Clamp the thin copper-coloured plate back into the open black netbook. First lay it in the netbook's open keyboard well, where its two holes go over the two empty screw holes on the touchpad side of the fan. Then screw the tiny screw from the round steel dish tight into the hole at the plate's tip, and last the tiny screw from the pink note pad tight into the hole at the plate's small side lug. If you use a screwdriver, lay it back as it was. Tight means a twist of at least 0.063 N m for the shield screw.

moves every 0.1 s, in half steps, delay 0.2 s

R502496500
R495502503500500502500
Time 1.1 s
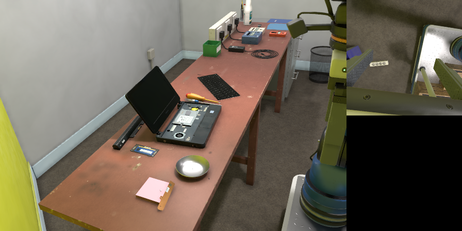C531 R563587365500600500545500589128

R481510508501500504500
R458524516504498507500
R434540523507496513500
R415552530510496516500
R405556534510496518500
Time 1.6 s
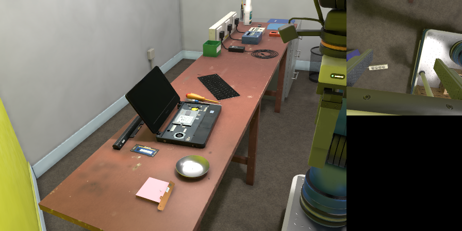C531 R556592368495600503544500590128

R401556535508496519500
R401558535508496519500
R401558535510496518500
R401558535511496520500
R401558535511496520500
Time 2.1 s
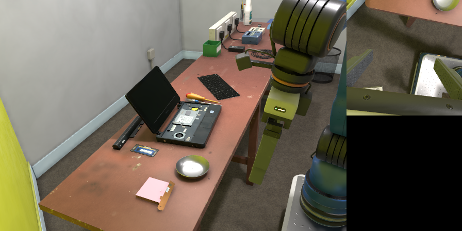C531 R528609378480597511540498592128

R403556535511494520500
R401556535510494518500
R401556535510496518500
R403556535510496518500
R407556534511496520500
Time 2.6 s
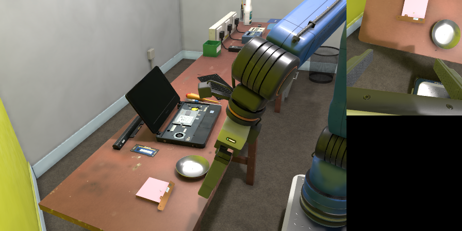C531 R506622386467593518537496593128

R419556531511496520500
R433558528510496518500
R453548519509496514500
R472534513507498511500
R487516507
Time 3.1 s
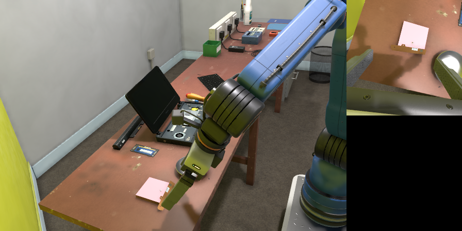C531 R486638393453585525535492593128

hold
hold
R502496500
hold
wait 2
R502494502
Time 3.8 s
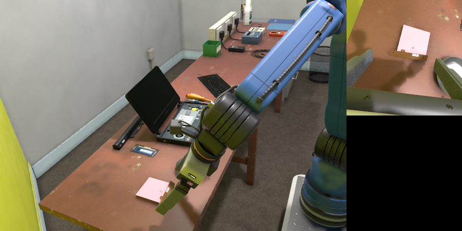C531 R485640394452584525535492593128

R502492502
R502492502
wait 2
R497504507500500502481
R491512514
R485524522500500502500
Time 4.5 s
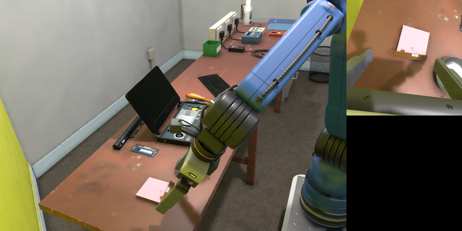C531 R485640394451584525535492593128

R481532525500500502500
R480532521501500504500
R483524514
R489516507
R495508505
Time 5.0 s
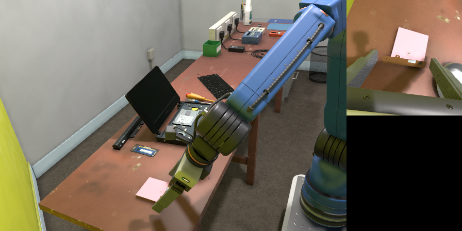C531 R480647399450583526535492593109

R500500502
hold
R502496500
hold
hold
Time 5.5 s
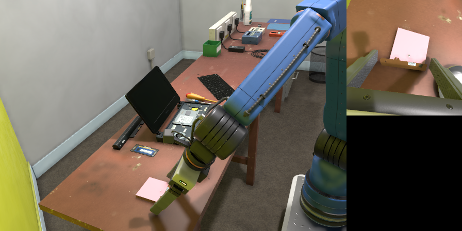C531 R479649400450582526535492593109

R502496500500500500496
hold
hold
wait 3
R502496500500500500497
hold
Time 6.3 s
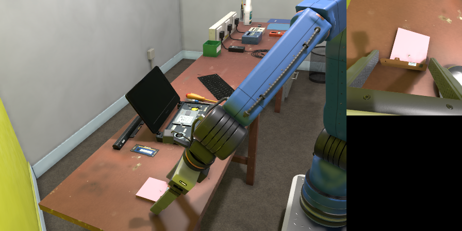C531 R479649400450583526535492593102

R502496500500500500497
hold
R500496502500500500497
hold
hold
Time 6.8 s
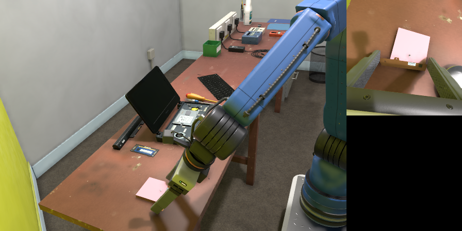C531 R479649400450583526535492593098

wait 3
R502488500
R502478500
R504458501497500497500
R506442507496500493500
R511440528493500487500
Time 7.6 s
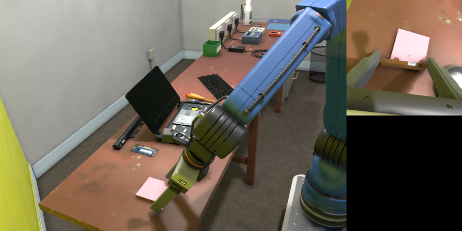C531 R479647400450583526535492593098

R518454551492500483500
R525470581490500484500
R529488600492500483500
R532496612492500483500
R532500612492502483500
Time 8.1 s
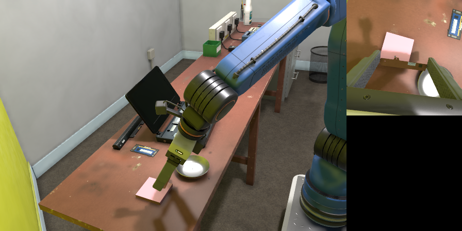C531 R483637412460590520534494594098

R534498611492502483500
R534498611492500483500
R532498612494500483500
R532496612494500481500
R532498612494502481500
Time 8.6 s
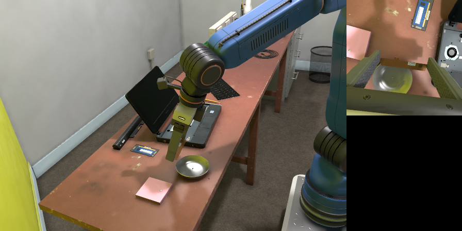C531 R491637440474596512533497594098

R532498612492502483500
R531500608494500483500
R529504600494500483500
R524516577494500483500
R518528551494500483500
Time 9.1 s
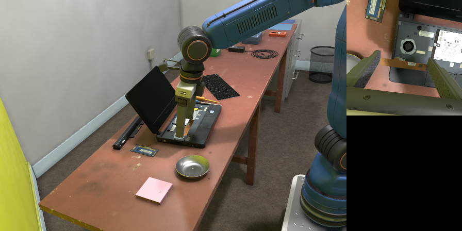C531 R499638467489599505533499595098

R510530524497500486500
R504524509498500492500
R502512500
hold
R502496498
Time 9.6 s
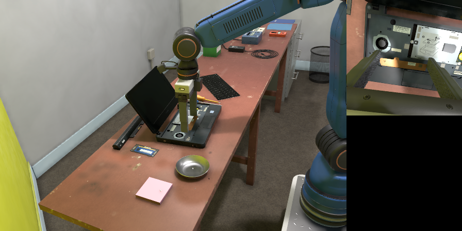C531 R502644477499600500533500595098

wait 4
R502498498
hold
hold
hold
R502498500500502502500
R502500500501502506500
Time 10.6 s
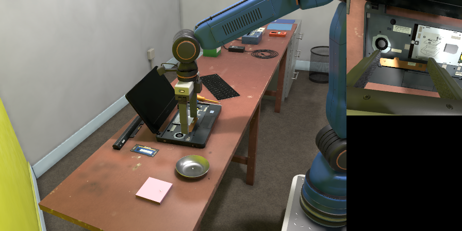C531 R502645477500600500533500595098

R504502499504500509500
R503506497505500511500
R502508498
R502508500501500504500
R500506500500500502500
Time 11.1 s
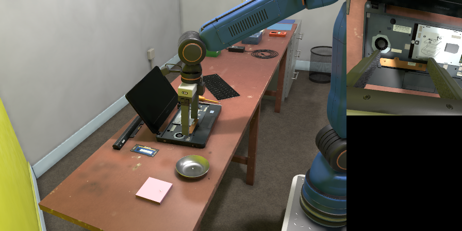C531 R503647476493600502534500594098

R502504500
R502504500
hold
R502496500
hold
hold
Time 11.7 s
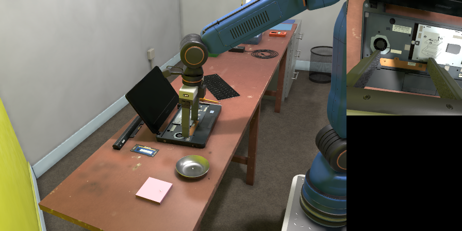C531 R502648476493600503533500594098

hold
hold
hold
R502496500500500500507
hold
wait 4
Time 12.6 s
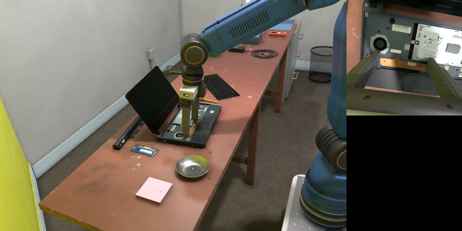C531 R503648476493600502534500594105

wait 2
R500490498
R500480498
R501462496
R501448487500500498460
R499450461500500498460
R495466433499502496460
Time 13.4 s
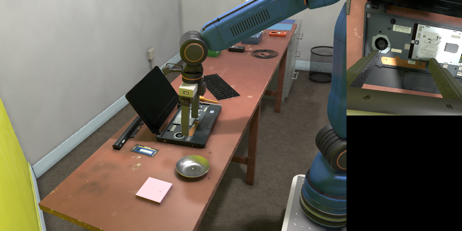C531 R502643476493600502534500594105

R495486407499502496500
R491500391497500497500
R492506385497500497460
R492508383497500497460
R492508383497502497460
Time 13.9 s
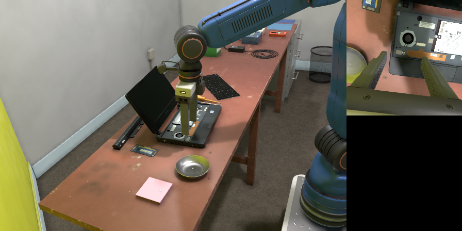C531 R501638456496600502534499594065

R492508387495502497460
R495516405495500497500
R496524429497500497475
R499526459497500497500
R500520482
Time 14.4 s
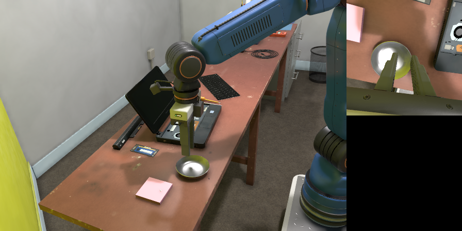C531 R499642430499600501535499594017

R501510496
hold
hold
hold
hold
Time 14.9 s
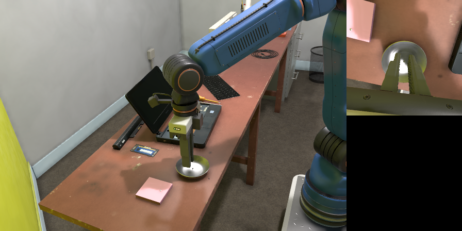C531 R498646426500600500535500594016

hold
R503496503
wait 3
R504502499
R505510497
R507516496
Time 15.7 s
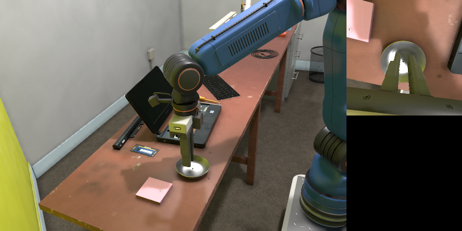C531 R498646426500600500535500594016

R507518496
R504514499
R502508500
hold
R502498500
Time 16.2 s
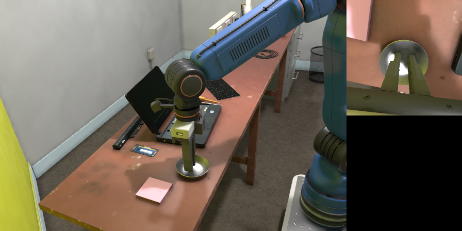C531 R499650426500600500535500594016

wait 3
R502496500500500500496
hold
hold
R502496502500500500497
hold
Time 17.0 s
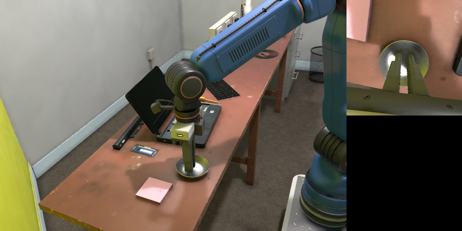C531 R499651426500600500535500594009

R502496500500500500497
hold
hold
hold
R500496500500500500497
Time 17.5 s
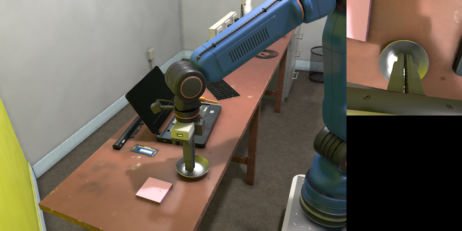C531 R499651426500600500535500594004

hold
hold
R502498502500500500506
hold
hold
hold
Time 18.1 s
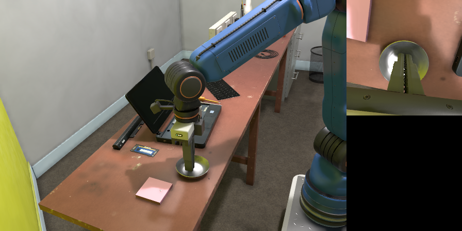C531 R499651426500600500535500594003

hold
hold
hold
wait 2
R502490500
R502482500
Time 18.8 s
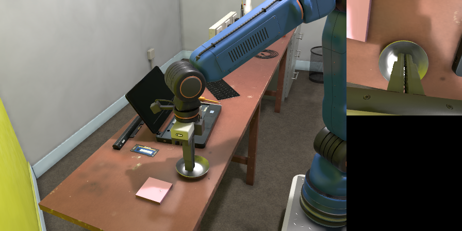C531 R499651426500600500535500594003

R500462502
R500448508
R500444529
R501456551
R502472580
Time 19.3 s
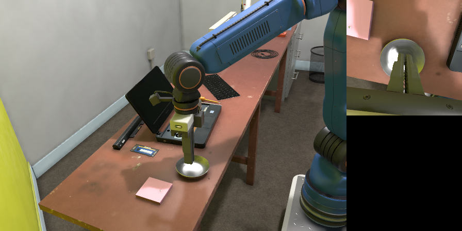C531 R499641430500600500535500594004

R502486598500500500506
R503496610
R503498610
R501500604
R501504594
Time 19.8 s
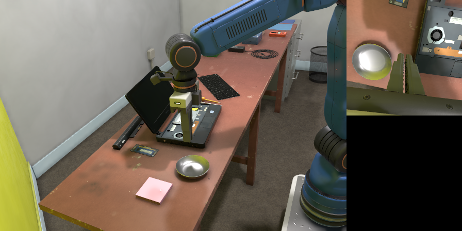C531 R500639452501600498535501594005

R502514569
R502524545
R501524520
R501518506502500500506
hold
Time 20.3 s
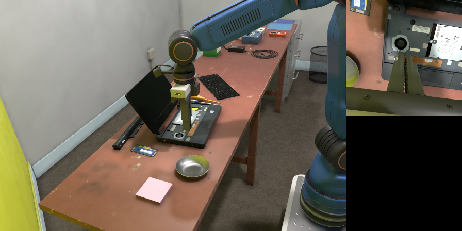C531 R500644468501600499535501594004

hold
hold
hold
R502498500
hold
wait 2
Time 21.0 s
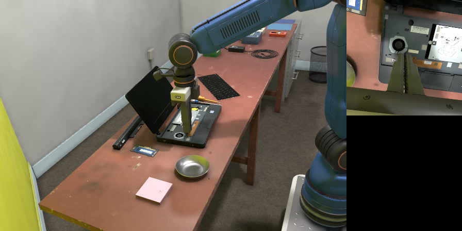C531 R500645468501600500535500594003

hold
R500496498
hold
R502496498
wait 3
R500500498
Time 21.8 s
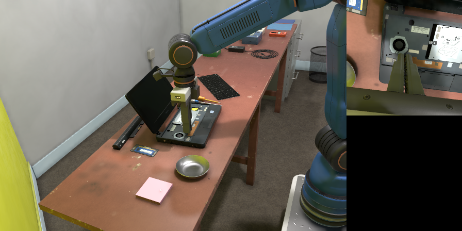C531 R500645467501600500535500594003

R500504498
R500508498
R500508500
R500508500
R502506500
hold
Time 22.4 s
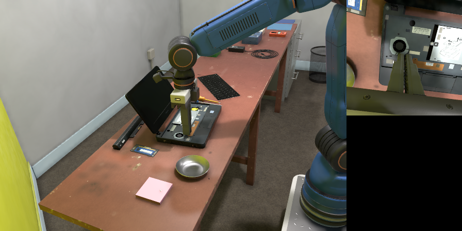C531 R499647467501600500535500594004

R502496500
hold
hold
hold
hold
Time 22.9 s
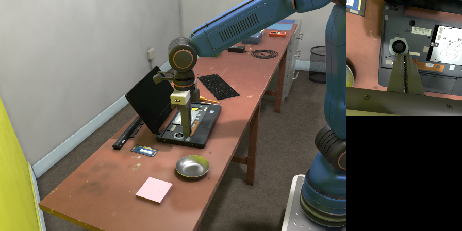C531 R500648467501600500535500594003

hold
R502496498500500500510
R502496498500500500509
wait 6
R500492500
R500484500
R502466502
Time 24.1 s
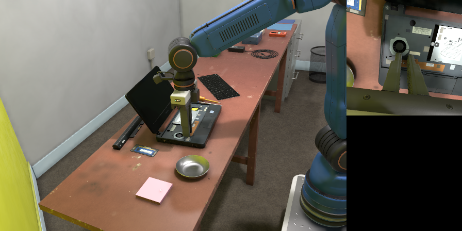C531 R499647467501600500535500594012

R504452507500502502520
R507448529
R510454553500502500500
R515470583
R517486603502502500500
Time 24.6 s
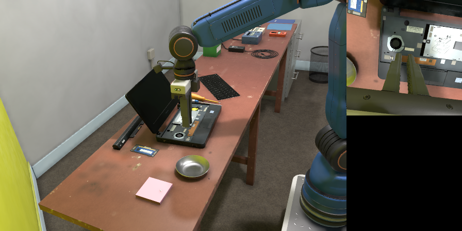C531 R501637475500600499536501593024

R520498612
R520500614502502500500
R520498614
R519498617502502500500
R518498615
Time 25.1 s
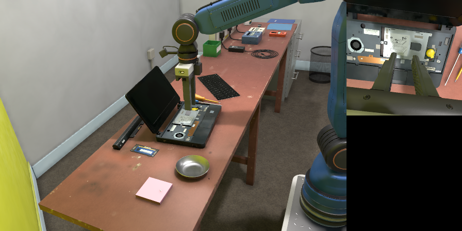C531 R506636503500600499538501593032

R518500615502502502500
R520500612502502502500
R519502609
R514512587504502499500
R510524561
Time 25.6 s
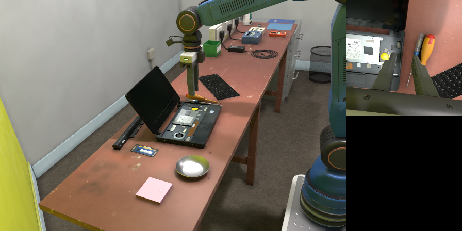C531 R510637531499600499539501592032

R505528532502502500500
R503522512
R500510500
hold
hold
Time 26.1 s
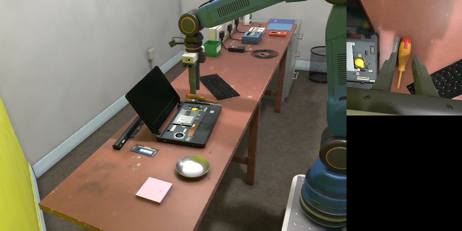C531 R511643537500600500540500592032

R502496498
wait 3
R500496498
hold
hold
R502496498
hold
hold
R500502498
R500508498502502500500
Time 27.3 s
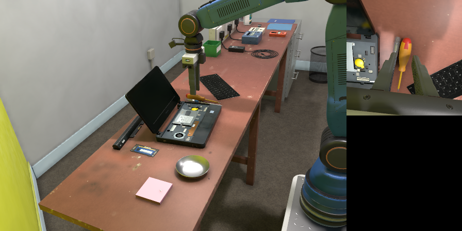C531 R511643537500600500540500592032

R500518498502504500500
R500524500500504500500
R500520502500506500500
R503510503500510500500
R506500507500514500500
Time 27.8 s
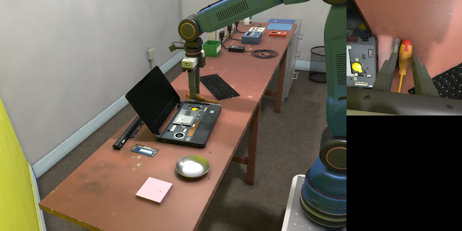C531 R511648537500600500543500590032

R509498510500514500500
R509496512500514500500
R509498512500512500500
R504504507500506500500
R502510500500500500500
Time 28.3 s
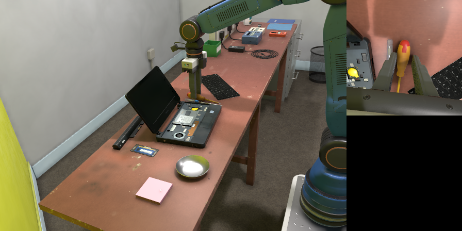C531 R513649540500600500554500584033

R500512498
R502510498
R500506498
hold
hold
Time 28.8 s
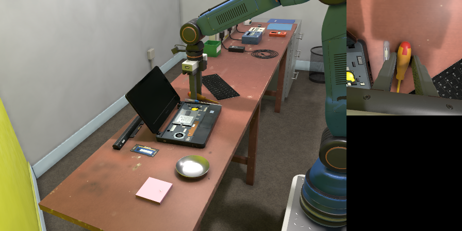C531 R512652540500600500553500585032

R502496500500500500497
hold
hold
hold
R500496498502500500497
hold
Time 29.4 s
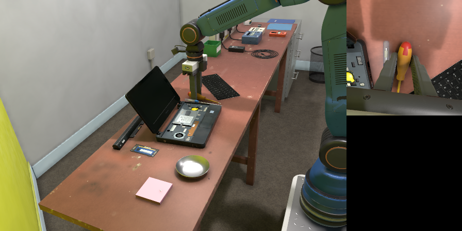C531 R512652540500600500553500585029

R500496498500500500497
R502496500
hold
R502496498500500500496
R500496498500500500509
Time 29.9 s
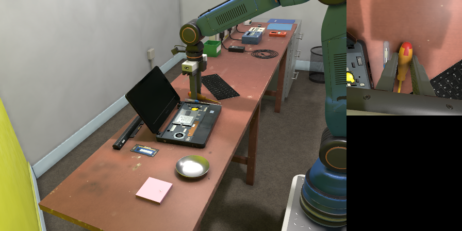C531 R512652540501600500553500585025

hold
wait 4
R502488498
R502480500
R505470505504508499500
R509468512508520498500
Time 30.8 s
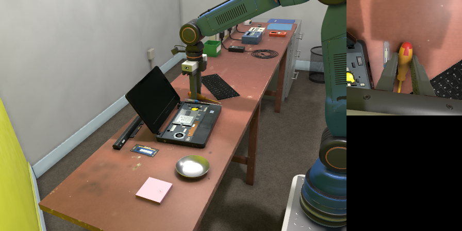C531 R512651540500600500553500585026

R515470521514536499500
R521474530520550497500
R529474530524560499500
R535472527527564500500
R541470519529566502500
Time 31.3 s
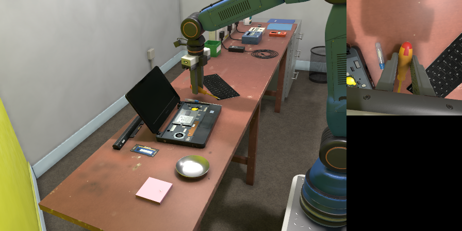C531 R517644546504599512578489562026

R544468512530564503500
R546464502530564507500
R546464494531564511500
R547466483532562515500
R546468477530560516500
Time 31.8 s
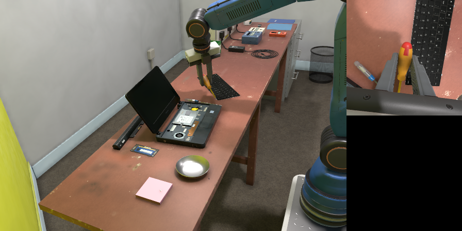C531 R527637548512594533599485507026

R538474471528550516500
R528486469522540514500
R516496472514524509500
R503506479505512503500
R498508484
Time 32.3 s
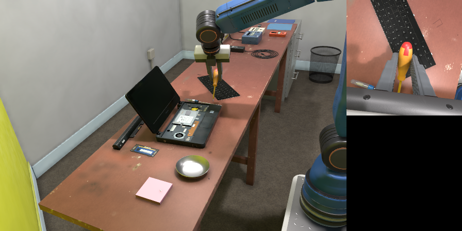C531 R535632542516587547595499468026

R497504488
R497494488495500503500
R494484485489500505500
R493472477483500506500
R490466467479500507500
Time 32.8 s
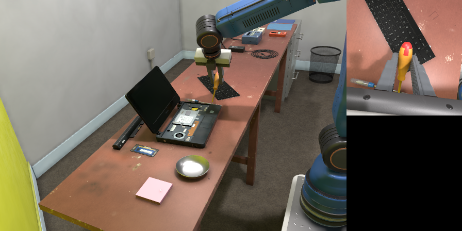C531 R535634539516588545594500465026

R489464461478500509500
R486468458476500510500
R484470457474500510500
R483474455472500511500
R485478452470500511500
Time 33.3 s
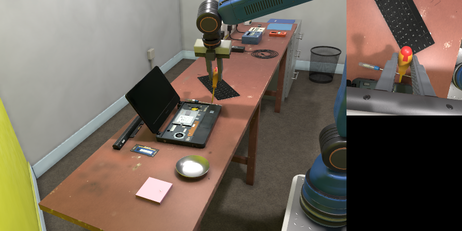C531 R531626529509596526594500465026

R484484450470500511500
R485486452474500510500
R486490458479500507500
R491492469487500505500
R494496481
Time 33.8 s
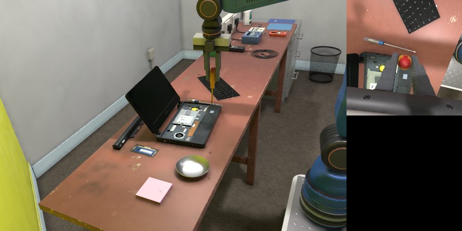C531 R527623519501600505594500465026

R498496490
R499498496498500500500
R502496498
hold
hold
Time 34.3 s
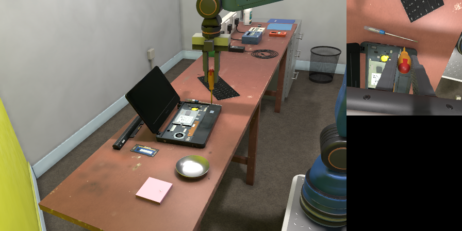C531 R526623516500600500594500465026

R500496498500500500490
hold
R502496500
hold
R502488502502496500500
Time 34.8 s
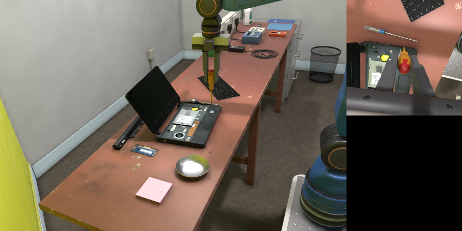C531 R526622516500600500594500465026

R503480503502486500500
R503468505500464500500
R503460503500438500500
R498460492500416500500
R491468479502402500500
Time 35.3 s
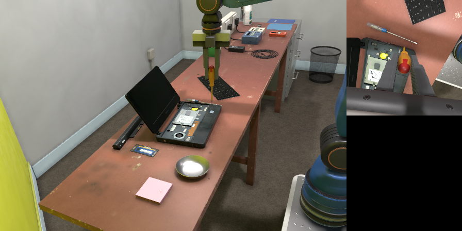C531 R527616517500600500600500496025

R484480465502396500500
R480490455500394500500
R478494450500394500500
R478496448500394500500
R477496446500396500500
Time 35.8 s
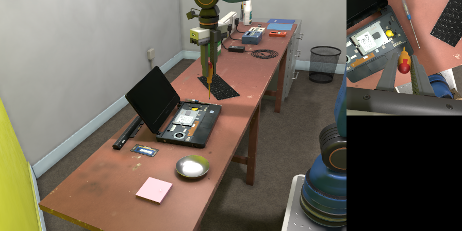C531 R522613509500600500572500570025

R478498448500396498500
R476496448500394498500
R476498448500394500500
R478496448500394500500
R478496448500394500500
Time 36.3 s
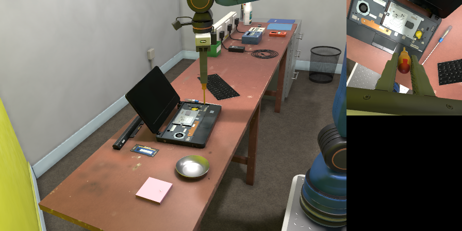C531 R516613496501600501488499599025

R478496448498394500500
R476498448498396500500
R478496448500396500500
R478496448500394500500
R478496448500394500500
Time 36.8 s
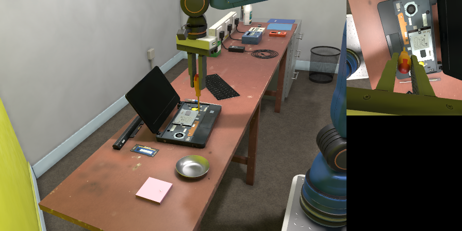C531 R510614483500600501414500551025

R476498448498394500500
R476498448498394500500
R479498452500394500500
R482502459500394500500
R487508470500396500500
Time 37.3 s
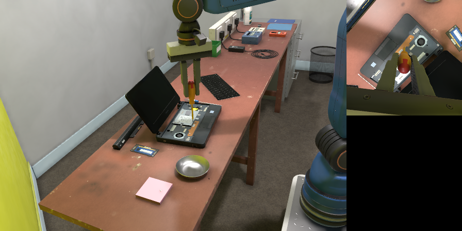C531 R503614469500600501412501453025

R494514483498400500500
R498518492498406500500
R502514498500428500500
R502508500500452500500
R502500500500478500500
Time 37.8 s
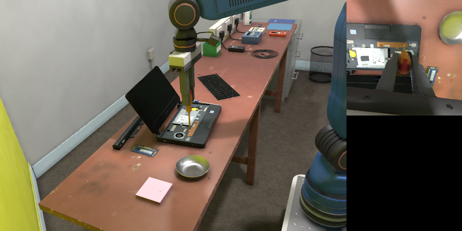C531 R502618466500600501469501405025

R502498500500492500500
hold
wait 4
R502496502
hold
hold
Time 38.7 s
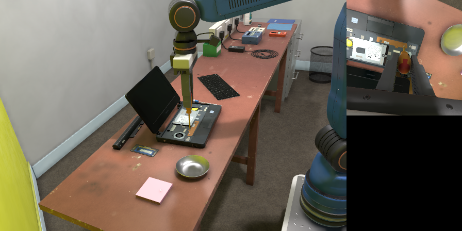C531 R502618466500600501475501403025

hold
R502498500
R500502498
R498506498
R498508498
R500506500
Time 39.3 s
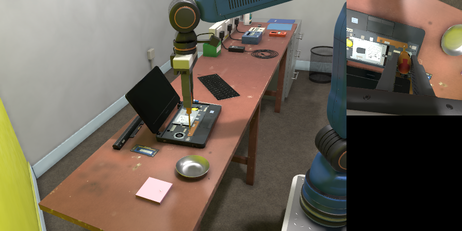C531 R502619466501600501475501403025

R502504500
R502504500
R502504498
R502496500
hold
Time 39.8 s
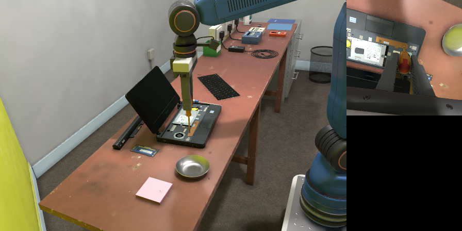C531 R502621466500600500475501403025

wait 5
R500500500
R500504498500508500500
R500506498500546500500
R502506498500588500500
R500506498500614500500
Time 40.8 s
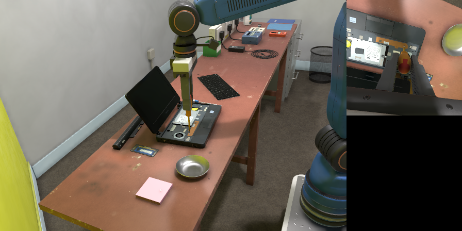C531 R502621466500600500471501404025

R500506498500622500500
R500506498500622500500
R500506500500622500500
R500506500500622500500
R500506500500622500500
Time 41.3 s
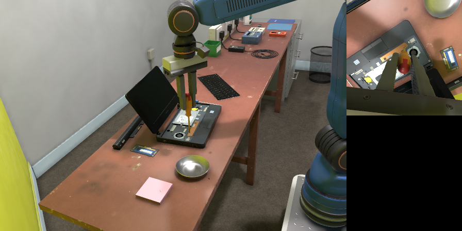C531 R501621466501600500404501471025

R500504498500622500500
R500504500500622500500
R500506500500622502500
R500504500500620502500
R500504500500620500500
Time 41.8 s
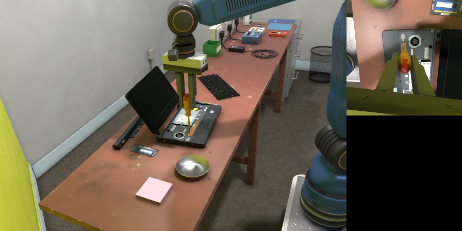C531 R501621467501600500427501568025

R500504500500622500500
R500504500500622502500
R500504500500622502500
R500504500500622500500
R502504500500622500500
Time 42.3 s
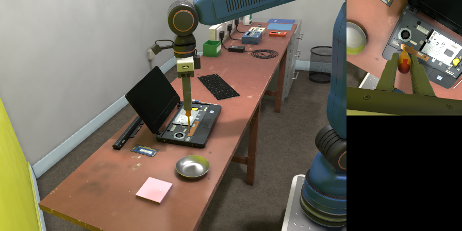C531 R501621467500600499522501598025

R502504500502620500500
R502504498500618500500
R502504498500618500500
R502504500500618500500
R502504498500616500500
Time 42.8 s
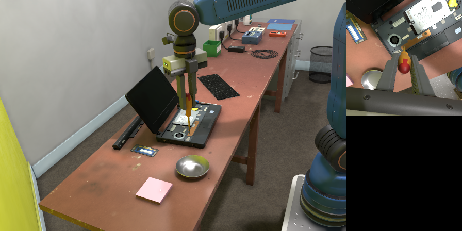C531 R501621467500600500595500531025

R502504498500616500500
R502504498500616502500
R502504498500616502500
R502504498500616500500
R500504498500600500500
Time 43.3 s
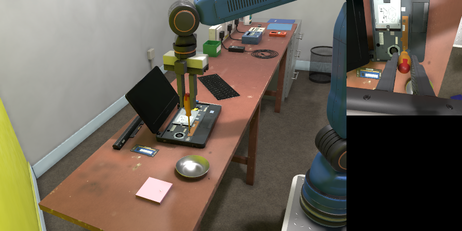C531 R502621467500600500571500429025

R500504498500558500500
hold
R502504500500504502500
hold
hold
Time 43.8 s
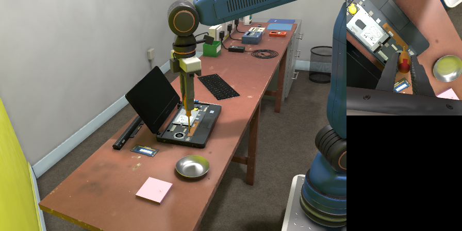C531 R502621467501600501532500405025

R500500498
R500498498500492500500
R500496500500456500500
R500496500500414500500
R502496500500390502500
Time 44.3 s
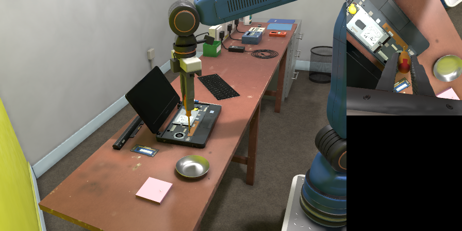C531 R502621467501600501536500407025

R502496500500386502500
R500496500498386502500
R500496500500386500500
R500496500500384500500
R500496500500384500500
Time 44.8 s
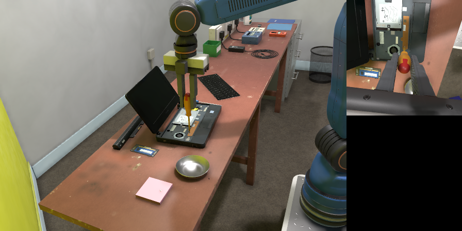C531 R502621467500600500597500474025

R500496500500386500500
R500498500500386502500
R500498498500386502500
R500496498500384502500
R500496498502384502500
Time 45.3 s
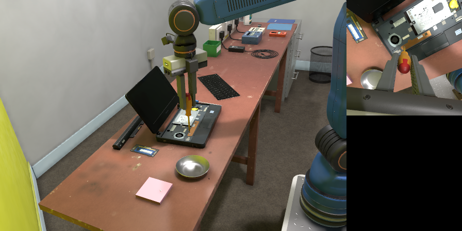C531 R501621467500600499567501574025

R502496500500384502500
R500496500500386502500
R500496500500384502500
R500498498502382502500
R502498498502380502500
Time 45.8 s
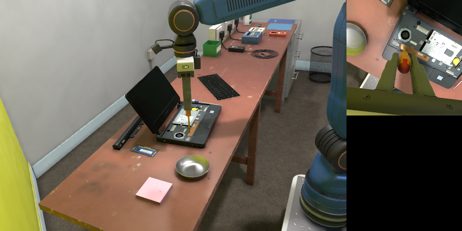C531 R501621467500600499473501596025

R502498498502380502500
R502496500500380502500
R500496500500380502500
R500496500500380502500
R502496498502378502500
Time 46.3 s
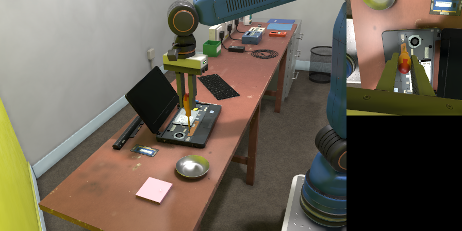C531 R501621466501600499403501525025

R502496500500378502500
R502496500500380502500
R502498500500380502500
R502498500500382502500
R500496500500388502500
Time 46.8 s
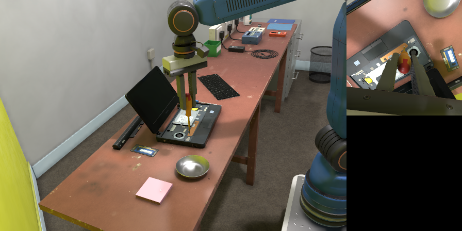C531 R502621466501600500430501428025

R500496500500426502500
R500496500500468502500
hold
hold
hold
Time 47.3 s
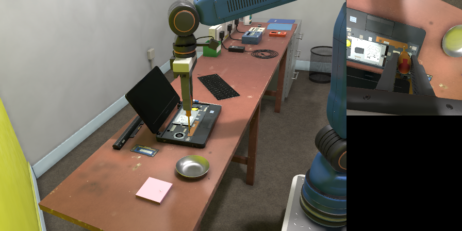C531 R502621467501600500477500403025

R502502498
R502506498500506502500
R500504498500544502500
R500506498500586500500
R498506498500612500500
R500506498500620502500
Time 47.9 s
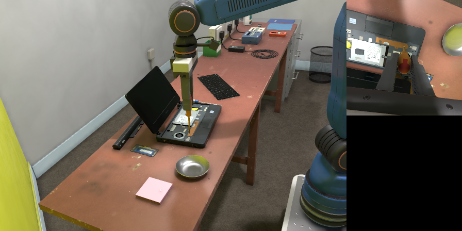C531 R502621466501600501459501409025

R500506500500622502500
R500506500500622502500
R498506500500622502500
R498506500500622502500
R498506500500622502500
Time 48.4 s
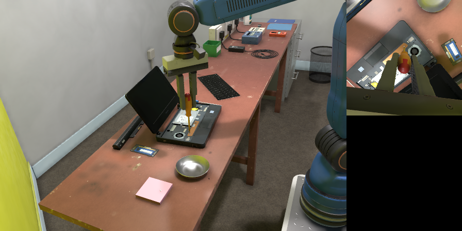C531 R501621466501600500401501487025

R500506500500624502500
R500506500500624502500
R500506500500622502500
R500506500500622500500
R500506500500620500500
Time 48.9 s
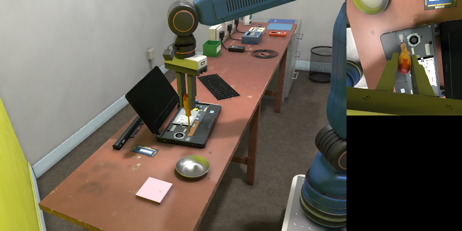C531 R501621467501600499448501586025

R500506500500618502500
R500506500500616502500
R500506500500616502500
R502506500500618502500
R502506500500618502500
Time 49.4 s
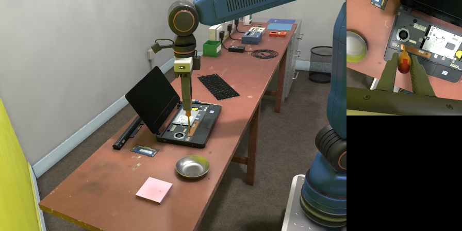C531 R501621467500600500545500589025

R502506500500616502500
R502506500500616500500
R502506500500618502500
R502506500500618502500
R502506498500616502500
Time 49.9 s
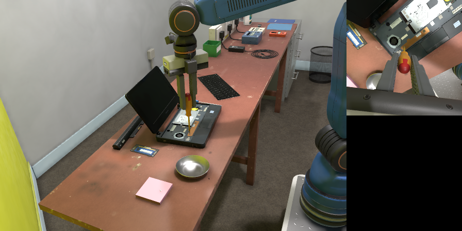C531 R501621467500600500598500520025

R500504498500616500500
R500504498500618502500
R502506498500618502500
R502504498500612502500
R500504500500576502500
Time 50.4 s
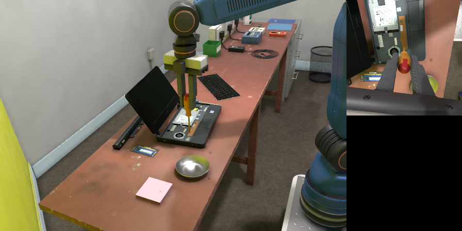C531 R502621467500600501562500421025

R500504500500534502500
R500504500500508502500
hold
hold
hold
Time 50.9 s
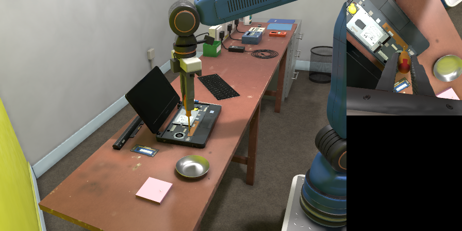C531 R502621467500600500532500405025

R502500500
R502498500500494500500
R502498500500456500500
R502496500500416502500
R502498500500390502500
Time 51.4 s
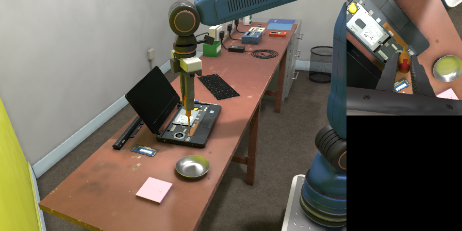C531 R502621467500600500542500409025

R500496500500386500500
R500496500502386500500
R500498500502386502500
R500496500500384502500
R500496500500384500500
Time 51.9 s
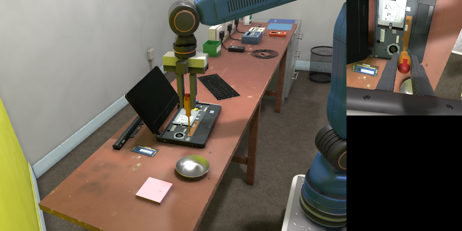C531 R502621467500600500600500494025

R500498500500384502500
R500496500500386502500
R500498500500386502500
R500498500502386502500
R500496498502384502500
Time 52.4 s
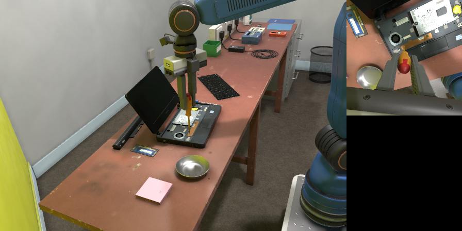C531 R501621467500600499567501574025

R500496498502384502500
R500496498500384502500
R500496500500384502500
R500498500500382502500
R500498498500380502500
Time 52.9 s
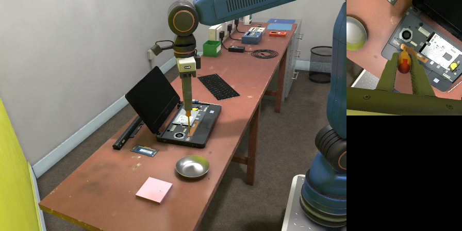C531 R501621467501600499473501596025

R500498498500380502500
R500496498500380502500
R502496498500380502500
R502498498500380502500
R502498500500380502500
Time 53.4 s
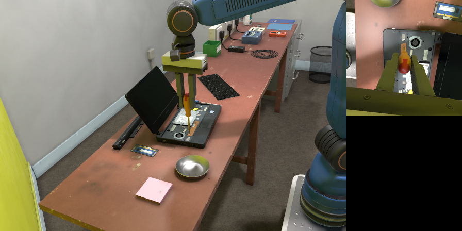C531 R501621466501600500403501525025

R502496500498380502500
R502496500498378502500
R502496500500380502500
R502496498500382502500
R502496500500388502500
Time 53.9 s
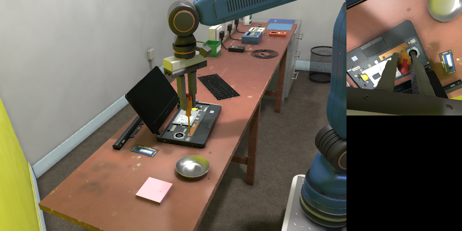C531 R502621466501600501438501422025

R500498500500424500500
hold
R500496500500494500500
hold
hold
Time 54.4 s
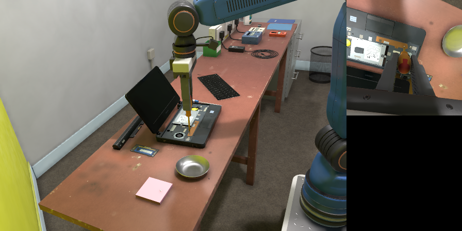C531 R501621467501600500477501403025

R502502498500500502500
R502506498500508502500
R502504498500544502500
R500506498498586500500
R500506498498612500500
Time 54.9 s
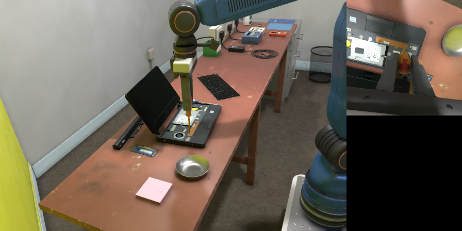C531 R502621466500600501460501409025

R500506498498620500500
R500506498500622500500
R500506498500622500500
R500506498500622502500
R500506500498622502500
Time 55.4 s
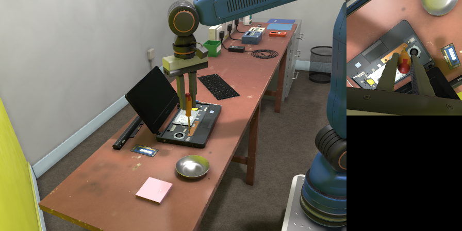C531 R501621466501600500403501477025

R498506500498624502500
R498506500498624500500
R498506498500622500500
R500506500500622502500
R500506500500622502500
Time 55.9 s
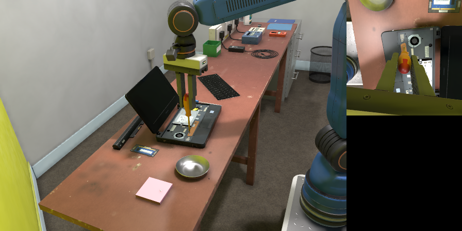C531 R501621467501600499440501580025

R500506500500622502500
R500506500500622500500
R500506500500620502500
R500506500500618502500
R502506500500618502500
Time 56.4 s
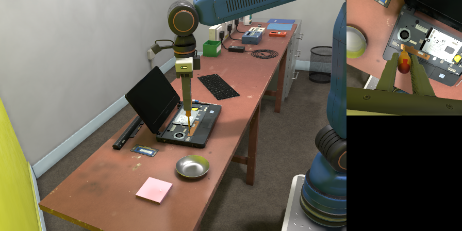C531 R501621467500600499538501593025

R502506500500618502500
R502506500500618502500
R500506500500616500500
R502506500500616500500
R502506498500616502500
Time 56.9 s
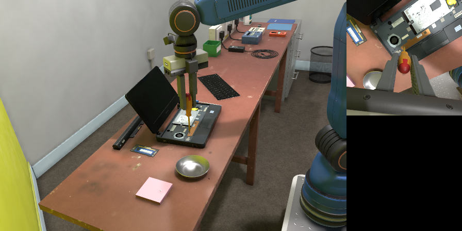C531 R502621467500600500596500527025

R502506498500618502500
R502506498500618500500
R500506498500618500500
R502506498500616502500
R502504498500610502500
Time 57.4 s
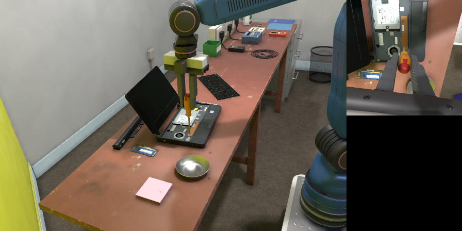C531 R502621467500600500575500434025

R502504500500572502500
R500504500500532500500
hold
hold
hold
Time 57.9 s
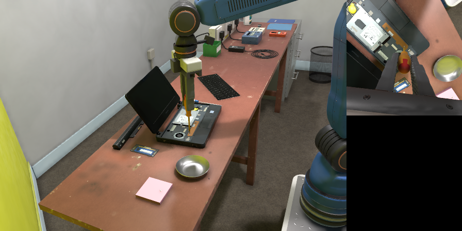C531 R502621467500600500532500405025

hold
hold
R502502500
R502498500500492502500
R502496500500456502500
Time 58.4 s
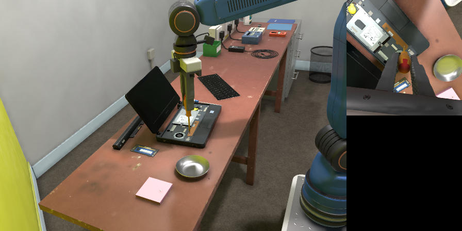C531 R502622467500600500532500405025

R500498500500416502500
R500496500500392500500
R500496500500386502500
R500496500500384502500
R502496500502384502500
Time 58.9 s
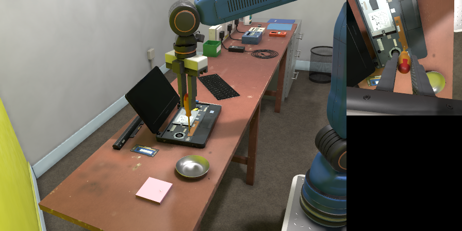C531 R502621467500600500590500455025

R500498500502386502500
R500498500500386502500
R500496500500386500500
R500496500502384502500
R500498498502384502500
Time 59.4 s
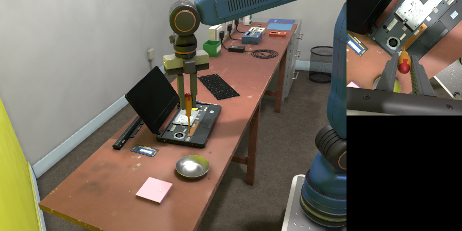C531 R501621467500600499591500542025

R500498498500384502500
R500496500500386502500
R500496500500386502500
R500496498500384502500
R500498498502382502500
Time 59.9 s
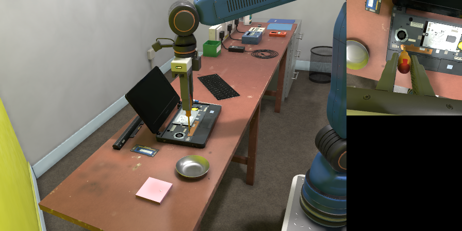C531 R501621467500600499513501599025

R500498498500382502500
R500496498500382502500
R500496498500380502500
R502498498500378502500
R502498498500380502500
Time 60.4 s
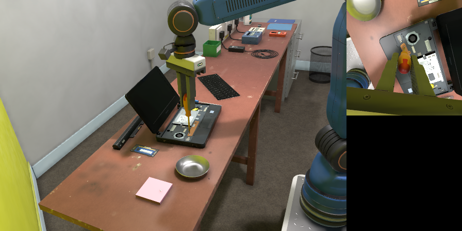C531 R501621466501600500422501562025

R502496500500380502500
R502498500500380502500
R502496500500380502500
R502496500500380502500
R502498500500380502500
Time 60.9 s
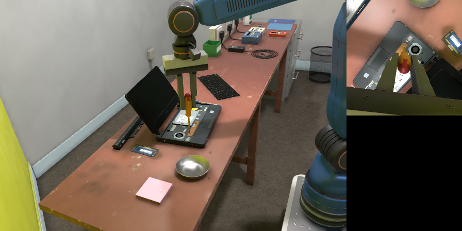C531 R501621466501600500411501454025

R502498500500382500500
R502496500500388500500
R500496498500424502500
R500498500500466502500
hold
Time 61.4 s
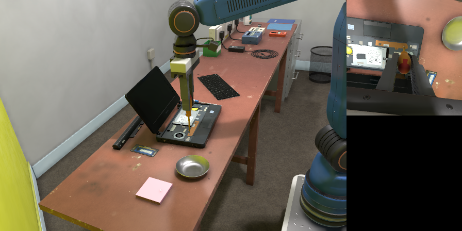C531 R502621466500600500474500403025

hold
hold
R502496498
R502498498
R502502498
R500504500498520500500
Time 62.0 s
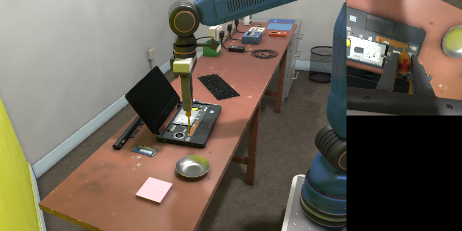C531 R502622466500600501477501403025

R500504500498562500500
R500504498500600500500
R500504498500616500500
R500504498500620500500
R500504498498622502500
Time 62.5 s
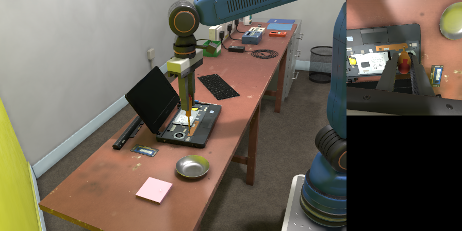C531 R501621466501600501429501430025

R500504498500624502500
R500504500498624500500
R498504500498622500500
R500504500498622500500
R500504498500622500500
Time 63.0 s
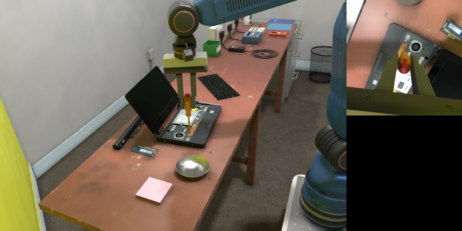C531 R501622467501600499407501537025

R500504498500622502500
R500504500500622500500
R500504500498622502500
R500504500498620502500
R500504500500618502500
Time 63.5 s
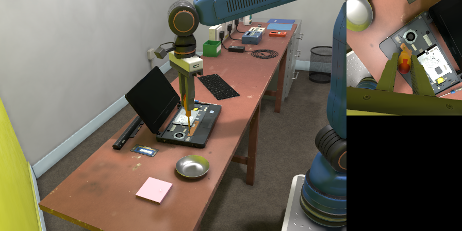C531 R501622467500600499475501597025

R500504500500616500500
R500504500500616500500
R502504500500618502500
R502504500500618502500
R502504500500618502500
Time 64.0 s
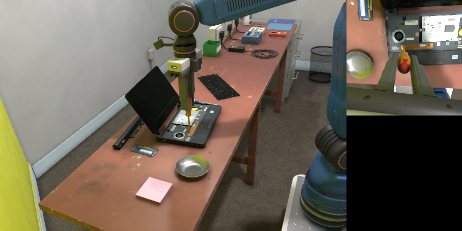C531 R501622467500600500569500573025

R502504500498616500500
R502504500500616500500
R502504498500616500500
R502504498500618500500
R502504498500618502500
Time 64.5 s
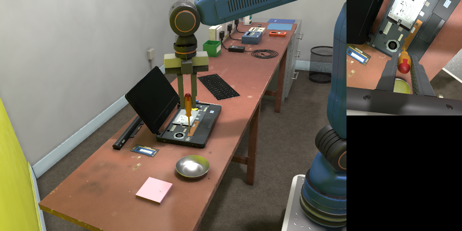C531 R502622467500600500596500472025

R502504498500618502500
R502504498500616500500
R500504498498600500500
R500504500498560502500
hold
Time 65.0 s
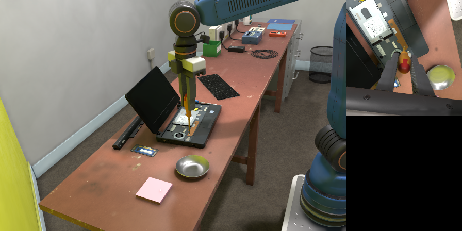C531 R502622467500600501540500408025

hold
hold
R502500498
R502496498500494500500
R502496500500456500500
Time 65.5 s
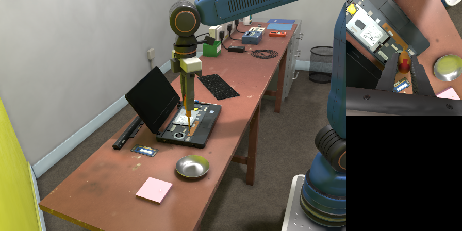C531 R502622467500600500531500405025

R502496500500414500500
R502496500500390500500
R500496500500386500500
R500496500500386500500
R500496500500386500500
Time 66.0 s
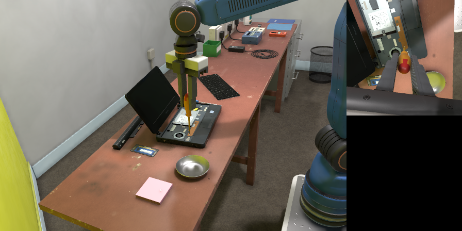C531 R502622467500600500585500447025

R502496500500386502500
R500496500500386502500
R500496500500384502500
R500496500502384500500
R500496500502384502500
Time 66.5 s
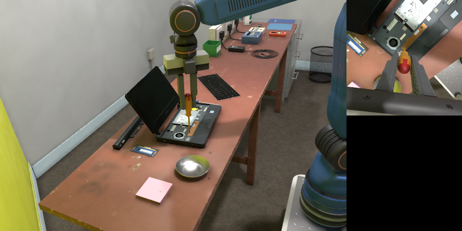C531 R501621467500600499591500542025

R500496498500386502500
R500496498500386502500
R500496498500386502500
R500496498500384502500
R500498498500382502500
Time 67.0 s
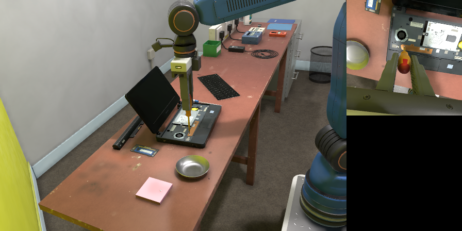C531 R501621467500600499514501599025

R500498498500382502500
R500496498500380502500
R502496498500380502500
R502496498500380502500
R502498500500380502500
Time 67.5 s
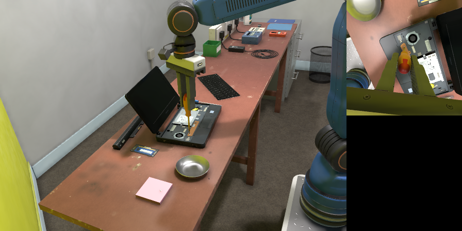C531 R501621466501600500416501554025

R502498500498380502500
R502496500498380502500
R502496498500378502500
R502496498500378502500
R502496498500380500500
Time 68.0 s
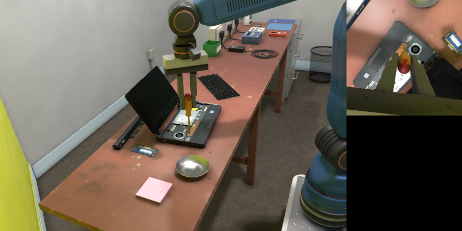C531 R501621466501600500407501463025

R502496500500382500500
R502496500500388500500
R502496500498426500500
R502496500498468500500
hold
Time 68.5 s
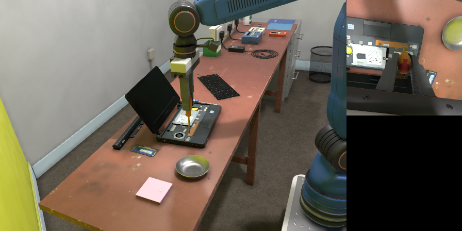C531 R502621466500600500476500403025

hold
R502502498500500500500
R502506498500506500500
R502506498500544500500
R500506500498586500500
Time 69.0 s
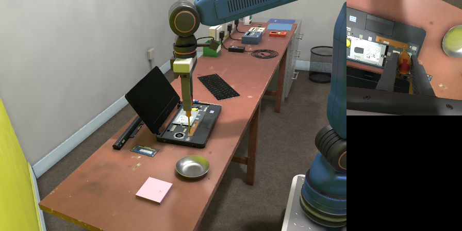C531 R502622466500600501473501404025

R500506498498612500500
R500506498498620500500
R500506498500622500500
R500506498498622500500
R500506498498622500500
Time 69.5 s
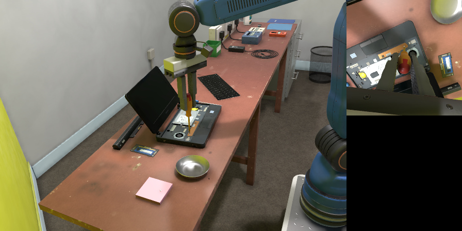C531 R501622466501600500406501467025

R500506498498624500500
R500506500498624500500
R500506500498622500500
R500506500500622500500
R500506498500622500500
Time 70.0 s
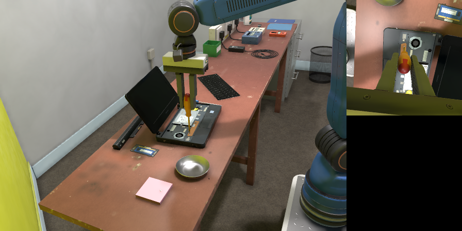C531 R501622467501600499424501565025

R500506500500622500500
R500506500500622500500
R500506500500622500500
R500506500500620500500
R500506500500618500500
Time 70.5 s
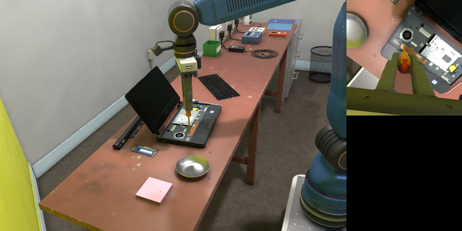C531 R501622467501600499508501600025

R502506500500618500500
R502506500500618502500
R502506500500618502500
R502506500500616500500
R502506500500616500500
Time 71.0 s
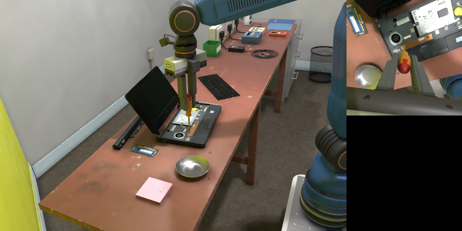C531 R502622467500600499593501537025

R502506500500616500500
R502506500500618500500
R502506498500618500500
R502506498500618500500
R502506498500616498500
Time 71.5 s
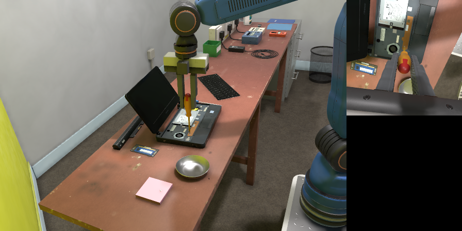C531 R502622467499600500586500450025

R502506498500610498500
R502506498500572500500
R502506500500532500500
hold
hold
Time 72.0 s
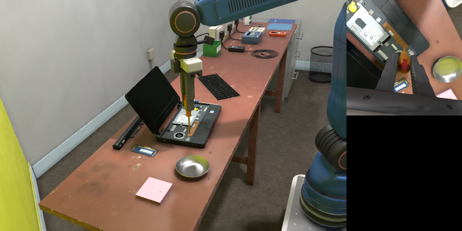C531 R502622467500600500532500405025

hold
hold
R502502498
R502498498500494500500
R502498500500456500500
R502498500500414500500
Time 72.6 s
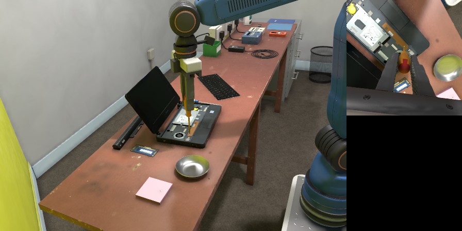C531 R502622467500600500533500406025

R502498500500390500500
R502498500500386500500
R502496500500386500500
R500498500500386500500
R500498500500384502500
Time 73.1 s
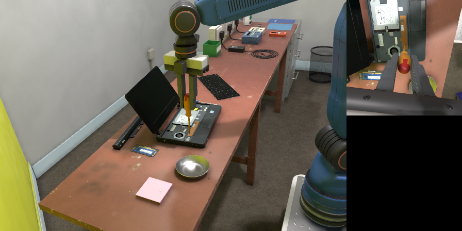C531 R502622467500600500597500474025

R500496500500384500500
R500498500500384502500
R500498500500386502500
R500498500500386502500
R500498500502384502500
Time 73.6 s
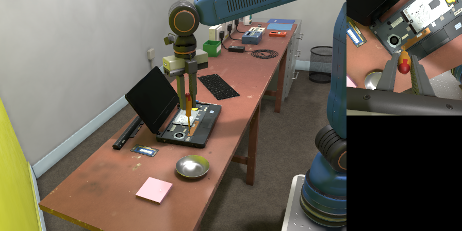C531 R501622467500600499580501560025

R500496498502384502500
R500496498500386502500
R500498498500386502500
R500498500500384502500
R500498498500380502500
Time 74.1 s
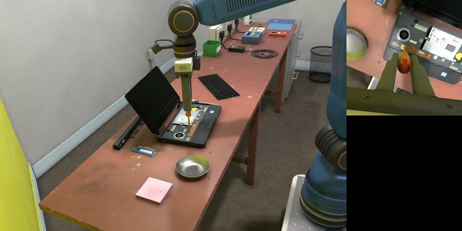C531 R501622467501600499483501599025

R502498498500380502500
R502498498500380502500
R502498498500380502500
R502498498500378502500
R502498498500378502500
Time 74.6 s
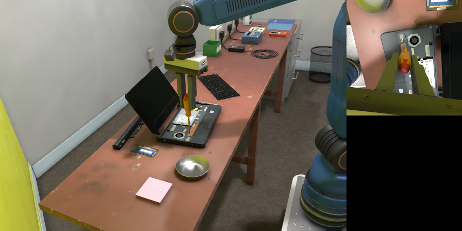C531 R501622466501600500411501545025

R502498500498380500500
R502498500498380500500
R502498500500380500500
R502498498500380502500
R502498500500382500500
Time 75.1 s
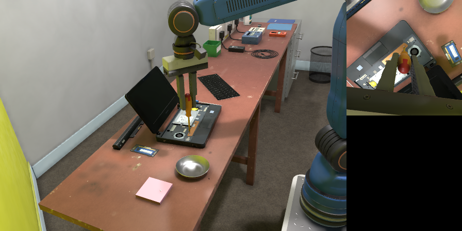C531 R502622466501600500417501445025

R502498500498388500500
R502498500500424500500
hold
R502498500500494500500
hold
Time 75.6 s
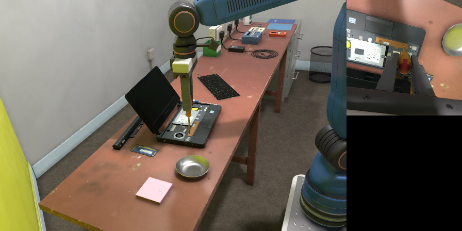C531 R502622466501600501477501403025

hold
R502500498
R502504498500508500500
R502504498500546500500
R500504498500588500500
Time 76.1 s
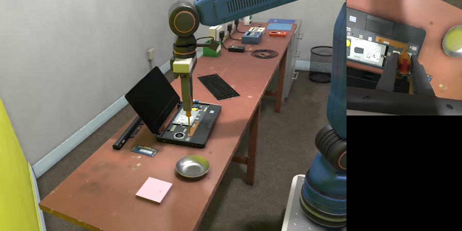C531 R502622466500600501475501403025

R500504498500614500500
R500504498498616500500
R500504500498592500500
R500504498500562500500
R500504498500544500500
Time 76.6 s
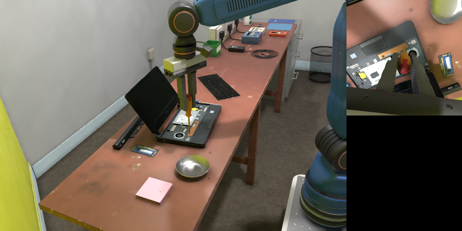C531 R501622467501600500412501452025

R502504498500540502500
R502504500498540502500
R500504498500542500500
R500504498500542500500
R500504498500540500500
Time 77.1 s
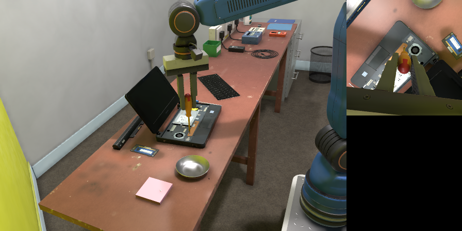C531 R501622466501600500401501486025

R500504500498540500500
R500504500498540500500
R500504498500540500500
R502504498500542500500
R500504498500566500500
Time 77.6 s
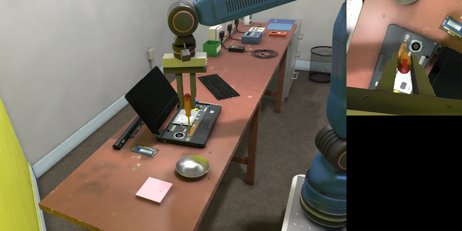C531 R501622467501600500402501520025

R500504500500596500500
R500504500500616500500
R500504500500618500500
R502504500500596500500
R500504500500566500500
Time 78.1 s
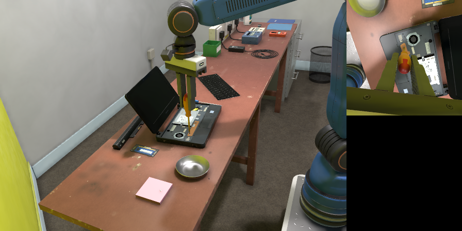C531 R501622467501600499453501588025

R502504500500548502500
R500504498500542500500
R500504498500540500500
R500504500500540500500
R502504500500540502500
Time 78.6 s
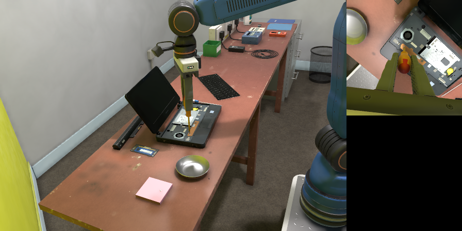C531 R501622467501600500490501600025

R502504500500540502500
R500504498500540500500
R500504500500542500500
R500504500500542500500
R502504500500540502500
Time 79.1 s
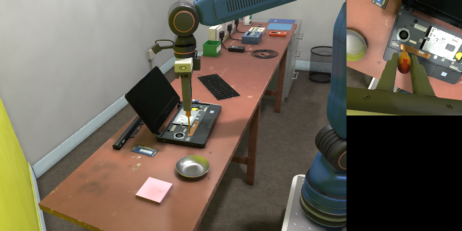C531 R501622467501600499521500598025

R502504500500558502500
R502504500500590500500
R500504500500594500500
R500504498500570500500
R502504498500548502500
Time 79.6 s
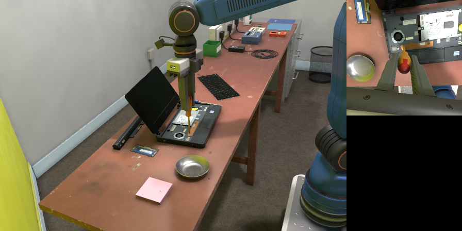C531 R501622467500600499572500570025

R502504498500542502500
R502504500500542502500
R500504500500540500500
R500504500500558500500
R502504500500588500500
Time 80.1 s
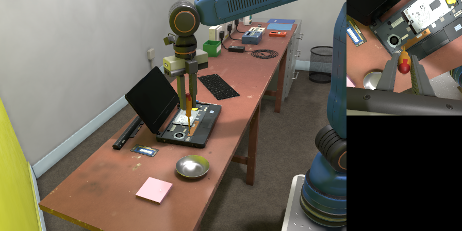C531 R501622467500600500594500535025

R502504498500610502500
R502504498500618502500
R502504498500604500500
R502504500500576500500
R502504500500552500500
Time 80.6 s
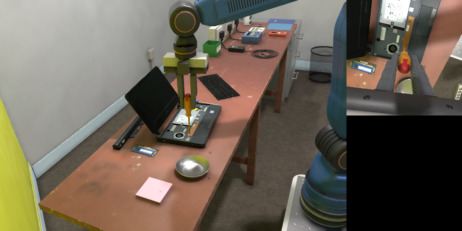C531 R502622467500600500587500450025

R502504500500542500500
R502504498500542500500
R502496500500496500500
hold
hold
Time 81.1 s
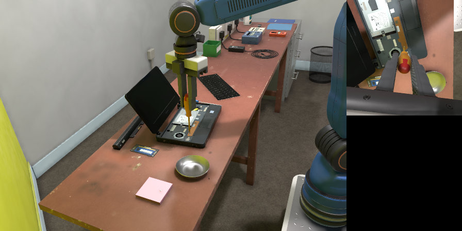C531 R502622467500600500573500432025

hold
hold
R500502498
R500506498500502500500
R500506500500518500500
R500506500500534500500
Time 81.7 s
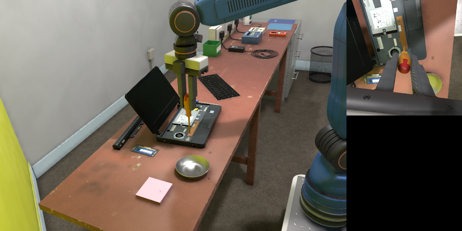C531 R502622467500600500577500436025

R500506500500544500500
R500506498500542500500
R502506498500528502500
hold
R500506500500504502500
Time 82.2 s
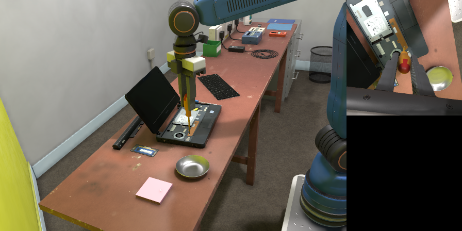C531 R502622467500600500556499417025

R500506500500502500500
hold
hold
R500502500
R500494500500498500500
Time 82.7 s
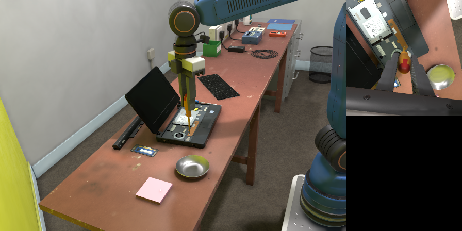C531 R502622467500600500554500416025

R501478504500488498500
R503462512497474497500
R512458534495456495500
R524468558492440492500
R537480582490430492500
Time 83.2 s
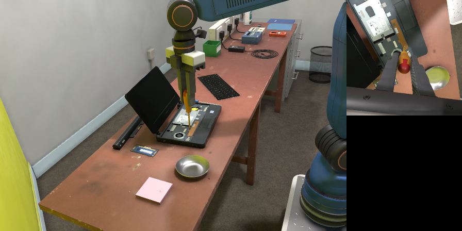C531 R502617470503600498568497427025

R544494594488428491500
R548500602488426492500
R548502602486426493500
R548500602485426495500
R548500602483428496500
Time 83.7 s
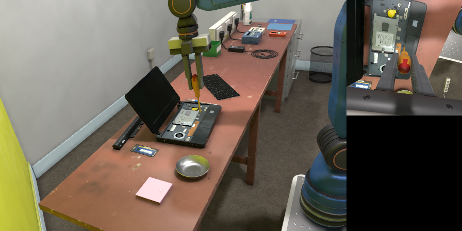C531 R514615495513599490598485488025

R548502602483428496500
R548502602483428496500
R545504598481428496500
R542510593477428499500
R531522573475430500500
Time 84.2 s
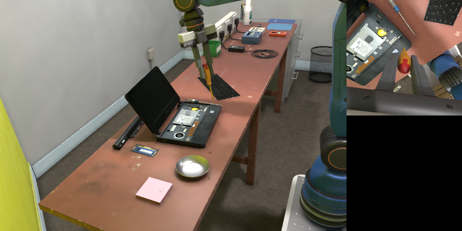C531 R525617521523596483586488550025

R520534551477436499500
R508540527484450500500
R503538512488466501500
R498526500494482501500
R498514498
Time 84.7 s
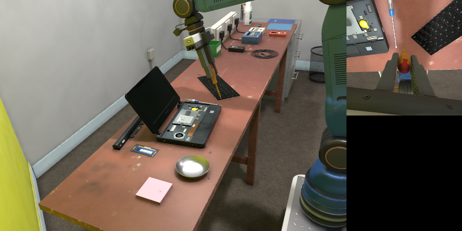C531 R529625530531593479558499581025

hold
R502498498500500500500
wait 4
R500496498
hold
hold
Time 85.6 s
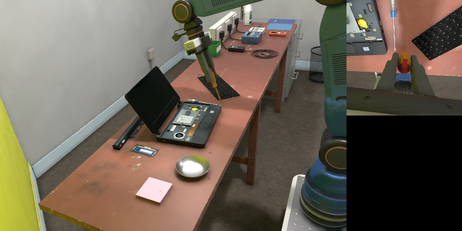C531 R529627530531593480555500583025

hold
R500496498500500502509
R500496498501500504500
R500496498503500505500
R500496498503500505500
R496498501503500505500
R493504504504500507500
R478516513506500509500
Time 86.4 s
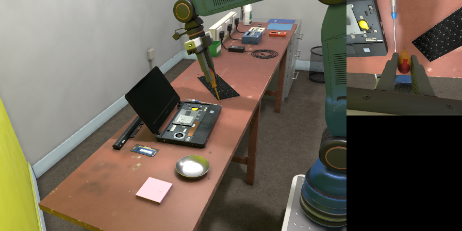C531 R528627530528594481555500583025

R464530523509500510500
R455546529510500516509
R453550529514500524500
R457556526516500527500
R464560523518500527500
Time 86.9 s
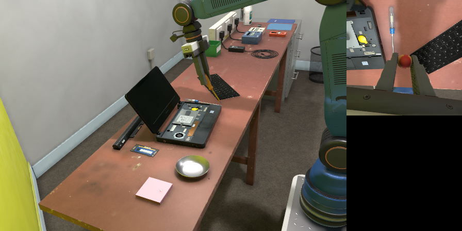C531 R520636536517598488555501583026

R473558516516500523500
R482550510512500518500
R489536507509500510500
R495522503
R498508500
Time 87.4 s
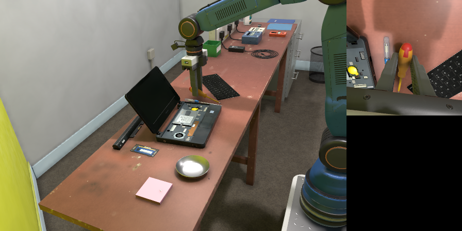C531 R513650540502600498555500583026

R502500498500500502500
hold
hold
R500496500
hold
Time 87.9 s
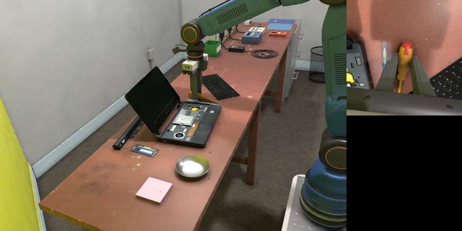C531 R513652540500600500555500583026

hold
R500496500
hold
hold
hold
R500496498500500500510
R500496498500500500506
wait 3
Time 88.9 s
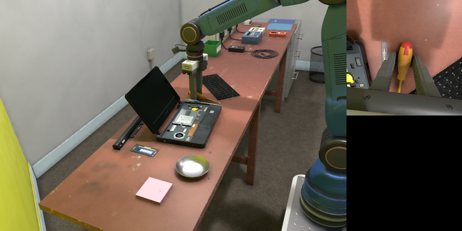C531 R513652541500600500555500583036

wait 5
R502496498
hold
hold
hold
R502490498
R502478498
R502456498
R501440496500498500484
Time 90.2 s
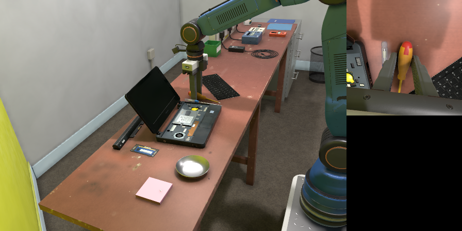C531 R513651540500600500555500583032

R495434479
R488442458500496500500
R481462426500496500500
R476482403500496500500
R472496387500496500500
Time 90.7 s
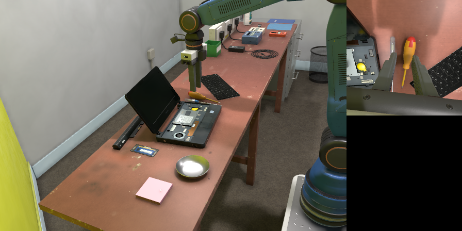C531 R510637533500600500553500585016

R469500384500494500500
R469500382498494500500
R469498382
R469498382498496500500
R469498382498494500500
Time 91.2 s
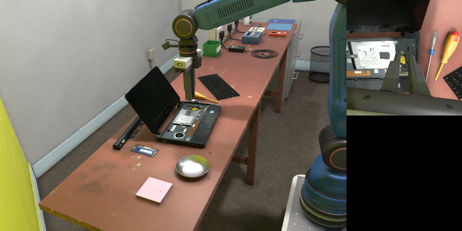C531 R503637505500600501550499587016

R469500382498494500500
R469500384498496500500
R469500384498496500500
R469500382498496500500
R469498382498494500500
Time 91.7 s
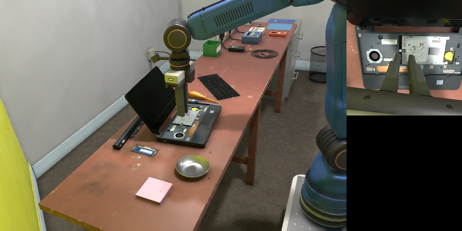C531 R495638478500600501547499588016

R469500384
R469498384498496500500
R469500384498496500500
R469500382498494500500
R469500384498494500500
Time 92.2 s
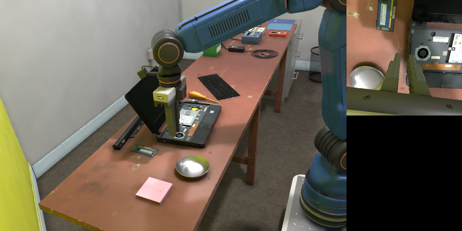C531 R486638446500600501543499590016

R469500384
R470500386496496501500
R470500386496494501500
R471502392
R478514413498496500500
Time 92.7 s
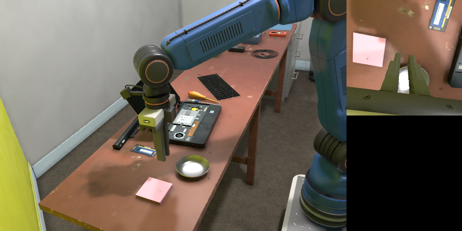C531 R479639420500600500539499592016

R486526440498496500500
R493528471
R498522490500498500500
R502508500
hold
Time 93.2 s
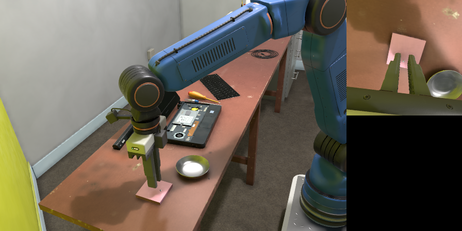C531 R474645404501600500536500593016

R502496502
hold
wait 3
R503496503
hold
hold
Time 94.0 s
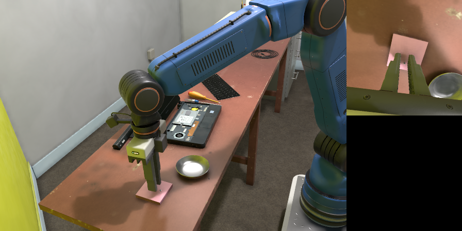C531 R474646404501600500536500593016

hold
R504496501
R506500501
R508502498498498502500
R508506498
R508504498
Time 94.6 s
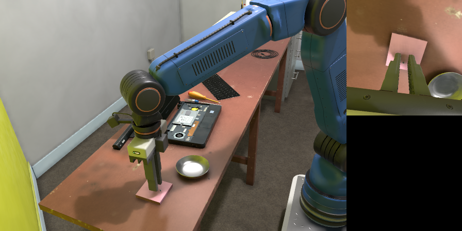C531 R475647404500600500535500594016

R506506501
R504504501
R504504501
R502502500
R502502500
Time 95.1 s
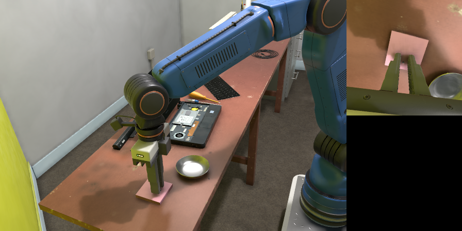C531 R476649404500600500535500594016

R500502500
hold
R502496500
hold
hold
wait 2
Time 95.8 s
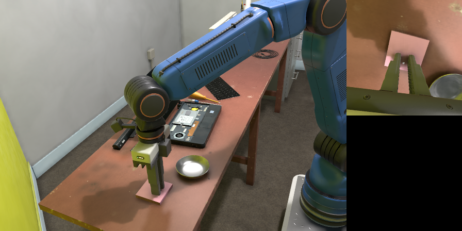C531 R476650404500600500535500594016

hold
R500494500
hold
R502494500
hold
hold
hold
R502496502500500500496
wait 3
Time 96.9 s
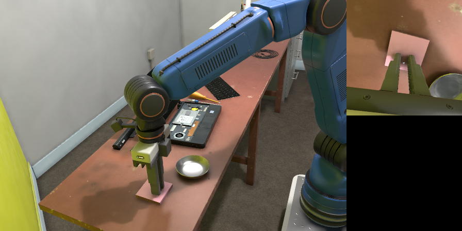C531 R476649404500600500535500594016

R500496500500500500497
hold
R502496500500500500497
hold
hold
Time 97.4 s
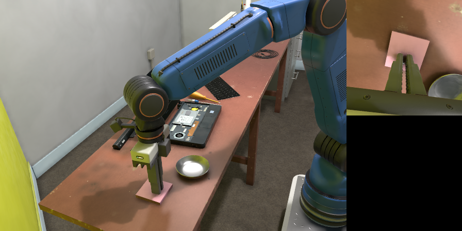C531 R476649403500600500535500594003

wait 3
R502488502
R502478502
R504460507
R506448519
R515452546
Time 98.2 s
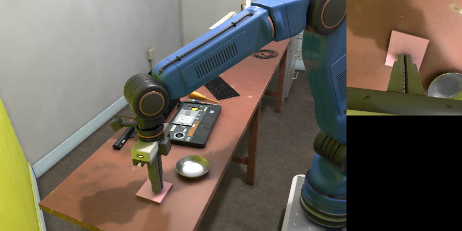C531 R476647404500600500535500594003

R525466572
R532480595
R537490606
R538496612
R540496614
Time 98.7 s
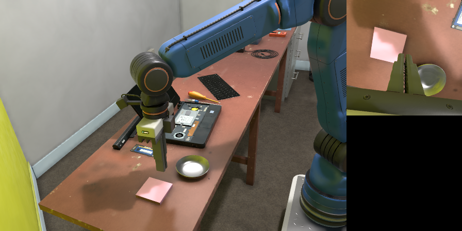C531 R482639422500600499535501594003

R539496614
R538496612
R538496612
R538496612
R537498608
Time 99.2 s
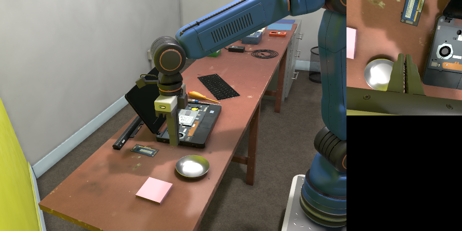C531 R491639448500600499535501594003

R535502601
R526514576
R516524552
R508526525
R504518507
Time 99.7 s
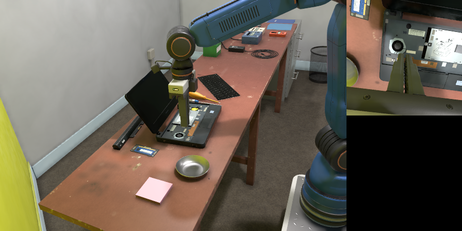C531 R499642472500600499535501594003

hold
R502502498
hold
hold
hold
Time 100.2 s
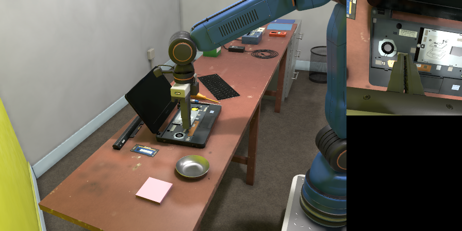C531 R500645474500600500535500594003

hold
hold
R499496496
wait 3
R502500500
R502504500
R502508500
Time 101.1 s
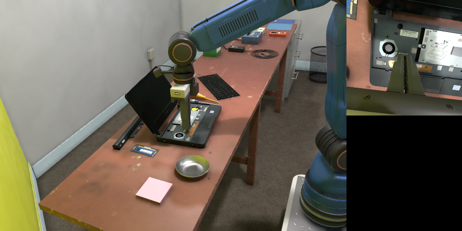C531 R499645473500600500535500594003

R502508500
R502506500
R502504500
R502504500
R502496500
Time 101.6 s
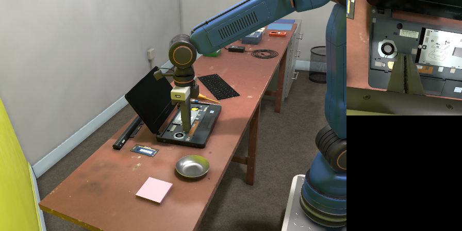C531 R500648473500600499535500594004

hold
hold
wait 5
R500496502
hold
hold
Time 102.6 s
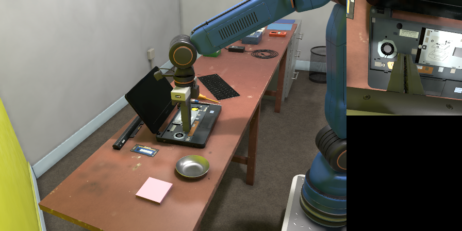C531 R499648473500600499535501594003

hold
R500498500502500500509
hold
hold
hold
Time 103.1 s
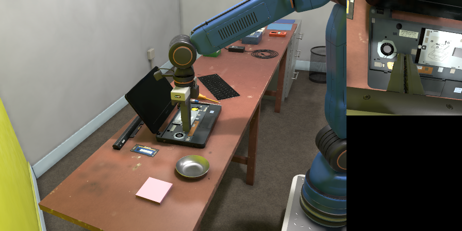C531 R499648473501600500535500594003

R502496500
hold
hold
hold
R500492500
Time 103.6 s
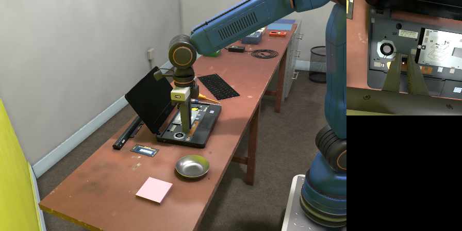C531 R499648474500600500535500594012

R500484500
R502468502500502500500
R503452505500504500520
R508448525500506500500
R511454549500508500500
R516470580500508500500
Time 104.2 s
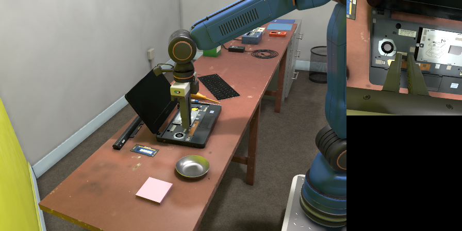C531 R500641474500600500537500593012

R521486600500508500500
R523496610500508500500
R524498612502510500500
R524498614502510500500
R524498614502508500500
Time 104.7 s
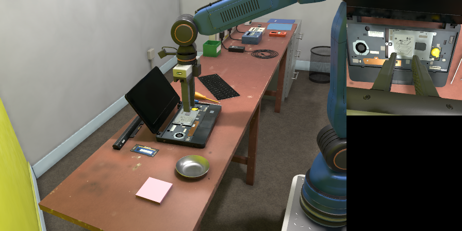C531 R505636499500600499544501590032

R524498614502508500500
R522498612504508499500
R521500610504508499500
R522502604504508501500
R517514584502508502500
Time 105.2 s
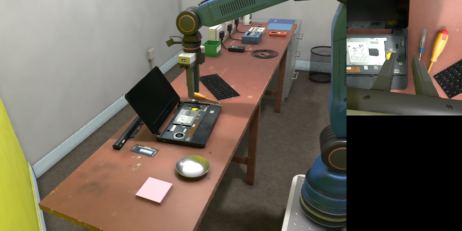C531 R510637525500600499550501587032

R511524559502508500500
R507528529
R502520510502504500500
R500510500
hold
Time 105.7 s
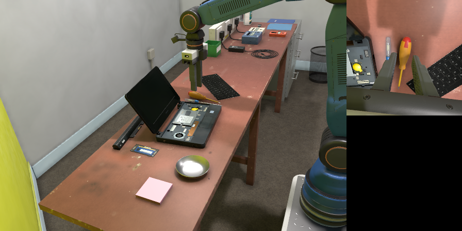C531 R513642541500600499555500584032

R502496498502500500500
hold
R502496498
R502500498
R501504496
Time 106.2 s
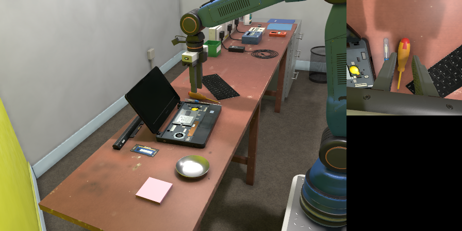C531 R513643541500600500556500583032

R499510496
R499518496
R500524498
R502528498
R502524498
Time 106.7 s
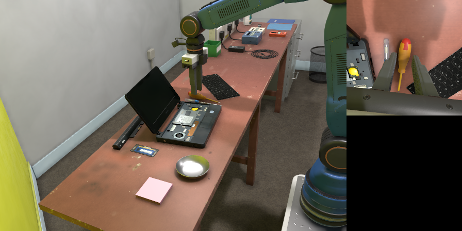C531 R513646540500600500556499583032

R502518498
R500510498
hold
hold
R502494500500500500497
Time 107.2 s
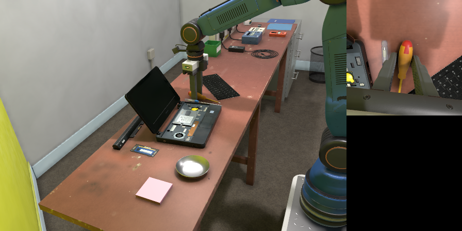C531 R513652540500600500556499583032

hold
hold
hold
hold
R500496498500500502497
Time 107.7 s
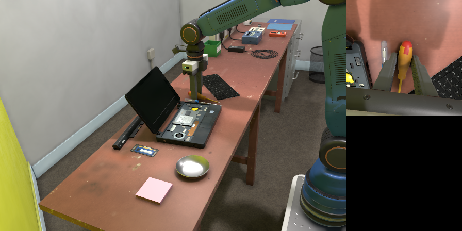C531 R513652540501600500556500583029

hold
R502496498500500500497
hold
hold
R500498498500500500496
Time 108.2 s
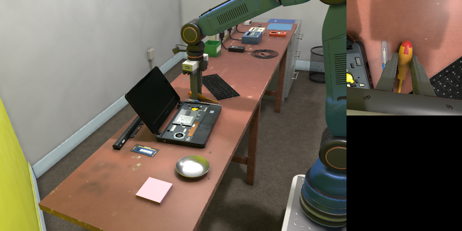C531 R513652540500600500556500583025

R500498500500500500509
hold
hold
R502498498
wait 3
R502490498
R502482500
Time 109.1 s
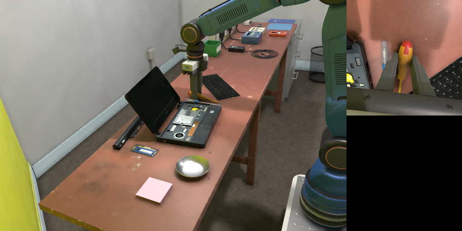C531 R513652540500600500556500583026

R503472505504508499500
R507468511508518498500
R515468519514536497500
R523472528520550497500
R529474530524558499500
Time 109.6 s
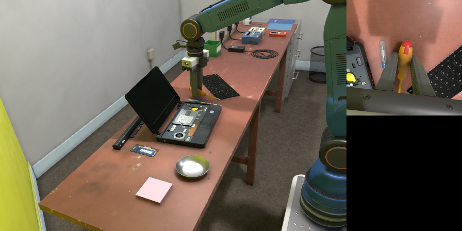C531 R515646543502600506569494572026

R536474524527562500500
R541470517527564502500
R543468511530564503500
R544464502530564507500
R546466494531562511500
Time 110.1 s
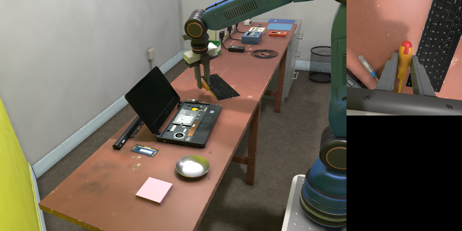C531 R524639549510596527596484523026

R545466483532560513500
R544468476530558516500
R536474471528550514500
R528484469521540512500
R514498472512524508500
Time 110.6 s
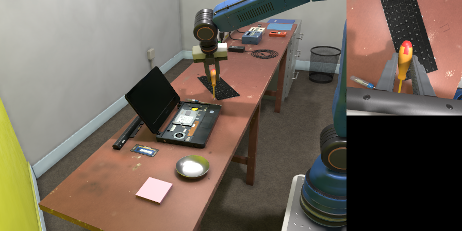C531 R534633544516588545596496473026

R503506477505512503500
R498508484
R497504488
R497494488495500503500
R494484485489498505500
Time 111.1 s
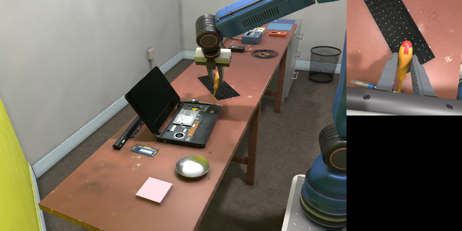C531 R535634540518587546594500465026

R493472477483500508500
R491466469479500507500
R487464462478500509500
R487468460476500510500
R486470456474500510500
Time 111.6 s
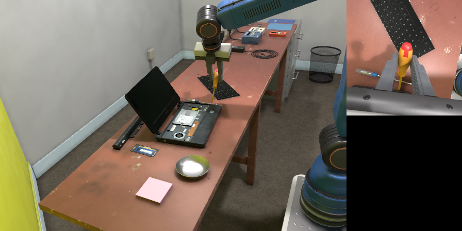C531 R533629534513593534594500465026

R485474452472500511500
R483478451470500511500
R483482451470500511500
R483486455474500510500
R487490460479500507500
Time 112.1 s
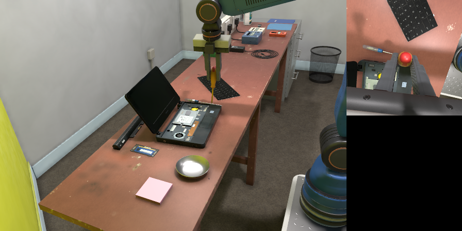C531 R528623521503600508594500465026

R491494469487500505500
R495496479492500502500
hold
R499496496
hold
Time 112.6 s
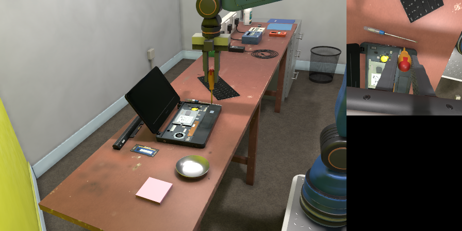C531 R526623516500600500594500465026

hold
hold
R502496498500500502490
hold
hold
R502496500
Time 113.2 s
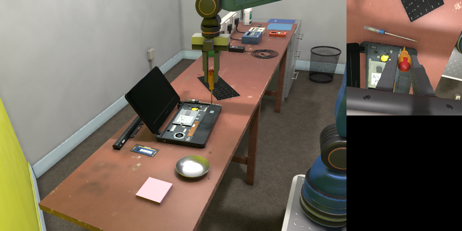C531 R526622516500600500594500465026

R502490502500496500500
R503480505500486500500
R503468505502464500500
R503460503502440500500
R499460494502418500500
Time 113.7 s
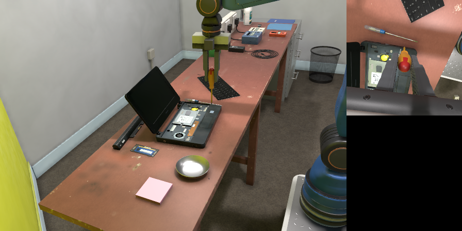C531 R526620517500600500597500476025

R494468485500404500500
R487478472500396500500
R481488463500394500500
R478494456500396500500
R477496452500396500500
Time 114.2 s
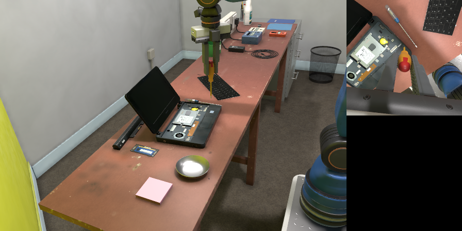C531 R525613514500600500589500546025

R477496452500396500500
R475496452500394500500
R475496452500394500500
R477496452500396500500
R477496452500396500500
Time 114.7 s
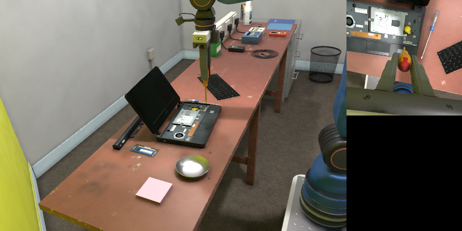C531 R518613502500600500517500599025

R477496452500396500500
R477498452500394500500
R477498454500394500500
R475496452498396500500
R477496452498396500500
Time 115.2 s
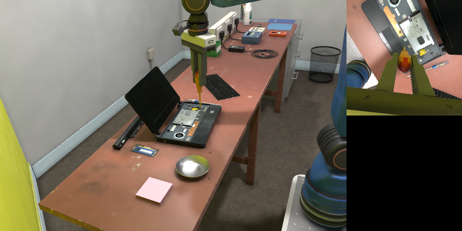C531 R512613490501600501432500574025

R477496452500396502500
R477496452500394502500
R477496454500396500500
R478500458500396500500
R482504465500396500500
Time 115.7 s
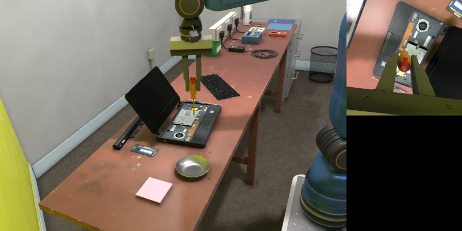C531 R505613478500600501402500482025

R488508476498396500500
R495514487498398500500
R501516494500406500500
R502514498500430502500
R502508500500454502500
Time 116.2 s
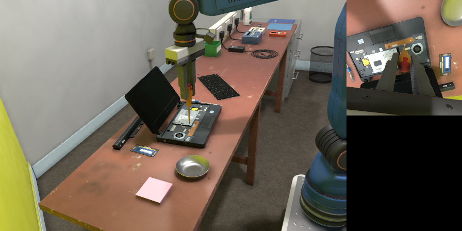C531 R502616473500600500445500417025

R502502500500478500500
R502498500500492500500
hold
R502496500500500500500
hold
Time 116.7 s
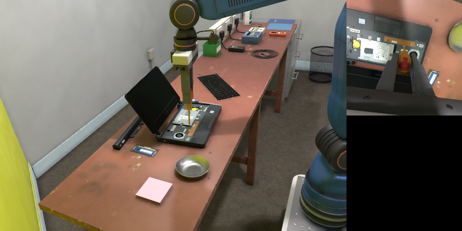C531 R502618472500600500471500404025

R500498498
R500500500
R500504500
R500506500
R500506500
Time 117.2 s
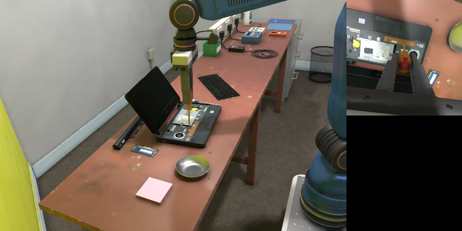C531 R502619473500600500471500404025

R500506500
R502504500
R502504498
R502496500
hold
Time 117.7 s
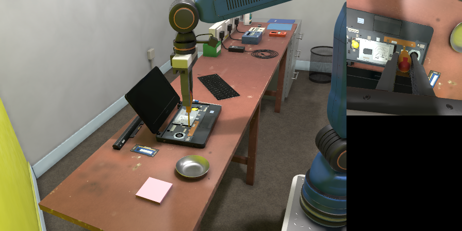C531 R502621473500600500471500404025

hold
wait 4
R502500498
R502504498500506500500
R502504498500544500500
R500506498500586500500
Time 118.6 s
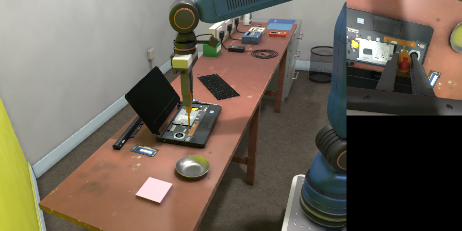C531 R502621473500600500470500405025

R500506498500610500500
R500506498500614500500
R500506498500618500500
R500506500500620500500
R500506500500622502500
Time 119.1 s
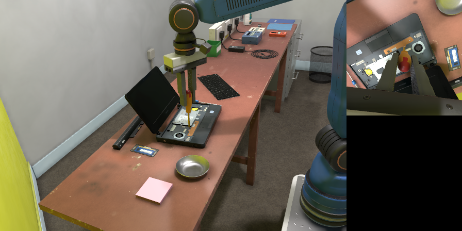C531 R502621472500600501408501461025

R500506500500622502500
R500504500500622500500
R500504500500622500500
R500504500500622500500
R500504500500622500500
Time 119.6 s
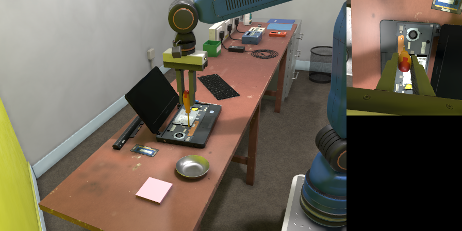C531 R501621473500600500427500569025

R500506500500620500500
R500504500500620500500
R500504500500622500500
R500504500500622500500
R502504500500622500500
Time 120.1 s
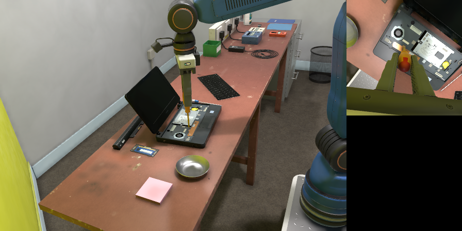C531 R501621473501600500512500599025

R502504500500622502500
R502504500500622502500
R502504500500622500500
R502504500498620500500
R502504500500620500500
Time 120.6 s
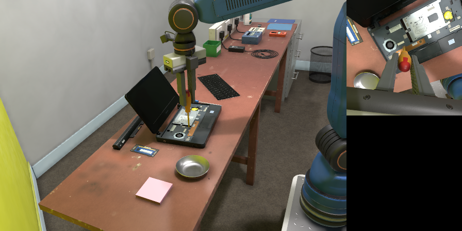C531 R501621473500600500596500529025

R502504500500622500500
R502504498500620500500
R502504500500618502500
R502504498500616502500
R502504498500616500500
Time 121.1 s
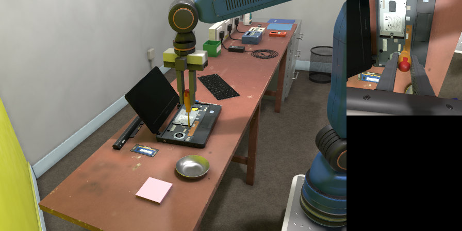C531 R502621473500600500574500433025

R502504498500600500500
R502504498500558502500
R502504500500520502500
hold
R500504500
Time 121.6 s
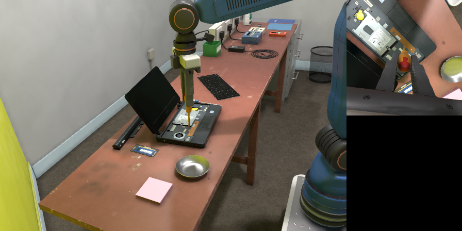C531 R502621473500600500527500404025

R500504500500500500500
hold
hold
R502504498
hold
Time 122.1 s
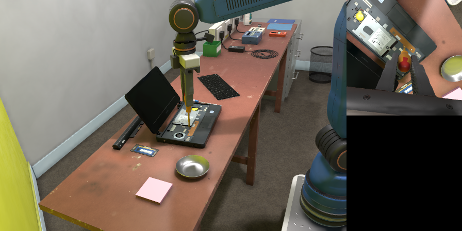C531 R502621473500600500527500404025

hold
hold
hold
hold
hold
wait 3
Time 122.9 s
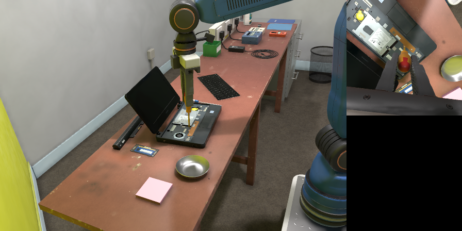C531 R502621473500600500527500404025

hold
R502504500
hold
hold
hold
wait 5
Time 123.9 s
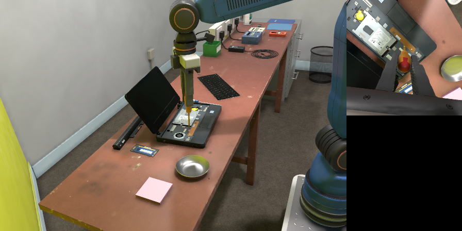C531 R502621473500600500527500404025

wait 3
R502500500
R502498500500492500500
R502496500500456500500
R502496500500414500500
R502496500502390500500
R500496500502386500500
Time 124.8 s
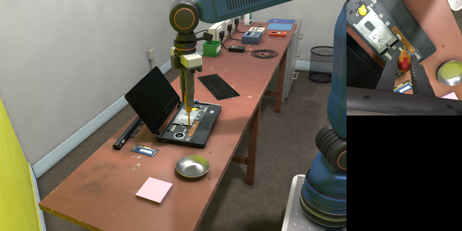C531 R502621473499600500553500415025

R500496500502386500500
R500498500500384498500
R500496500502384500500
R500496500502386500500
R502496500502384500500
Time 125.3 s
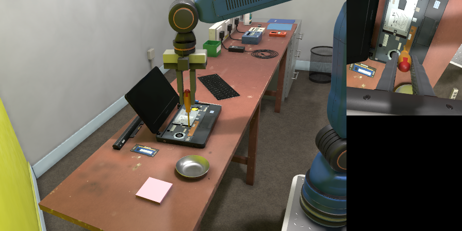C531 R501621473500600499600500499025

R500498500500382500500
R500498500502380500500
R500496500502380500500
R500496500502380502500
R502496500500380502500
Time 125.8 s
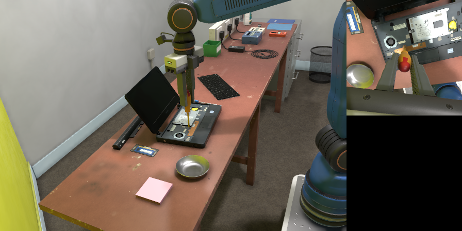C531 R501621473501600499543500590025

R502498498502380502500
R502498498502380502500
R500496498502378502500
R500496500500378500500
R502496500500380502500
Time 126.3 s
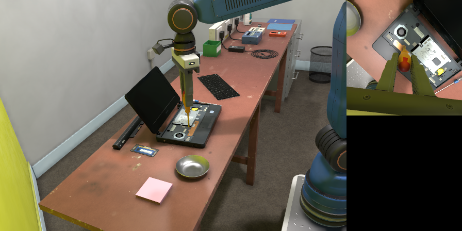C531 R501621472501600500452500588025

R502498500500382502500
R502498498500382502500
R502498498500384502500
R502496500500386502500
R502496500500386502500
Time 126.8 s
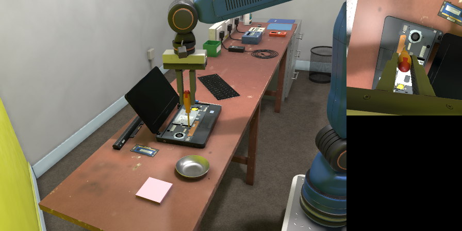C531 R502621472500600501400500494025

R502498500500384500500
R502496500500384500500
R502496500500386500500
R502496500500390502500
R502498500500426500500
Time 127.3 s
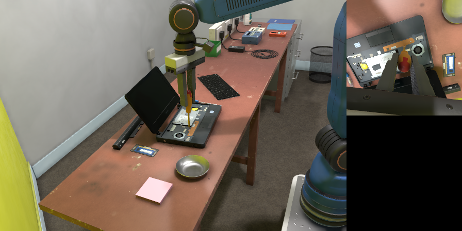C531 R502621473500600501451500413025

R502496500500468500500
hold
hold
R502498498500500500500
R502500498
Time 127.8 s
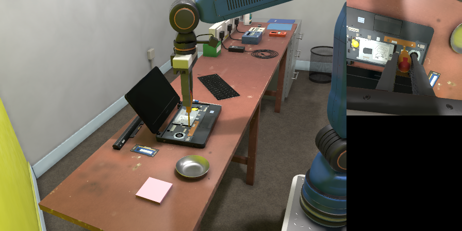C531 R502621473500600500472500404025

R502504500
R500506500498520500500
R500506498498562500500
R500506498500598500500
R502506498500612500500
R500506498498616500500
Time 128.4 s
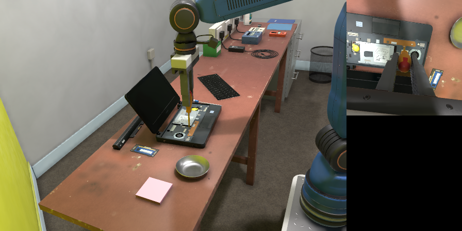C531 R502621473500600501440500420025

R500506498498616500500
R500506498500618500500
R500506498500618500500
R500506498500620500500
R500506498500622500500
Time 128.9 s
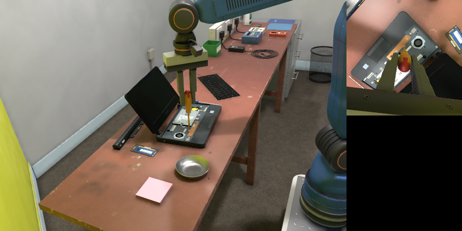C531 R501621472500600501400500497025

R500506500500624500500
R500506500498622500500
R500506500498622500500
R500506500500622500500
R500506500500622500500
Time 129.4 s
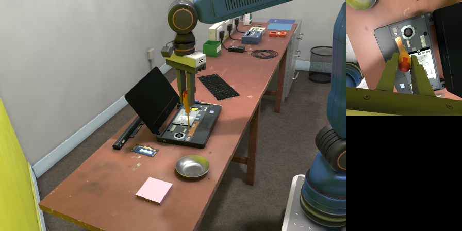C531 R501621473501600500456500590025

R500506500500622500500
R500506500500624500500
R502506500500624500500
R502504500500622502500
R502506500500622500500
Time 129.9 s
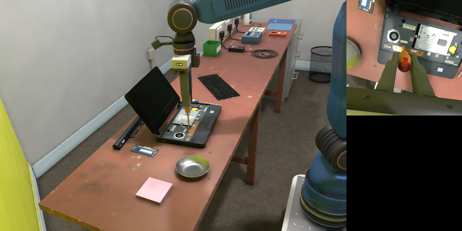C531 R501621473501600500547500588025

R502506500500622500500
R502506500500622500500
R502506500500620500500
R502506500500618500500
R502506498500618500500
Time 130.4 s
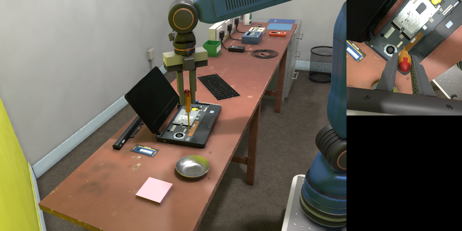C531 R501621473500600500600500494025

R502506498500618500500
R502506498500616500500
R502506498500616502500
R502506498500594502500
R500506500500552500500
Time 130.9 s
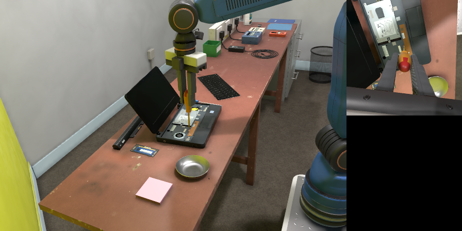C531 R502621473500600500557500418025

hold
hold
hold
R502500500
R502498500500494502500
R502498500500456502500
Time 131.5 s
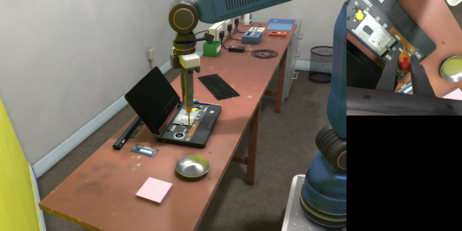C531 R502621473500600500528500404025

R500498500500414502500
R500496500502390500500
R500496500500386500500
R500498500500386500500
R500498500500386502500
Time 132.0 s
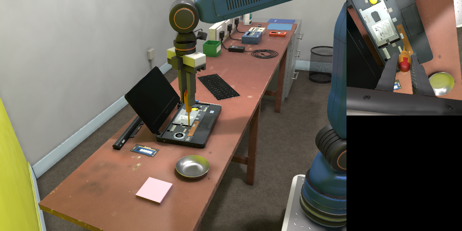C531 R502621473500600500577500436025

R500496498500384502500
R500496498500382500500
R500498498502380500500
R500498498500380500500
R500496498500380500500
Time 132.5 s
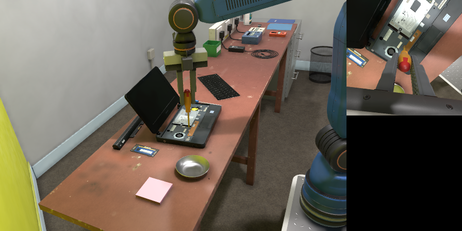C531 R501621473501600500595500531025

R500498498500380500500
R502498498500380502500
R502496498500380502500
R502496498500380500500
R502498498500380500500
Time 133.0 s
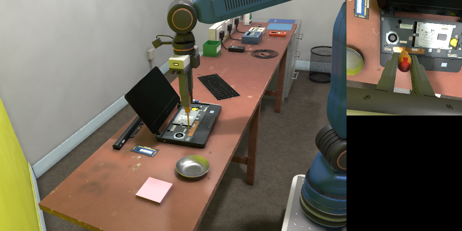C531 R501621473500600500521500598025

R502498500500380500500
R502496500500380500500
R502498498500380500500
R502498498502378502500
R502496500500378502500
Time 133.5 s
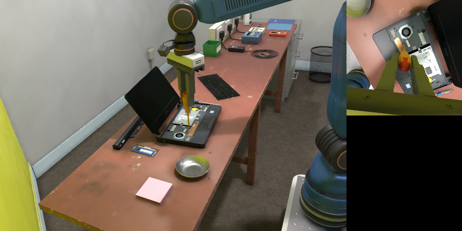C531 R501621473501600500420501559025

R502496500500380500500
R502498500500384500500
R502498500502386502500
R502496500500386502500
R502498500500384502500
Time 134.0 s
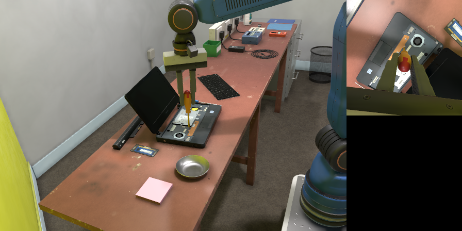C531 R501621472500600500408500462025

R502498500500384502500
R502498500500396502500
R502496500500434500500
hold
hold
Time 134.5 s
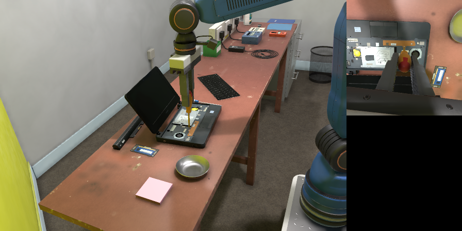C531 R502621473500600500468500405025

R500498500
R500502500
R500506500500506502500
R502506500500544502500
R500506498500586500500
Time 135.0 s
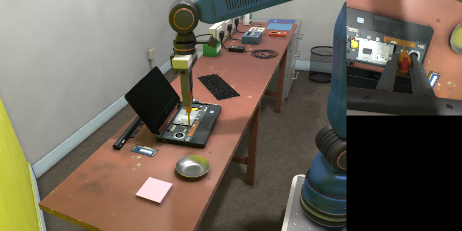C531 R502621473500600500471500404025

R500506498500610500500
R500506498500616500500
R500506498500618502500
R500506498500618500500
R500506498500616500500
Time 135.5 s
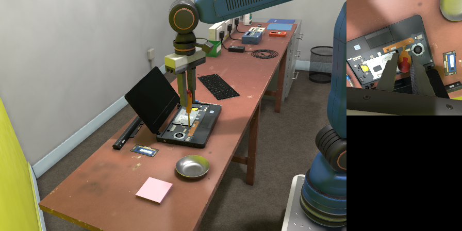C531 R502621473500600500413500451025

R500506500500616500500
R500506500500618500500
R500506500500620500500
R500506500500622500500
R500506500500622500500
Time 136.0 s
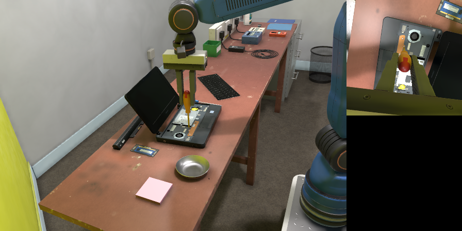C531 R501621473500600500417500556025

R500506500500622500500
R500504500500622500500
R502506500500622500500
R502504500500622500500
R502506500500624500500
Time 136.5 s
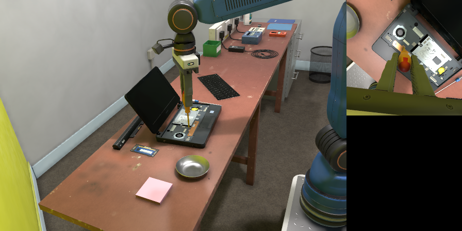C531 R501621473501600500497500600025

R502506500500624500500
R502504500500622500500
R502506500498622500500
R502506500498622500500
R502504498500622500500
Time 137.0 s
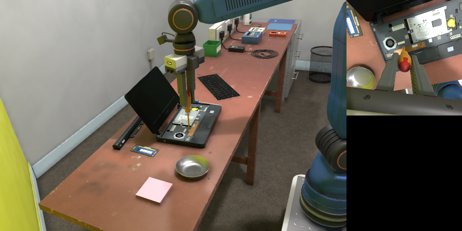C531 R501621473500600500585499553025

R502504498500620500500
R502504498500618500500
R502504498498616502500
R502504498500616502500
R502504498500618502500
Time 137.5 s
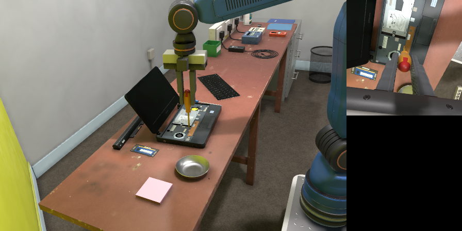C531 R502621473500600500584500446025

R502504498498610502500
R500504498498572502500
R500504498500532500500
hold
hold
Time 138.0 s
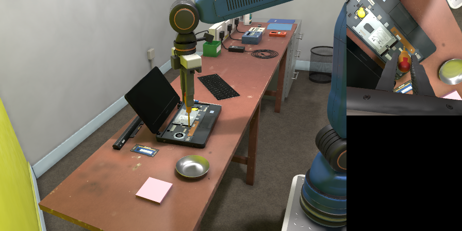C531 R502621473500600500529500404025

hold
hold
R502504500
R502504500
hold
hold
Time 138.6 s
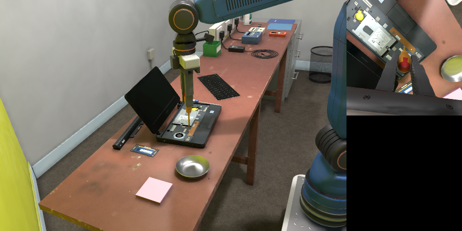C531 R502621473500600500527500404025

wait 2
R502500500
R502498500500492500500
R502496500500456500500
R502496500500414500500
R500496500500390500500
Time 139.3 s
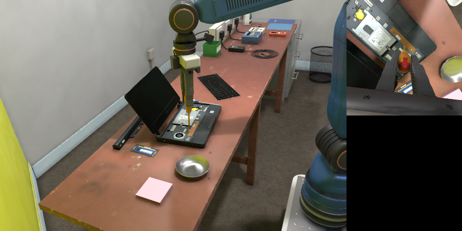C531 R502621473500600500545500411025

R500496500500386500500
R500498500500386500500
R502496500500386502500
R500496500502386500500
R500498500502384500500
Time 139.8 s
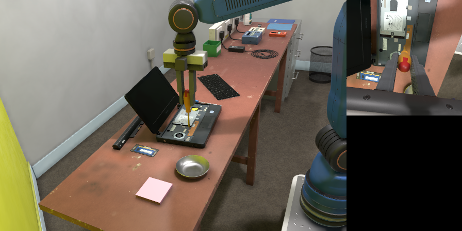C531 R501621473500600499598500479025

R500498498502384500500
R502496500500382502500
R500498500502380500500
R500496500502380500500
R500496498502380500500
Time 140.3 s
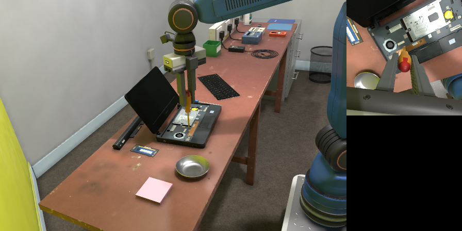C531 R501621473500600499569500573025

R502498498502380502500
R502498498502380502500
R502496500500380502500
R500496500500378500500
R500498500500378500500
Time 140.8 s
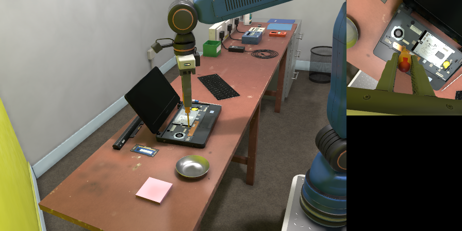C531 R501621473501600500472500596025

R502498498502380502500
R502496498502382502500
R502496500500382502500
R502498500500384500500
R502496500500386502500
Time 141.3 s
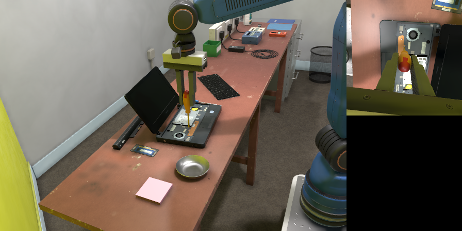C531 R501621472501600501403501524025

R502496500500386502500
R502498500500384502500
R502498500500384500500
R502496500500384502500
R502496500500390500500
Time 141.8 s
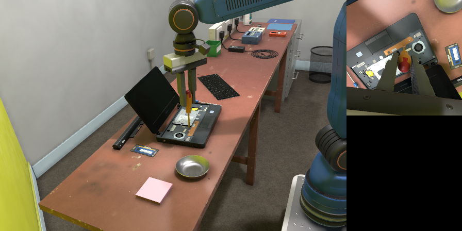C531 R502621472500600501428501431025

R502498500500426500500
R500498500500468500500
hold
hold
hold
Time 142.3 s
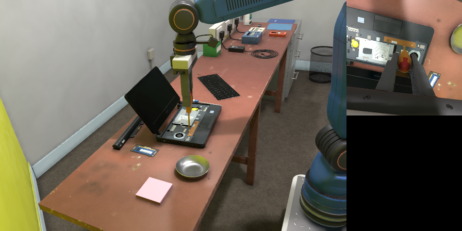C531 R502621473500600500473500404025

R502500498
R502504498500506502500
R502504498500544502500
R500504498500586500500
R500504498500610500500
R500504498500616500500
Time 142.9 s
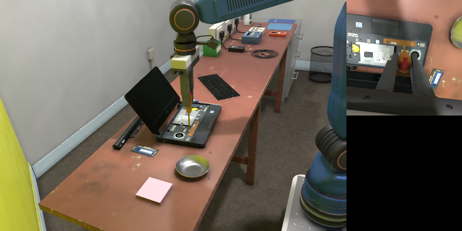C531 R502621473500600501439501421025

R502504500500616502500
R500504500500616502500
R500504500500618502500
R500504498500618500500
R500504500500618500500
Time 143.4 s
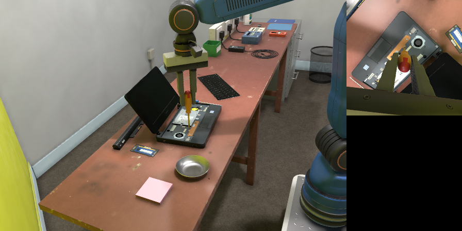C531 R501621472500600501400500498025

R500504500500618500500
R500504500498620500500
R500504500500622500500
R500504500500622500500
R500504500500622500500
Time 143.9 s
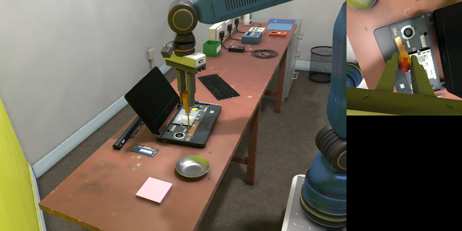C531 R501622473501600500456500590025

R500504500500622502500
R502504500500622502500
R502504500500622500500
R502504500500622500500
R502502500500622500500
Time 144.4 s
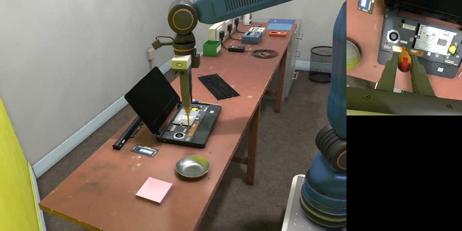C531 R501622473500600500547500588025

R502504500500620500500
R502502500498618500500
R502504500500616500500
R502504498500616502500
R502502498500616502500
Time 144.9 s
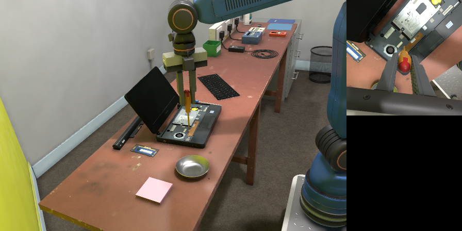C531 R501622473501600500600499505025

R502504498500616502500
R502502498500616500500
R502504498500616500500
R502504498498612502500
R502502500500576502500
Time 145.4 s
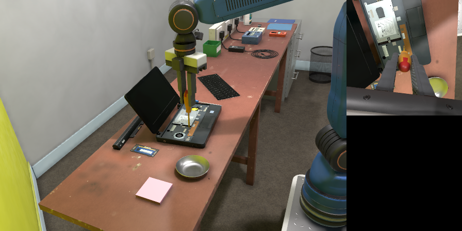C531 R502622473501600500558500419025

R500504500500534502500
hold
hold
hold
R502502500500500500500
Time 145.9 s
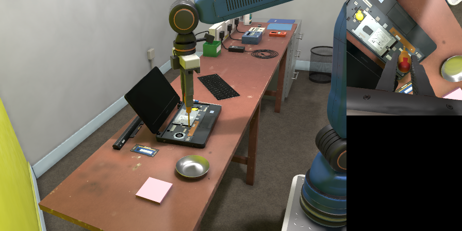C531 R502622473500600500527500404025

hold
hold
hold
R502500498
R502496498500492500500
R502496500500454500500
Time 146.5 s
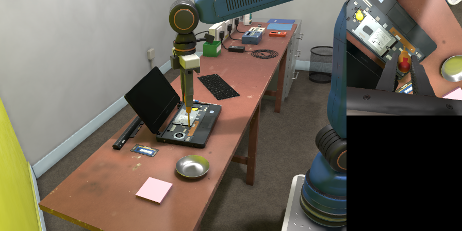C531 R502622473500600500527500404025

R502496500500414500500
R502496500500390500500
R500496500502386500500
R500496500500386500500
R500496500500386500500
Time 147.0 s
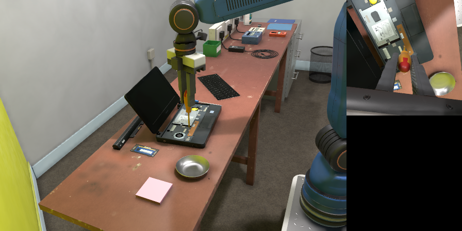C531 R501622473500600500582500443025

R500496500500384500500
R500496500502384500500
R500496500502384500500
R502496500502384502500
R500496500502382502500
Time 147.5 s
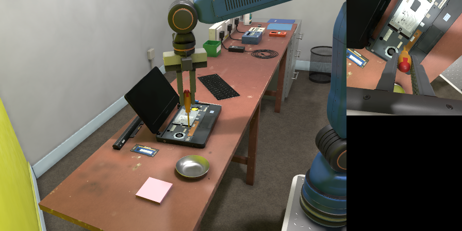C531 R501621473501600499592500539025

R500496500502380500500
R500498498502378500500
R502498498502378502500
R502496498500380502500
R500496500500380500500
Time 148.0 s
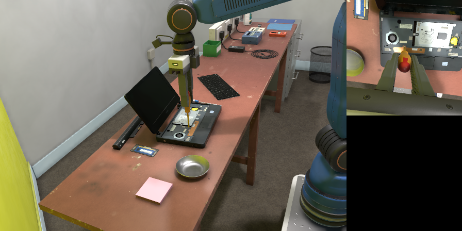C531 R501621473501600500523500597025

R500496500500380500500
R502498498500380502500
R502498498500380502500
R502496498500380502500
R502496500500382502500
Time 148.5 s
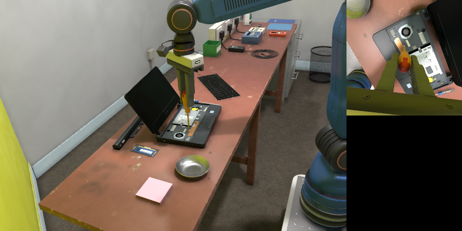C531 R501622472501600500421501561025

R502496500500384502500
R502496500500386502500
R502496500500386502500
R502496500500384502500
R502496500500384502500
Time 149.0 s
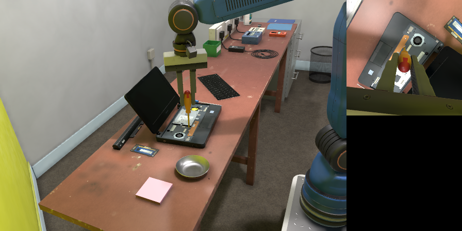C531 R501621472500600501403500475025

R502496500500386502500
R502496500500390500500
R500498500500426500500
R500498500500468500500
hold
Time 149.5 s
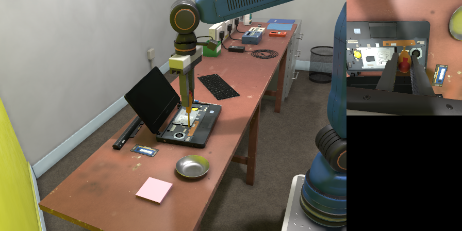C531 R502621473500600500470500405025

R502496498
hold
R502498498
R502502500500498500500
R502504500498518500500
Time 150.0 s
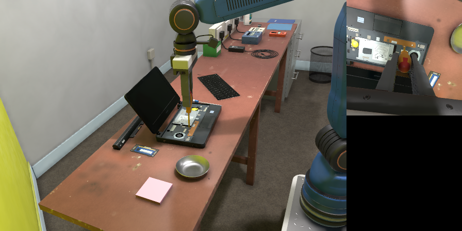C531 R502622473500600501472500404025

R502504498498562500500
R502504498500598500500
R499504496500614500500
R500504498498616500500
R500504498498616500500
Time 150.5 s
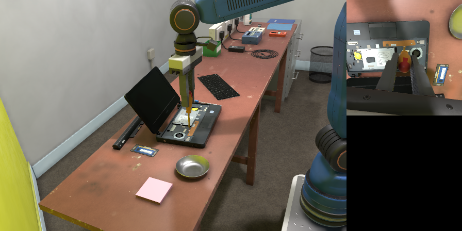C531 R502622473500600501433500426025

R500504498498616500500
R500504498500618500500
R500504498498618500500
R500504500498618500500
R500504500498620500500
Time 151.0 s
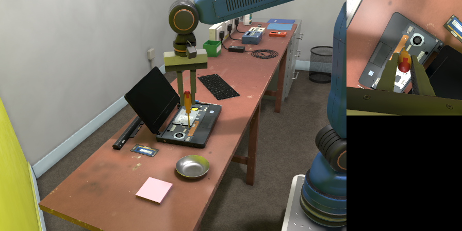C531 R501622472500600501401500516025

R500504498500622500500
R500504498500622500500
R500504500498622500500
R500504500498622500500
R502504500498622500500
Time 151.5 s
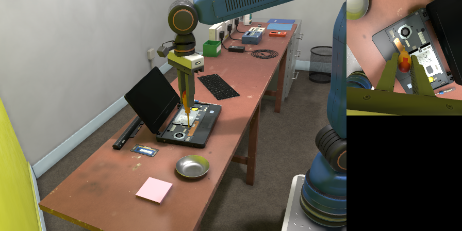C531 R501622473500600501464499593025

R502504500500622500500
R502504500498622500500
R502504500498622500500
R502504500498622500500
R502504498500622500500
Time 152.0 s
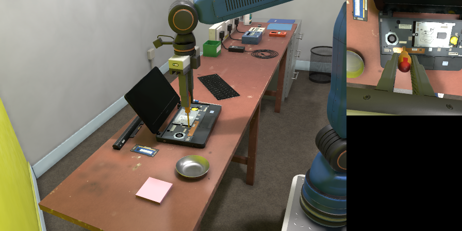C531 R501622473500600500563500578025

R502504498500622500500
R502504498498620500500
R502504500498618500500
R502502500498616500500
R502504498498616502500
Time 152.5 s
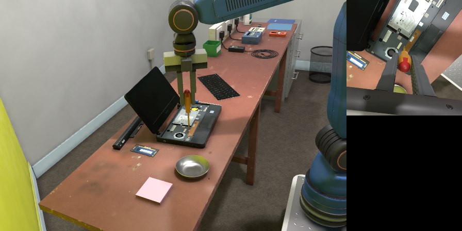C531 R502622473500600500597500476025

R502504498498618502500
R502504498500618500500
R502504498500596500500
R502504498500554500500
hold
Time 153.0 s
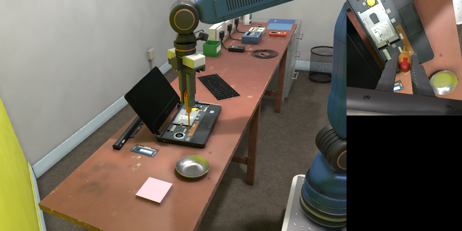C531 R502622473500600500535500406025

hold
hold
hold
hold
hold
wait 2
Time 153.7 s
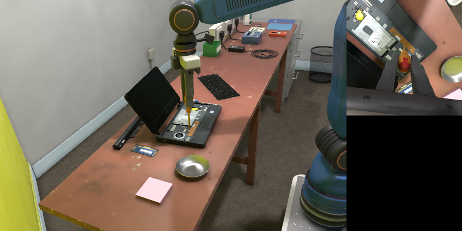C531 R502622473500600500528500404025

hold
hold
hold
hold
hold
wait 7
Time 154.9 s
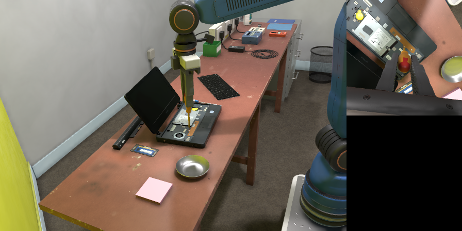C531 R502622473500600500528500404025

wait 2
R502500498
R502496498500494500500
R500496500500456500500
R500496500500414500500
R500496500500390500500
R502496500500386502500
R502496500500386500500
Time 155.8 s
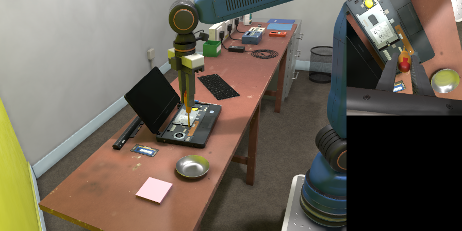C531 R501622473500600500569500428025

R500496500500386500500
R500496498500384500500
R500496498500382500500
R500496498502380500500
R500496500502380500500
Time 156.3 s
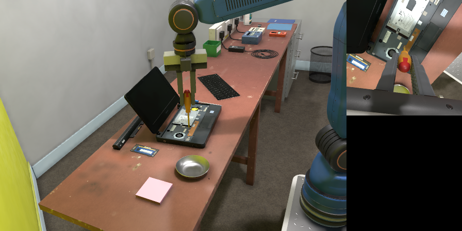C531 R501622473500600500598500520025

R502496500500380500500
R502496500500380500500
R500496498502380500500
R500496498502380500500
R502496498502380500500
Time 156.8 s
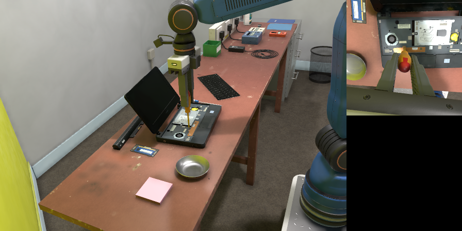C531 R501622473501600500522500598025

R502496500500378502500
R502496500500378502500
R502498500500380500500
R502498498502380500500
R502496498502380502500
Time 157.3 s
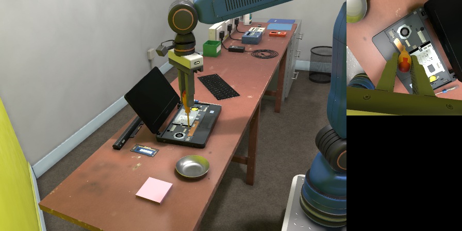C531 R501622473501600500433500574025

R502496500502380502500
R502496500500382502500
R502496500500382500500
R502496500500384502500
R502496500500386502500
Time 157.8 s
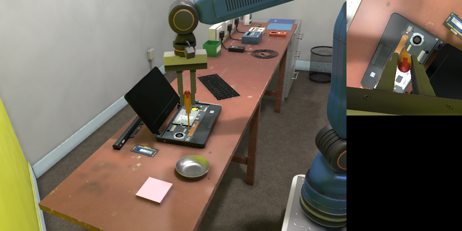C531 R501622472500600501404500470025

R502496500500386502500
R502498500500384500500
R502498500500394500500
R500498500500434500500
hold
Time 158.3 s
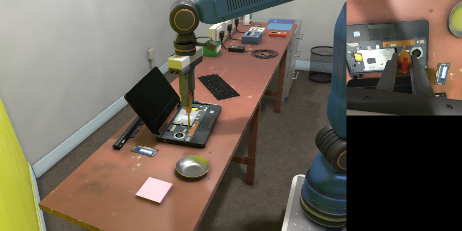C531 R502622473500600500462500408025

hold
R502496498500500502500
hold
R502498500
R500504500
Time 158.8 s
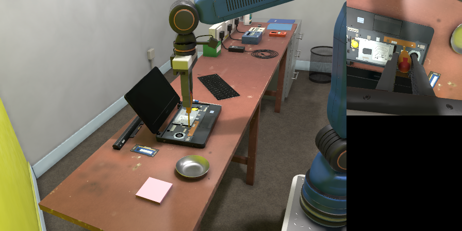C531 R502622473500600501472501404025

R500506500498528500500
R500506498500574500500
R500506498500608502500
R500506498500618502500
R500506498498602502500
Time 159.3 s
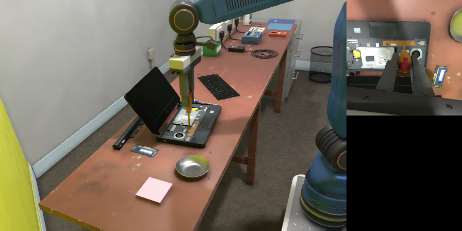C531 R502622473500600501436500423025

R500506498500572500500
R500506498500550502500
R500506498500542502500
R500506498498540502500
R500506498500540500500
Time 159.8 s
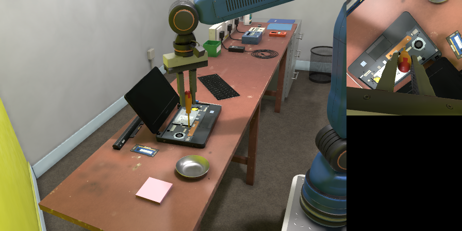C531 R502622472500600501403500475025

R500506498500556502500
R500506498500586502500
R500506500498610502500
R498506500498620500500
R498506500498606500500
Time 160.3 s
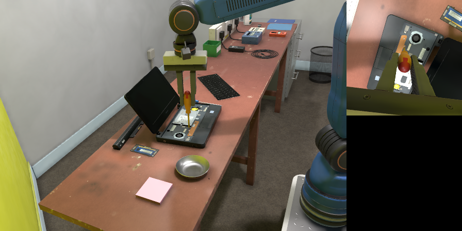C531 R501622472500600501406500534025

R500506500500576500500
R500506500500550502500
R500506500500542502500
R500506500500540500500
R500506498500540500500
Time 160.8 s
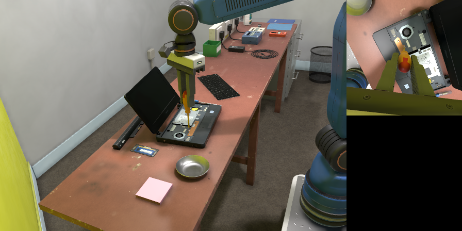C531 R501622473500600500444500583025

R500506498500554502500
R500506500500584502500
R500506500500608500500
R500506500498620500500
R500506500500622500500
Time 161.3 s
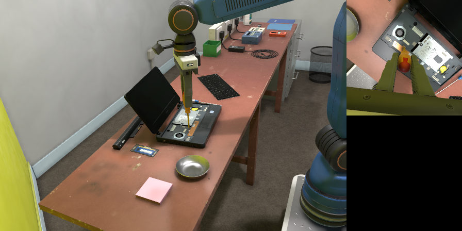C531 R501622473501600500511500599025

R502506500500622502500
R502506500500608500500
R502506500500578502500
R500506500500552500500
R500506500500542500500
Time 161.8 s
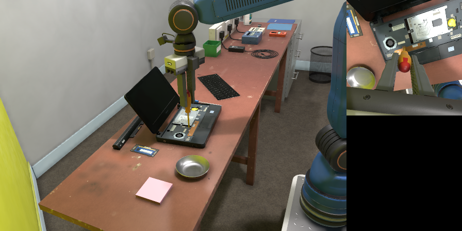C531 R501622473500600500582500557025

R500506500500542500500
R502506500500540502500
R502506498500552502500
R502506498500580500500
R502506498500596500500
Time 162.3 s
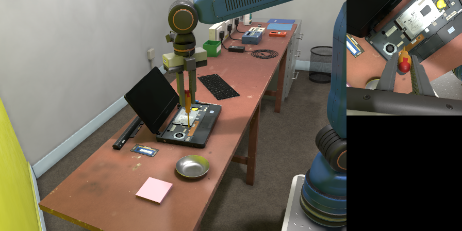C531 R501622473500600500596500527025

R502506500500578500500
R502496500500494500500
R500496500500466500500
hold
hold
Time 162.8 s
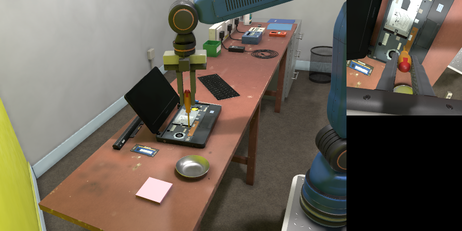C531 R501622473500600500600500497025

hold
R502502498
R502506498500502502500
R500506498500518500500
R500506498500534500500
R500506498500544500500
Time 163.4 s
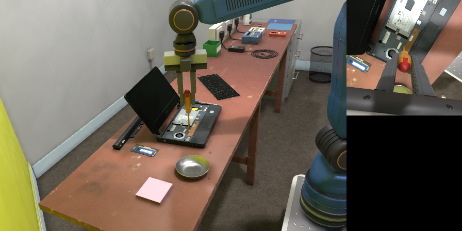C531 R501622473501600500599499490025

R502506498500542502500
R502506500500528502500
hold
R500506500498504500500
hold
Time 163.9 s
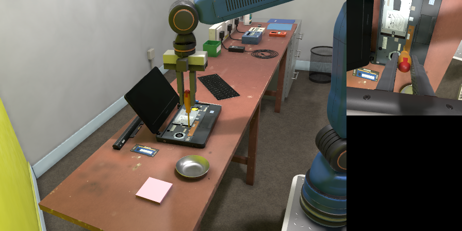C531 R502622473500600500595500468025

hold
hold
hold
R502508498500504502500
R502508498500516502500
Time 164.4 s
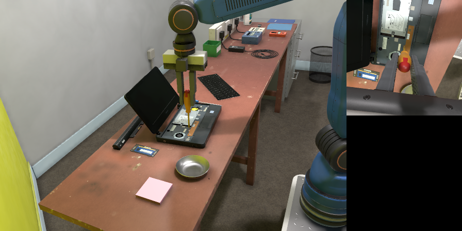C531 R501622473500600500594499467025

R502508498500530500500
R500508498500540500500
R500508498500540500500
R500508498500526500500
hold
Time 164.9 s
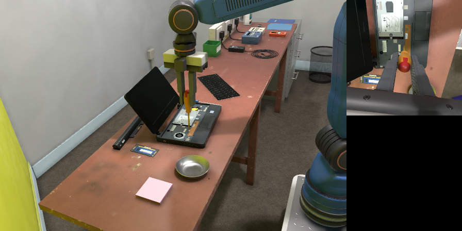C531 R501622473500600500584500446025

hold
hold
hold
hold
R502502500
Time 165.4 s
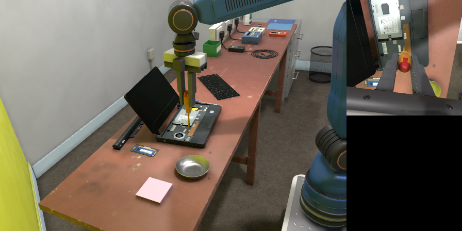C531 R501622473501600500582500443025

R502494500498500502500
R503478505498488498500
R506460515497474497500
R516458542494456493500
R532468567491444490500
R542484587487436489500
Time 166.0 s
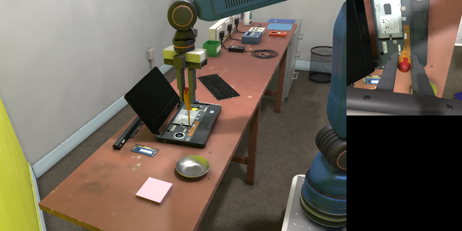C531 R503616476503600498590497457025

R551496597487432489500
R555502604486432491500
R557502604486432491500
R557502604484434493500
R554502602484434493500
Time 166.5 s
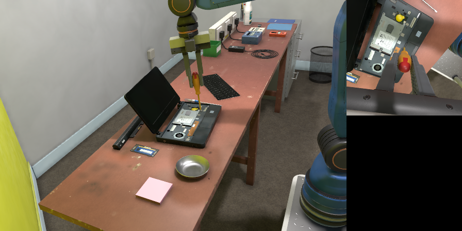C531 R513615498513599490599488508025

R554504602480434494500
R551508597480434494500
R541520581478434495500
R528532559479438497500
R512542534481450498500
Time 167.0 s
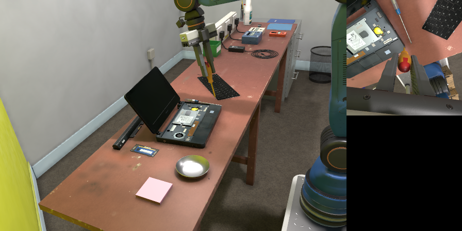C531 R527618525525595483574493567025

R503540514487466499500
R498530502494482499500
R498514500
R500502498
R502498498500500500500
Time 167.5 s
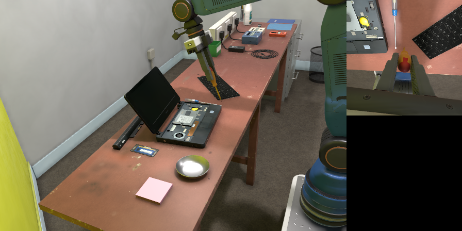C531 R529627530532593480553500585025

hold
hold
R500496498500500502509
hold
R500496500503500503500
R500498500505500505500
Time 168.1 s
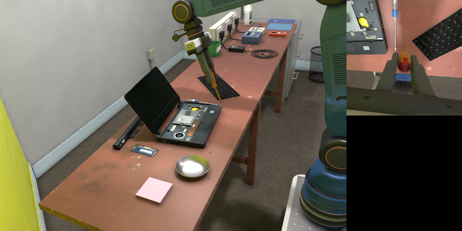C531 R529627530531593480553500585025

R496498501506500507500
R491502504504500507500
R476514514504500507500
R462530523507500511500
R455544527510500516509
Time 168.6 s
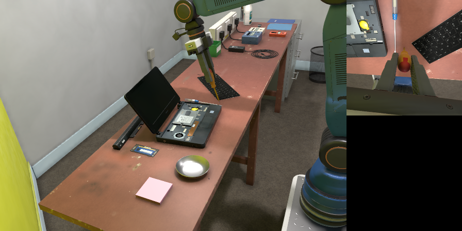C531 R527628531527595483553500585026

R455550527516500523500
R457556526516500527500
R462560521516500527500
R473560516514500524500
R482552510512500518500
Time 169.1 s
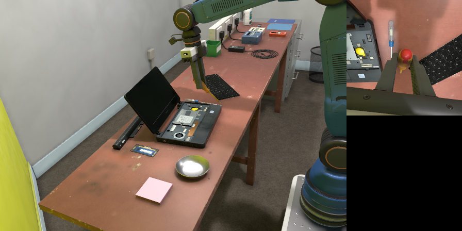C531 R516641537511599493553500585026

R489536507509500512500
R494522501
R498508500
hold
hold
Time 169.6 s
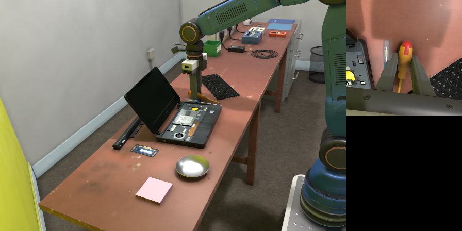C531 R513652540501600500553500585026

hold
R502498498500500500510
R502498498500500500506
hold
hold
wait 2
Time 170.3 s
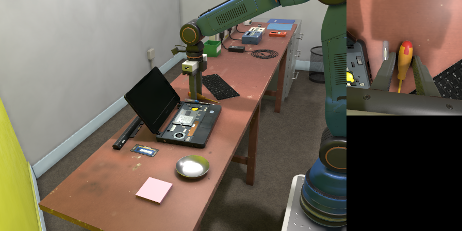C531 R513652540501600500553500585036

R500492500
R500484500
R502466498
R502444498
R502422498500500500540
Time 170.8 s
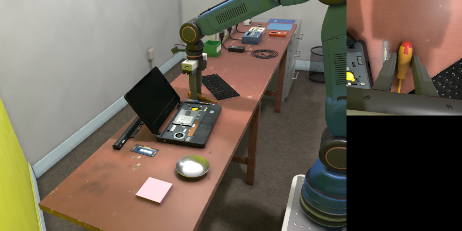C531 R512649540501600500553500585032

R500402500500500500540
R502390498500500500540
R502388498500500500540
R502406498500500500540
R500432500500500500530
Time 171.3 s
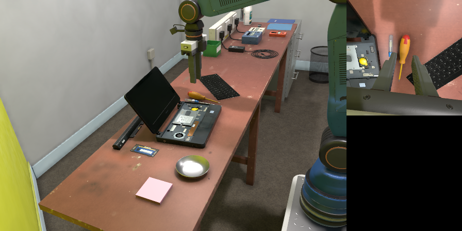C531 R513624540500600500553500585062

R500460498
R502482498
hold
hold
hold
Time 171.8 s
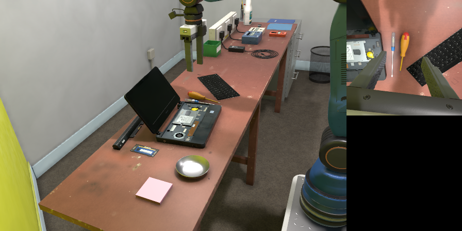C531 R513617540500600500553500585077

hold
hold
hold
hold
hold
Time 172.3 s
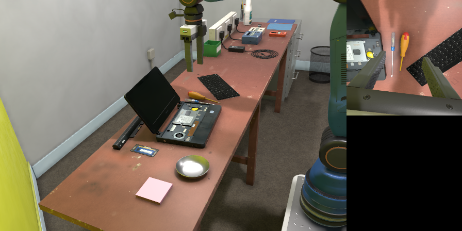C531 R513617540500600500553500585077

hold
hold
hold
hold
hold
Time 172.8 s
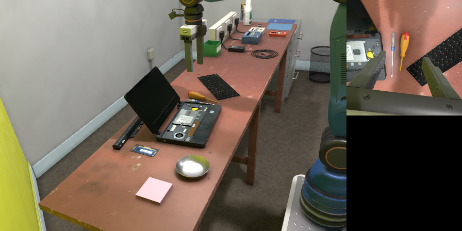C531 R513617540500600500553500585077

done
